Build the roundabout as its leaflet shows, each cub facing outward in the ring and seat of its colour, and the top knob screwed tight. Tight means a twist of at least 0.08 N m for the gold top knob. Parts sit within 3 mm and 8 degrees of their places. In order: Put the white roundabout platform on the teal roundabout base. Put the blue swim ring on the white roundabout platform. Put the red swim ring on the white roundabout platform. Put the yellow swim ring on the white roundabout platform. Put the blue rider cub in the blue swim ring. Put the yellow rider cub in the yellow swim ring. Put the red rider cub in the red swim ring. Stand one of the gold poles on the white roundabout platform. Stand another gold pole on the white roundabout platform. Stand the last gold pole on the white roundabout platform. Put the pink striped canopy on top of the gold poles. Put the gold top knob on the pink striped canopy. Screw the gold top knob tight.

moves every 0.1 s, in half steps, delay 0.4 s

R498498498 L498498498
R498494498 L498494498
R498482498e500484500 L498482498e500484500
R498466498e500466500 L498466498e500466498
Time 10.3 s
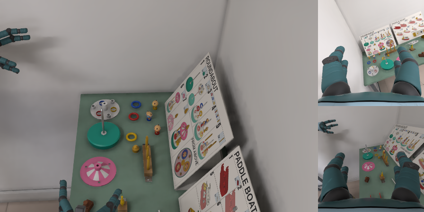C544 R470688371507517598599510491112t519434631i519566631m481566631r481434631e408727308 L398674496599507493491534406112t519566631i519434631m481434631r481566631e308727463

R498448498e502450500 L498448498e500450502
R498436498e506442499 L498434498e502442510
R498434498e506442499 L498434498e502442510
R498438500e504444499 L498440500e501444504
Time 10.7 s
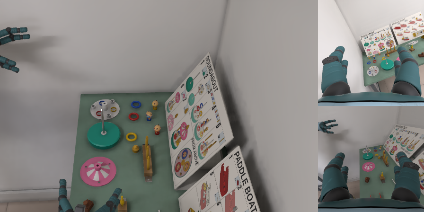C544 R470686371507517598599510491112t519434631i519566631m481566631r481434631e409727308 L398672496599507493491534406112t519566631i519434631m481434631r481566631e308726464

R498442500e500446500 L498444500e500446500
R498446500e498446500 L498446498e500446498
R498446498e498446500 L498446498e500446498
R498448498e496446501 L498448498e499448496
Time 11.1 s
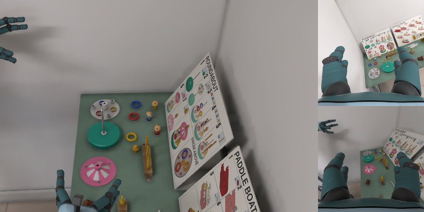C544 R470675371507517598599510491112t519434631i519566631m481566631r481434631e409716308 L398661496599507493491534406112t519566631i519434631m481434631r481566631e308715465

R498458498e492450501 L498458498e498450486
R498474498e492466501 L498474498e498466488
hold
hold
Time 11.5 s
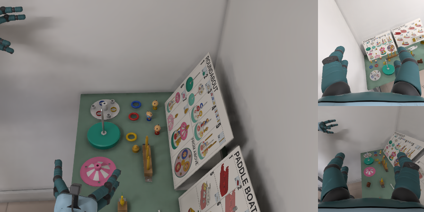C544 R470667371508517598599510491112t519434631i519566631m481566631r481434631e409709308 L398653496599507493491534406112t519566631i519434631m481434631r481566631e308708465

hold
L509516503497496507500t500495500i500505500m500505500r500495500
L523536504492494514500t500488500i500512500m500512500r500488500
L539560505486488525500t500488500i500512500m500512500r500488500
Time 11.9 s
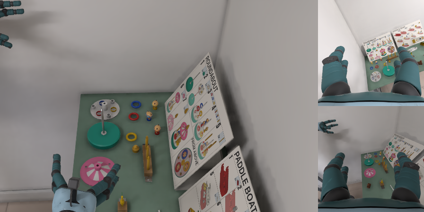C544 R470663371508517598599510491112t519434631i519566631m481566631r481434631e408702308 L398649496599507493491534406112t519566631i519434631m481434631r481566631e307702463

L550576508482484536500t500489500i500511500m500511500r500489500
L550576506484480547500t500489500i500511500m500511500r500489500
L545566504489480557500t500489500i500511500m500511500r500489500
L537552504494480562500t500489500i500511500m500511500r500489500
L531544505499480565500t500489500i500511500m500511500r500489500
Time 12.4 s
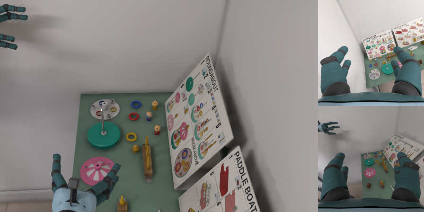C544 R470663371508517598599510491112t519434631i519566631m481566631r481434631e408702308 L402654497599513495491530405096t519555631i519444631m481444631r481556631e306701464

L529538505499478567500t500489500i500511500m500511500r500489500
L529536503501478567500t500489500i500511500m500511500r500489500
L529536503501478565500t500495500i500510500m500510500r500490500e560352614
L524540510501474565500t500496500i500505500m500505500r500495500e585386585
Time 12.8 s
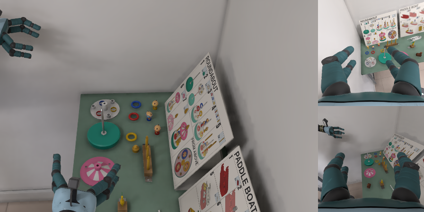C544 R470663371508517598599510491112t519434631i519566631m481566631r481434631e408702308 L410667498591541503494520402070t519542631i519456631m481456631r481544631e305694476

L527548516499470563500t500498499i500503499m500503499r500497499e622446550
L535556514498468561500t500492498i500510498m500510498r500490498
L552574509494466548500t500497499i500504499m500504499r500496499
L566592507491462528500t500501500i500500501m500500501r500500501
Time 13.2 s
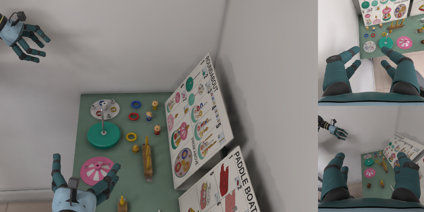C544 R470663371508517598599510490112t519434631i519566631m481566631r481434631e408702308 L416674498569571511497518402045t519529631i519469632m481469632r481531632e312673497

L570606508490460500500t500503501i500497501m500497501r500503501
L570614508489460473500
L564612509494462450500
L559606510500466437500
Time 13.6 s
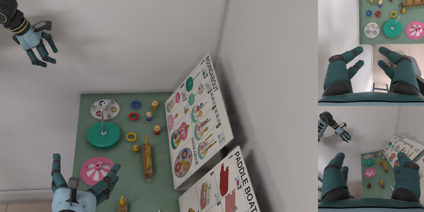C544 R470663371508517598599510490112t519434631i519566631m481566631r481434631e408702308 L422686501536592519512515402032t519524630i519476630m481476630r481524630e337671502

L559606510507466436500
L562610510513462443500
L566612509512460462500
L568608509509460482500
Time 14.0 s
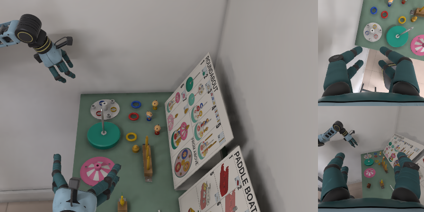C544 R470663371508517598599510491112t519434631i519566631m481566631r481434631e408702308 L433703503540589521532508406037t519527631i519473631m481473631r481527631e339678498

L561592510505470495500
L549574514502480500500
L530546511
hold
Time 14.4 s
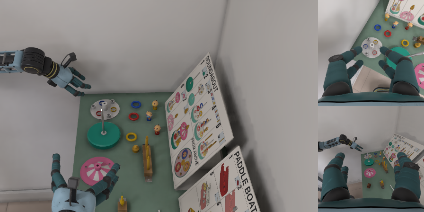C544 R470663371508517598599510491112t519434631i519566631m481566631r481434631e408702308 L444720506558573536553500415038t519527631i519473631m481473631r481527631e336689490

hold
hold
hold
L498500502
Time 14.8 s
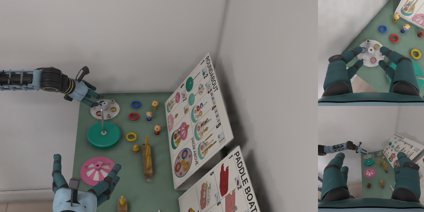C544 R471663371508517598599510491112t519434631i519566631m481566631r481434631e408702308 L453734508554571545564500423038t519527631i519473631m481473631r481527631e347695482

hold
hold
L510514510
L521528519
L529538526500502500500
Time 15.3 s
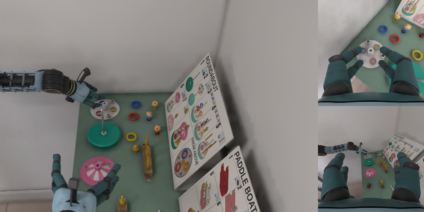C544 R470663371508517598599510491112t519434631i519566631m481566631r481434631e408702308 L454735508554571545564500424038t519527631i519473631m481473631r481527631e347695481

L531540527
L526536524
L521530519
L519526515
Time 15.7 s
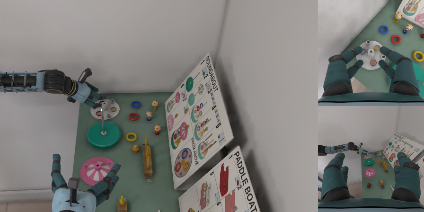C544 R470663371508517598599510491112t519434631i519566631m481566631r481434631e408702308 L456738510554571545564500423038t519527631i519473631m481473631r481527631e351695480

L517522515
L512516510
L505508505
hold
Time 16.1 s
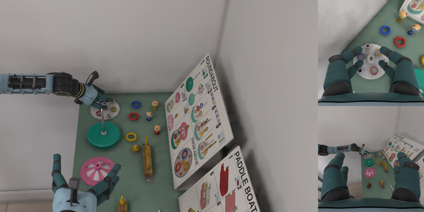C544 R470663371508517598599510491112t519434631i519566631m481566631r481434631e408702308 L460743514554571545564500423038t519527631i519473631m481473631r481527631e355695479

hold
hold
hold
hold
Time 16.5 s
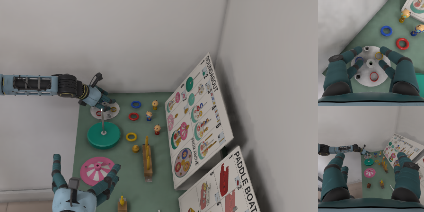C544 R470663371508517598599510491112t519434631i519566631m481566631r481434631e408702308 L463746516554571545564500423038t519527631i519473631m481473631r481527631e359694477

L496498501
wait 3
L498498498
hold
hold
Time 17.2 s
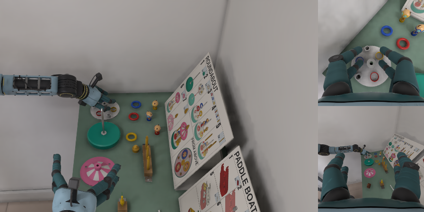C544 R470663371507517598599510491112t519434631i519566631m481566631r481434631e408702308 L463746516554571545564500423038t519527631i519473631m481473631r481527631e358694477

L498498500t500488500i500512500m500512500r500488500
hold
Lt500498499i500504499m500504499r500496499
Lt500493498i500513496m500513496r500487496
Lt500487495i500521491m500521491r500479491
Lt500482493i500525488m500526488r500474488
Lt500489495i500517491
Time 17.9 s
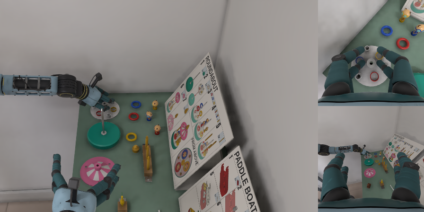C544 R470663371508517598599510491112t519434631i519566631m481566631r481434631e408702308 L463746516554571545564500423021t519518631i519481631m481481631r481519631e358694477

Lt500496498i500506497m500520491r500480491
L498488498t500503502i500496502m500510497r500490497
L498468498t500507503i500490504m500503499r500496499
L495444495500504500500m500504499e486490523
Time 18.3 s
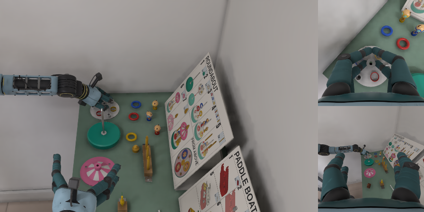C544 R470663371508517598599510491112t519434631i519566631m481566631r481434631e408702308 L463746516554571545564500423000t519508627i519496626m481485630r481516630e358694477

L489420486500510500500t500500499i500499500m500510496r500489496e477486532
L480408467499520504500t500494497i500509496m500516493r500483493e464484539
L468406443497536507500t500491496i500513494m500519492r500481492e450482543
L456408422495548509500t500492497i500513494m500521490r500478490e439478547
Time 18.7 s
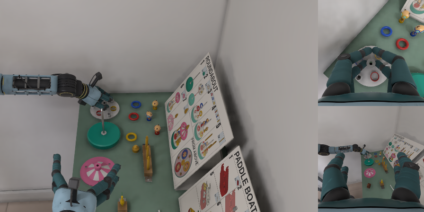C544 R470663371507517598599510491112t519434631i519566631m481566631r481434631e408702308 L463744516554571545564500423005t519512630i519491628m481484631r481517631e357694479

L450410409495558507500t500495498i500508496m500520491r500479490
L447412403497562505500t500502501i500499501m500512496r500488496
L447410403498562500500t500507503i500491504m500504499r500496499
L449412405498560498500
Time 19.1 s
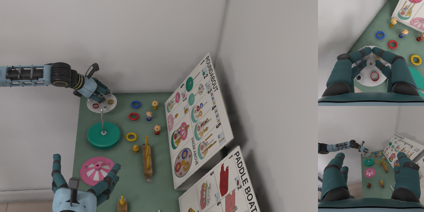C544 R470663371507517598599510491112t519434631i519566631m481566631r481434631e408702308 L460731512557572539556501417000t519509627i519495626m481484630r481516631e352692484

L450416409499558494500t500502501i500496502m500507498r500493498
L456434420499550494500t500495498i500505497m500513495r500487494
L465462437499540494500t500491497i500512495m500518493r500482493
L477484459499528494500i500510496m500517493r500483493
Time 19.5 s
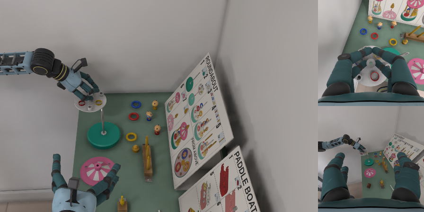C544 R470663371507517598599510491112t519434631i519566631m481566631r481434631e408702308 L451715494566574516523501403004t519512629i519492628m481484631r481516631e339686492

L488496478t500497499i500505498m500516494r500484494
Lt500506503i500490504m500501500r500499500
hold
Lm500502500r500498500
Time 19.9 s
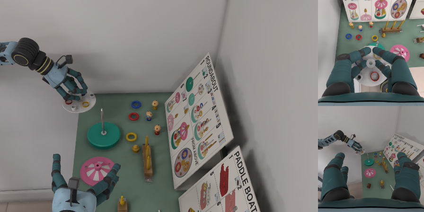C544 R470663371507517598599510491112t519434631i519566631m481566631r481434631e408702308 L446705482570572499499501400000t519509628i519494627m481484631r481516631e334683495

Lm500503500r500497500
Li500498501m500504500r500496500
Lr500495499
L502498500m500505499
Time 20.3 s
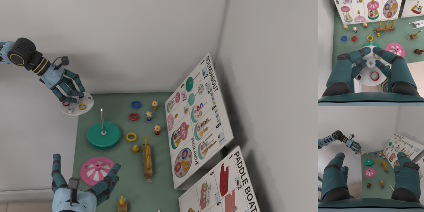C544 R470663371507517598599510491112t519434631i519566631m481566631r481434631e408702308 L444705480571570494492500400009t519513631i519488630m481483631r481517631e332682496

L522500496500500502500r500495498
L543500493m500505498r500494498
L563498491m500506498
L573498490500500502500r500494498
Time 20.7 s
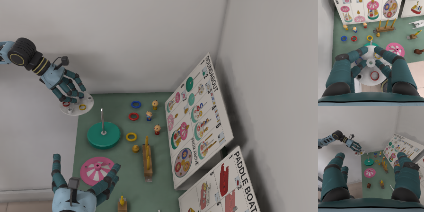C544 R470663371508517598599510491112t519434631i519566631m481566631r481434631e408702308 L444705480571571494492500400012t519514631i519486631m481483632r481517632e332682496

L575498489m500506498r500493498
L569498488
L553500491m500507497r500493497e557496486
L537502494502500500500e539496491
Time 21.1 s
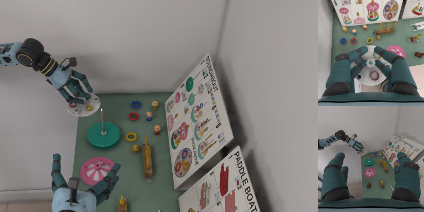C544 R470663371508517598599510491112t519434631i519566631m481566631r481434631e408702308 L452705479570571494492500400012t519514631i519485631m481484632r481516632e338684494

L524504498r500492497
L516508497m500508497
L508514499
L502518500r500491497
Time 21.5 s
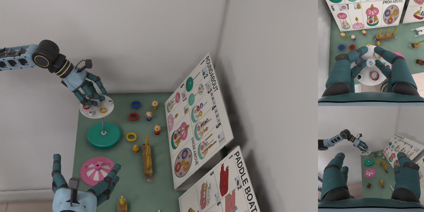C544 R471663371508517598599510491112t519434631i519566631m481566631r481434631e408702308 L463705477569572494491500400012t519514631i519485631m481484632r481516632e350685491

L498520500m500509497
L498524500
L498540500
L498556498r500490497
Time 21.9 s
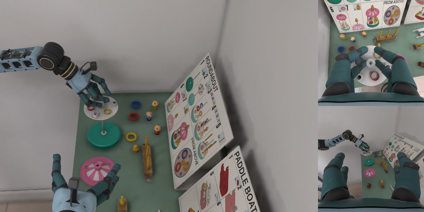C544 R470663371508517598599510491112t519434631i519566631m481566631r481434631e408703308 L466707477569572495491501400012t519514631i519485631m481484631r481516631e354685490

L498572498m500510496r500490496
L496582499
L496588499r500490496
L496590499m500511496
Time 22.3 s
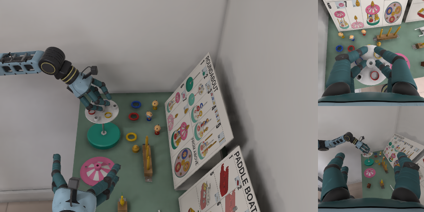C544 R470663371508517598599510491112t519434631i519566631m481566631r481434631e408703308 L466713477569572494491501400012t519514631i519485631m481484631r481516631e353686489

L496582499r500490496
L496572501m500512496r500489496
L496554501
L496540499
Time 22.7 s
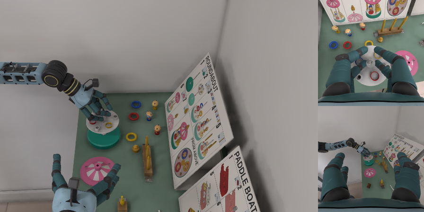C544 R470663371508517598599510491112t519434631i519566631m481566631r481434631e408703308 L466726477569572494491501400012t519514631i519485631m481484631r481516631e352690486

Lm500513496
L498510500
hold
Lm500514495r500489496
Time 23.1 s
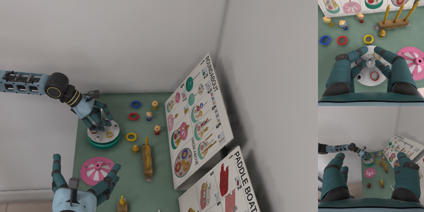C544 R470663371508517598599510491112t519434631i519566631m481566631r481434631e408703308 L466738477569572494491501400012t519514631i519485631m481484631r481515631e351693483

Lr500488496
Lm500514495
hold
R498498500 Lm500515494
Lt500512500i500488500m500502496r500500498
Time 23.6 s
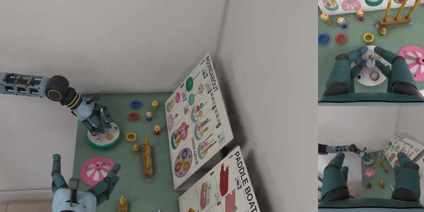C544 R470663371508517598599510491112t519434631i519566631m481566631r481434631e408703308 L466740477569572495491501400012t519514631i519485631m481484632r481515631e351694482

Lt500516500i500484500m500496497r500506498
Li500487500m500493497r500509498
L496498499m500492499r500510499
Lm500491501r500509501
Lm500492503
Lr500504501
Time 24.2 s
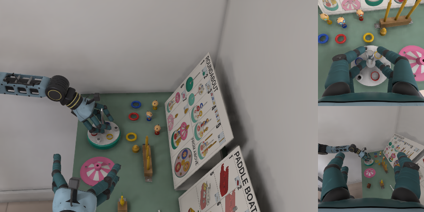C544 R471663371507517598599510491112t519434631i519566631m481566631r481434631e408702308 L466740477569572495491501400031t519524631i519477631m481483630r481518630e352694482

Lm500497501r500502501
hold
hold
L480480501e484490515
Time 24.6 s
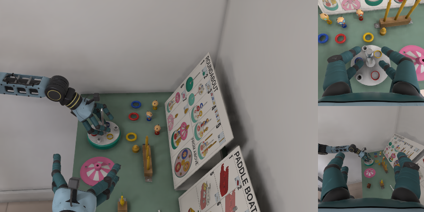C544 R470663371507517598599510491112t519434631i519566631m481566631r481434631e408702308 L466740477569572495491501400043t519530631i519470631m481472630r481528630e351694482

L462460504
L439438508501498504500
L425426513500494510500
L423428525500484524500
L424434541498470539500
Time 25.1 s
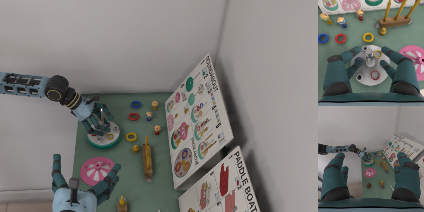C544 R471663371507517598599510491112t519434631i519566631m481566631r481434631e408702308 L465739477569572495491501400044t519530631i519470631m481470631r481530631e351693482

L421438562495454541500
L413438576490444538500
L414440579492440534500e489466530
L421446572495442533500e500468526
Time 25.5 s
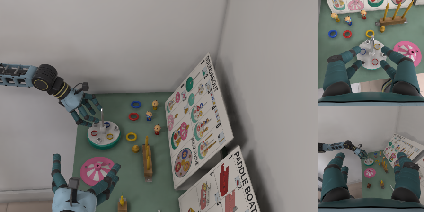C544 R470663371507517598599510491112t519434631i519566631m481566631r481434631e408702308 L455729479566575497495501400044t519530631i519470631m481470631r481530631e342690488

L439456557501452528500
L456468542502464522500
L474480525
L486490513501490508500
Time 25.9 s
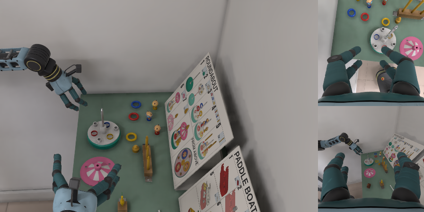C544 R471663371507517598599510491112t519434631i519566631m481566631r481434631e408702308 L439718492545589511527498404044t519530631i519470631m481470631r481530631e340683495

hold
hold
hold
hold
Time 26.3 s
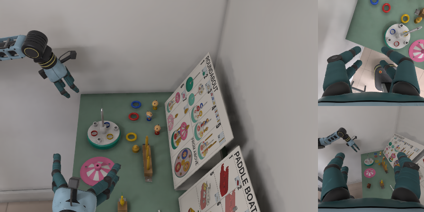C544 R471663371508517598599510491112t519434631i519566631m481566631r481434631e408702308 L433713498533593518544502410044t519530631i519470631m481470631r481530631e341681496

Lt500502501i500498501m500498501r500502501
Lt500511502i500489502m500489502r500511502
Lt500523502i500477502m500477502r500523502
Lt500527500i500469500m500470500r500530500
Lt500523498i500474498m500474498r500526498
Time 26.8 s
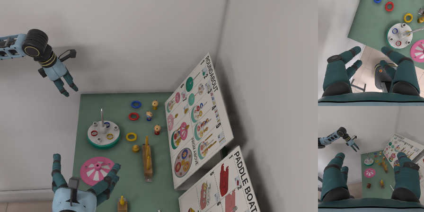C544 R470663371508517598599510491112t519434631i519566631m481566631r481434631e408702308 L432713499531593519545503411044t519530631i519470631m481470631r481530631e341681496

Lt500514497i500484497
hold
hold
Lt500501500
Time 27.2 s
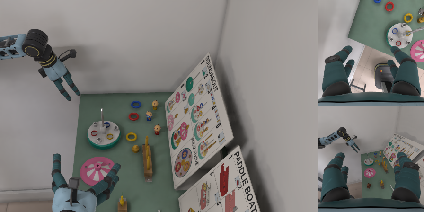C544 R470663371508517598599510491112t519434631i519566631m481566631r481434631e408702308 L432713499531593519545503411102t519559633i519441633m481442633r481559633e341681496

B502499500
B508497501
B518494502
B527491502
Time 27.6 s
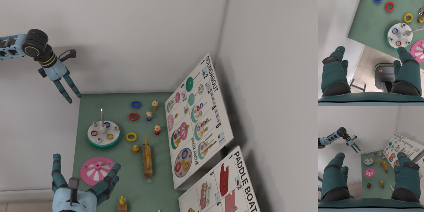C544 R470663371508517598599510491112t519434631i519566631m481566631r481434631e408702308 L432713499531593519545503411112t519566631i519435631m481435631r481566632e341681496

B535488502
B543486503
B549484504
B552482504
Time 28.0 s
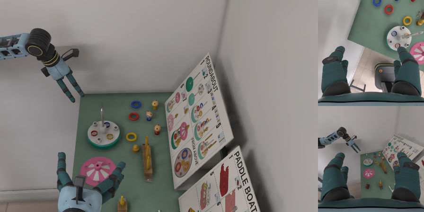C544 R477662373507517598599510491112t519434631i519566631m481566631r481434631e416702309 L438713500531593519546503411112t519566631i519434631m481434631r481566631e348681497

B555481504
B556481505
B556482505
B554482504
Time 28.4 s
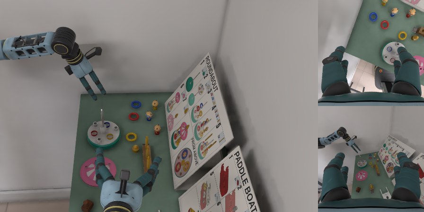C544 R499663378506517598599510492112t519434631i519566631m481566631r481434631e438702313 L459713505531593519547503412112t519566631i519434631m481434631r481566631e368681500

B550483504
B544485504
B537488503
B529490502
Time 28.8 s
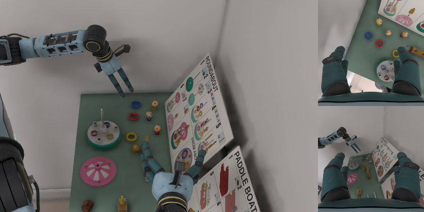C544 R522663383505517598599510493112t519434631i519566631m481566631r481434631e458702317 L480713510530593520548503412112t519566631i519434631m481434631r481566631e386681504

B521493501
B512496501
hold
hold
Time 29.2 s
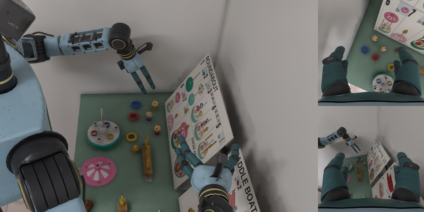C544 R542663388504517598599511494112t519434631i519566631m481566631r481434631e482702322 L499713514530593520549503413112t519566631i519434631m481434631r481566631e407681508

hold
hold
hold
hold
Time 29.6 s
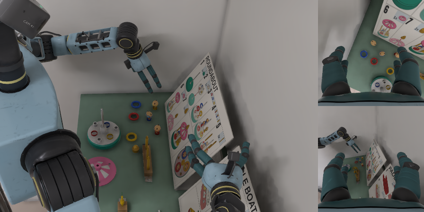C544 R545663389504517598599510495112t519434631i519566631m481566631r481434631e485702323 L501713515530593520549503413112t519566631i519434631m481434631r481566631e410681509

hold
hold
L494506501498498502500t500495500i500505500m500505500r500496500
L492516503495496505500t500488500i500512500m500512500r500488500
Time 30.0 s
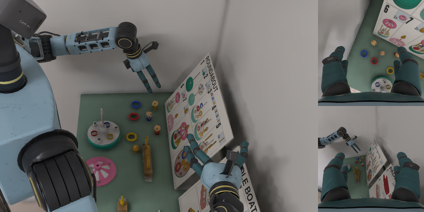C544 R545663389504517598599510495112t519434631i519566631m481566631r481434631e485702323 L501713515530593520549503413112t519566631i519434631m481434631r481566631e411681509

L493524505493494505500t500488500i500512500m500512500
L491526508493494507500t500488500i500511500m500511500r500490499
L489528508493494507500t500488499i500511499m500511499r500490499
L487534508491492510500t500488493i500511496m500511496r500490498
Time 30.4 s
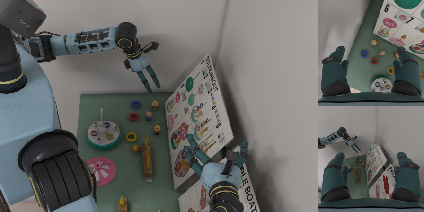C544 R545663389504517598599510495112t519434631i519566631m481566631r481434631e485702323 L501713515529594520549503413109t519563631i519437631m481437631r481563632e411681509

L485540509490492510500t500487486i500511490m500511490r500489491
L484546511488490512500t500485483i500517482m500517482r500486485
L482548511488488512500t500487486i500515484m500515484r500484483
L482550513488488514500t500494494i500511488m500511488r500487486
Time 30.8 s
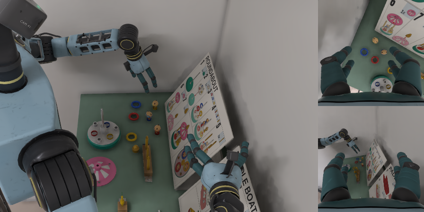C544 R545663389504517598599510495112t519434631i519566631m481566631r481434631e485702323 L500718517525595517552501415078t519546630i519452631m481452631r481549631e411682508

L482550513488488514500t500497497i500504495m500504495r500494494
L484550513488488514500t500499499i500502497m500502497r500497496
L482548511490488514500t500497498i500503499m500503499r500496499
L482548511490488514500t500499500i500501500m500501500r500499500
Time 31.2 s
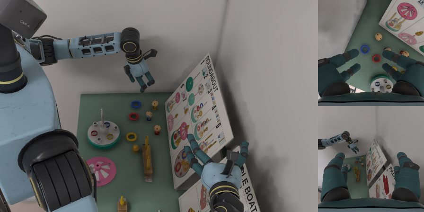C544 R545663389504517598599510495112t519434631i519566631m481566631r481434631e485702323 L497726518517598511557499418041t519528612i519470615m481470615r481532616e412683507

L484546511492490514500t500501501r500500499
L487544508492492512500t500501501i500499500m500499500
L491538506495494509500
L492534503497496505500
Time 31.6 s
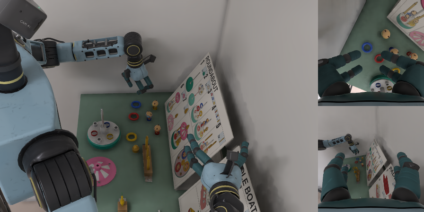C544 R545663389504517598599510495112t519434631i519566631m481566631r481434631e485702323 L494734520509599505563499422035t519525610i519474611m481474611r481526611e414685505

L492530503499496504500
L494528503
L494520501498498502500
L496510501
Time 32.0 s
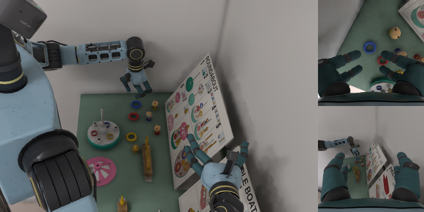C544 R545663389504517598599510495112t519434631i519566631m481566631r481434631e485702323 L492742522502600501566500425037t519526611i519474611m481474611r481526610e417686504

hold
hold
hold
L500520500
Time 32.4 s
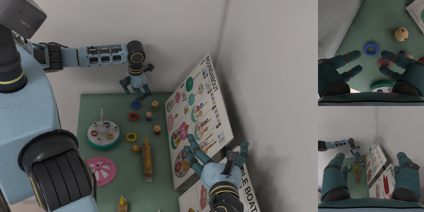C544 R545663389504517598599510495112t519434631i519566631m481566631r481434631e485702323 L492746522500600500567500426037t519526611i519473611m481473611r481526610e417687503

L500542500
L500556500
L500556500
L500548500
L498540498
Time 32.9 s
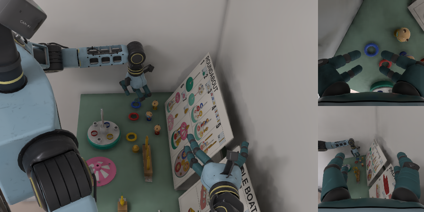C544 R545663389504517598599510495112t519434631i519566631m481566631r481434631e485702323 L492748522500600500567500426037t519526611i519473611m481473611r481526610e418687503

L498526498
hold
hold
hold
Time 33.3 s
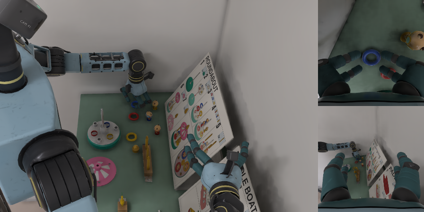C544 R545663389504517598599510495112t519434631i519566631m481566631r481434631e485702323 L492757523500600500567500426037t519526611i519473611m481473611r481526610e420689500

hold
Lt500497499i500503499m500504499r500496499
hold
Lt500497499i500504499
Lt500494499i500504499m500506499r500494499
Li500505500
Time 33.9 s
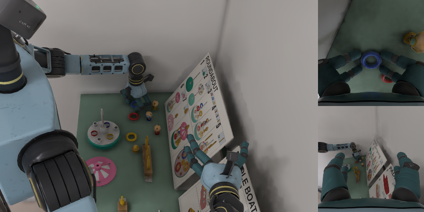C544 R545663389504517598599510495112t519434631i519566631m481566631r481434631e485702323 L492759523500600500567500426036t519526611i519474611m481474610r481526610e420690499

Lt500495500i500505500m500505500r500495500
Lt500501500i500505500m500499500r500495500
Lt500499499i500501499m500502499r500498499
Lt500497498i500503497m500504497r500497497
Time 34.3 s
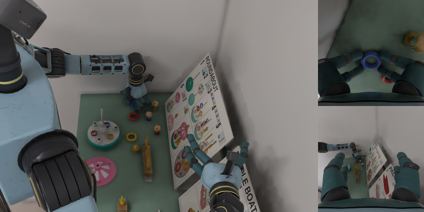C544 R545663389504517598599510495112t519434631i519566631m481566631r481434631e485702323 L492759523500600500567500426026t519520609i519478609m481479609r481520609e420690499

hold
L498488500t500498499r500497498
L498464500i500503499m500503500e492488514
L491440493505500495500e469486521
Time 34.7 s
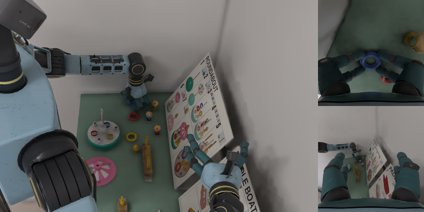C544 R545663389504517598599510495112t519434631i519566631m481566631r481434631e485702323 L492759523500600500567500426022t519519609i519481609m481481609r481518609e420690499

L477422484512500486500m500503499r500497499
L458424469518498475500
L440434455527498465500
L437448450529500465500
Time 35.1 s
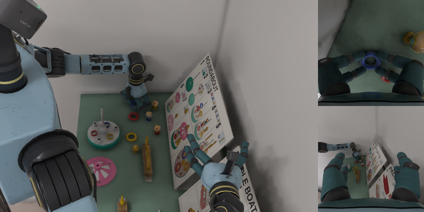C544 R545663389504517598599510495112t519434631i519566631m481566631r481434631e485702323 L492757523500600500567500426019t519517608i519482608m481482608r481517608e418689501

L446462454523502470500
L466476465515502479500
L483488481
hold
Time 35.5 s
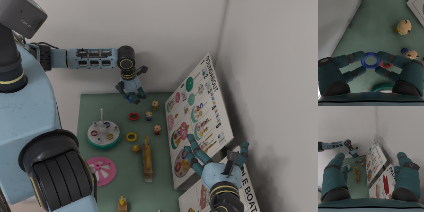C544 R545663389503517599599510495112t519434631i519566631m481566631r481434631e485702323 L486745518515598513568499427019t519517608i519482608m481483608r481517608e398686504

hold
hold
hold
R498494498 L498494498m500503498
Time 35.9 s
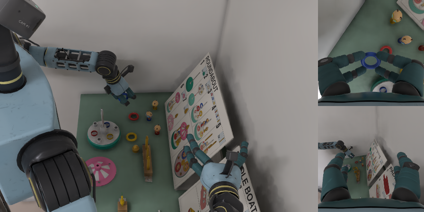C544 R545663389504517598599510495112t519434631i519566631m481566631r481434631e485702323 L480741513526594521567498426019t519517608i519482608m481483608r481516608e390684505

R498482498e502484500 L498482498e500480502
R498466498e502466500 L498466498e500462502
R498448498e502450500 L498448500e500448502
R498434498e508442499 L498434500t500498499e500442502
R498434498e508442499 L498434500e500442502
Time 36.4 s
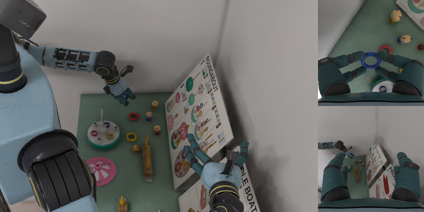C544 R545662389504517598599510495112t519434631i519566631m481566631r481434631e486702323 L480740513526594521567498426019t519517608i519482608m481483608r481516608e390683505

R498440500e504444499 L498440498e500444500
R498446500e500446500 L498446498e500446500
R498448500e498446500 L498450498e500448498
R498460498e492452503 L498460498e502452498
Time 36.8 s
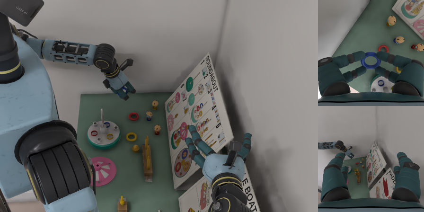C544 R545652389504517598599510495112t519434631i519566631m481566631r481434631e486693323 L480730513526594521567498426019t519517608i519482608m481483608r481516608e389674506

R498476498e492468503
L498488500
hold
hold
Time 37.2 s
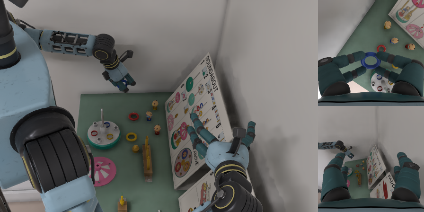C544 R545645389504517598599510495112t519434631i519566631m481566631r481434631e486686323 L480723513526594521567498426019t519517608i519482608m481483608r481516608e389667506

L500498498
hold
hold
L495504493496494501500
R498498498 L487516484487486504500
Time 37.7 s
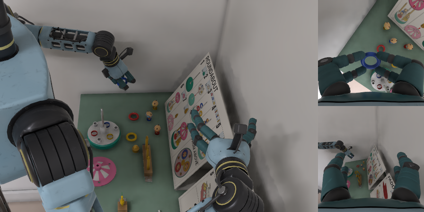C544 R545643389504517598599510495112t519434631i519566631m481566631r481434631e485682323 L480721513526594521567498426019t519517608i519482608m481483608r481516608e390663505

L479532471473474511500
L471548458462462517500
L465560449455452522500
L460568442454444526500
L459570436456444530500
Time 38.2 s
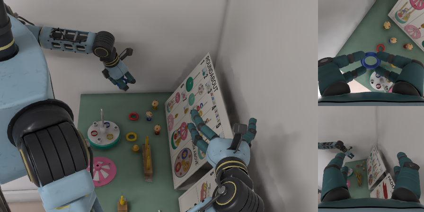C544 R545643389504517598599510495112t519434631i519566631m481566631r481434631e485682323 L480722512525595520570497428019t519517608i519482608m481483608r481516608e390664505

L461566436459448533500
L465556435465460530500
L471546436475474522500
L476536439486484515500
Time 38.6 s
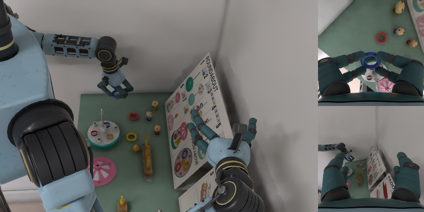C544 R545643389504517598599510495112t519434631i519566631m481566631r481434631e485682323 L474731504512599501586490449019t519517608i519482608m481483608r481516608e392669501

L480526444
L487518458
hold
L496502489
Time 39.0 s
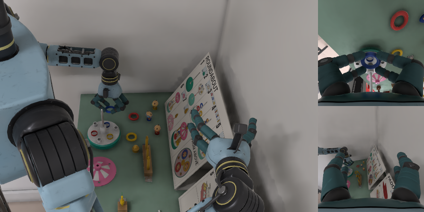C544 R545643389504517598599510495112t519434631i519566631m481566631r481434631e485682323 L468741493497598481596498474019t519517608i519482608m481483608r481516608e395675495

L497500496
hold
hold
L498508500
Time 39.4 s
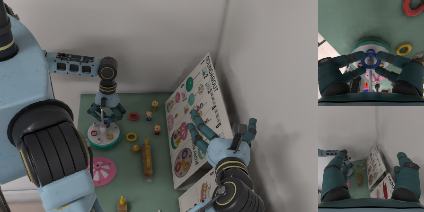C544 R545643389504517598599510495112t519434631i519566631m481566631r481434631e485682323 L466745486495598479597500477019t519517608i519482608m481483608r481516608e394677492

L498518500498500498500
L498526500
L498526500
L498520500
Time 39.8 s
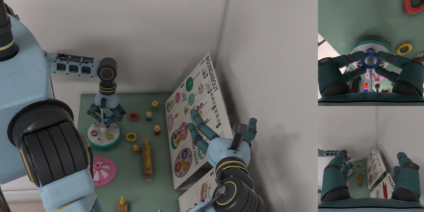C544 R545643389504517598599510495112t519434631i519566631m481566631r481434631e485682323 L466746485495598479597500477019t519517608i519482608m481483608r481516608e394677492

hold
hold
hold
hold
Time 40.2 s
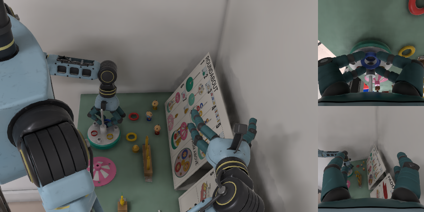C544 R545643389504517598599510495112t519434631i519566631m481566631r481434631e485682323 L466749485495597478597500477019t519517608i519482608m481483608r481516608e394678491

Lt500499500i500501500m500502499r500499500
Lt500499500i500500501m500499500r500500501
Lt500502500i500498500m500498500r500502500
Lt500505500i500496500m500496500r500504500
Lt500508501i500493501m500493501r500508501
Lt500506501i500495501
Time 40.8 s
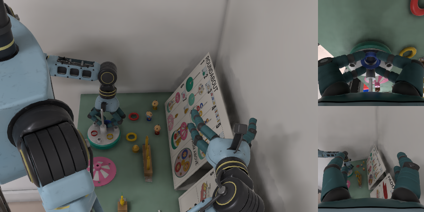C544 R545643389504517598599510495112t519434631i519566631m481566631r481434631e485682323 L466750486495597478597499477019t519517608i519482608m481483608r481517608e394678491

Lm500496501
hold
hold
Li500499500r500501500
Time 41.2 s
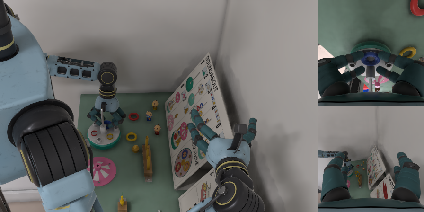C544 R545643389504517598599510495112t519434631i519566631m481566631r481434631e485682323 L466750485495597478597499477028t519522609i519478609m481479609r481520609e394678491

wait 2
L499474504t500501501i500499501m500499501r500501501
L502450512500504500500e497484521
L510432521501516496500t500501501i500499501m500499501r500501501e501478530
L517432526503532491500e510476533
L527454528504554487500
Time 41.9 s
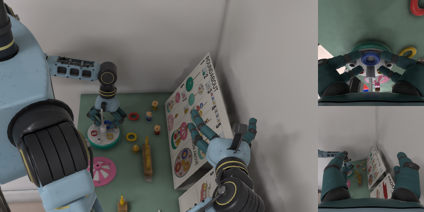C544 R545643389504517598599510495112t519434631i519566631m481566631r481434631e485682323 L466750486495597478597499477034t519525609i519475609m481475610r481525609e394678491

L533480527505574483500
L537498526509586480500
L539504526511592480500
L539506528509594482500
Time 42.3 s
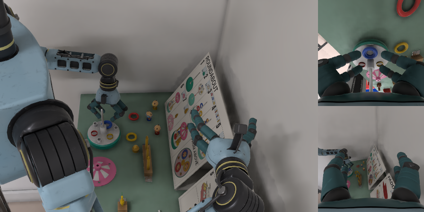C544 R545643389504517598599510495112t519434631i519566631m481566631r481434631e485682323 L467741488496598479595498470036t519526610i519474610m481474611r481526610e394675495

L539506528509596484500
L539506528508596486500
L539508526508596488500
L541508526508596488500
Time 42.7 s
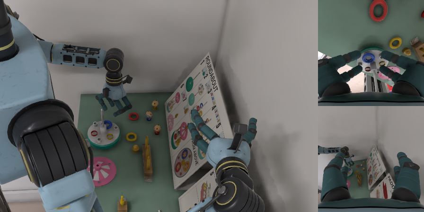C544 R545643389504517598599510495112t519434631i519566631m481566631r481434631e485682323 L473739493497599485572491431036t519526610i519474610m481474611r481526610e399673498

L541508526509596490500
L539506528510596490500
L537508526511592492500
L532518521509578494500
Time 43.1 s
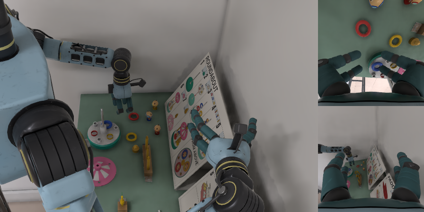C544 R545643389504517598599510495112t519434631i519566631m481566631r481434631e485682323 L480741498498600491524491403036t519526610i519474610m481474611r481526610e406671500

L523528516508558497500
L512526510504534497500
hold
hold
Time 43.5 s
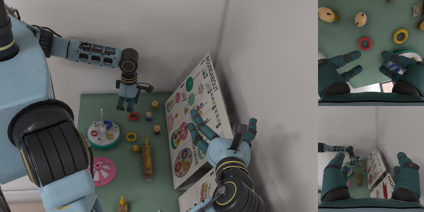C544 R545643389504517598599510495112t519434631i519566631m481566631r481434631e485682323 L487742503499600496470496405036t519526610i519474610m481474611r481526611e412670501

hold
hold
hold
L500520500
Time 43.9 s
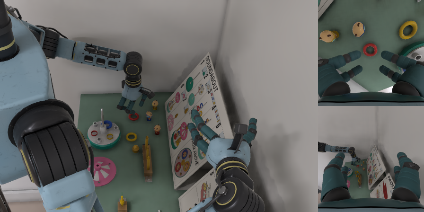C544 R545643389504517598599510495112t519434631i519566631m481566631r481434631e485682323 L490746505500600499447499415036t519526610i519474610m481474611r481526611e416670500

L500540500502500502500
L500554500e524510484
L500554500
L500546500
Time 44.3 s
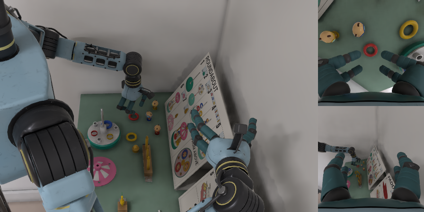C544 R545643389504517598599510495112t519434631i519566631m481566631r481434631e485682323 L490747505501600499446500416036t519526610i519474610m481474611r481526610e416670500

L498538500
L498524500
hold
hold
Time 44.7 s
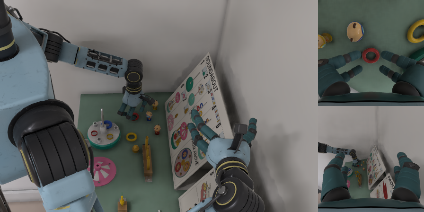C544 R545643389504517598599510495112t519434631i519566631m481566631r481434631e485682323 L491756505499600500446500416036t519526610i519474610m481474611r481526610e420672497

hold
hold
Lt500496499i500504499m500503499r500496499
hold
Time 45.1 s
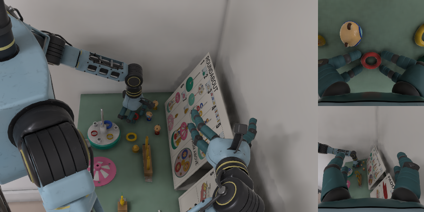C544 R545643389504517598599510495112t519434631i519566631m481566631r481434631e485682323 L491759505500600500446500416036t519526610i519474610m481474611r481526610e421673496

Lt500497499m500503499
Lt500494499i500506499m500503499r500495499
Lm500506499r500494499
Lt500495500i500505500
Lt500495500i500505500m500505500r500495500
Lt500499500i500501500m500501500r500499500
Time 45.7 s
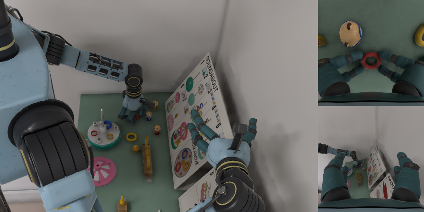C544 R545643389504517598599510495112t519434631i519566631m481566631r481434631e485682323 L491759505500600500446500416029t519522609i519478610m481477610r481523610e421673496

Lt500499499i500503498m500502498r500497498
Lt500499498i500504497m500504497r500496497
L498488500
L498464498
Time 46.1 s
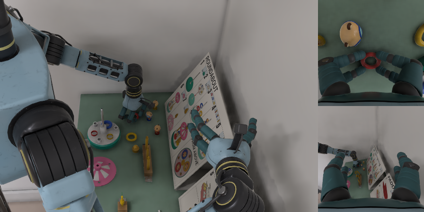C544 R545643389504517598599510495112t519434631i519566631m481566631r481434631e485682323 L491759505500600500446500416018t519516609i519482610m481481609r481518609e421673496

L497434492500504498500t500498499
L493404483499514496500
L486386468504532489500
L477378449512550478500r500496498
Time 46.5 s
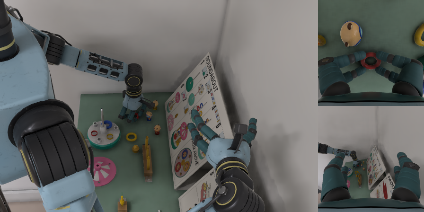C544 R545643389504517598599510495112t519434631i519566631m481566631r481434631e485682323 L490757505500600500446500416017t519516608i519483609m481482608r481517609e420672497

L468384432519564470500
L462392421525574467500
L457404414524582474500e435448535
L454412410522590486500
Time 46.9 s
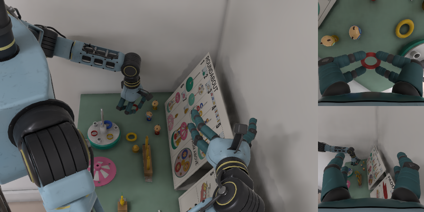C544 R545643389504517599599510495112t519434631i519566631m481566631r481434631e485682323 L490743502504600502438504422017t519516608i519483609m481482608r481517609e415669501

L451422413520596499500
L446434418519600507500
L441450429518602509500
L437468440520602511500
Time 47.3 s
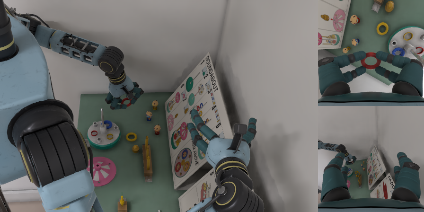C544 R545643389504517599599510495112t519434631i519566631m481566631r481434631e485682323 L484723488525596510412527462017t519516608i519483609m481482608r481517609e399660509

L433488452520602511500
L429506465518602511500
L423530478518602511500
L419554491518602511500
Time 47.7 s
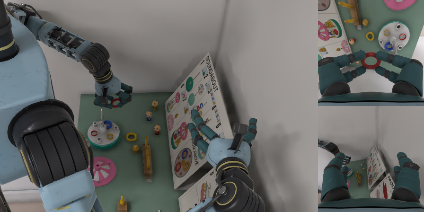C544 R545643389504517599599510495112t519434631i519566631m481566631r481434631e485682323 L475714476526596506405525519017t519516608i519483609m481482608r481517609e396654512

L421580499520596511500
L426604508522586508500
L445614511521568505500
L470610513517546503500
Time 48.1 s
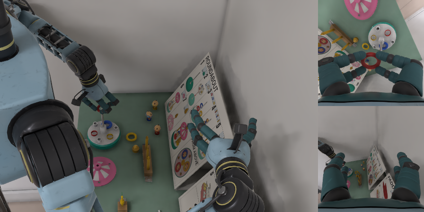C544 R545643389504517598599510495112t519434631i519566631m481566631r481434631e485682323 L465716471524597503426516565017t519516608i519483609m481482608r481517609e391650513

L494592511511526502500
L510574510506512501500
L515550506
hold
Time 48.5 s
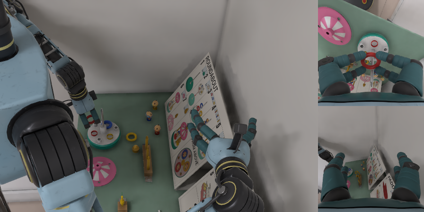C544 R545643389504517598599510495112t519434631i519566631m481566631r481434631e485682323 L454736473521598505466503594017t519516608i519483609m481482608r481517609e386650512

L504510499
hold
hold
hold
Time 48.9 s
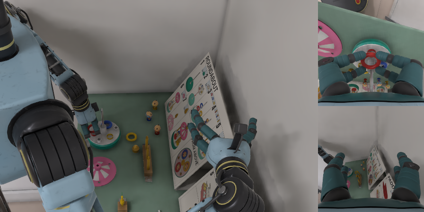C544 R545643389504517598599510495112t519434631i519566631m481566631r481434631e485682323 L455745474521598506471500596017t519516608i519483609m481482608r481517609e389655510

L498508502
L499516506500502498500
L497524505
L496524503
L498518500
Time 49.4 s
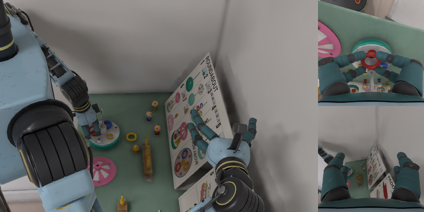C544 R545643389504517598599510495112t519434631i519566631m481566631r481434631e485682323 L456746475521598507471500596017t519516608i519483609m481482608r481517609e389656510

hold
hold
hold
hold
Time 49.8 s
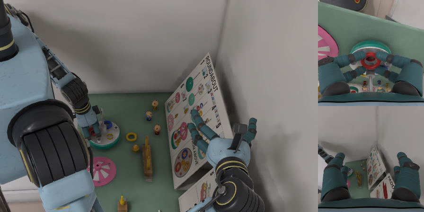C544 R545643389504517598599510495112t519434631i519566631m481566631r481434631e485682323 L456749475522597506471500596017t519516608i519483609m481482608r481517609e390657509

L498498498t500499499i500502499m500502499r500498499
Lt500500501i500501500m500501500r500499500
Lt500502500i500498500m500498500r500502500
Lt500504500i500495500m500495500r500505500
Lt500509500i500492500m500492501r500508500
Lt500507501i500493501m500494501
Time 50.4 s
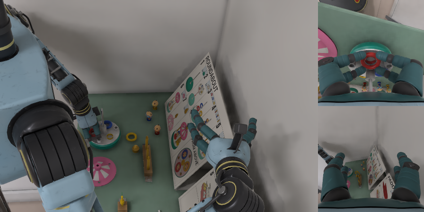C544 R545643389504517598599510495112t519434631i519566631m481566631r481434631e485682323 L456751475522597506471500596017t519516609i519483609m481482608r481517609e390657509

Lm500497501r500504501
hold
hold
hold
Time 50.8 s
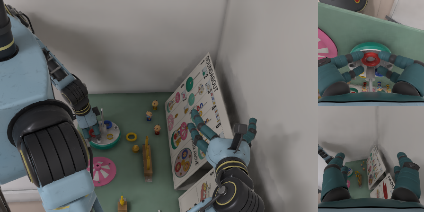C544 R545643389504517598599510495112t519434631i519566631m481566631r481434631e485682323 L456750475522597506471500596032t519524609i519476609m481476609r481524609e390657509

L494478499t500501501i500499501m500499501r500501501
L491454497
L500432498500500502500t500501501
L518426501499502504500
L559438510499502506500e538494512
L596458518500504510500
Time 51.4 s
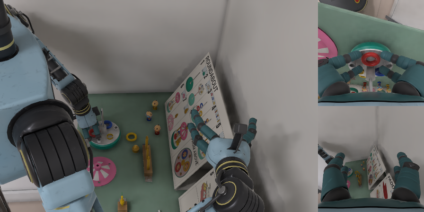C544 R545643389504517598599510495112t519434631i519566631m481566631r481434631e485682323 L455750475522597506471500596035t519525610i519474610m481474610r481526610e389657509

L625474519498506514500
L635484516495506521500
L627508505492508526500
L611532495492508526500
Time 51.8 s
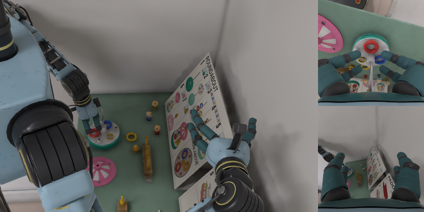C544 R545643389504517598599510495112t519434631i519566631m481566631r481434631e485682323 L458739476520598506472500596036t519526611i519474611m481474611r481526611e390653512

L578552491493508521500
L545558490496504513500
L519544495
hold
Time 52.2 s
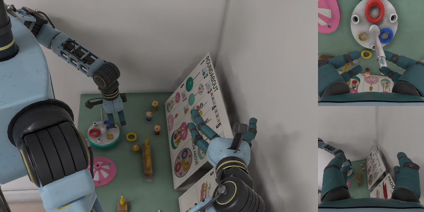C544 R545643389504517598599510494112t519434631i519566631m481566631r481434631e485682323 L479737479509600503475499597036t519526611i519474611m481474611r481526611e408660510

hold
hold
hold
hold
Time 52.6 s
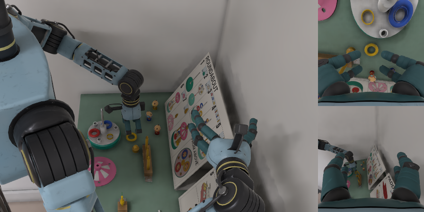C544 R545643389504517598599510495112t519434631i519566631m481566631r481434631e485682323 L489745478499600500478500598036t519526611i519474611m481474611r481526611e422665503

L498522502
L498542502
L498554502
L498554502502502498500
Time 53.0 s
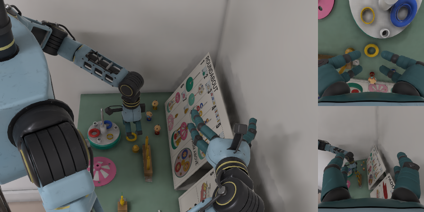C544 R545643389504517598599510495112t519434631i519566631m481566631r481434631e485682323 L489746478499600500478500598036t519526611i519474611m481474611r481526611e422666503

L496548503
L496540501
L496524501
hold
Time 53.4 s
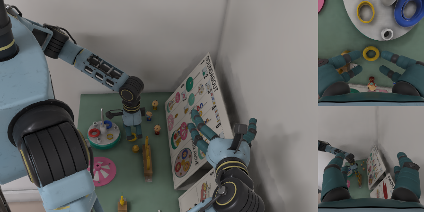C544 R545643389504517598599510495112t519434631i519566631m481566631r481434631e485682323 L490754478499600500478500598036t519526611i519474611m481474611r481526611e423668500

L498504498
hold
hold
Lt500497499i500504499m500503499r500497499
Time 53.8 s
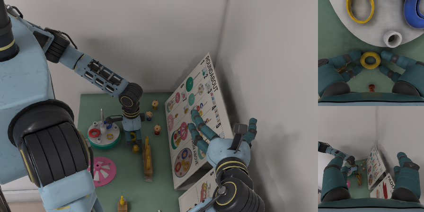C544 R545643389504517598599510495112t519434631i519566631m481566631r481434631e485682323 L489759478500600501479500598036t519526611i519474611m481474611r481526611e424670498

hold
Lt500497499m500503499
L498500500t500496499i500506499m500504499r500497499
Lt500494499m500506499r500494499
Li500505500m500505500
Lt500495500i500505500m500505500r500495500
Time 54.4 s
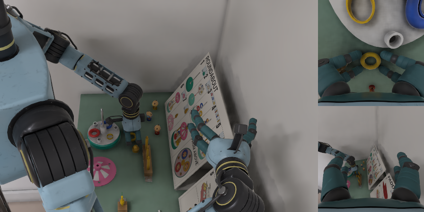C544 R545643389504517598599510495112t519434631i519566631m481566631r481434631e485682323 L489759478500600501479499598032t519524610i519476610m481476610r481524610e424670498

Lt500500499i500501499m500501499r500499499
Lt500499499i500503498m500503498r500497498
Li500503497m500503497r500496497
L498496500m500503498
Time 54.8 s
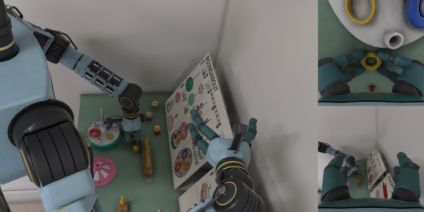C544 R545643389504517598599510495112t519434631i519566631m481566631r481434631e485682323 L489759478500600501479499598021t519518609i519482609m481481609r481519609e424670498

L498478500r500498499
L498458500500496500500t500498499r500498499
L495438497500484502500i500503499r500497499
L490432491503464504500
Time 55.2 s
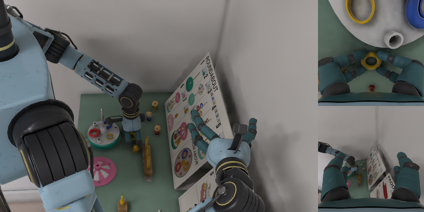C544 R545643389504517598599510495112t519434631i519566631m481566631r481434631e485682323 L489759478500600501479499598018t519518608i519483608m481482608r481518608e424670498

L487442486503442504500
L485460482505424505500e494500501
L483474481507412505500r500497498
L480480479509406505500
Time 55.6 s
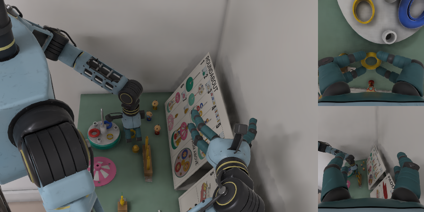C544 R545643389504517598599510495112t519434631i519566631m481566631r481434631e485682323 L489754478500600501476499597018t519517608i519483608m481483608r481518608e422668500

L480484479511406504500
L480484479512406502500
L480488479512406502500i500503498
L480490479514406502500
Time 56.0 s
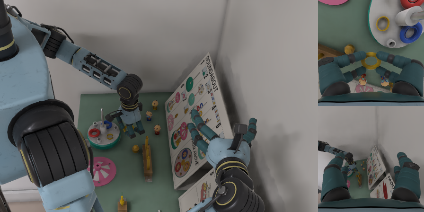C544 R545643389504517598599510495112t519434631i519566631m481566631r481434631e485682323 L487746475497600503436495577018t519517608i519484608m481483608r481518608e420669501

L480492479514406500500
L478494479516406499500
L478496479516406497500
L480498479518406497500
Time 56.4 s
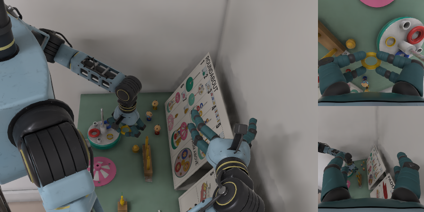C544 R545643389504517598599510495112t519434631i519566631m481566631r481434631e485682323 L484743472492599507406491533018t519517608i519484608m481483608r481518608e419672497

L477500482519406495500e491522473
L473504486519410495500
L464510502517424495500
L456516516513444496500
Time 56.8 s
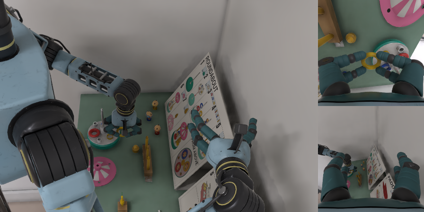C544 R545643389504517598599510495112t519434631i519566631m481566631r481434631e485682323 L481742468488599510403491479017t519517608i519484608m481483608r481518608e417676493

L454518528508466499500
L459518531
L471512523502494500500
hold
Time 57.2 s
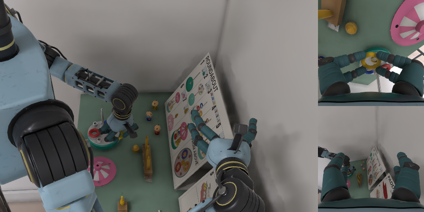C544 R545643389504517598599510495112t519434631i519566631m481566631r481434631e485682323 L477743467485598514421497438017t519517608i519484608m481483608r481518608e415679490

hold
hold
hold
L496508503
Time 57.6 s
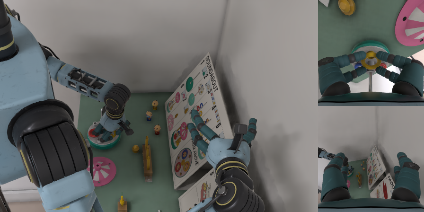C544 R545643389504517598599510495112t519434631i519566631m481566631r481434631e485682323 L470746471484598515431500427017t519517608i519484608m481483608r481518608e409679491

L493516507500500502500
L493524507
L497524505
L498518500
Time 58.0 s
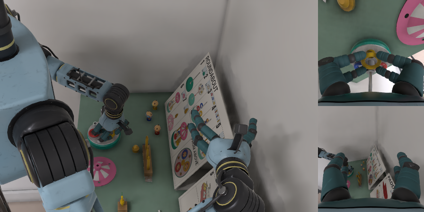C544 R545643389504517598599510495112t519434631i519566631m481566631r481434631e485682323 L470746471484598515431500427017t519517608i519484608m481483608r481518608e409679491

hold
hold
hold
hold
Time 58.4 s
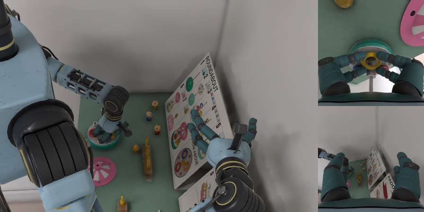C544 R545643389504517598599510495112t519434631i519566631m481566631r481434631e485682323 L469750473483597515432499427017t519517608i519484608m481483608r481518608e409679491

L496488503
L496476503
L498476500i500502500m500501500r500498499
L498484500t500500499i500501499r500499499
Li500501499
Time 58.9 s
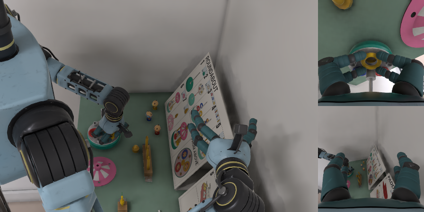C544 R545643389504517598599510495112t519434631i519566631m481566631r481434631e485682323 L469750472483597515432499427017t519517608i519484608m481483608r481518608e409679491

hold
Lt500499500
hold
hold
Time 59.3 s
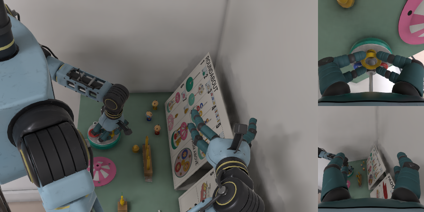C544 R545643389504517598599510495112t519434631i519566631m481566631r481434631e485682323 L469747472483597515431500427018t519517608i519483608m481482608r481518608e408679491

L500504498i500502499r500498499
L501512496502500498500
L503518495m500502499
L501520496
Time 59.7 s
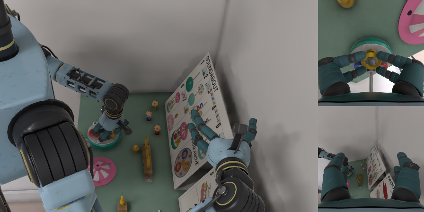C544 R545643389504517598599510495112t519434631i519566631m481566631r481434631e485682323 L469747473483597515432499427018t519517608i519483608m481482608r481518608e408679491

hold
hold
hold
Li500503499
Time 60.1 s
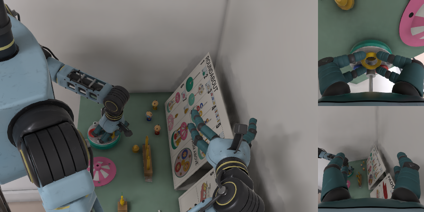C544 R545643389504517598599510495112t519434631i519566631m481566631r481434631e485682323 L470749472484597516432500427018t519517608i519483608m481482608r481518608e409679490

L498500500r500497499
hold
Lt500498499m500503498
hold
Lt500499499i500501499m500501499r500499499
Lt500501500i500499500m500500501r500501500
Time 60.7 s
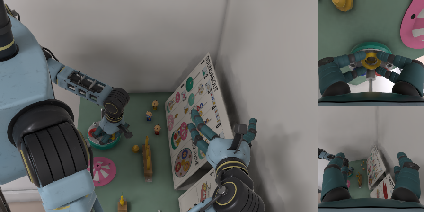C544 R545643389504517598599510495112t519434631i519566631m481566631r481434631e485682323 L470750472484597516431501427018t519517608i519484608m481483608r481518608e409680490

Lt500502500i500498500m500498500r500502500
Lt500505500i500496500m500495500r500504500
Lt500506501i500493501m500493501r500506501
Lt500505501i500493501
Lt500503501i500495501
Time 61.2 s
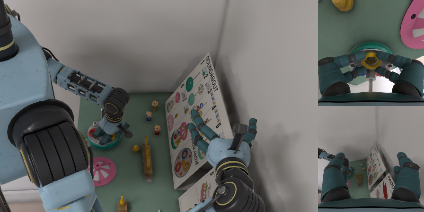C544 R545643389504517598599510495112t519434631i519566631m481566631r481434631e485682323 L470750472484597516431501427018t519518608i519483608m481482608r481518608e409680490

Lt500502501r500502501
hold
hold
hold
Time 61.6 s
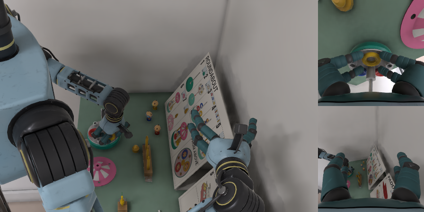C544 R545643389504517598599510495112t519434631i519566631m481566631r481434631e485682323 L470750472484597516431501427030t519524609i519477609m481477609r481523609e409680490

hold
L501474496
L507450493500498498500
L518430497501488492500
L528428507503474483500
L537444524503454469500e488492514
L544466541501438459500
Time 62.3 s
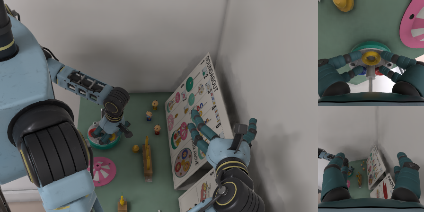C544 R545643389504517598599510495112t519434631i519566631m481566631r481434631e485682323 L470747471484597516432501427034t519525610i519475609m481475610r481525610e409679490

L547484551498428452500
L550494554496424450500
L548498557491422449500
L548500557489422449500
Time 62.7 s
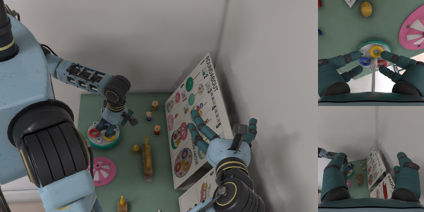C544 R545643389504517599599510495112t519434631i519566631m481566631r481434631e485682323 L475738473493599515445509417034t519525610i519475609m481475610r481525610e408678492

L543500552486430452500
L538500542485442460500
L523498529489462471500
L511500516495480485500
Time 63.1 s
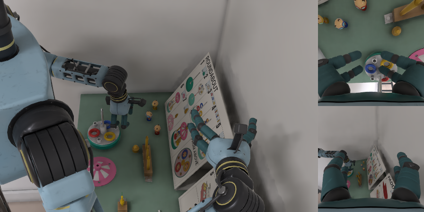C544 R545643389504517598599510495112t519434631i519566631m481566631r481434631e485682323 L484737482514598513489515402034t519525610i519475609m481475610r481525610e403678492

L503500506
hold
hold
Li500499501
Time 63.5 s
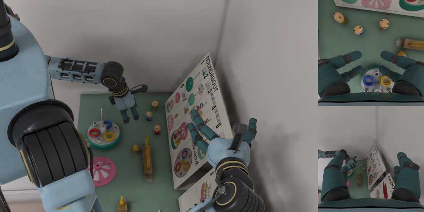C544 R545643389504517598599510495112t519434631i519566631m481566631r481434631e485682323 L491737489531594513523506403034t519525610i519475609m481475610r481525610e398680489

Lt500505507i500495507m500494507r500505507
Lt500517517i500482517m500482517r500518517
Lt500530520i500469520m500468520r500532520
Lt500532513i500469515m500469515r500531515
Lt500520505i500476506m500476506r500524506
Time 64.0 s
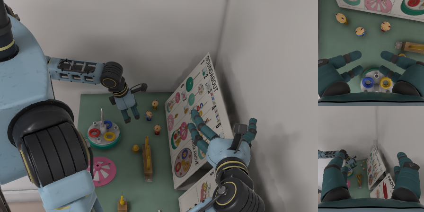C544 R545643389504517598599510495112t519434631i519566631m481566631r481434631e485682323 L491737489531594513524506403035t519526610i519474610m481475610r481525610e398680489

Lt500510500
Lr500506499
Lr500502499
Lt500495500i500506500m500505500r500495500
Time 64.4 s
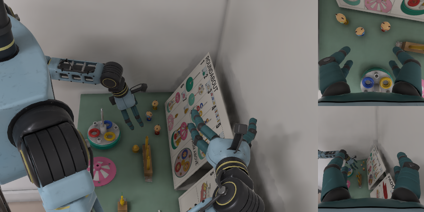C544 R545643389504517598599510495112t519434631i519566631m481566631r481434631e485682323 L491737489531594513524506403101t519560631i519443631m481443631r481557632e397680489

L500498502498496500500t500488500i500512500m500512500r500488500
L505498505498492500500t500488500i500511500r500489500
L507498507496488503500t500489499i500510499m500510499r500490499
L508498509496488503500t500489499i500510499m500510499r500490499
L508498509496488503500t500488500i500511500m500511500r500489500
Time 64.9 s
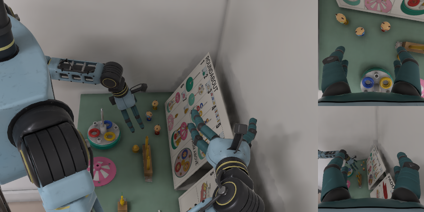C544 R545643389504517598599510495112t519434631i519566631m481566631r481434631e485682323 L491737489531594513524506403112t519564631i519436631m481435632r481565631e397680489

L508498509496486503500t500487500i500512500m500512500r500488500
L508498509496484503500t500487500i500512500m500512500r500488500
L510498510496484503500t500488500i500512500m500511500r500488500
L513498514494482503500t500495500i500512500m500512500r500488500
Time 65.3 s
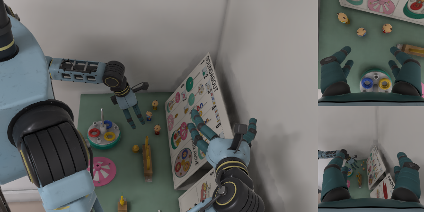C544 R545643389504517598599510495112t519434631i519566631m481566631r481434631e485682323 L492737490529595513529505404082t519548631i519450631m481449631r481551631e399681488

L515498514494480503500t500496500i500505500m500505500r500495500e526500498
L515498514494478503500i500505500m500505500r500495500
L513498514496476503500t500497499i500504499m500504499r500496499
L513500514496478503500t500494499i500510498m500510498r500490498
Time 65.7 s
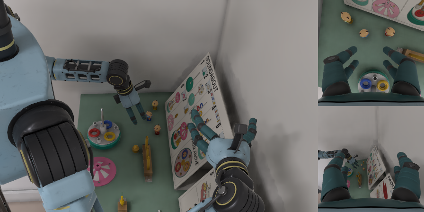C544 R545643389504517598599510495112t519434631i519566631m481566631r481434631e485682323 L494737492527595514537503407052t519532631i519464631m481463631r481537631e402682487

L510502512496480503500t500500501i500501500m500502500r500499500
L510504512496484503500t500502501
L508508509498488502500r500503501
L508510509498492502500
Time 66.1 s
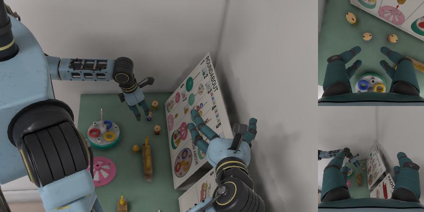C544 R545643389504517598599510495112t519434631i519566631m481566631r481434631e485682323 L496737494523596514548501412041t519528631i519471631m481470631r481530631e407682486

L507512507498492502500
L507512507498492500500
L505512505500492500500
hold
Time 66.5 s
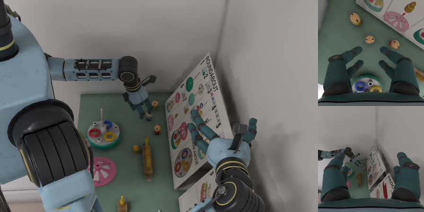C544 R545643389504517598599510495112t519434631i519566631m481566631r481434631e485682323 L498738496520597514556500417039t519528631i519473631m481473631r481528631e410682485

L500502502
hold
hold
L503516506498498500500
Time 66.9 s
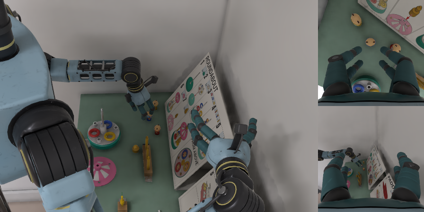C544 R545643389504517598599510495112t519434631i519566631m481566631r481434631e485682323 L500740498519597514560500420040t519528631i519472631m481473631r481528631e413683484

L508534509
L508544511
L508542509500498500500
L505536507
L505532503
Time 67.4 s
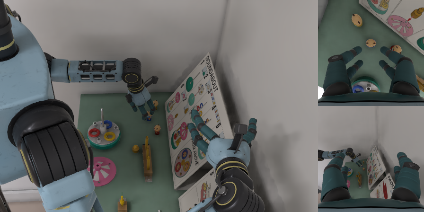C544 R545643389504517598599510495112t519434631i519566631m481566631r481434631e485682323 L500741498518597514561500421040t519528631i519472631m481473631r481528631e414683484

L501520504500500500500
hold
L498502500
hold
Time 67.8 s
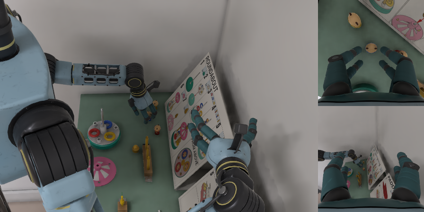C544 R545643389504517598599510495112t519434631i519566631m481566631r481434631e485682323 L502748499518597514562500422040t519528631i519472631m481473631r481528631e416683483

hold
Lt500489500i500511500m500510500r500489500
Lt500496499i500505499m500505499r500494499
Lt500496500i500504500m500504500r500496500
Lt500495500i500505500m500505500r500495500
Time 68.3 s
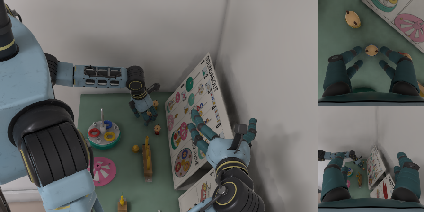C544 R545643389504517598599510495112t519434631i519566631m481566631r481434631e485682323 L502751500517598514562500421040t519528631i519472631m481473631r481528631e418683482

Lt500496499i500505499m500505499r500495499
Lt500496500i500504500m500504500r500496500
Lt500498499i500504499m500503499r500497499
Lt500494498i500509497m500506498r500493498
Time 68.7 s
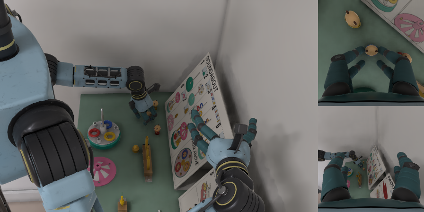C544 R545643389504517598599510495112t519434631i519566631m481566631r481434631e485682323 L502751500518598514562500421028t519522631i519478631m481478631r481522631e418683482

L498488500i500510497m500507498r500493498
L498466500t500493498i500511497m500507498r500493498
L494446501500510502500
L486434500501528506500m500502499r500498499e485486533
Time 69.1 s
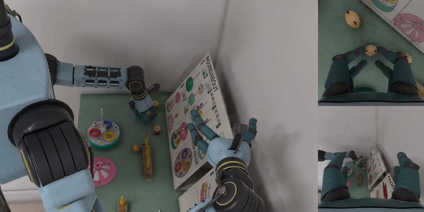C544 R545643389504517598599510495112t519434631i519566631m481566631r481434631e485682323 L502751500518598514562500421023t519519631i519480631m481483631r481517631e418683482

L476442502502550510500
L466460502500570514500
L458478503501584516500
L456488501498592514500
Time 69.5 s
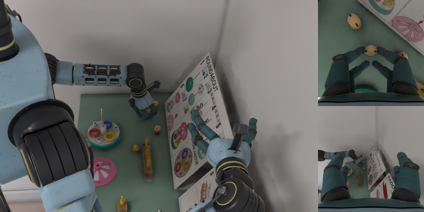C544 R545643389504517598599510495112t519434631i519566631m481566631r481434631e485682323 L502745500518598513560500420021t519518631i519481631m481490628r481509628e416682484

L454492502498596514500
L454492502498598511500
L452494504499598508500
L454492502499598506500
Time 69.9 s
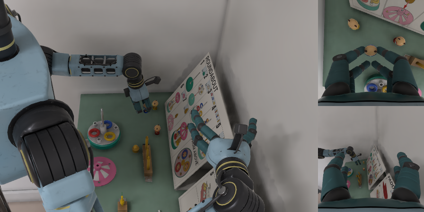C544 R545643389504517599599510495112t519434631i519566631m481566631r481434631e485682323 L498739500515598509531504405021t519518631i519481631m481491628r481509628e413679490

L454494502497598507500
L456492501493598507500
L456494501489596508500
L456492503487596506500
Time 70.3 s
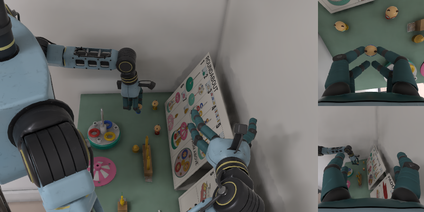C544 R545643389504517598599510495112t519434631i519566631m481566631r481434631e485682323 L489737500511599501470504405021t519518631i519481631m481491628r481509628e406674498

L456494501485596505500
L456492503484594501500
L456494501483594497500
L453494498485594494500
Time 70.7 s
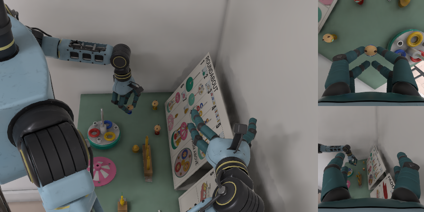C544 R545643389504517598599510495112t519434631i519566631m481566631r481434631e485682323 L482736500506600493424500435021t519518631i519481631m481491628r481509628e403669502

L455500485485586494500e483476517
L458506469487568494500
L466514455491546495500
L475518447
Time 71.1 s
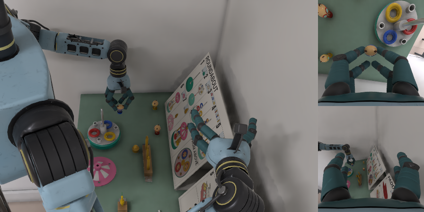C544 R545643389504517598599510495112t519434631i519566631m481566631r481434631e485682323 L476735500500599484403496477021t519518631i519481631m481491628r481509628e401666505

L483514458498510498500
L491508473498504500500
hold
hold
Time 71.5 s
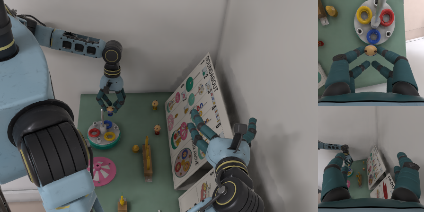C544 R545643389504517598599510495112t519434631i519566631m481566631r481434631e485682323 L469736496495597478402499519021t519518631i519481631m481491628r481509628e398663507

hold
L493502493500496500500
L490502488502494500500
L490502490502494500500
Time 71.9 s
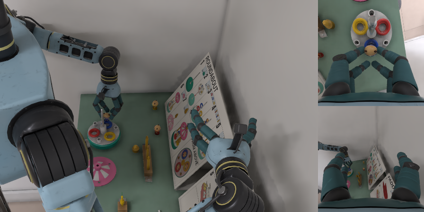C544 R545643389504517598599510495112t519434631i519566631m481566631r481434631e485682323 L467738491494597477403500524021t519518631i519481631m481491628r481509628e397664506

hold
Lt500495499i500511496
L498500498
hold
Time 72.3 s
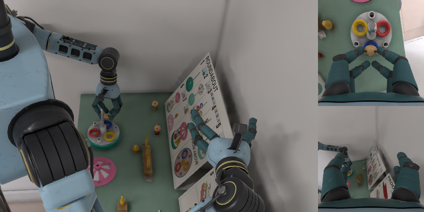C544 R545643389504517598599510495112t519434631i519566631m481566631r481434631e485682323 L466738490495597478402500521021t519518631i519481631m481491628r481509628e396664506

hold
L500508502
L501516506
L501524506
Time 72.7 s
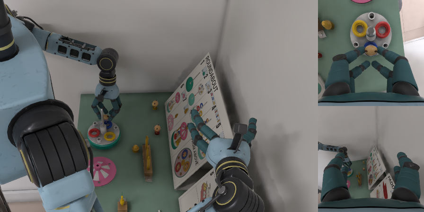C544 R545643389504517598599510495112t519434631i519566631m481566631r481434631e485682323 L466739490495597478402500521021t519519631i519482631m481491628r481509628e395664506

L501524504
L500518500
hold
hold
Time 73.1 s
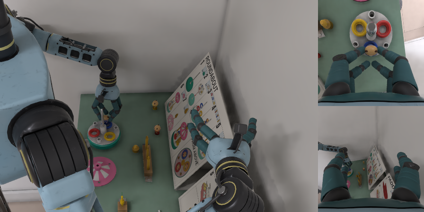C544 R545643389504517598599510495112t519434631i519566631m481566631r481434631e485682323 L466740490495597478402500521021t519519631i519482631m481491628r481509628e396664506

L498500500
hold
hold
Lt500497499i500505498
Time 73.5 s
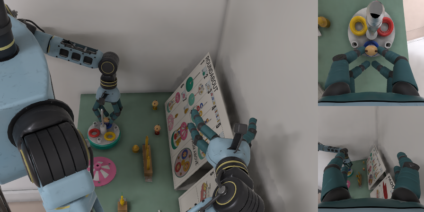C544 R545643389504517598599510495112t519434631i519566631m481566631r481434631e485682323 L467743490495597478402500521021t519519631i519482631m481491628r481509628e397665505

Lt500499500i500501500
Lt500502500i500498500m500498500r500502500
Lt500504500i500496500m500495500r500505500
Lt500507500i500494500m500490502r500510502
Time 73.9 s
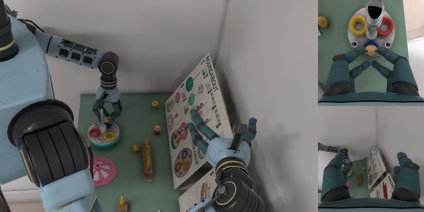C544 R545643389504517598599510495112t519434631i519566631m481566631r481434631e485682323 L467743490495597478402500521022t519519631i519481631m481491628r481509628e397665505

Lt500505500m500489502r500511502
Lt500502500i500498500m500490502r500510502
Lm500493502r500507502
Lt500499500
Lr500503501
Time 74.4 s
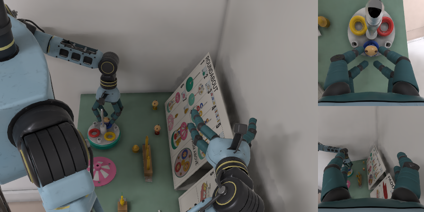C544 R545643389504517598599510495112t519434631i519566631m481566631r481434631e485682323 L467743490495597478402500521032t519525631i519476631m481484629r481515629e397665505

hold
Lm500499500
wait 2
L499474504t500503500i500497500m500497500r500503500
L502448512502496500500m500497500
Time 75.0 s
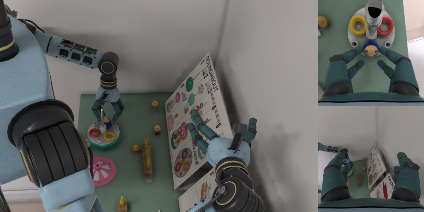C544 R545643389504517598599510495112t519434631i519566631m481566631r481434631e485682323 L467743490495597478402500521034t519525631i519475631m481475631r481525631e397665505

L517436526504480499500r500503500
L532444535506462499500
L550466544508440499500m500499500
L563486550511426496500
L568500551515420491500
L567504549516418487500
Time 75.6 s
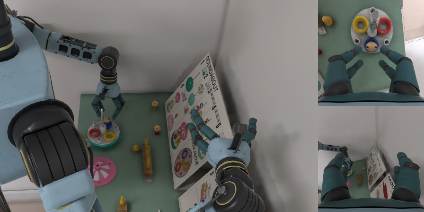C544 R545643389504517598599510495112t519434631i519566631m481566631r481434631e485682323 L468736493497598479401500515039t519528631i519473631m481473631r481528631e396663507

L567506549509416490500
L568508551499414496500
L572508557489412498500
L577510558486410498500
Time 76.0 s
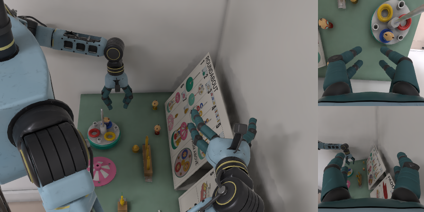C544 R545643389504517598599510495112t519434631i519566631m481566631r481434631e485682323 L478734502506599486403502475040t519528631i519472631m481472631r481528631e400665506

L577510558487410496500
L571512551491414493500
L557520539495432493500
L543530525497452494500
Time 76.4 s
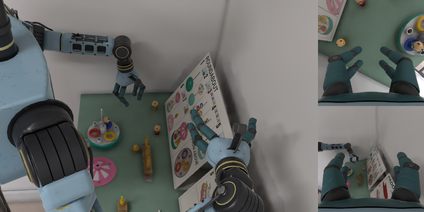C544 R545643389504517598599510494112t519434631i519566631m481566631r481434631e485682323 L489735509513599490423504437040t519528631i519472631m481472631r481528631e407668503

L525526514499472496500
hold
hold
hold
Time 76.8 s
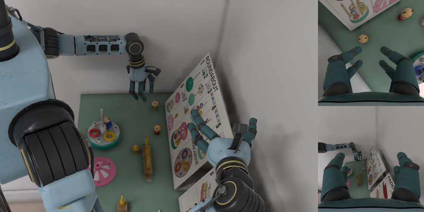C544 R545643389504517598599510494112t519434631i519566631m481566631r481434631e485682323 L501737518520598491461499408040t519528631i519472631m481472631r481528631e418670500

hold
L506516499502500500500
L512530500502500502500
L514540500
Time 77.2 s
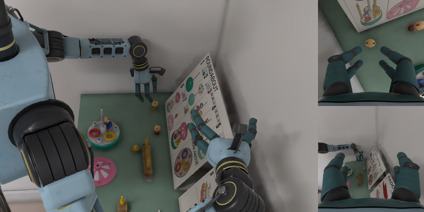C544 R545643389504517598599510495112t519434631i519566631m481566631r481434631e485683323 L504740520522597493472499404040t519528631i519472631m481472631r481528631e422671498

L512540498
L508536499
L506530497502500500500
L502520498
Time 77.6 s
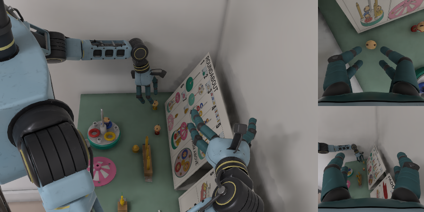C544 R545643389504517598599510495112t519434631i519566631m481566631r481434631e485683323 L506743521522597494472500404040t519528631i519472631m481472631r481528631e424671497

hold
hold
hold
hold
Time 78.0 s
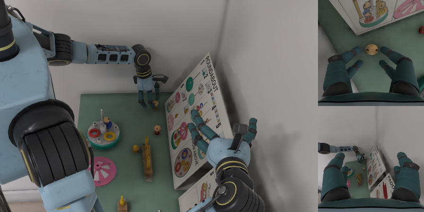C544 R545643389504517598599510495112t519434631i519566631m481566631r481434631e485683323 L508750520521598494472500404040t519528631i519472631m481472631r481528631e429671494

Lt500489500i500511500m500511500r500489500
Lt500496499i500504499m500505499r500495499
Lt500496500i500503500m500504500r500496500
Lt500495500i500504500m500505500r500495500
Lt500495500m500504500
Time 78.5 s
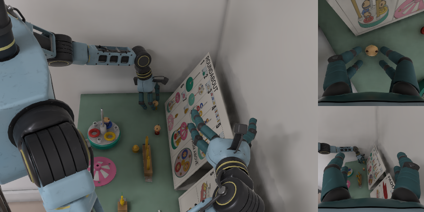C544 R545643389504517598599510495112t519434631i519566631m481566631r481434631e485683323 L508750520521598494472501404035t519525631i519474631m481474631r481526631e429671494

Li500504500m500504500
Lt500498499i500503499m500502499r500497499
Lt500495498i500508497m500507498r500493497
Lt500493498i500510497m500508497r500492497
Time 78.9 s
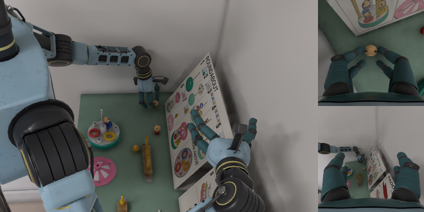C544 R545643389504517598599510495112t519434631i519566631m481566631r481434631e485683323 L508750520521598494472501404024t519519631i519479631m481480631r481520631e429671494

Lt500493498i500510497m500507498r500493498
L498488500i500510497
L498466500
L500442498500492498500
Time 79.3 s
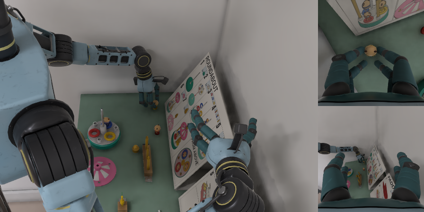C544 R545643389504517598599510495112t519434631i519566631m481566631r481434631e485683323 L508750520521598494472501404022t519518631i519480631m481487629r481513629e429671494

L503420491500480498500
L508412485499462496500e467496518
L512414476501440492500
L515420469500424490500
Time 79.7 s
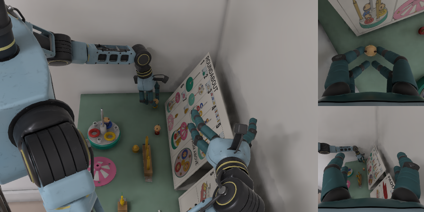C544 R545643389504517598599510495112t519434631i519566631m481566631r481434631e485683323 L508747520522598495472501404022t519518631i519480631m481490628r481509628e429671494

L519424466498414486500
L521428466497414482500
L519432468495418481500
L516442473495430483500
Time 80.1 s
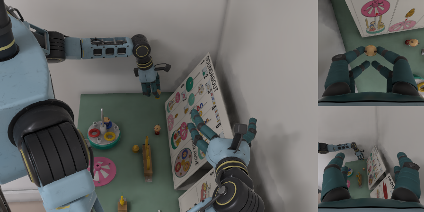C544 R545643389504517598599510495112t519434631i519566631m481566631r481434631e485682323 L509734518525597501496502400022t519518631i519480631m481490628r481509628e423671497

L512454478495444485500
L508470486498462490500
L503482491499480494500
L500492498
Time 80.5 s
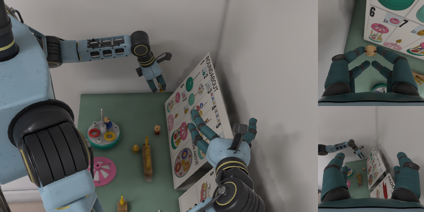C544 R545643389504517598599510495112t519434631i519566631m481566631r481434631e485682323 L513721512532594514546497411022t519518631i519480631m481490628r481509628e420675494

hold
hold
hold
R498488498e502490500 L498490498e501486504
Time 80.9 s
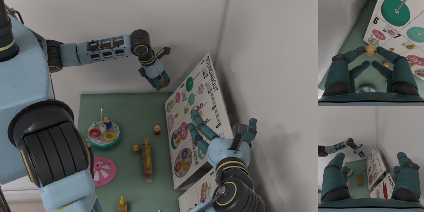C544 R545643389504517598599510495112t519434631i519566631m481566631r481434631e485682323 L515717511533593518560494420022t519518631i519480631m481490628r481509628e421676492

R498472498e502472500 L498472498e501470504
R498454500e504456499 L498452500e500454502
R496440501e506446499 L498438500e502446502
R496436501e508442499 L498436500e502444502
R496438499e506444499 L498438500e502444502
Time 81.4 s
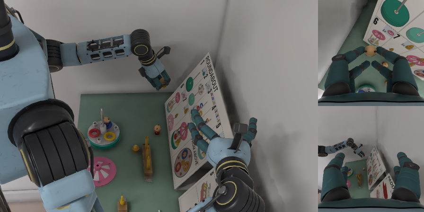C544 R545642389504517598599510495112t519434631i519566631m481566631r481434631e485682323 L515716511533593518560494420022t519518631i519480631m481490628r481509628e421676492

R498444498e502446502 L498444500e502446500
R498452500e496448503 L498452500e500448498
R498466500e492458503 L498468500e499456496
hold
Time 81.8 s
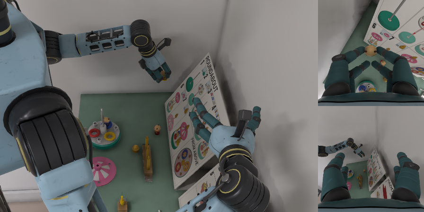C544 R545632389504517598599510495112t519434631i519566631m481566631r481434631e486674323 L515707511533593518560494420022t519518631i519480631m481490628r481509628e421668492

hold
L498496498
hold
hold
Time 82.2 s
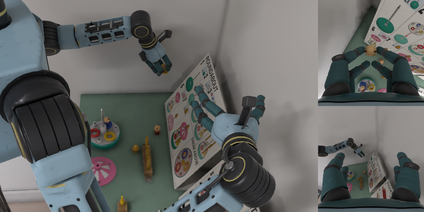C544 R545625389504517598599510495112t519434631i519566631m481566631r481434631e486666323 L515700511533593518560494420022t519518631i519480631m481490628r481509628e421660492

hold
L491502493507516505500
L485508486512534510500
L478514477519558517500
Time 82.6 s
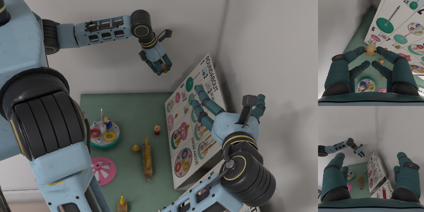C544 R545625389504517598599510495112t519434631i519566631m481566631r481434631e485665323 L515699511533593518560494420022t519518631i519480631m481490628r481509628e421658492

L475518472524576522500
L472520468527586526500
L472520466525590528500
L470522467525592528500
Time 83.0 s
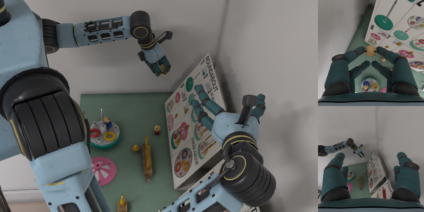C544 R545625389504517598599510495112t519434631i519566631m481566631r481434631e485665323 L514700509532593518551499414022t519518631i519480631m481490628r481509628e420658493

L470522465523594529500
L468522465523594527500e494478525
L470520465520596525500
L468522465518596523500
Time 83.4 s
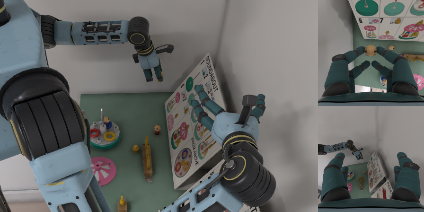C544 R545625389504517598599510495112t519434631i519566631m481566631r481434631e485665323 L510703504527595518504518402022t519518631i519480631m481490628r481509628e418656496

L468522467518596521500
L468522465517596519500
L470522465517596517500
L470522465516596513500
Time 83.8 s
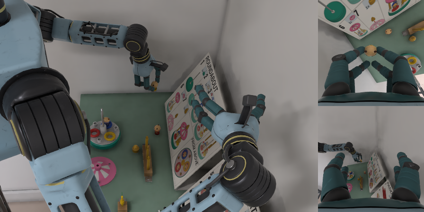C544 R545625389504517598599510495112t519434631i519566631m481566631r481434631e485665323 L505707498522596518449527418022t519518631i519480631m481490628r481509628e417653499

L468522467518598511500
L468522467517598507500
L468522465518596509500
L468522465519596515500
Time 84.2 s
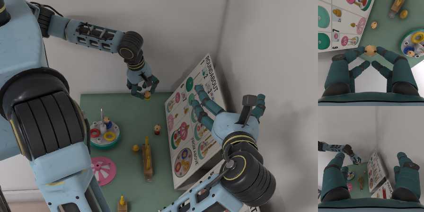C544 R545625389504517598599510495112t519434631i519566631m481566631r481434631e485665323 L499712492521597516409525467022t519518631i519480631m481490628r481509628e414650503

L470522465518594523500
L472520466519592529500
L474520466518592533500e537490502
L474520466514592536500e542490499
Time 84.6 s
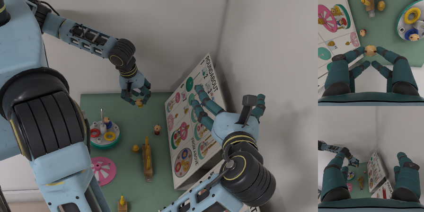C544 R545625389504517598599510495112t519434631i519566631m481566631r481434631e485665323 L494715486524596514405520523022t519518631i519480631m481490628r481509628e411648505

L474520466512592536500e544492497
L472520466508592537500
L472520466506592537500
L472520468504592538500
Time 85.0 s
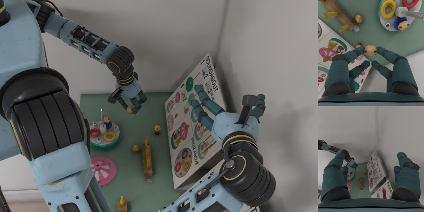C544 R545625389504517598599510495112t519434631i519566631m481566631r481434631e485665323 L491719481515598514424503565022t519518631i519480631m481490628r481509628e414647506

L472520468502592536500
L472520466498592535500
L470522467494594534500
L470524467491596530500
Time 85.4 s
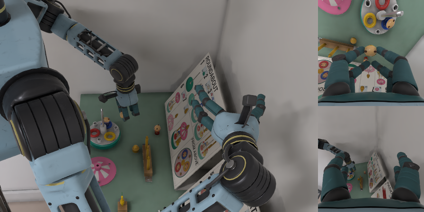C544 R545625389504517598599510495112t519434631i519566631m481566631r481434631e485665323 L486722476502599514468487594022t519518631i519480631m481490628r481509628e421645505

L468528469489594528500
L466538477490582524500
L466548490491564518500
L468552501494542511500
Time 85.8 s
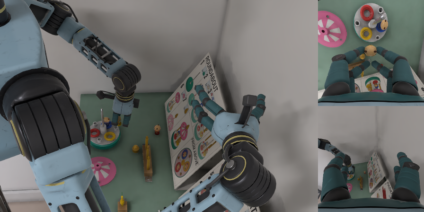C544 R545625389504517598599510495112t519434631i519566631m481566631r481434631e485665323 L481726470490598516523487596022t519518631i519480631m481490628r481509628e427645503

L471548511
L482534511
hold
L494506503
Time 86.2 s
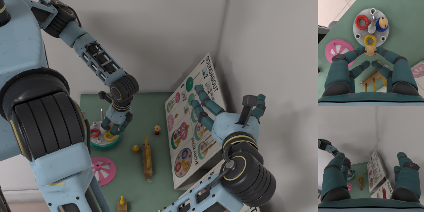C544 R545625389504517598599510495112t519434631i519566631m481566631r481434631e485665323 L476734467484597516566499575022t519518631i519480631m481490628r481509628e430647500

hold
hold
hold
L497506505498498500500
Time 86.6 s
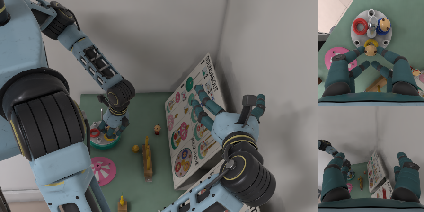C544 R545625389504517598599510495112t519434631i519566631m481566631r481434631e485665323 L474738468483597516569500573022t519518631i519480631m481490628r481509628e429648500

L497512507498496500500t500495499i500511497r500501500
L497516507
L499516504
L498518502
L498518500500500498500i500509497m500499500
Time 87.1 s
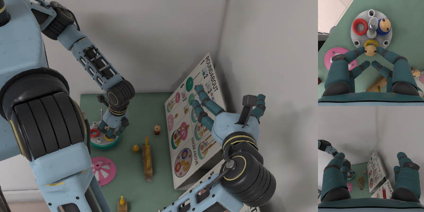C544 R545625389504517598599510495112t519434631i519566631m481566631r481434631e485665323 L473739468483597516568500573022t519518631i519480631m481490628r481509628e429648500

L498514498i500508497r500501500
Lm500498501
Lt500495499r500501501
Lm500499500
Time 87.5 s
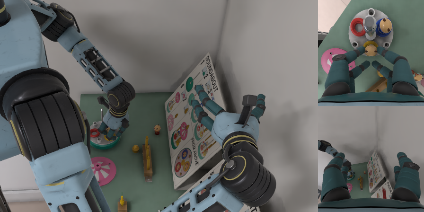C544 R545625389504517598599510495112t519434631i519566631m481566631r481434631e485665323 L473742469483597515567501574022t519519631i519481631m481490628r481510628e429649499

Lt500494498
hold
hold
hold
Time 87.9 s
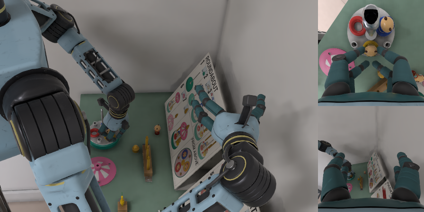C544 R545625389504517598599510495112t519434631i519566631m481566631r481434631e485665323 L473743469483597515567500574022t519519631i519481630m481489629r481511629e429649498

Lt500494498i500510497m500502500r500498499
hold
L496502503
hold
hold
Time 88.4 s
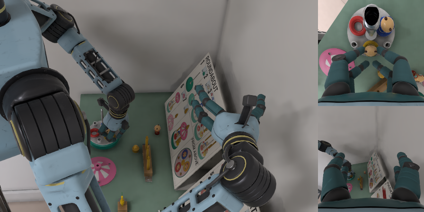C544 R545625389504517598599510495112t519434631i519566631m481566631r481434631e485665323 L473743469483597515567500574021t519518631i519481630m481490628r481510629e429649498

L498500500
hold
hold
hold
hold
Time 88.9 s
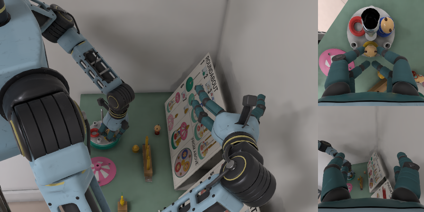C544 R545625389504517598599510495112t519434631i519566631m481566631r481434631e485665323 L473743469483597515567500574021t519518631i519481630m481491628r481509628e429649498

Lt500497499i500505499
Lt500500499i500501500
Lt500502500i500498500m500498500r500502500
Lt500504500i500496500m500495500r500505500
Lt500506500i500493500m500489501r500511501
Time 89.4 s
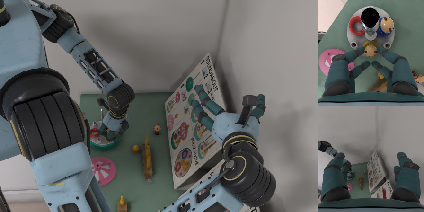C544 R545625389504517598599510495112t519434631i519566631m481566631r481434631e485665323 L473743469483597515567500574021t519518631i519481630m481491628r481509628e429649498

Lm500489502r500511502
Li500499500m500490502r500509502
Lr500506501
Lm500496501r500504501
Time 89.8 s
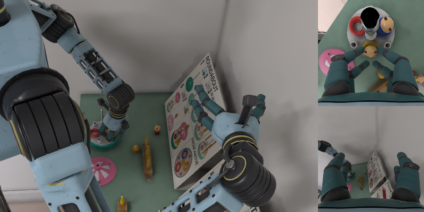C544 R545625389504517598599510495112t519434631i519566631m481566631r481434631e485665323 L473743469483597515567500574028t519521631i519478631m481488628r481512628e429649498

hold
hold
L501476496t500503500i500497500m500496500r500504500
L507452495500498498500
L523438502497492492500r500503500
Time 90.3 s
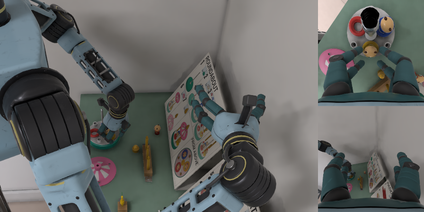C544 R545625389504517598599510495112t519434631i519566631m481566631r481434631e485665323 L473743469483597515567500574034t519525631i519475631m481476631r481524631e429649498

L541444513493484481500
L560466532488474467500e480476528
L573490548484466456500e472482525
L583506561478460453500
L591512568474456452500
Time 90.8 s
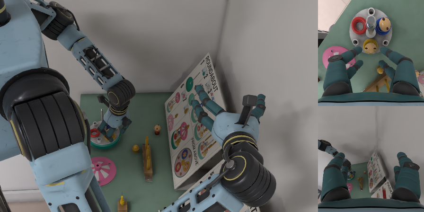C544 R545625389504517599599510495112t519434631i519566631m481566631r481434631e485665323 L476736469486598514565499576039t519528631i519472631m481472631r481527631e428646502

L588516566472456454500
L581518561472460456500
L567524548478470465500
L548532530486480476500
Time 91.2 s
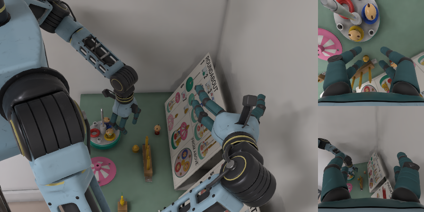C544 R545625389504517598599510495112t519434631i519566631m481566631r481434631e485664323 L488735476506600503549494587040t519528631i519472631m481472631r481528631e424644505

L529526515491488485500
hold
L502506502499498496500
hold
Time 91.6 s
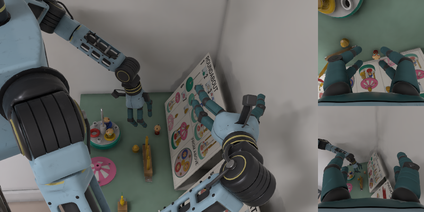C544 R545625389504517598599510495112t519434631i519566631m481566631r481434631e485664323 L501738485526596493530498595040t519528631i519472631m481472631r481528631e422646504

hold
hold
hold
hold
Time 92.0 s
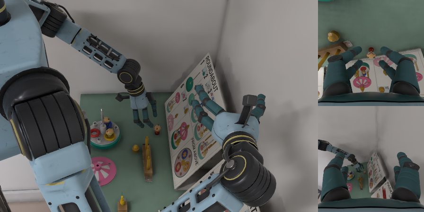C544 R545625389504517598599510495112t519434631i519566631m481566631r481434631e485664323 L505741487532594491525500597040t519528631i519472631m481472631r481528631e423648502

L500498498
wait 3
L506514497
L513530496
L517540495
L515540495500500498500
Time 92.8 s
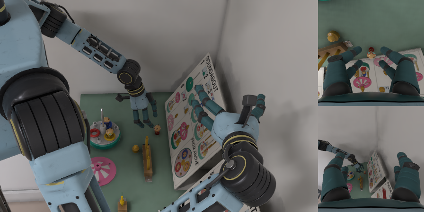C544 R545625389504517598599510495112t519434631i519566631m481566631r481434631e485664323 L505741486533594491525500597040t519528631i519472631m481472631r481528631e423648502

L511536496
L510530496
L504520497
hold
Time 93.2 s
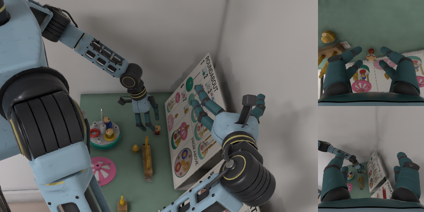C544 R545625389504517598599510495112t519434631i519566631m481566631r481434631e485664323 L508746486533594491525500597040t519528631i519472631m481472631r481528631e426650499

hold
L498500500
hold
hold
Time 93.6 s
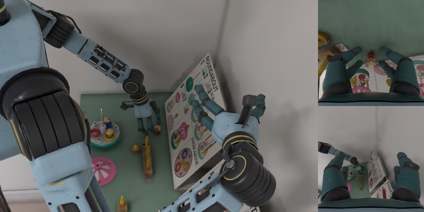C544 R545625389504517598599510495112t519434631i519566631m481566631r481434631e485664323 L509750485533594491526500597040t519528631i519472631m481472631r481528631e430652495

Lt500495500i500505500m500506500r500495500
Lt500498500i500502500m500502500r500498500
Lt500496500i500507499m500507499r500493499
Lt500496500i500504500m500504500r500496500
Li500504500m500504500r500496500
Lt500496501i500503501m500504501r500497501
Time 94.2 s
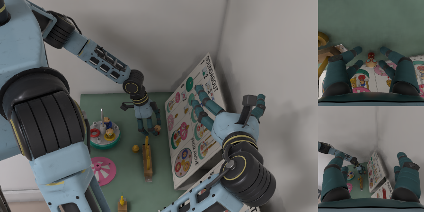C544 R545625389504517598599510495112t519434631i519566631m481566631r481434631e485664323 L509751485533594491525500597035t519526631i519474631m481474631r481526631e430652494

Lt500496501i500504501m500504501r500496501
Lt500501500i500501500m500501500r500499500
Lt500498498i500504498m500505498r500495498
Lt500495498i500508497m500509497r500491497
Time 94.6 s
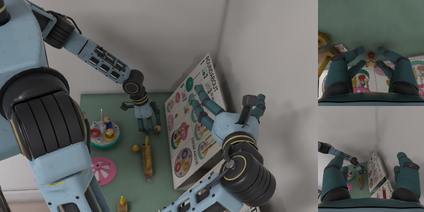C544 R545625389504517598599510495112t519434631i519566631m481566631r481434631e485664323 L509751485533594491525500597026t519521631i519479631m481479631r481521631e430652494

Lm500509497r500491497
Lt500497499
hold
hold
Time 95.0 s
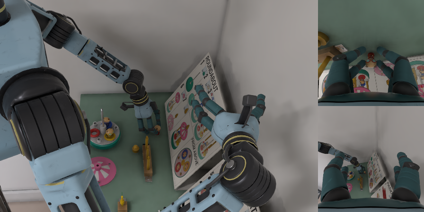C544 R545625389504517598599510495112t519434631i519566631m481566631r481434631e485664323 L509751485533594491525500597018t519518630i519484630m481481631r481519631e430652494

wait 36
L498494500
L498474500
L496450499
L483422485498498500500
L466404467496496503500
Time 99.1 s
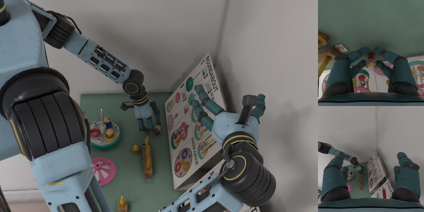C544 R545625389504517598599510495112t519434631i519566631m481566631r481434631e485664323 L509751485533594491525500597010t519515629i519489628m481481631r481519631e430652494

L440402445499490504500
L417408427505484503500
L397420416511478504500
L382432414513474504500
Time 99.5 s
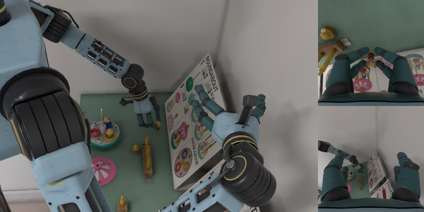C544 R545625389504517599599510495112t519434631i519566631m481566631r481434631e485664323 L508742484533594491525500597010t519515629i519489628m481481631r481519631e427650499

L372444426501470504500
L362456440486468502500e413476523
L353474460476466502500
L344492480476464502500
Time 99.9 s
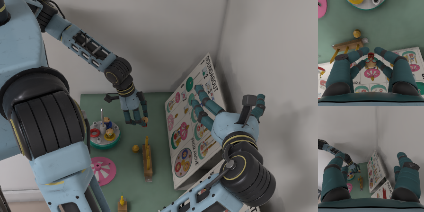C544 R545625389504517599599510495112t519434631i519566631m481566631r481434631e485664323 L492726471531595499514496599010t519515629i519489628m481481631r481519631e413645506

L344514504486462500500
L349536521496462499500
L368560533508466499500
L393576536514470498500
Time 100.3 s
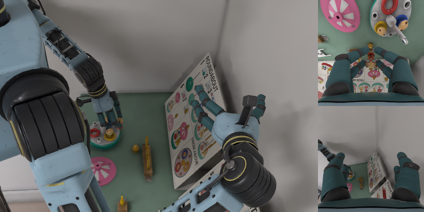C544 R545625389503517599599510495112t519434631i519566631m481566631r481434631e485665323 L469721463531595497495505600010t519515629i519489628m481481631r481519631e397641510

L443574534514480500500
L491562530510488500500
L526544524
L540528518
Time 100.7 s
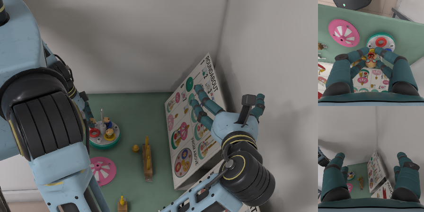C544 R545625389504517598599510495112t519434631i519566631m481566631r481434631e485665323 L447729468532594504475504597010t519515629i519489628m481481631r481519631e383635509

L530514511
L515506506
hold
hold
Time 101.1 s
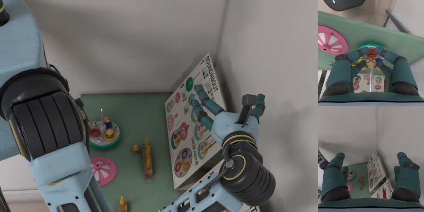C544 R545625389504517598599510495112t519434631i519566631m481566631r481434631e486665323 L447738472532594510470500595010t519515629i519489628m481481631r481519631e384639508

hold
hold
L502508500500500498500
L504518501
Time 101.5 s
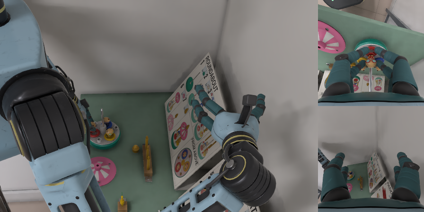C544 R545625389504517598599510495112t519434631i519566631m481566631r481434631e485665323 L450739473532594510470500595010t519515629i519489628m481481631r481519631e386641507

L502526500
L500526500
L498520498
hold
hold
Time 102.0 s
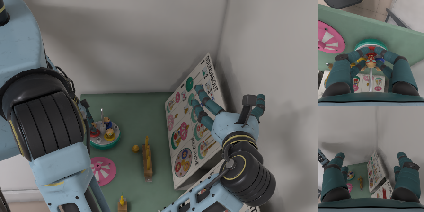C544 R545625389504517598599510495112t519434631i519566631m481566631r481434631e485665323 L451741474532594510470500595010t519515629i519489628m481481631r481519631e387642506

hold
Li500499500
Lt500504501i500495501m500503498r500497498
Lt500510502i500487502m500495500r500505500
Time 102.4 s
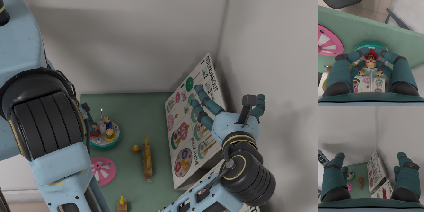C544 R545625389504517598599510495112t519434631i519566631m481566631r481434631e485665323 L451744474533594510470500595010t519515629i519489628m481481631r481519631e387644506

Lt500514502i500483503m500490501r500510501
Lt500511501i500486502m500489501r500511501
Lm500492500r500507500
Lm500496500r500503500
Lm500499500
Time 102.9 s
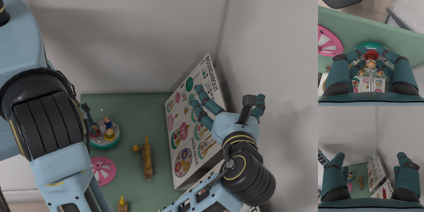C544 R545625389504517598599510495112t519434631i519566631m481566631r481434631e485665323 L451744474533594510470500595030t519524631i519478630m481477631r481523631e387644506

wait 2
L489472498t500495500i500505500m500510500r500495500
L483444493
L486414480t500495500i500505500m500505500r500495500
L503396467500502500500t500495500i500505500m500504500r500495500
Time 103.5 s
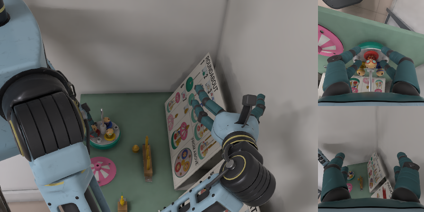C544 R545625389504517598599510495112t519434631i519566631m481566631r481434631e485665323 L451744474533594510470500595043t519530631i519470631m481470631r481530631e387644506

L526386451498504502500t500495500i500505500m500502500r500495500
L549384441497506507500t500499499i500503499m500503499r500497499
L573392439495510507500t500496499i500508498m500509498r500492498
L594406442495514507500t500498499i500503499m500503499r500497499e577532501
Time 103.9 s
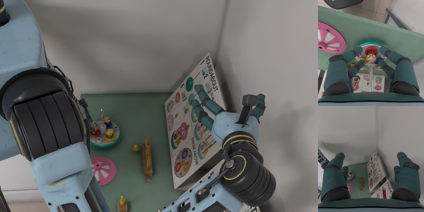C544 R545625389504517598599510495112t519434631i519566631m481566631r481434631e485665323 L449737472533594510470500595034t519525631i519475631m481478631r481526631e385640507

L614440454496520503500t500495499i500507498m500506498r500494498
L629476472502526498500t500501501i500498501m500496501r500502501
L636514489503528493500
L638536501505530493500t500502501
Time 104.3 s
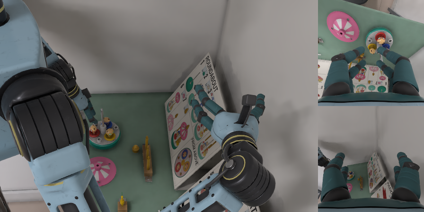C544 R545625389504517598599510495112t519434631i519566631m481566631r481434631e485665323 L458716463530595507473501596022t519520630i519482630m481483630r481519630e391640509

L637548507503530493500
L632552510501528496500
L607554510499522496500
L578554507499516496500
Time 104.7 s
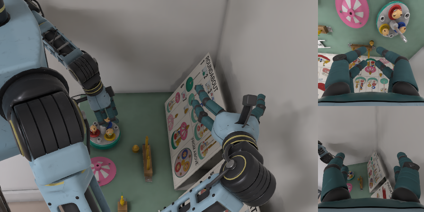C544 R545625389504517598599510494112t519434631i519566631m481566631r481434631e485665323 L476712459531595504485501599021t519519631i519482630m481482630r481518630e404646507

L543538505
hold
L502508502
hold
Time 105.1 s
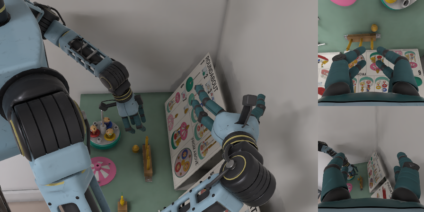C544 R545625389504517598599510494112t519434631i519566631m481566631r481434631e485665323 L500722460533595499502500600023t519520631i519481631m481480631r481520631e421651500

hold
L498500500
hold
hold
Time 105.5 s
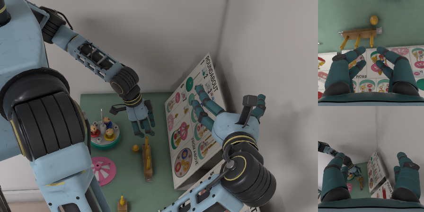C544 R545625389504517598599510495112t519434631i519566631m481566631r481434631e485665323 L504726460534594498505500600023t519520631i519481631m481480631r481520631e423651499

L504516501
L511532502
L514542502
L514540502
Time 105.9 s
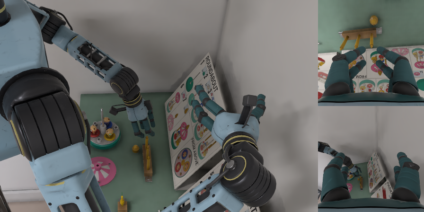C544 R545625389504517598599510495112t519434631i519566631m481566631r481434631e485665323 L504726460534594498504500600023t519520631i519481631m481480631r481520631e422652499

L512536500
L510530500
hold
L502510500
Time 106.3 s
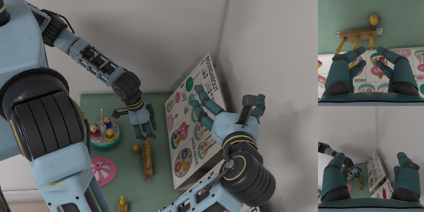C544 R545625389504517598599510495112t519434631i519566631m481566631r481434631e485665323 L506731461534594498505500600023t519520631i519481631m481480631r481520631e424653497

L498502500
hold
hold
hold
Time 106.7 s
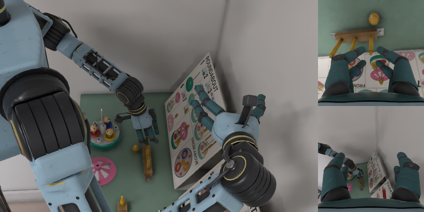C544 R545625389504517598599510495112t519434631i519566631m481566631r481434631e485665323 L508736461534594498505500600023t519520631i519481631m481480631r481520631e426654494

hold
hold
L498500502
hold
hold
L498498500
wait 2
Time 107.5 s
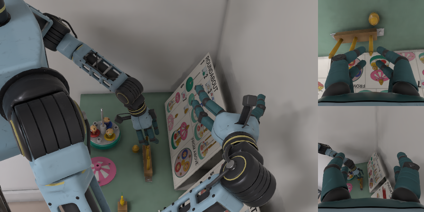C544 R545625389504517598599510495112t519434631i519566631m481566631r481434631e485665323 L508736461534594498504500600023t519520631i519481631m481480631r481520631e426655494

Lt500496500i500505500m500505500r500496500
hold
Lt500496500r500496500
Lt500496500i500505500m500505500r500496500
Lt500496500i500505500m500505500r500496500
Lt500496500i500505500r500496500
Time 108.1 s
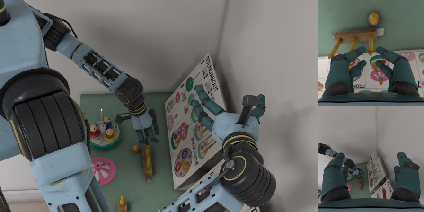C544 R545625389504517598599510495112t519434631i519566631m481566631r481434631e485665323 L508736461534594498504500600019t519518631i519483631m481482631r481518631e426655494

Lt500495500i500505500m500505500r500496500
Lt500501500i500499500m500505500r500496500
Lt500501500m500505500r500496500
Li500500499m500505500r500496500
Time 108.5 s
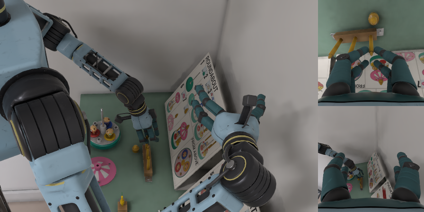C544 R545625389504517598599510495112t519434631i519566631m481566631r481434631e485665323 L508736461534594498504500600009t519513631i519488631m481488631r481513631e426655494

Lm500503500r500496500
Lr500496500
Lt500495498i500507498m500507497r500494497
Lt500490496i500514494m500514493r500487493
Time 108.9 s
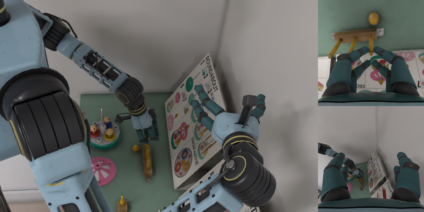C544 R545625389504517598599510495112t519434631i519566631m481566631r481434631e485665323 L508736461534594498504500600009t519513631i519488631m481494631r481509631e426655494

Lt500487494i500520491m500520489r500482490
hold
L498488500i500518491
L498468500
L493444507500494500500
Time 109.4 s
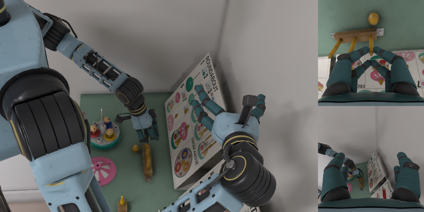C544 R545625389504517598599510495112t519434631i519566631m481566631r481434631e485665323 L508736461534594498504500600006t519511631i519490631m481495631r481507631e426655494

L484426515500484502500
L470432536501466504500
L451452557499446504500
L438472575499428504500
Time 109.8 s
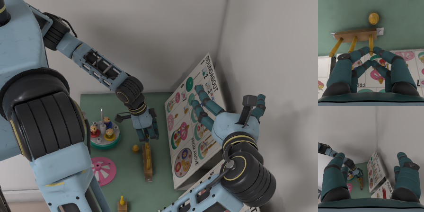C544 R545625389504517598599510495112t519434631i519566631m481566631r481434631e485665323 L508734461534594498504500600004t519511630i519490630m481496631r481506630e426654495

L430482587498416502500
L426488588500414502500
L425492584502416500500e443488520
L424500568504430497500
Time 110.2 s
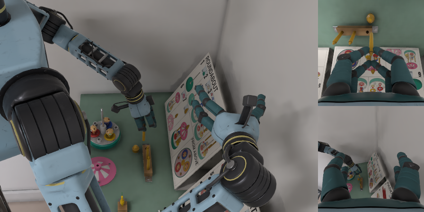C544 R545625389504517599599510495112t519434631i519566631m481566631r481434631e485665323 L504724466533595503488500599004t519511630i519490630m481496631r481506630e421651500

L424508543504448497500
L428514518504468497500
L435518501
L452514494
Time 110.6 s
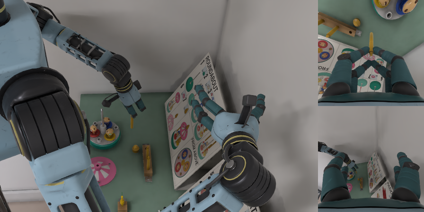C544 R545625389504517599599510495112t519434631i519566631m481566631r481434631e485665323 L492721480527595517445501583004t519511630i519490630m481496631r481506630e411650503

L472510493
hold
hold
hold
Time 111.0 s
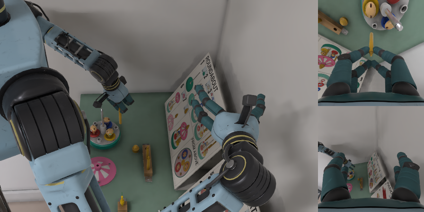C544 R545625389504517598599510495112t519434631i519566631m481566631r481434631e485665323 L480723485524594524427501568004t519511630i519490630m481496631r481506630e401648505

hold
hold
L498506498
L498514498
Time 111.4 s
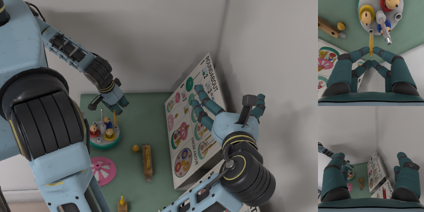C544 R545625389504517598599510495112t519434631i519566631m481566631r481434631e485665323 L478724484524594525426501568004t519511630i519490630m481496631r481506630e401648505

L497518496
L498520498
L498522498
L498522498
L498516498
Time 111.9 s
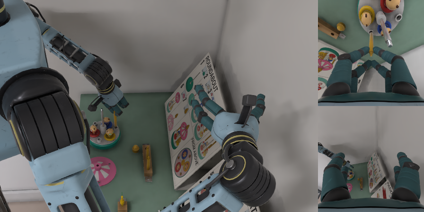C544 R545625389504517598599510495112t519434631i519566631m481566631r481434631e485665323 L478726484523594525426500568004t519511630i519490630m481496631r481506630e401649504

hold
hold
hold
Lt500492497i500514493m500514492r500487493
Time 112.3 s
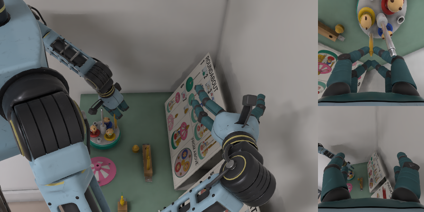C544 R545625389504517598599510495112t519434631i519566631m481566631r481434631e485665323 L478729484523594525427500568004t519511630i519490630m481496631r481506630e401650503

Lt500497499i500505498m500505498r500495498
Lt500501500i500499500m500499500r500501500
Lt500503500i500497500m500497500r500503500
Lt500505500i500495500m500495500r500505500
Lt500508500i500493500m500489500r500509500
Lt500504500i500495500
Lt500501501m500492500
hold
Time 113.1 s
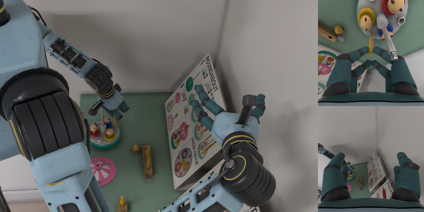C544 R545625389504517598599510495112t519434631i519566631m481566631r481434631e485665323 L477730484523594525427501568009t519513630i519488631m481494631r481509631e401650503

hold
Lr500501500
hold
hold
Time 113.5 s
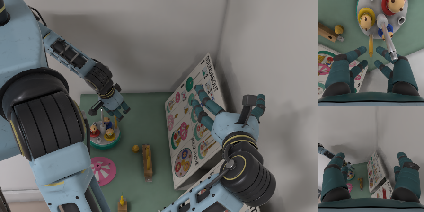C544 R545625389504517598599510495112t519434631i519566631m481566631r481434631e485665323 L477730484523594525427501568020t519518631i519482631m481483631r481517631e401650503

hold
L493474493t500502500i500498500m500498500r500502500
L487452486498502500500
L495438470498514502500
L507442456499530504500
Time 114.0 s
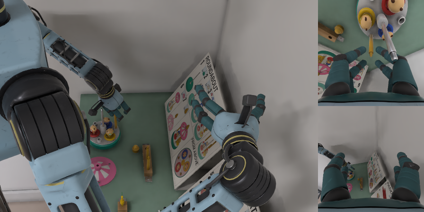C544 R545625389504517598599510495112t519434631i519566631m481566631r481434631e485665323 L478730484523594525427501568020t519518631i519482631m481482631r481518631e401650503

L531462442497550505500
L551484430495566507500
L566500424497578505500
L572506421496584503500
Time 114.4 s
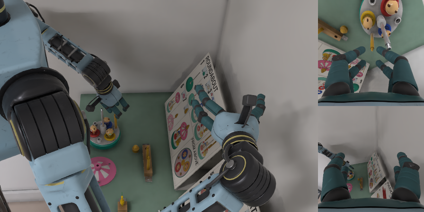C544 R545625389504517598599510495112t519434631i519566631m481566631r481434631e485665323 L477723481524594523429501571023t519520631i519480631m481480631r481520631e400649505

L571506419498586498500
L571506419499584496500
L568506424499582494500
L565508428501576492500
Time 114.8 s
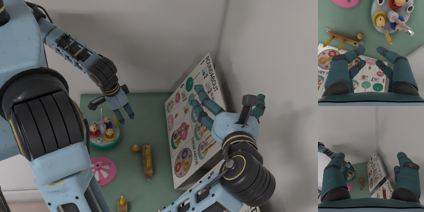C544 R545625389504517598599510495112t519434631i519566631m481566631r481434631e485665323 L485720470527596512460500592024t519520631i519480631m481480631r481520631e407649504

L555518444499560492500
L542528458499540494500
L525524478499522496500
L510514490
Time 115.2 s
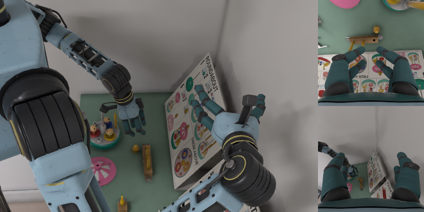C544 R545625389504517598599510495112t519434631i519566631m481566631r481434631e485665323 L498722456531595497507501600024t519520631i519480631m481480631r481520631e418651501

hold
L498502500500500498500
hold
hold
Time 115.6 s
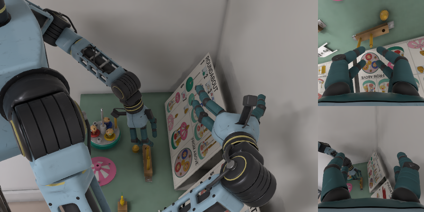C544 R545625389504517598599510495112t519434631i519566631m481566631r481434631e485665323 L505726449531594490530500595024t519520631i519480631m481480631r481520631e426652497

hold
L504516499
L508532499
L512540498
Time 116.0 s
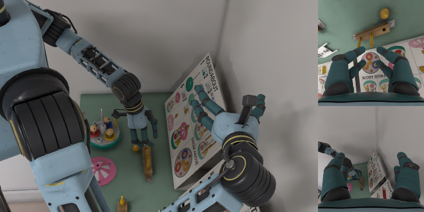C544 R545625389504517598599510495112t519434631i519566631m481566631r481434631e485665323 L505726449532594490530500595024t519520631i519480631m481480631r481520631e427652497

L511540496500500498500
L510536498
L510530496
L504520497
L502510498
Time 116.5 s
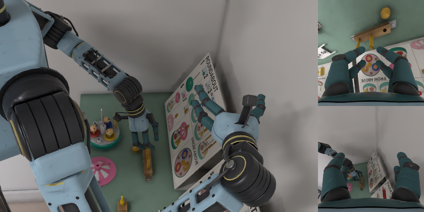C544 R545625389504517598599510495112t519434631i519566631m481566631r481434631e485665323 L506730449532594490530500595024t519520631i519480631m481480631r481520631e428654494

hold
hold
hold
Lt500494500i500504500m500506500r500495500
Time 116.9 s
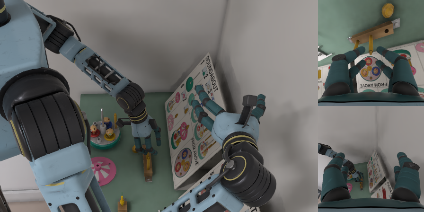C544 R545625389504517598599510495112t519434631i519566631m481566631r481434631e485665323 L508736449533594490530500595024t519520631i519480631m481480631r481520631e430655491

hold
Lt500494500i500504500m500506500r500495500
Lt500494500i500504500m500506500r500495500
Lt500494500i500504500m500506500r500495500
Lt500494500i500504500m500506500r500495500
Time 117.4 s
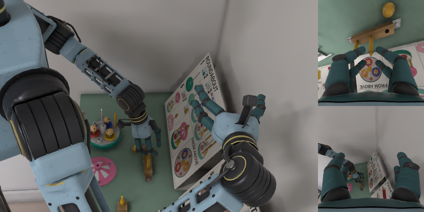C544 R545625389504517598599510495112t519434631i519566631m481566631r481434631e485665323 L509736449533594490530500595019t519517631i519482631m481482631r481518631e430655491

Lt500498500i500499500m500506500r500495500
Lt500500499m500506500r500495500
Lr500495500
Lt500496499i500504499m500503499r500498499
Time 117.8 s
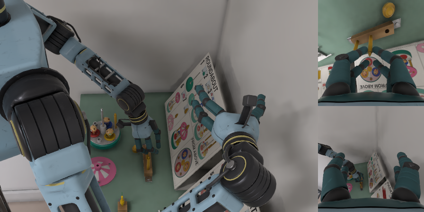C544 R545625389504517598599510495112t519434631i519566631m481566631r481434631e485665323 L509736449533594490530500595008t519510632i519486631m481489631r481512631e430655491

Lt500491497i500511496m500510494r500491495
Lt500487494i500518492m500517490r500484491
L496494501t500487494i500520491m500518489r500482490
L496476501i500520491
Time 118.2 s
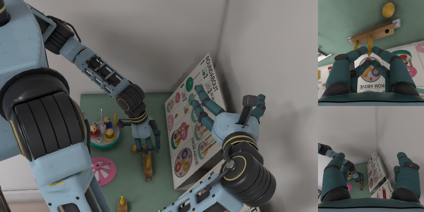C544 R545625389504517598599510495112t519434631i519566631m481566631r481434631e485665323 L509736449533594490530500595009t519509631i519484631m481494632r481508632e430655491

L494454501
L478434504e488476535
L454426506500498500500
L415440514502496502500
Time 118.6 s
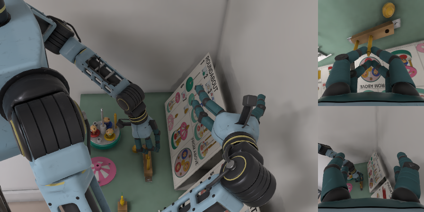C544 R545625389504517598599510495112t519434631i519566631m481566631r481434631e485665323 L508735449533594490530500595004t519506630i519485631m481496630r481507630e430655492

L381464518502494502500
R494498501 L360480522502492502500
L350488523500492502500
L350490525498492500500
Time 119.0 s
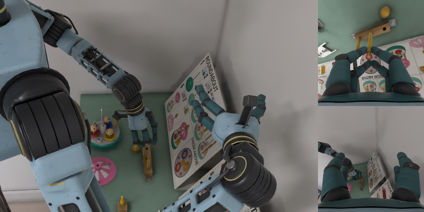C544 R545625389504517599599510495112t519434631i519566631m481566631r481434631e485665323 L504725449533594490529500596004t519506631i519485631m481496630r481507630e427652496

L357492528496494501500
L389502541498494500500
L425510551
L463516557
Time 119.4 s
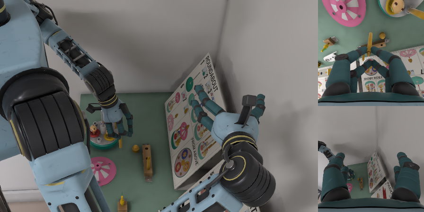C544 R545625389504517599599510495112t519434631i519566631m481566631r481434631e485665323 L482722453533594493525499597004t519506631i519485631m481496630r481507630e412648504

L489518553
L500512536
L501506518
hold
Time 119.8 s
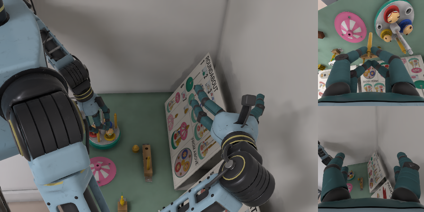C544 R545625389504517598599510495112t519434631i519566631m481566631r481434631e485665323 L465722461533594492522500597004t519506631i519485631m481496630r481507630e394639510

hold
hold
hold
hold
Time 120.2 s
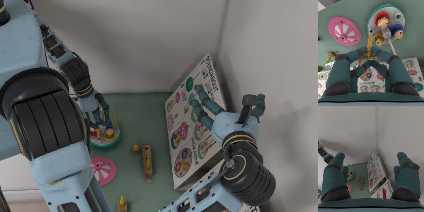C544 R545625389504517598599510495112t519434631i519566631m481566631r481434631e485664323 L465724465533594492522500597004t519506631i519485631m481496630r481507630e393637511

hold
hold
L498500498
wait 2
L498508502494500501500
L501514506490500502500
L501518508
L499520506494500499500
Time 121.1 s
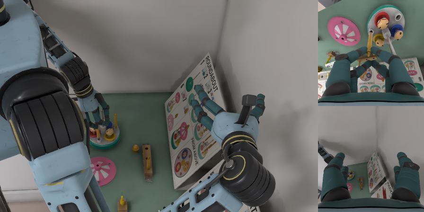C544 R545625389504517598599510495112t519434631i519566631m481566631r481434631e485665323 L465724465533594493522500597004t519506631i519485631m481496630r481507630e393637511

L498522502
L498522500
L498516498
hold
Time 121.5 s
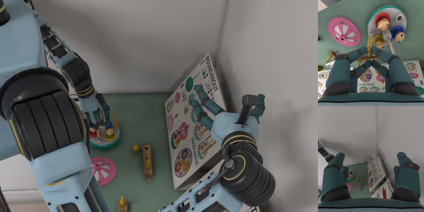C544 R545625389504517598599510495112t519434631i519566631m481566631r481434631e485665323 L465727466533594488522504597004t519506631i519485631m481496630r481507630e393637511

hold
hold
Lt500492496i500516494m500513493r500487494
Lt500497499i500505498m500504498r500495498
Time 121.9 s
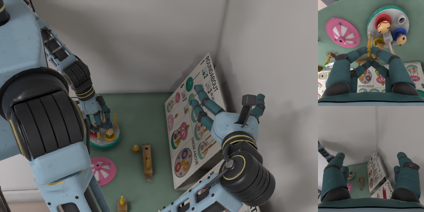C544 R545625389504517598599510495112t519434631i519566631m481566631r481434631e485665323 L465730466533594488522505597004t519506631i519485631m481496630r481507630e394638511

Lt500501500i500499500m500499500r500501500
Lt500503500i500497500m500497500r500503500
Lt500505500i500495500m500496500r500505500
Lt500511500i500491500m500489500r500508500
Lt500509500i500494500r500508500
Li500499500m500492500
Li500505500
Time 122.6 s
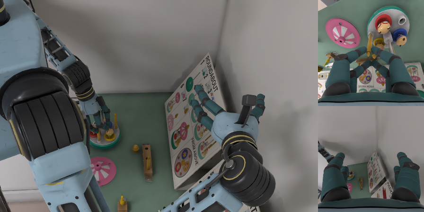C544 R545625389504517598599510495112t519434631i519566631m481566631r481434631e485665323 L465730466533594488522505597009t519508631i519483631m481494631r481509631e394639511

hold
hold
hold
L489472504t500502500i500499500m500498500r500502500
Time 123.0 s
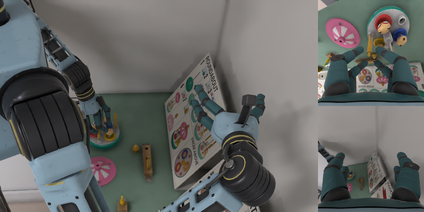C544 R545625389504517598599510495112t519434631i519566631m481566631r481434631e485665323 L465730466533594488522505597025t519518631i519477631m481484631r481517631e394639511

L484448503
L506438489502502500500
L539446465i500499500
L579468440506504501500
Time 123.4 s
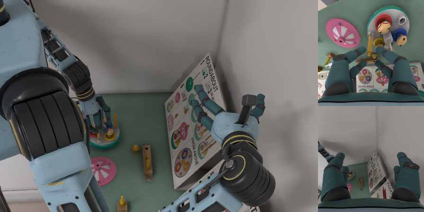C544 R545625389504517598599510495112t519434631i519566631m481566631r481434631e485665323 L465730466533594488522505597021t519518631i519482631m481482631r481518631e394639511

L607488423508506501500
L623502414506506501500
L627506410504508499500e630564441
L627506410502508498500
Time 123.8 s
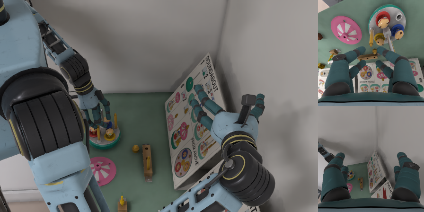C544 R545625389504517598599510495112t519434631i519566631m481566631r481434631e485665323 L466722465533594488523504597024t519520631i519480631m481480631r481519631e393636512

L619508413502508498500
L599518428
L574528447
L546524470
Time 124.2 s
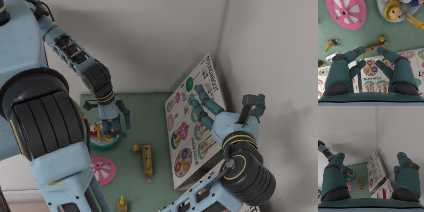C544 R545625389504517598599510494112t519434631i519566631m481566631r481434631e485664323 L485721452532594490526501597024t519520631i519480631m481480631r481519631e411648505

L520516486
L504506497
hold
hold
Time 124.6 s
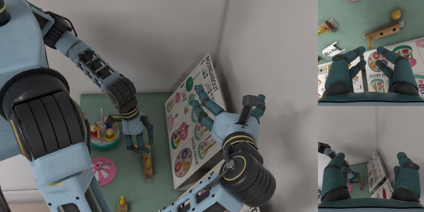C544 R545625389504517598599510495112t519434631i519566631m481566631r481434631e485664323 L503724440532594490530501596024t519520631i519480631m481480631r481519631e429654494

hold
hold
hold
hold
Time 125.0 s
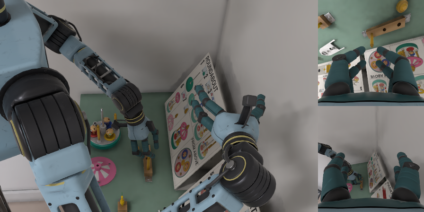C544 R545625389504517598599510495112t519434631i519566631m481566631r481434631e485665323 L506726438532594490530500596024t519520631i519480631m481480631r481519631e431655491

L496500503
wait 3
L504514501502502500500
L510530500
L512540498
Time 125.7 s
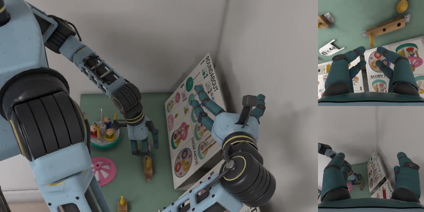C544 R545625389504517598599510495112t519434631i519566631m481566631r481434631e485665323 L506726438532594490530500596024t519520631i519480631m481480631r481519631e431655491

L512540498
L510534498
L508530499500500498500
L504520499
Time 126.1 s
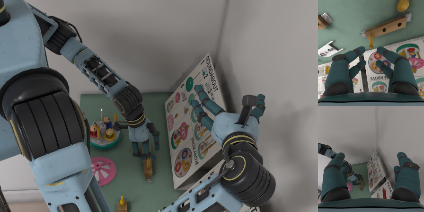C544 R545625389504517598599510495112t519434631i519566631m481566631r481434631e485665323 L507729438532594490530500595024t519520631i519480631m481480631r481519631e432655490

hold
L498502500
hold
hold
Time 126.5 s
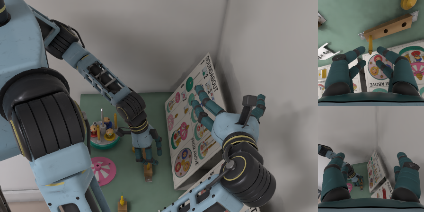C544 R545625389504517598599510495112t519434631i519566631m481566631r481434631e485665323 L509736438532594490531500595024t519520631i519480631m481480631r481519631e434657486

Lt500496500i500505500m500504500r500496500
hold
Lt500496500i500505500m500504500r500496500
Lt500496500i500505500m500504500r500496500
Lt500496500i500505500m500504500r500496500
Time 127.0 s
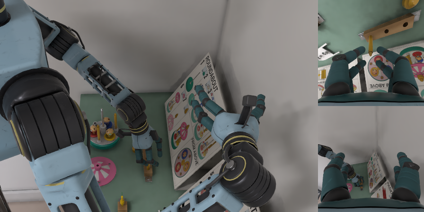C544 R545625389504517598599510495112t519434631i519566631m481566631r481434631e485665323 L509736438533594490530500595024t519520631i519480631m481480631r481519631e434657486

Lt500496500i500505500m500504500r500496500
Lt500496500i500505500m500504500r500496500
Lt500500501i500501500m500504500r500496500
Lt500501500m500504500r500496500
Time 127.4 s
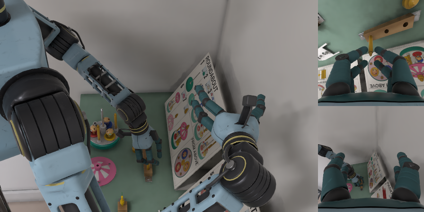C544 R545625389504517598599510495112t519434631i519566631m481566631r481434631e485665323 L509736438533594490530500595012t519515631i519486631m481485631r481514631e434657486

Lm500504500r500496500
Lm500504500r500496500
Lm500504500r500496500
Lt500494498i500508497m500506497r500495497
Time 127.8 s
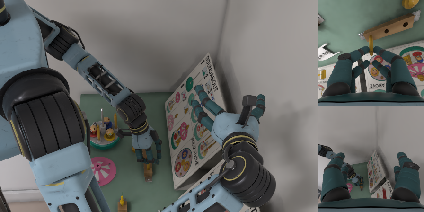C544 R545625389504517598599510495112t519434631i519566631m481566631r481434631e485665323 L509736437533594490530500595008t519513632i519489632m481490631r481510631e434657486

Lt500490496i500515493m500512493r500488493
Lt500489495i500517492m500515492r500486492
hold
L498486500t500490496i500517492r500486493
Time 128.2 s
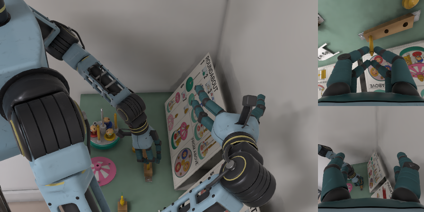C544 R545625389504517598599510495112t519434631i519566631m481566631r481434631e485665323 L509736438533594490530500595008t519513631i519489631m481493631r481507631e434657486

L498464500m500514492
L489440506500496500500t500490496i500518491m500515492r500485492
L472422515500486502500t500489496
L443422532499468504500t500488495i500519490m500516491r500484491
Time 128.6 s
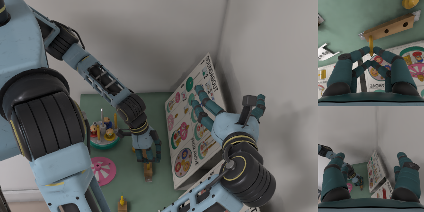C544 R545625389504517598599510495112t519434631i519566631m481566631r481434631e485665323 L509736437533594490530500595004t519511630i519491631m481495630r481506630e434657486

L409434550499448506500
L383450564495434507500
L368460571491428506500
L362462574489424506500
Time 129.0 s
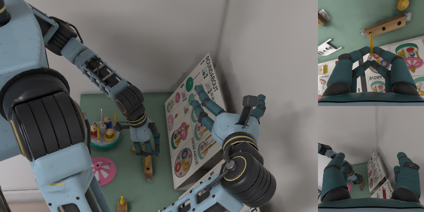C544 R545625389504517599599510495112t519434631i519566631m481566631r481434631e485665323 L507726439533594491526500596004t519511630i519491631m481495630r481506630e432655490

L362462574491422506500
L363464576495422505500
L365464576501422504500
L381470587508428501500
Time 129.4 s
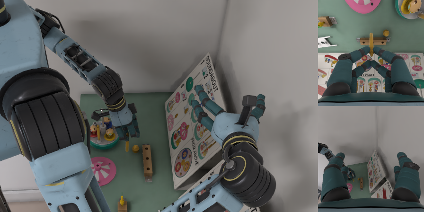C544 R545625389503517599599510495112t519434631i519566631m481566631r481434631e485665323 L486717451531595500485505599004t519511630i519491631m481495630r481505630e412652501

L407480607514436500500
L442500623514452500500
L473520628512468500500
L492538609508482501500
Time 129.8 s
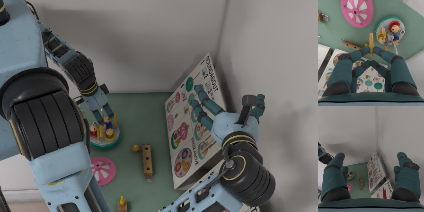C544 R545625389504517599599510495112t519434631i519566631m481566631r481434631e485665323 L466711462528596509449506586004t519511630i519491631m481495630r481505630e397646506

L500552573
L500558538502496500500
L498558514e511520494
L497546505
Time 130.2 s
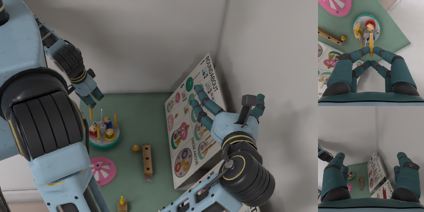C544 R545625389504517598599510495112t519434631i519566631m481566631r481434631e485664323 L457713483523594523428501569004t519511630i519491631m481495630r481505630e385634511

hold
hold
L498504498
hold
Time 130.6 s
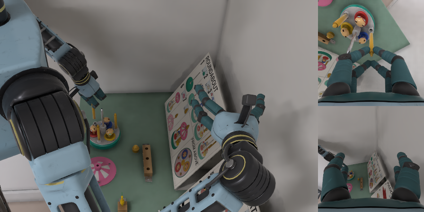C544 R545625389504517598599510495112t519434631i519566631m481566631r481434631e485665323 L457722489523594525427500568004t519511630i519491631m481495630r481505630e386635510

L498500498
hold
hold
hold
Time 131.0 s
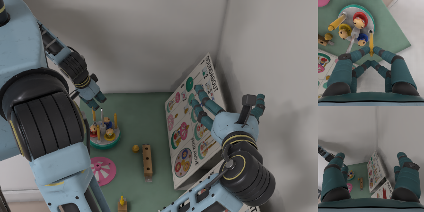C544 R545625389504517598599510495112t519434631i519566631m481566631r481434631e485665323 L457724489523594525427500568004t519511630i519491631m481495630r481505630e386637510

hold
hold
L500498498
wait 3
L500508498
L499516496502498500500
L499520496
L499520496
L500522498
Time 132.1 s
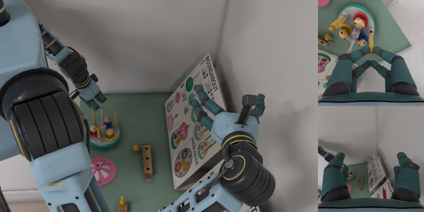C544 R545625389504517598599510495112t519434631i519566631m481566631r481434631e485665323 L458724488523594525427500568004t519511630i519491631m481495630r481505630e387637510

L498522498
L498516498
hold
hold
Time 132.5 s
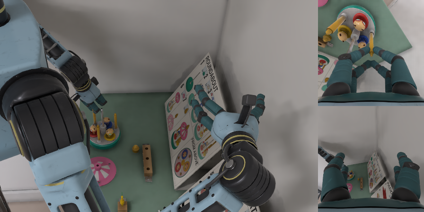C544 R545625389504517598599510495112t519434631i519566631m481566631r481434631e485665323 L458728488523594526426499567004t519511630i519491631m481495630r481505630e387640509

hold
Lt500491496i500515493m500512494r500488494
Lt500497499i500505498m500504498r500496498
Lt500501500i500499500m500499500r500501500
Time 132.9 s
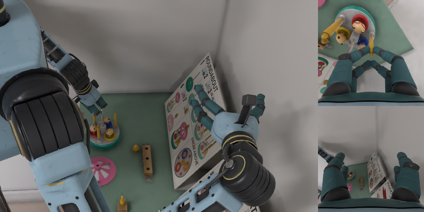C544 R545625389504517598599510495112t519434631i519566631m481566631r481434631e485665323 L458730488523594526426500568004t519511630i519491631m481495630r481505630e388641508

Lt500503500i500497500m500497500r500503500
Lt500505500i500495500m500495500r500505500
Lt500507500i500492500m500491500r500509500
Lt500504501i500494500m500491501r500508501
Lt500501500r500506501
Li500499500
Lr500502500
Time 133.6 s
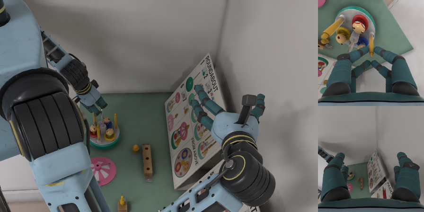C544 R545625389504517598599510495112t519434631i519566631m481566631r481434631e485665323 L458730488523594526426500567011t519514631i519488631m481491630r481509630e388641508

Lm500499500
Lr500501500
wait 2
L493472493t500509500i500491500m500491500r500510500
L487446482500502500500
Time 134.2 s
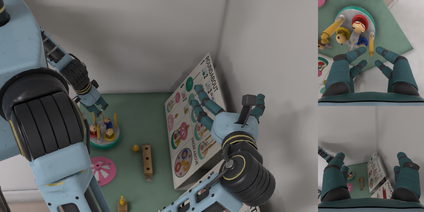C544 R545625389504517598599510495112t519434631i519566631m481566631r481434631e485665323 L458730488523594526426500567020t519518631i519482631m481482631r481517631e388641508

L486426456498516500500
L492424428496532503500r500503500
L503434396493552505500m500498500
L513452372491568506500
L520484357492578503500
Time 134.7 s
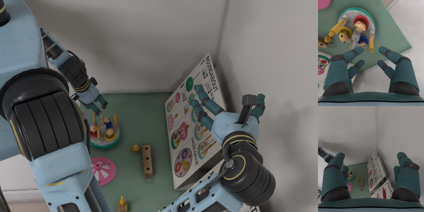C544 R545625389504517598599510495112t519434631i519566631m481566631r481434631e485665323 L456723485523594525428500569036t519526631i519474631m481475631r481526631e386638509

L522512352496582501500
L521544359501580496500
L519564371503574493500e557570452
L513580394503560493500e549558453
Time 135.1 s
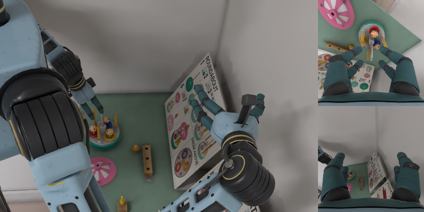C544 R545625389504517598599510495112t519434631i519566631m481566631r481434631e485665323 L458715469526595514450501586038t519527631i519473631m481473631r481527631e387638509

L509586421501544494500
L504582451499526496500
L500570476499514496500
L497548492
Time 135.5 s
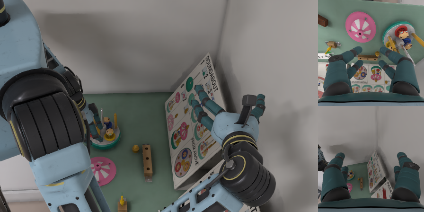C544 R545625389504517598599510495112t519434631i519566631m481566631r481434631e485665323 L462722447531595502492501600038t519527631i519473631m481473631r481527631e395650503

hold
hold
hold
hold
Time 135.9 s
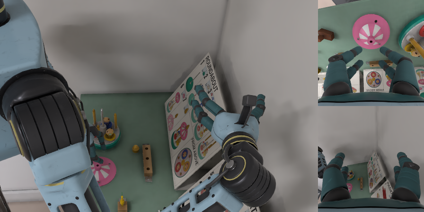C544 R545625389504517598599510495112t519434631i519566631m481566631r481434631e485664323 L463735438534594498507500600038t519527631i519473631m481473631r481527631e401657497

hold
L506518499
L512534500
L514544500
L514542500
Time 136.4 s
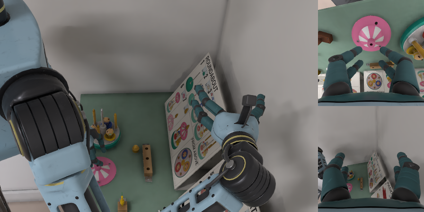C544 R545625389504517598599510495112t519434631i519566631m481566631r481434631e485664323 L463737438534594497508500600038t519527631i519473631m481473631r481527631e400657496

L512538498
L510532498
L506520499
hold
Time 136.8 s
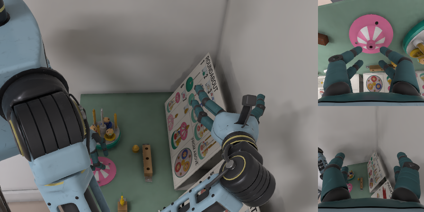C544 R545625389504517598599510495112t519434631i519566631m481566631r481434631e485664323 L465743438534594497508500600038t519527631i519473631m481473631r481527631e402659494

hold
L498500500
hold
hold
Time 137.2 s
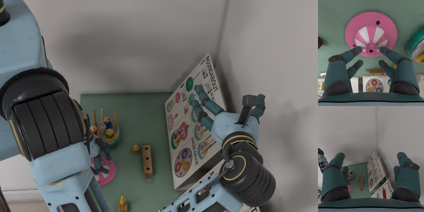C544 R545625389504517598599510495112t519434631i519566631m481566631r481434631e485664323 L467748438534594497508500600038t519527631i519473631m481473631r481527631e404661491

Lt500489500i500512500m500512500r500489500
Lr500488500
Lt500499500i500503500m500503500r500498500
Lt500496498i500509497m500509497r500491497
Lt500490496i500517493m500516493r500484493
Lt500484494i500523490m500522490r500478490
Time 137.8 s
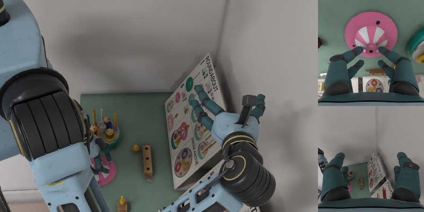C544 R545625389504517598599510495112t519434631i519566631m481566631r481434631e485664323 L467748438534594497508500600027t519521631i519478631m481478631r481522631e404661491

L498488500m500516493r500484493
L498468500t500488496i500518493m500506498r500494498
L507444505498494502500t500493499i500511496m500499501r500501501
L520428513499482504500t500495499i500509497m500497501r500503501
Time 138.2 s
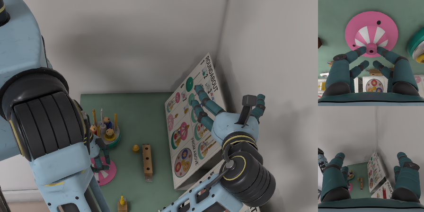C544 R545625389504517598599510495112t519434631i519566631m481566631r481434631e485665323 L467748438534594497508500600019t519518630i519483630m481492627r481509627e404661491

L543422527497464509500t500493498i500512496m500501500r500500501
L568428543496442513500t500491497i500514495m500503499r500496499
L585430557494426513500t500489496i500516494m500506498r500494498
L590424566496416513500t500488496i500518493m500507497r500492497
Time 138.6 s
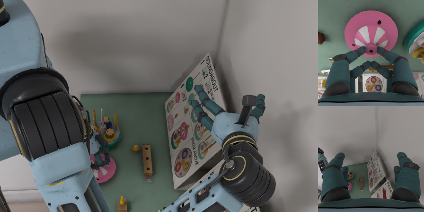C544 R545625389504517598599510495112t519434631i519566631m481566631r481434631e485665323 L467742439533594498506501600019t519518630i519483630m481493627r481507627e404660493

L576414576498412511500t500486495i500520492m500509496r500491496e550498496
L557408584500412510500i500521491m500510495r500491495
L527410589503410508500r500491495
L497416592505410505500m500509495
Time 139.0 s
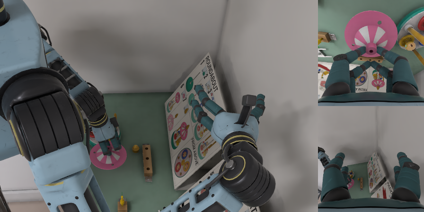C544 R545625389504517598599510495112t519434631i519566631m481566631r481434631e485665323 L480728448526596506467502595018t519518630i519483630m481494627r481506627e410659493

L465430591508410501500
L436444590512410498500
L412458582514412498500
L399468572515414495500
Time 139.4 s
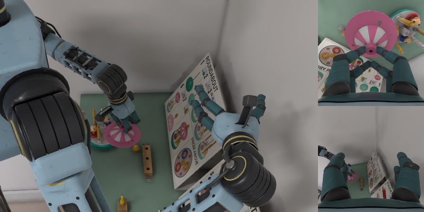C544 R545625389504517598599510495112t519434631i519566631m481566631r481434631e485665323 L487715460516597515430500571018t519517630i519483631m481494627r481506627e414658494

L402484557515426495500
L420502542513444496500
L446512527510464498500
L470512513
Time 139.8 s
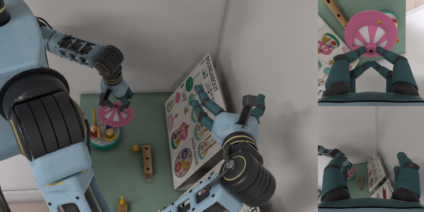C544 R545625389504517599599510495112t519434631i519566631m481566631r481434631e485665323 L475705476505596527403499522018t519517630i519483631m481494627r481506627e405656497

hold
hold
Lt500492497i500514495m500502499r500498499
Lt500495498i500509497m500497501r500503501
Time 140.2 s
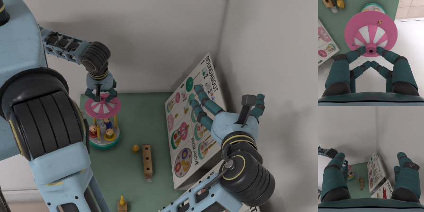C544 R545625389504517598599510495112t519434631i519566631m481566631r481434631e485665323 L464706481499594533400500497018t519517630i519483631m481494627r481506627e397655498

hold
hold
L496508499502492500500
L494516499502484500500
L494522499
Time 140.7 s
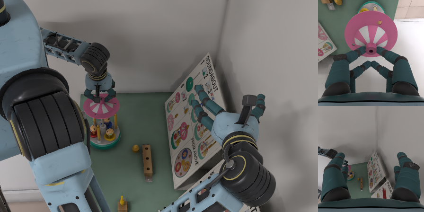C544 R545625389504517598599510495112t519434631i519566631m481566631r481434631e485665323 L464707482498594534400500496019t519518630i519483631m481493627r481507627e397655498

L494524501500490498500
L496526499
L498528498
L498532498500500500500
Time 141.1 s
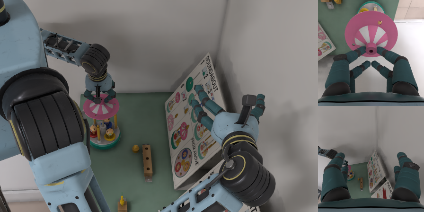C544 R545625389504517598599510495112t519434631i519566631m481566631r481434631e485665323 L463708482497594534400500491019t519518630i519483631m481492628r481508628e397656497

L498534500t500492498i500512496m500502499r500498499
L498528500t500493498i500511496r500499499
Lt500492498i500513496m500503499r500497499
Lt500490497i500515494m500505498r500495498
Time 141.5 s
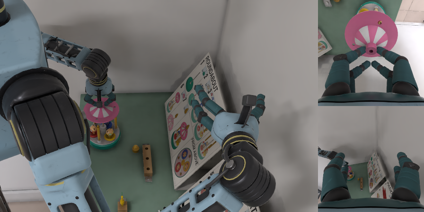C544 R545625389504517598599510495112t519434631i519566631m481566631r481434631e485665323 L463712482496594534401500488019t519518630i519483631m481492628r481508628e396657496

Lt500494498i500509497m500499501r500501501
hold
hold
L498506500498500500500i500510497
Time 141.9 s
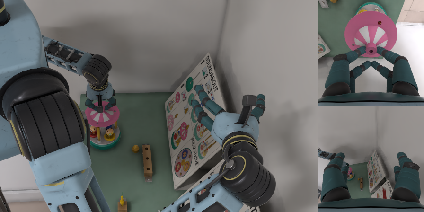C544 R545625389504517598599510495112t519434631i519566631m481566631r481434631e485665323 L463717482496594534401500488019t518518630i519483631m481493627r481508627e396658495

L496514501
L496518501
L498520500
L498514498
hold
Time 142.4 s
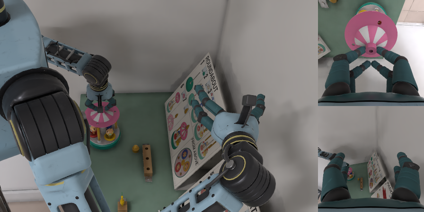C544 R545625389504517598599510495112t519434631i519566631m481566631r481434631e485665323 L463718482496594534401500488019t518518630i519482631m481492628r481508628e396658495

hold
hold
hold
hold
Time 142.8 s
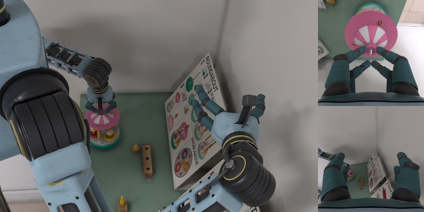C544 R545625389504517598599510495112t519434631i519566631m481566631r481434631e485665323 L463720482496594533401500488019t518517630i519482631m481492628r481508628e396658494

Lt500497499i500505498
Lt500501500i500501500
Lt500502500i500498500m500498500r500502500
Lt500504500i500496500m500495500r500505500
Lt500507500i500494500m500489501r500511501
Lt500504500m500488502r500512502
Li500497500m500490502r500510502
Li500499500m500493502r500507502
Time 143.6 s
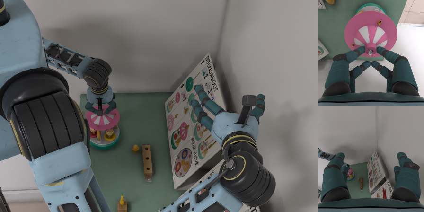C544 R545625389504517598599510495112t519434631i519566631m481566631r481434631e485665323 L463721482496594533401500488023t518519630i519480631m481491628r481509628e396658494

hold
Lt500500501m500497501
hold
Lr500501500
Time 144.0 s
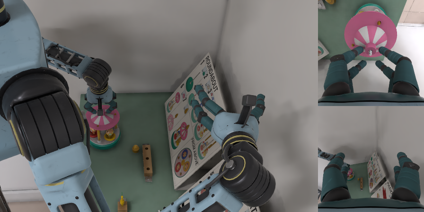C544 R545625389504517598599510495112t519434631i519566631m481566631r481434631e485665323 L463721482496594533401500488033t518524630i519475631m481480630r481520630e396658494

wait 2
L499474492t500502500i500498500m500498500r500502500
L505450483498498498500
L528446475495488495500m500498500r500502500
L556464472492474489500
L589496475487456482500
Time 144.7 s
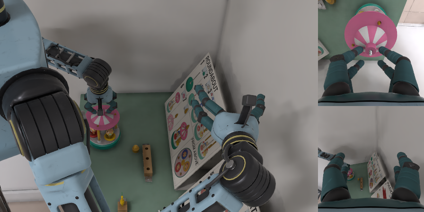C544 R545625389504517598599510495112t519434631i519566631m481566631r481434631e485665323 L463721481496594533401500488033t518524631i519475631m481476631r481524631e396658494

L610526477480442475500
L614548477477432471500
L603562474475424472500e560530437
L578572469476418480500
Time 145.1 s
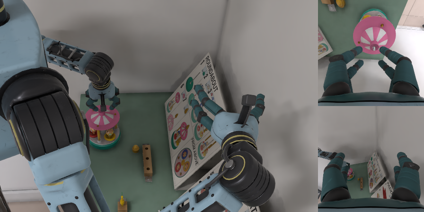C544 R545625389504517598599510495112t519434631i519566631m481566631r481434631e485665323 L467714478497595531402502483037t518526631i519474631m481474631r481526631e399659493

L551578463478414490500
L519582458477412494500
L495582456477416494500
L481578463483432495500
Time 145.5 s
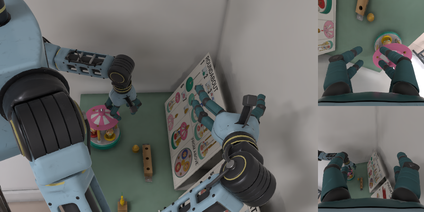C544 R545625389504517598599510495112t519434631i519566631m481566631r481434631e485665323 L485720474500598519415510448037t518526631i519473631m481474631r481527631e411666483

L479570473487454496500
L485548484493474497500
hold
L496508499
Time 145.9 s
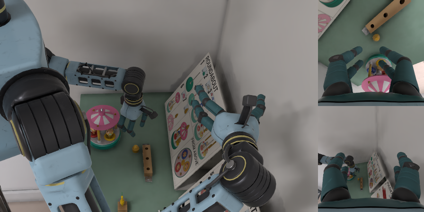C544 R545625389504517598599510495112t519434631i519566631m481566631r481434631e485665323 L491735467499600504455503411037t518526631i519473631m481474631r481527631e415670470

hold
hold
hold
L498518502
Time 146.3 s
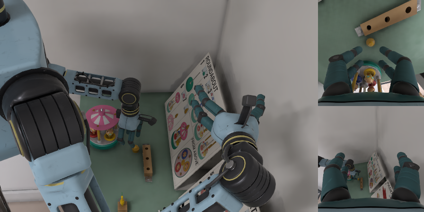C544 R545625389504517598599510495112t519434631i519566631m481566631r481434631e485665323 L489742464500600500470500405037t518526631i519473631m481474631r481527631e415671467

L500538502
L502548502
L500546502
L498540500500500498500
L496534501
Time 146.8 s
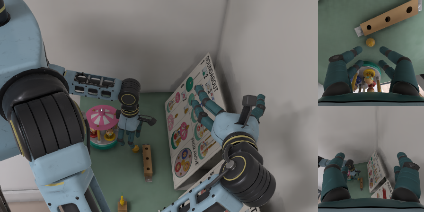C544 R545625389504517598599510495112t519434631i519566631m481566631r481434631e485665323 L489743464500600500470500405037t518526631i519473631m481474631r481527631e414671467

L496522501
hold
hold
hold
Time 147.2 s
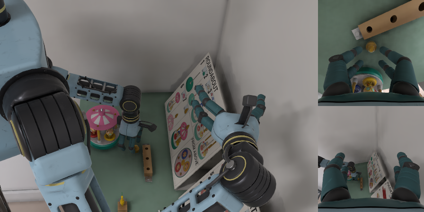C544 R545625389504517598599510495112t519434631i519566631m481566631r481434631e485665323 L490752464500600500470500405037t518526631i519473631m481474631r481527631e418671466

L498500500t500494500i500505500m500505500r500495500
hold
Lt500494500i500505500m500505500r500495500
Lt500495500i500505500m500505500r500495500
Li500505500m500505500r500495500
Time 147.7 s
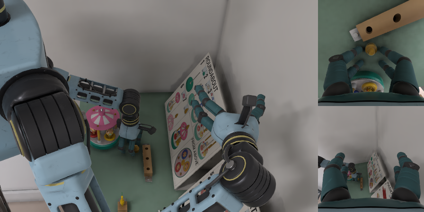C544 R545625389504517598599510495112t519434631i519566631m481566631r481434631e485665323 L490754464500600500470500405037t518526631i519473631m481474631r481527631e418671465

Lt500497499i500504499m500504499r500497499
Lt500492496i500513495m500511496r500490496
Lt500487494i500520492m500517493r500483493
L498496500t500489496i500517493m500513495r500487495
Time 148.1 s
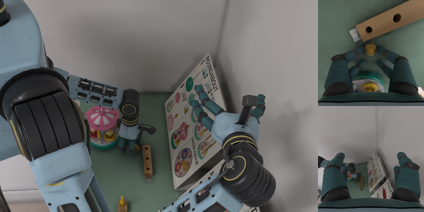C544 R545625389504517598599510495112t519434631i519566631m481566631r481434631e485665323 L490754464500600500470500405024t518519632i519479631m481479631r481521631e418671465

L498478500t500488496i500519493m500508497r500491497
L498456502t500489497i500518494m500503499r500497499
L504428511503496495500t500490497i500516494m500502499r500498499
L508408523504490489500t500491498i500515495m500501500r500499500e470500525
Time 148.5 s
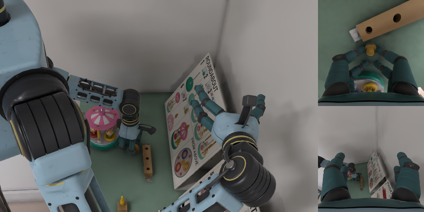C544 R545625389504517598599510495112t519434631i519566631m481566631r481434631e485665323 L490754464500600500470500405020t518517630i519481631m481493627r481508627e418671465

L509392543506480475500t500493498i500513496m500499501r500501501
L503384556508470464500i500511496m500497501r500503501
L477382557505460467500t500495498i500509497m500496501r500504501
L445386548501454480500t500496499i500507498m500495502r500506502
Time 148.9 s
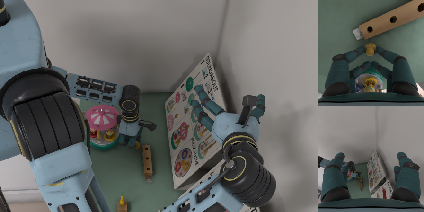C544 R545625389504517599599510495112t519434631i519566631m481566631r481434631e485665323 L490748465501600500470501405020t518517631i519481631m481494627r481507627e416671466

L412402533494452501500i500506498m500495502
L388420519489452518500t500495499i500508498m500498501r500502501
L376438509486454527500t500494498i500509497m500501499r500499499
L372452501486456527500i500510497r500498499
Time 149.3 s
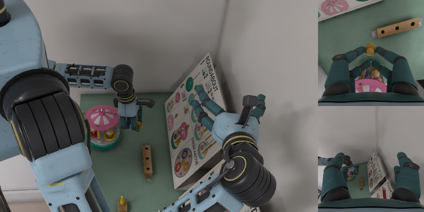C544 R545625389503517599599510495112t519434631i519566631m481566631r481434631e485665323 L491730472517598505485508401021t518517631i519480631m481491628r481509628e405671471

L390474498490464524500i500509497e443488485
L416494498493472517500i500510497e455490487
L449506498496482513500t500494498i500511497m500502500r500498500e475494494
Li500512496
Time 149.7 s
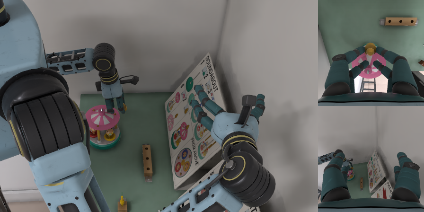C544 R545625389504517599599510495112t519434631i519566631m481566631r481434631e485665323 L472714476511599503515502401021t518517631i519480631m481488629r481512629e389670469

hold
L496500499i500510497m500499500r500501500
Lt500495498i500509497
Lt500496499i500508498m500497501r500503501
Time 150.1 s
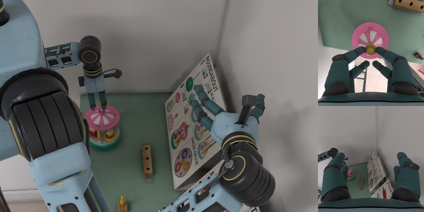C544 R545625389504517598599510495112t519434631i519566631m481566631r481434631e485665323 L460713476501600500529500404021t518517631i519480631m481490628r481511628e383668467

hold
Lt500494498i500510497m500501500r500499500
L498506500
L500514498500502500500
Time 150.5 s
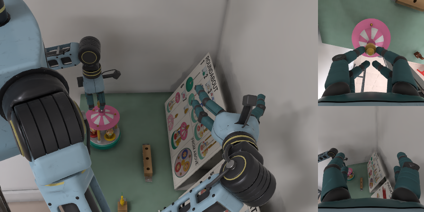C544 R545625389504517598599510495112t519434631i519566631m481566631r481434631e485665323 L459713476500600500530500405021t518517631i519480631m481490628r481511628e383668467

L499522496
L499526496
L498522498t500495499i499509497m500499500r500501500
L498514500
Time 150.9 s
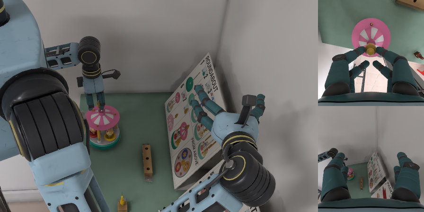C544 R545625389504517598599510495112t519434631i519566631m481566631r481434631e485665323 L459713476500600500530500405021t518517631i519480631m481489629r481511629e384668467

Lm500498500r500502500
Li499508497
Lt501496499i499507498
Lt501495498i499509497
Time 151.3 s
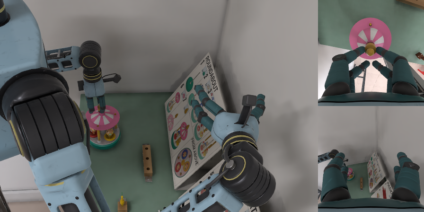C544 R545625389504517598599510495112t519434631i519566631m481566631r481434631e485665323 L459717476500600500529500404021t518517631i519480631m481489629r481511629e383668467

Lt500494498i499511497m500502500r500498500
Li499512496m500503499r500497499
L498500500500508500500t500493498i499514496m500505499r500495499
L497500507500544500500i499513496m500503499r500497499
L496500513500586500500t500494498i499511496m500501500r500499500
L497500519500620500500t500495499i499510497m500498501r500502501
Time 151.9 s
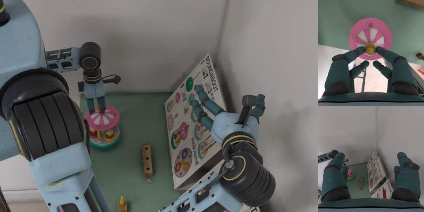C544 R545625389504517598599510495112t519434631i519566631m481566631r481434631e485665323 L459718476500600500529500404020t519517631i519480631m481489628r481511628e383668467

L501500520498634500500t500496499i499509497m500496501r500504501
L506500521498638500500t500497499i499508498m500495501r500505501
L509500519498640500500t500498499i499507498m500495501r500505501
L513500516500640500500m500497501r500503501
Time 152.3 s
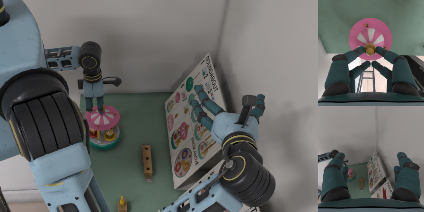C544 R545625389504517598599510495112t519434631i519566631m481566631r481434631e485665323 L459718477500600501492501400020t519516631i519480631m481491628r481509628e383666474

L514500512500640500500t500495499i499510497m500502500r500498500
L517500507498638500500t500491497i499515495m500508497r500492497
L519500503498638500500i499516494m500509496r500491496
L518500499498640500500i499515495m500505498r500495498
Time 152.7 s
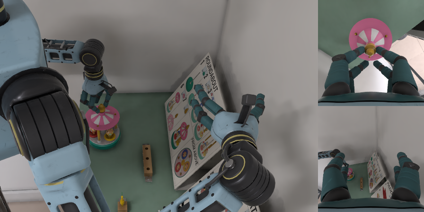C544 R545625389504517598599510495112t519434631i519566631m481566631r481434631e485665323 L460718480500600500430500429021t519517631i519480631m481487629r481514629e384661485

L517500495498640500500t500493498i499512496m500499500r500501500
L517500491498640498500t500495498i499510497m500497501r500503501
L516500487500640498500t500495499i499509498m500496502r500504502
L513500484500640498500t500496499
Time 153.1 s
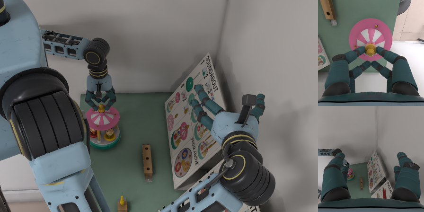C544 R545625389504517598599510495112t519434631i519566631m481566631r481434631e485665323 L464718482500600500401500511019t518516631i519481631m481493627r481507627e389654497

L509500480500640500500t500495499i499510497
L505500479500640500500i499509497
L502500477500640500500i499508497m500499500r500501500
L496500476500640500500t500496498i499507498m500498500r500502500
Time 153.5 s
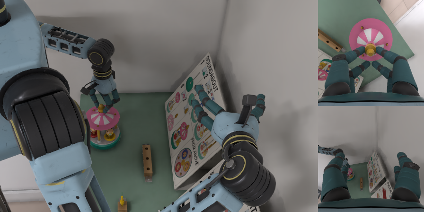C544 R545625389504517598599510495112t519434631i519566631m481566631r481434631e485665323 L467718481500600500431500572020t518517631i519481631m481490628r481510628e393651501

L492500477500640500500t500496499i499506499
L488500480500640498500
L487500482498636498500t501492498i499510497m500503499r500497499
L485500486498618500500t501490497i499512496m500506498r500494498
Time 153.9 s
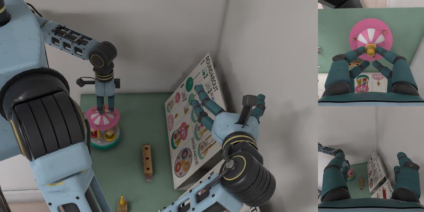C544 R545625389504517598599510495112t519434631i519566631m481566631r481434631e485665323 L468718477500600500504500600020t518518631i519481631m481489629r481512629e398649504

L486500490500592500500t500491497i499512496r500495499
L489500494500558500500t500492497i499510496m500502499r500498499
Lt500494498i499508497m500498501r500502501
Lt500495499i499506498m500495502r500504502
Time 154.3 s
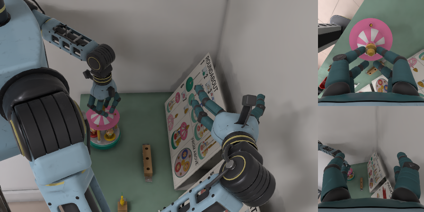C544 R545625389504517598599510495112t519434631i519566631m481566631r481434631e485665323 L467718474500600500574500567020t519518631i519482631m481489628r481512628e400645507

L498500498i499506498r500505502
Li499506498r500503501
Lt500495498i499505498
L498500498500500500500t500498499i500503499
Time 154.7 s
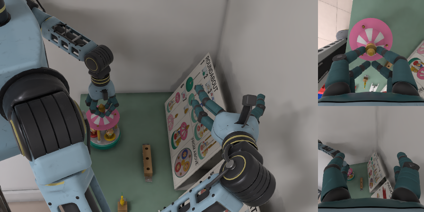C544 R545625389504517598599510495112t519434631i519566631m481566631r481434631e485665323 L466718473500600500592500539020t519518631i519482631m481490628r481510628e400644508

Lt500501500i500501500m500501500r500499500
Lt500502500i500498500m500499500r500501500
Lt500504500i500496500m500496500r500504500
Lt500508500i500491500m500490501r500510501
Li500495500m500489501r500510501
Lt500503500m500491501r500508501
Lm500494501r500505501
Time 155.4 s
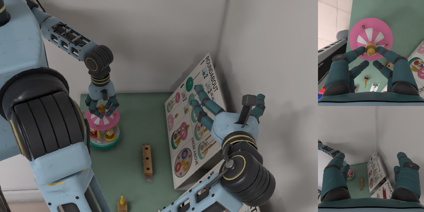C544 R545625389504517598599510495112t519434631i519566631m481566631r481434631e485665323 L466718473500600500592500539024t519520631i519480631m481488629r481513629e401644508

Lr500503501
Lr500502501
hold
Lr500501500
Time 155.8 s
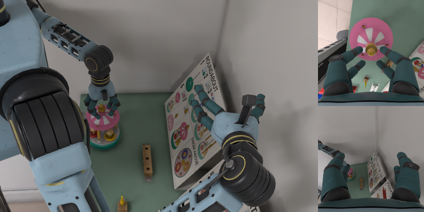C544 R545625389504517598599510495112t519434631i519566631m481566631r481434631e485665323 L466718473500600500592500539036t519527631i519474631m481478630r481522630e401644508

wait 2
L505500505500456500500t500503500i500496501m500496501r500503500
L510500509500412500500i500496500m500496500
L511500514500380500500t500502500i500497500m500497500r500503500
L509498517500368500500
L507498519500364500500
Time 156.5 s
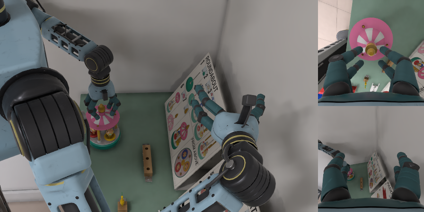C544 R545625389504517598599510495112t519434631i519566631m481566631r481434631e485665323 L466718473500600500590500544037t519527631i519474631m481474631r481526631e401644508

L503498520500364500500
L499500520502364500500
L495500521502364500500
L491500520500362500500
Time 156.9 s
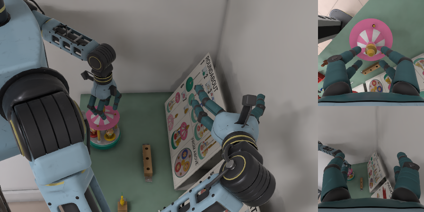C544 R545625389504517598599510495112t519434631i519566631m481566631r481434631e485665323 L468718475500600500548500588042t519529631i519471631m481471631r481529631e400646507

L487498518500362500500
L484498515500364500500
L482500511500364500500e469522473
L479500508500364500500
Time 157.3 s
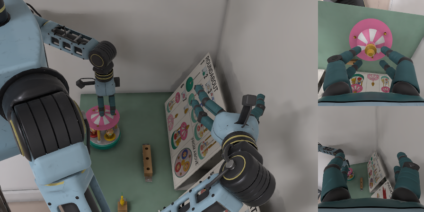C544 R545625389504517598599510495112t519434631i519566631m481566631r481434631e485665323 L468718479500600500472500596042t519529631i519471631m481471631r481529631e397649504

L476500504500362502500
L476500502502362502500
L475500498502362500500
L479498493502364500500
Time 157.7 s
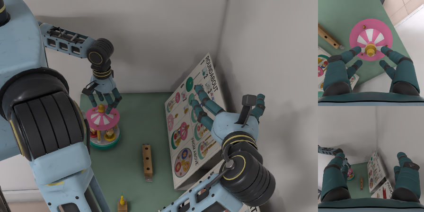C544 R545625389504517598599510495112t519434631i519566631m481566631r481434631e485665323 L465718481500600499408500540042t519529631i519471631m481471631r481529631e391652500

L480500489500364500500
L481500485500364500500
L485500482500362500500
L488500480500362502500
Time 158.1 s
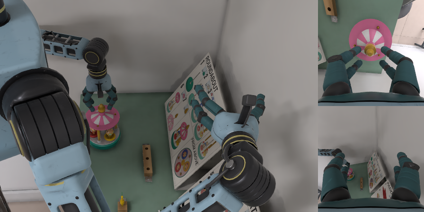C544 R545625389504517598599510495112t519434631i519566631m481566631r481434631e485665323 L462718481500600500407500463042t519529631i519471631m481471631r481529631e386656493

L490500479502366502500
L495500481502386502500
L497498484502410500500
L498498490502444500500
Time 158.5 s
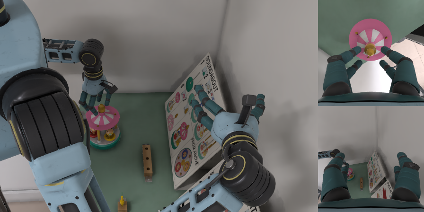C544 R545625389504517598599510495112t519434631i519566631m481566631r481434631e485665323 L459718479500600499461499408042t519529631i519471631m481471631r481529631e383662482

hold
L498500498500490500500
hold
hold
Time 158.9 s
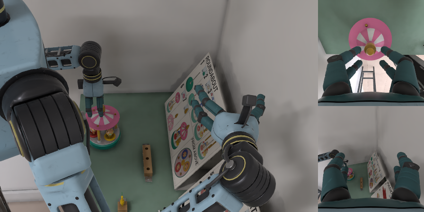C544 R545625389504517598599510495112t519434631i519566631m481566631r481434631e485665323 L459718476500600500516500401042t519529631i519471631m481471631r481529631e383667471

hold
Lt500488500i500512500m500512500r500488500
hold
Lt500495500i500508500m500508500r500492500
Lt500496498i500506498m500506498r500494498
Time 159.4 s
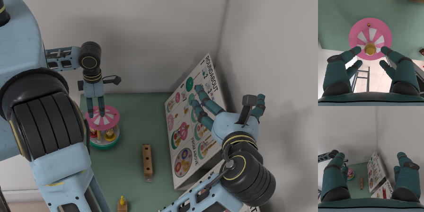C544 R545625389504517598599510495112t519434631i519566631m481566631r481434631e485665323 L459718476500600500521500402042t519529631i519471631m481471631r481529631e383667470

Lt500492496i500513495m500511495r500489495
Lt500493497m500510496r500490496
Lt500493498i500513496m500508498r500492498
Lt500493498i500514496m500504499r500496499
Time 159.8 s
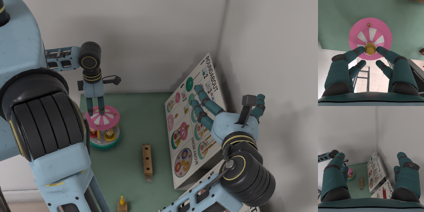C544 R545625389504517598599510495112t519434631i519566631m481566631r481434631e485665323 L459718476500600500521500402025t519519631i519479631m481481631r481519631e383667470

Lt500491498i500516495m500504499r500495499
hold
Lt500490497i500518493m500505498r500495498
Lm500504498r500497498
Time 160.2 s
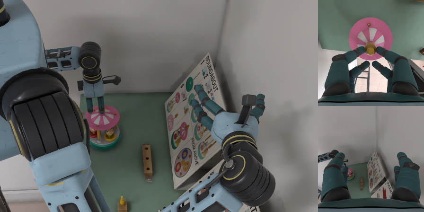C544 R545625389504517598599510495112t519434631i519566631m481566631r481434631e485665323 L459718476500600500521500402021t519517630i519480631m481491627r481509627e383667470

Lt500492497i500516494m500502499r500498499
Lr500499499
L499500504500524500500t500491497i500517494m500503499r500497499
L500500510500568500500t500490496i500518493r500496498
L501498516500610500500
L503498520500632500500
L506500521500640500500
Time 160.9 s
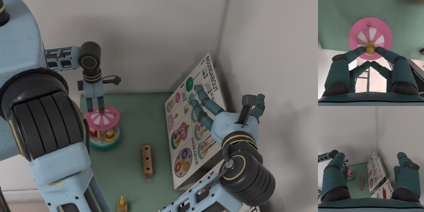C544 R545625389504517598599510495112t519434631i519566631m481566631r481434631e485665323 L459718476500600500520500402020t519517630i519480631m481493627r481507627e383667470

L509500519500642500500i500519493m500504498
L513500516498644500500m500505498r500496498
L516500511498644500500t500489496i500520492r500495497
L517500507498644500500m500505497
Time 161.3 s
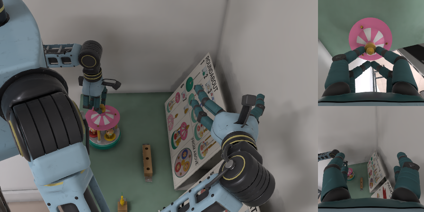C544 R545625389504517598599510495112t519434631i519566631m481566631r481434631e485665323 L459718479500600500462500408020t519517630i519480631m481493627r481506627e383662483

L519498503498644500500
L520500497500644500500
L519500493500644500500i500521491m500506497r500494497
L518500489500644500500t500488496i500522491r500493497
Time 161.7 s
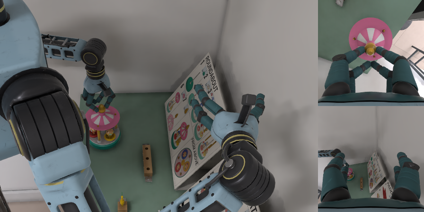C544 R545625389504517598599510495112t519434631i519566631m481566631r481434631e485665323 L461718481500600500410500456020t519517630i519481631m481494627r481506627e386657492

L516500485498644500500m500507497
L511500482498644500500t500488495
L507500479500644500500
L504500477500644498500
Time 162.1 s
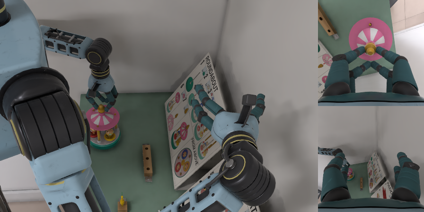C544 R545625389504517598599510495112t519434631i519566631m481566631r481434631e485665323 L465718482500600500407500536020t519517630i519481631m481494626r481506626e391653499

L500500476500644500500
L494500477500644500500
L490500477500644500500
L484500480500644500500
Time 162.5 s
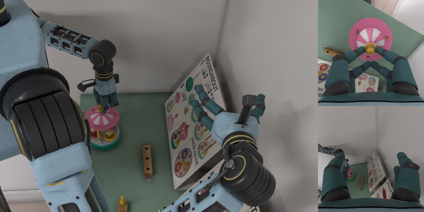C544 R545625389504517598599510495112t519434631i519566631m481566631r481434631e485665323 L468718479499600500463500593020t519517630i519481631m481494626r481506626e396650503

L481500483500644500500
L480498487500632500500
L482498491500610500500
L485498496500578500500
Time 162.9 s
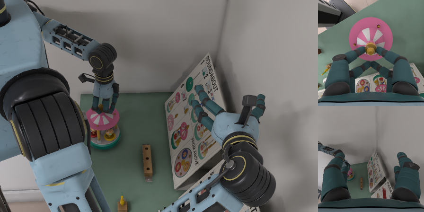C544 R545625389504517598599510495112t519434631i519566631m481566631r481434631e485665323 L468718475500600500552500585020t519517630i519481631m481494626r481506626e400646507

hold
hold
hold
hold
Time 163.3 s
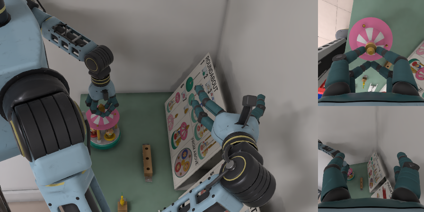C544 R545625389504517598599510495112t519434631i519566631m481566631r481434631e485665323 L466718473500600501593500536020t519517630i519481631m481494626r481506626e401643509

L498500500500500500500
hold
hold
hold
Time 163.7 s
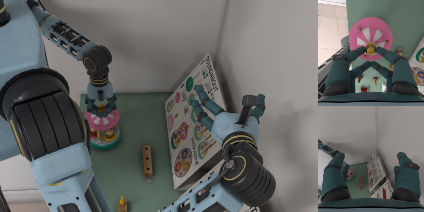C544 R545625389504517598599510495112t519434631i519566631m481566631r481434631e485665323 L465718472500600500598500518020t519517630i519481631m481494626r481506626e401642509

Lt500490496i500517493m500506497r500494497
Lt500497499i500506498m500502499r500498499
Lt500501500i500499500m500499500r500501500
Lt500503500i500497500m500497500r500503500
Lt500504500i500495500m500495500r500505500
Lt500507500i500493500m500487503r500513503
Lt500505501i500496500m500486504r500514504
Lm500488503r500512503
Lm500492502r500508502
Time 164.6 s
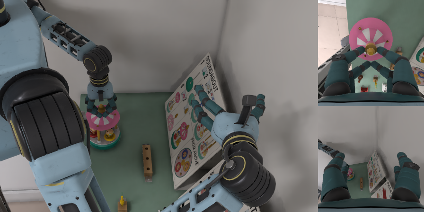C544 R545625389504517598599510495112t519434631i519566631m481566631r481434631e485665323 L465718473500600500598500518025t519520630i519479631m481492627r481508627e401642509

hold
Lm500497501r500503501
hold
hold
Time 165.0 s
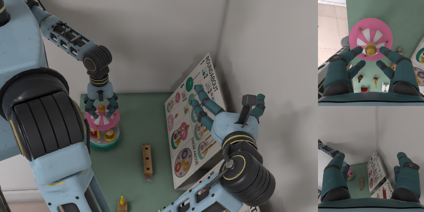C544 R545625389504517598599510495112t519434631i519566631m481566631r481434631e485665323 L465718473500600500598500518036t519526631i519474631m481478630r481522630e401642509

L505498503500454500500t500503500i500497500m500496500r500504500
L511498506500408500500
L514498510500374500500
L515500514500362500500
L511500518500358500500
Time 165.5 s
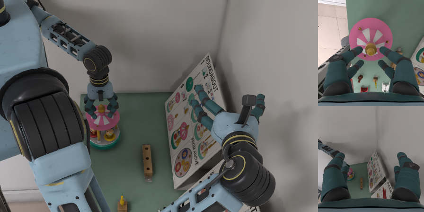C544 R545625389504517598599510495112t519434631i519566631m481566631r481434631e485665323 L465718473500600500598500519036t519526631i519474631m481474631r481526631e401642509

L507500519500358500500
L503500520500358500500
L498500523500356500500
L493500521502356500500
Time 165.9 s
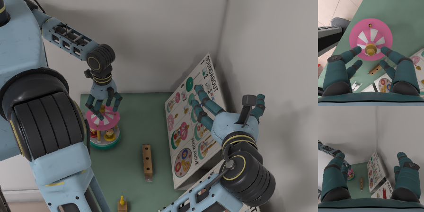C544 R545625389504517598599510495112t519434631i519566631m481566631r481434631e485665323 L467718475499600500564500577041t519529631i519472631m481471631r481529631e400645507

L489498520502356500500
L487498518502358500500e472520476
L482498515500358500500
L480500512500356500500
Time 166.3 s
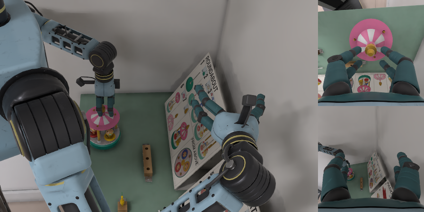C544 R545625389504517598599510495112t519434631i519566631m481566631r481434631e485665323 L468718478500600499487501599041t519529631i519471631m481471631r481529631e398648505

L477500508500356500500
L476500504500356500500
L475500498500358500500
L477500494500358500500
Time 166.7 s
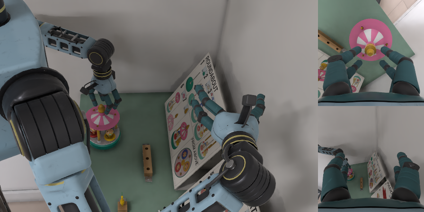C544 R545625389504517598599510495112t519434631i519566631m481566631r481434631e485665323 L466718481500600500419500559041t519529631i519471631m481471631r481529631e394651502

L478500490502356502500
L480500487502356502500
L483500483502356502500
L486500480500356500500
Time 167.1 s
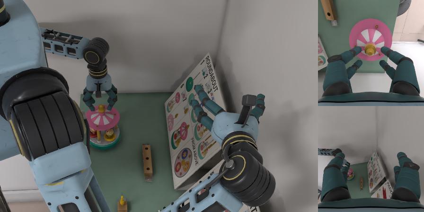C544 R545625389504517598599510495112t519434631i519566631m481566631r481434631e485665323 L462718482500600499402500481041t519529631i519471631m481471631r481529631e388654497

L490500479500360500500
L495500481502380500500
L497500484502406502500
L498500490502442502500
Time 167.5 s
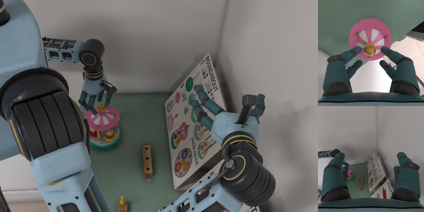C544 R545625389504517598599510495112t519434631i519566631m481566631r481434631e485665323 L460718479500600500448500415041t519529631i519471631m481471631r481529631e384660487

L499500494500470500500
hold
hold
hold
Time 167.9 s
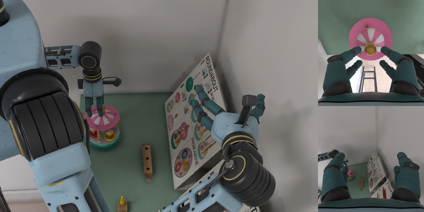C544 R545625389504517598599510495112t519434631i519566631m481566631r481434631e485665323 L459718476500600500511500401041t519529631i519471631m481471631r481529631e382666474

hold
Lt500488500i500512500m500512500r500488500
hold
Lt500494500i500505500m500506500r500494500
Lt500496498i500507498m500507498r500493498
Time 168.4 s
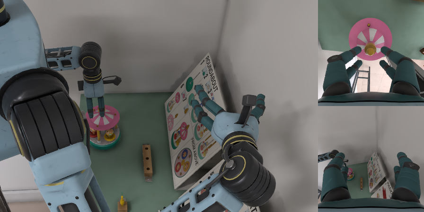C544 R545625389504517598599510495112t519434631i519566631m481566631r481434631e485665323 L459718476500600500519500402041t519529631i519471631m481471631r481529631e383667471

Lt500492497i500515495m500513495r500487495
Lt500487495i500523491m500521491r500479491
Lm500516493r500484493
Lt500485494i500524490m500511495r500489495
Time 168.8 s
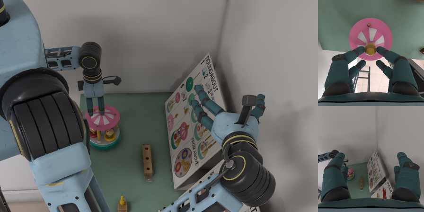C544 R545625389504517598599510495112t519434631i519566631m481566631r481434631e485665323 L459718476500600500519500402024t519519631i519479631m481480631r481520631e383667471

hold
Lt500488496i500520492m500506498r500494498
Lt500493498i500513496m500499501r500501501
Lt500494499i500511497m500497502r500503502
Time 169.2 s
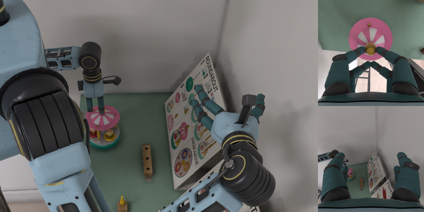C544 R545625389504517598599510495112t519434631i519566631m481566631r481434631e485665323 L459718476500600500519500402020t519517630i519481631m481494626r481506626e383667471

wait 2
L498500502500526500500t500494498
L498500511500568500500t500495499i500510497m500498501r500502501
L499500516500610500500
L501500520500632500500t500496499
L505500519500642500500i500511497
L511500518500644500500t500495498m500500499r500500499
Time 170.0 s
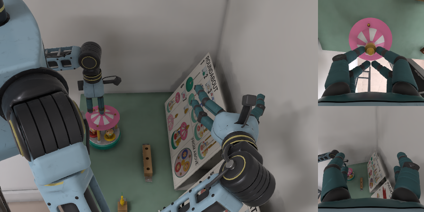C544 R545625389504517598599510495112t519434631i519566631m481566631r481434631e485665323 L459718476500600500516500401021t519517631i519480631m481491628r481509628e383667472

L515500516498644500500t500494498i500512496m500501499r500499499
L516500511498644500500i500513496m500502499r500498499
L517500507498644500500t500491497i500516494m500505498r500495498
L519498503498644500500t500490496i500518493m500506497r500494497
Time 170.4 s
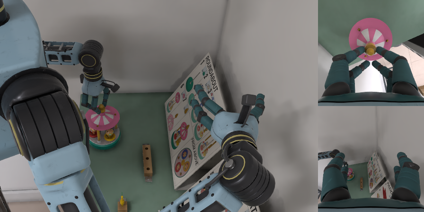C544 R545625389504517598599510495112t519434631i519566631m481566631r481434631e485665323 L459718479500600500451500413022t519517631i519480631m481490629r481510629e383661484

L520498497500644500500m500505498r500495498
L519498493500644500500t500491497i500517494m500503499r500497499
L516498489500644500500i500518493m500503499r500497499
L514500485498644500500
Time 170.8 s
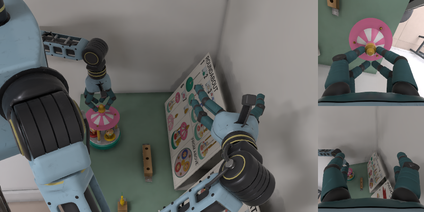C544 R545625389504517598599510495112t519434631i519566631m481566631r481434631e485665323 L463718482500600500401500487021t519517631i519480631m481493627r481507627e389654497

L511500482498644500500
L508500478500644500500
L504500477500644498500
L498498476500644500500i500517494
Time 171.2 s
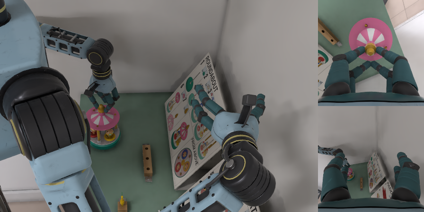C544 R545625389504517598599510495112t519434631i519566631m481566631r481434631e485665323 L466718481500600500417500556020t519517630i519481631m481493627r481507627e393651501

L494498477500644500500
L488498478500644500500
L486498480498644500500
L483500483498644500500t500491497i500515495m500502499r500498499
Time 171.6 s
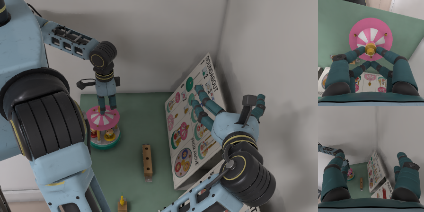C544 R545625389504517598599510495112t519434631i519566631m481566631r481434631e485665323 L468718478500600500485500599020t518517631i519481631m481493627r481507627e398649504

L482500487500632500500
L482498491500610500500
L487498494500578500500i500514495m500501499
L491498497500544500500r500499499
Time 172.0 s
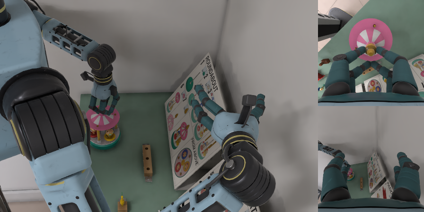C544 R545625389504517598599510495112t519434631i519566631m481566631r481434631e485665323 L467718474500600500570500571020t519518631i519482631m481493627r481507627e401644508

hold
Lt500492497i500512495m500501500r500500501
Li500513495r500499500
Lt500494498i500509497m500497501r500503501
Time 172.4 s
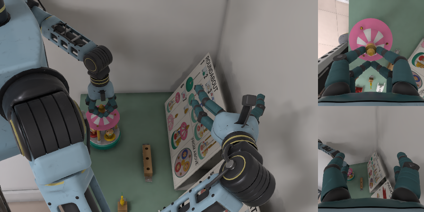C544 R545625389504517598599510495112t519434631i519566631m481566631r481434631e485665323 L465718473500600501598500520020t519518631i519482631m481493627r481507627e401642509

Lt500497499i500506498m500497501r500503501
Lt500499499i500502499m500499500r500501500
Lt500501500i500499500
L498500498t500503500i500497500m500499500r500502500
Lt500504500i500495500m500496500r500504500
Lt500507500i500493500m500488502r500512502
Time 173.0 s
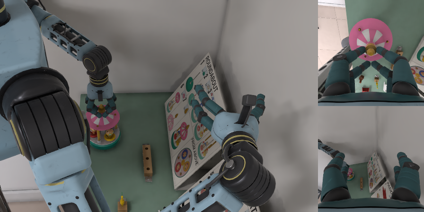C544 R545625389504517598599510495112t519434631i519566631m481566631r481434631e485665323 L465718473500600500599500515021t519518631i519481631m481491628r481509628e401642510

Lt500505501i500496500m500487503r500513503
Lt500502500m500489502r500511502
Lm500493502r500507501
Lm500496501r500504501
Lm500497501
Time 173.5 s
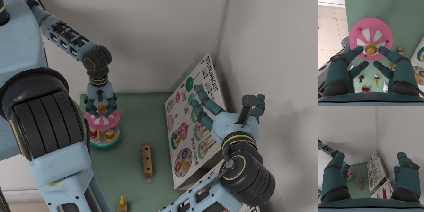C544 R545625389504517598599510495112t519434631i519566631m481566631r481434631e485665323 L465718473500600501599500515035t519526631i519474631m481482629r481518630e401642510

Lt500501500
Lr500501500
hold
hold
L505498503500456500500t500503500i500497500m500497500r500503500
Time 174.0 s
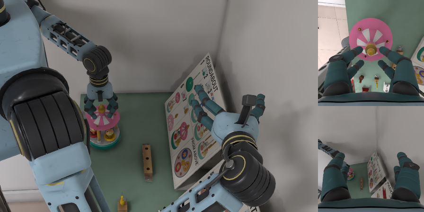C544 R545625389504517598599510495112t519434631i519566631m481566631r481434631e485665323 L465718473500600501599500515036t519526631i519474631m481474631r481525631e401642510

L511498506500412500500
L516500509500378500500i500497500m500497500
L514500512500364500500
L511500516500360500500r500501500
L507498519500360500500
L505500519500360500500
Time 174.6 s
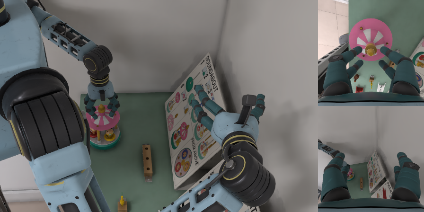C544 R545625389504517598599510495112t519434631i519566631m481566631r481434631e485665323 L466718473500600500591500542040t519529631i519472631m481472631r481528631e401644508

L499500520500360500500
L495500521500360500500
L492500522502360500500
L487500518502360500500
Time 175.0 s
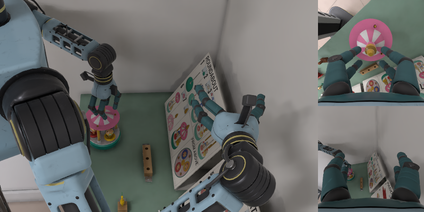C544 R545625389504517598599510495112t519434631i519566631m481566631r481434631e485665323 L468718476499600500542500591042t519529631i519471631m481471631r481529631e400646506

L482500515500360500500
L480500512500360500500e467520475
L479498510500360500500e467522471
L479498506500360500500
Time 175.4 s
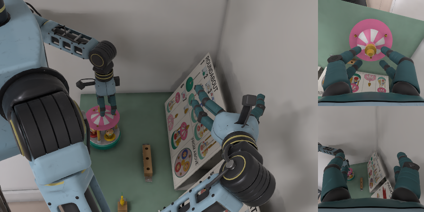C544 R545625389504517598599510495112t519434631i519566631m481566631r481434631e485665323 L468718479500600500464500593042t519529631i519471631m481471631r481529631e397649504

L476500502502360500500
L477500496502360500500
L476500492500360502500
L480500487500360500500
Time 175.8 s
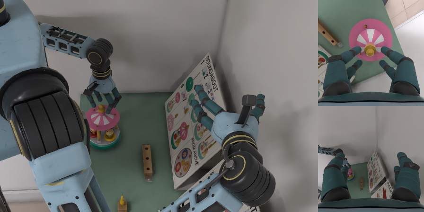C544 R545625389504517598599510495112t519434631i519566631m481566631r481434631e485665323 L465718481500600499408500539042t519529631i519471631m481471631r481529631e392652500

L481500485500360500500
L485500482502360500500
L488500480500360502500
L494500477500360502500
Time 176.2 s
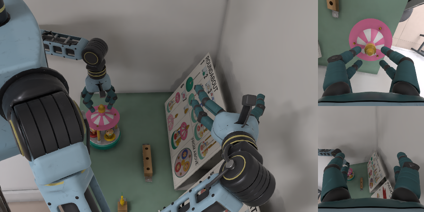C544 R545625389504517598599510495112t519434631i519566631m481566631r481434631e485665323 L462718481500600500408500461042t519529631i519471631m481471631r481529631e386656494

L496500476500360502500
L500500478502360500500
L505500479502364500500
L507500483502382500500
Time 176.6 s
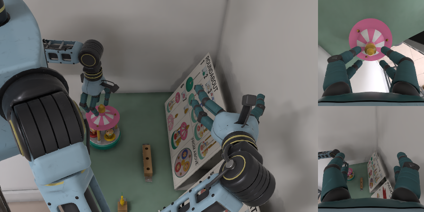C544 R545625389504517598599510495112t519434631i519566631m481566631r481434631e485665323 L459718479500600499464500407042t519529631i519471631m481471631r481529631e383662483

L506500487500408502500
L505500493500442502500
hold
L500500498502490500500
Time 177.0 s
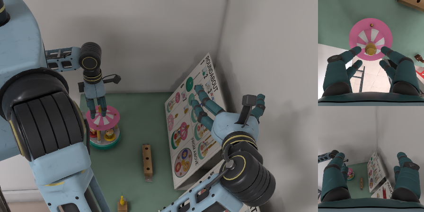C544 R545625389504517598599510495112t519434631i519566631m481566631r481434631e485665323 L460718475501600499550499413042t519529631i519471631m481471631r481529631e384669463

hold
hold
hold
Lt500489500i500512500m500512500r500488500
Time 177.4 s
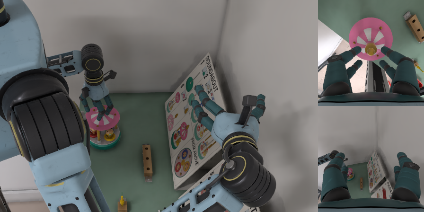C544 R545625389504517598599510495112t519434631i519566631m481566631r481434631e485665323 L461718474500600499575500434042t519529631i519471631m481471631r481529631e386671457

hold
Lt500489500i500512500m500512500r500488500
Lt500494498i500510497m500510497r500490497
Lt500487494i500523490m500522490r500479490
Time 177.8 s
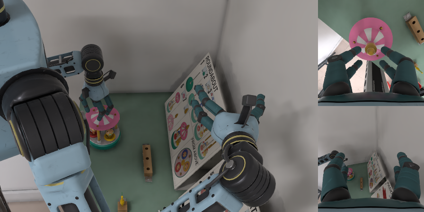C544 R545625389504517598599510495112t519434631i519566631m481566631r481434631e485665323 L461718473500600500576500435042t519529631i519471631m481471631r481529631e386671457

Lt500479489i500535480m500531481r500470482
Li500533481m500524485r500477485
Lt500479491i500534482m500519489r500480489
L498498500i500533482r500481489
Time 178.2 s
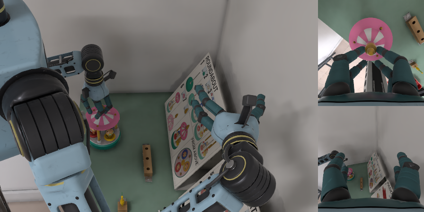C544 R545625389504517598599510495112t519434631i519566631m481566631r481434631e485665323 L461718473500600500576500435021t519518631i519481632m481484631r481515631e386671457

hold
Lt500480491m500518489r500482489
Lt500481492i500531483m500518490r500483490
Li500531484m500517490r500484491
Lt500482492i500530484
L496498503500524500500t500482493i500530485m500516491e492494526
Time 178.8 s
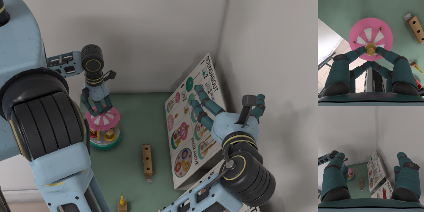C544 R545625389504517598599510495112t519434631i519566631m481566631r481434631e485665323 L461718473500600500576500435018t519516630i519483631m481495626r481505626e386671457

L491498508500568500500i500529485m500515491r500485491
L488498514500606498500t500483493
L489498518500630498500i500529486m500515492r500486492
L492498522498638500500t500484494i500528487m500514493r500486493
L495498521500640500500
L499498520498642500500t500485494i500527487m500513493r500487493
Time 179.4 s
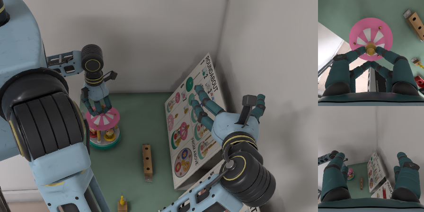C544 R545625389504517598599510495112t519434631i519566631m481566631r481434631e485664323 L460718474500600501561501420018t519516630i519482631m481495627r481505626e384669464

L503498520498642500500i500526488m500512493r500488494
L507498519498642500500t500486495i500525489m500511494r500489495
L511498516498640500500t500487495i500524489m500510495r500490495
L514498512500640500500
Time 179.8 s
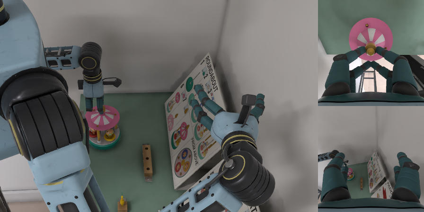C544 R545625389504517598599510495112t519434631i519566631m481566631r481434631e485664323 L459718477500600501497501400018t519516630i519482631m481495627r481506627e383665476

L517498507500640500500i500523490m500509495r500491495
L519498503498642500500t499488495
L518498501498642500500i500522490
L518498497498642500500t500488496
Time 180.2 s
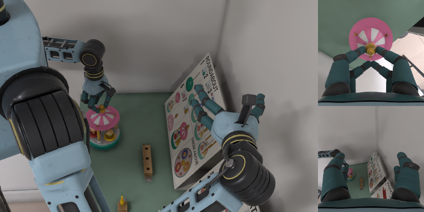C544 R545625389504517598599510495112t519434631i519566631m481566631r481434631e485664323 L461718481500600500419500441018t519516630i519482631m481495627r481506627e386657492

L517498493500642500500
L516498487500642500500i500523490
L513498484500642500500
L509500482498640500500
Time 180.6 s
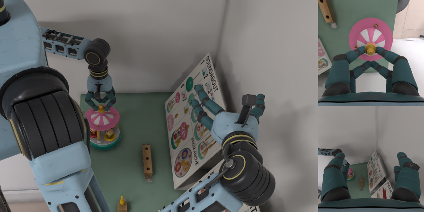C544 R545625389504517598599510495112t519434631i519566631m481566631r481434631e485664323 L464718482500600500402500518018t518517630i519482631m481494627r481506627e391652499

L507500481498640500500i500522491m500508496r500492496
L501498480500642500500
L496498478500642500500
L494500479500630500500i500521491m500507496r500493496
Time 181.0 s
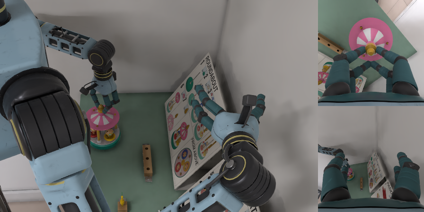C544 R545625389504517598599510495112t519434631i519566631m481566631r481434631e485664323 L467718480500600500437499578019t519517630i519482631m481494627r481506627e395650502

L491500483500608500500
L490500488500590500500
L490502491500578500500
L488502492498574500500
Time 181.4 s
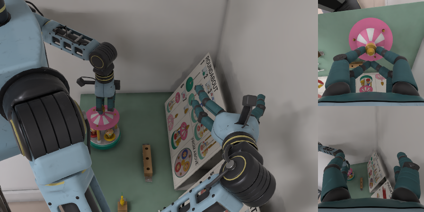C544 R545625389504517598599510495112t519434631i519566631m481566631r481434631e485664323 L468718477500600500513500599019t519517630i519482631m481494627r481506627e399647505

L489502494500574500500
L489502496500574500500
L489504496500574500500
L489504498500560498500
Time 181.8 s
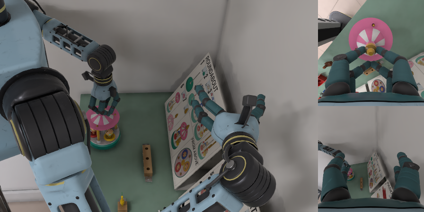C544 R545625389504517598599510495112t519434631i519566631m481566631r481434631e485664323 L467718474500600500568500573018t519517630i519482631m481494627r481506627e401645507

L492504499500538498500
hold
hold
hold
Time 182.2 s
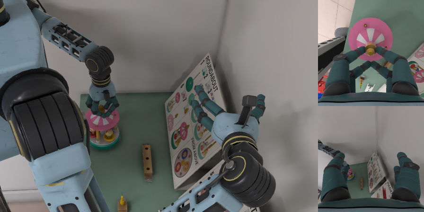C544 R545625389504517599599510495112t519434631i519566631m481566631r481434631e485664323 L466719473499600501590500544018t519516630i519482631m481494627r481506627e401643508

hold
Lt499492497i500516494m500506498r500495498
Lt500497499i500506498m500502499r500498499
Lt500501500i500499500m500499500r500501500
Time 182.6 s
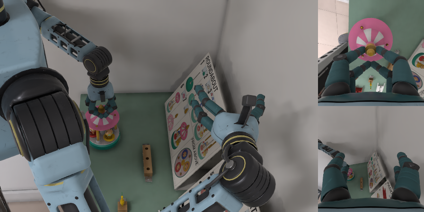C544 R545625389504517598599510495112t519434631i519566631m481566631r481434631e485664323 L465719473500600501596500528018t520516630i519482631m481494627r481506627e401643509

Lt500503500i500497500m500497500r500503500
Lt500505500i500495500m500495500r500505500
Lt499510500i500491499m500485502r500514502
Lt499507501i500493500m500484503r500515503
L500498498500500500500i500497500m500487503r500513503
Lm500492502r500508502
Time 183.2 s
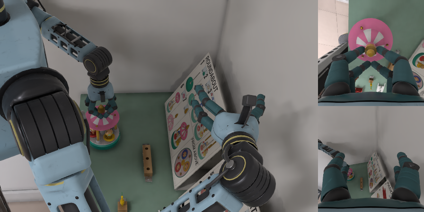C544 R545625389504517598599510495112t519434631i519566631m481566631r481434631e485664323 L465719473500600501596500528024t520519630i519479631m481492627r481508627e401643509

Lr500505501
hold
hold
L498470500t500511500i500489500m500488500r500512500
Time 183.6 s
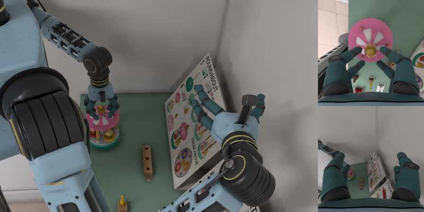C544 R545625389504517598599510495112t519434631i519566631m481566631r481434631e485664323 L465719473500600500596500528038t519527631i519473631m481476631r481524630e401643509

L499442496
L508426478499500492500
L521430454499500484500
L535444429498500476500
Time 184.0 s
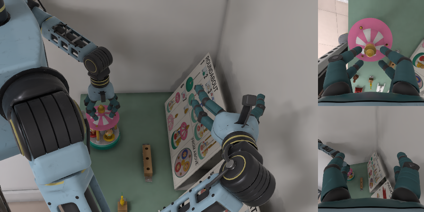C544 R545625389504517598599510495112t519434631i519566631m481566631r481434631e485664323 L465719473500600500596500528039t519528631i519473631m481473631r481527631e401643509

L544458413497500470500
L549466405497500468500
L549470405497500468500
L541474416497500472500
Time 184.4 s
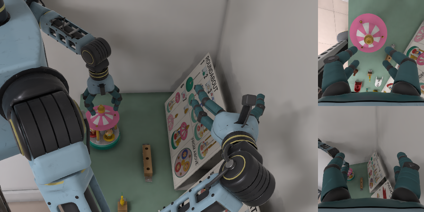C544 R545625389504517598599510495112t519434631i519566631m481566631r481434631e485664323 L468707467507600500596493528059t519538631i519462631m481463631r481537631e402641510

L531480434498500476500
L520488460
hold
L501498494
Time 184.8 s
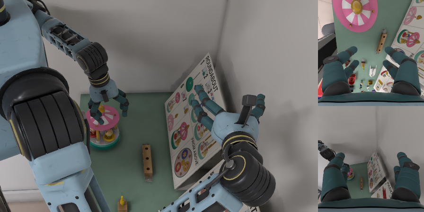C544 R545625389504517598599510495112t519434631i519566631m481566631r481434631e485664323 L476702453522597499594479528060t519538631i519462631m481462631r481538631e407646507

hold
hold
hold
hold
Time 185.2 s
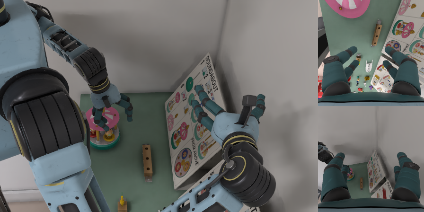C544 R545625389504517598599510495112t519434631i519566631m481566631r481434631e485664323 L480700447530595499592471528060t519538631i519462631m481462631r481538631e410650503

hold
hold
hold
hold
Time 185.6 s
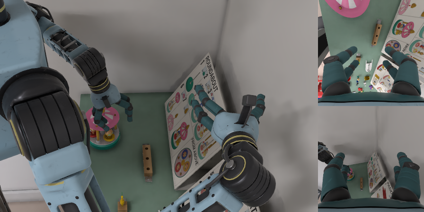C544 R545625389504517598599510495112t519434631i519566631m481566631r481434631e485664323 L480700447530595498591471528060t519538631i519462631m481462631r481538631e411650503

hold
hold
hold
hold
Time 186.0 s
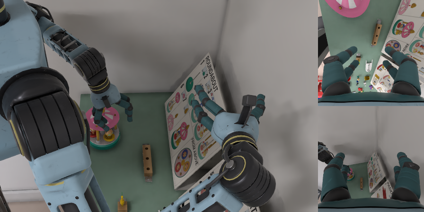C544 R545625389504517598599510495112t519434631i519566631m481566631r481434631e485664323 L480700447530595498591471528060t519538631i519462631m481462631r481538631e411650503

done
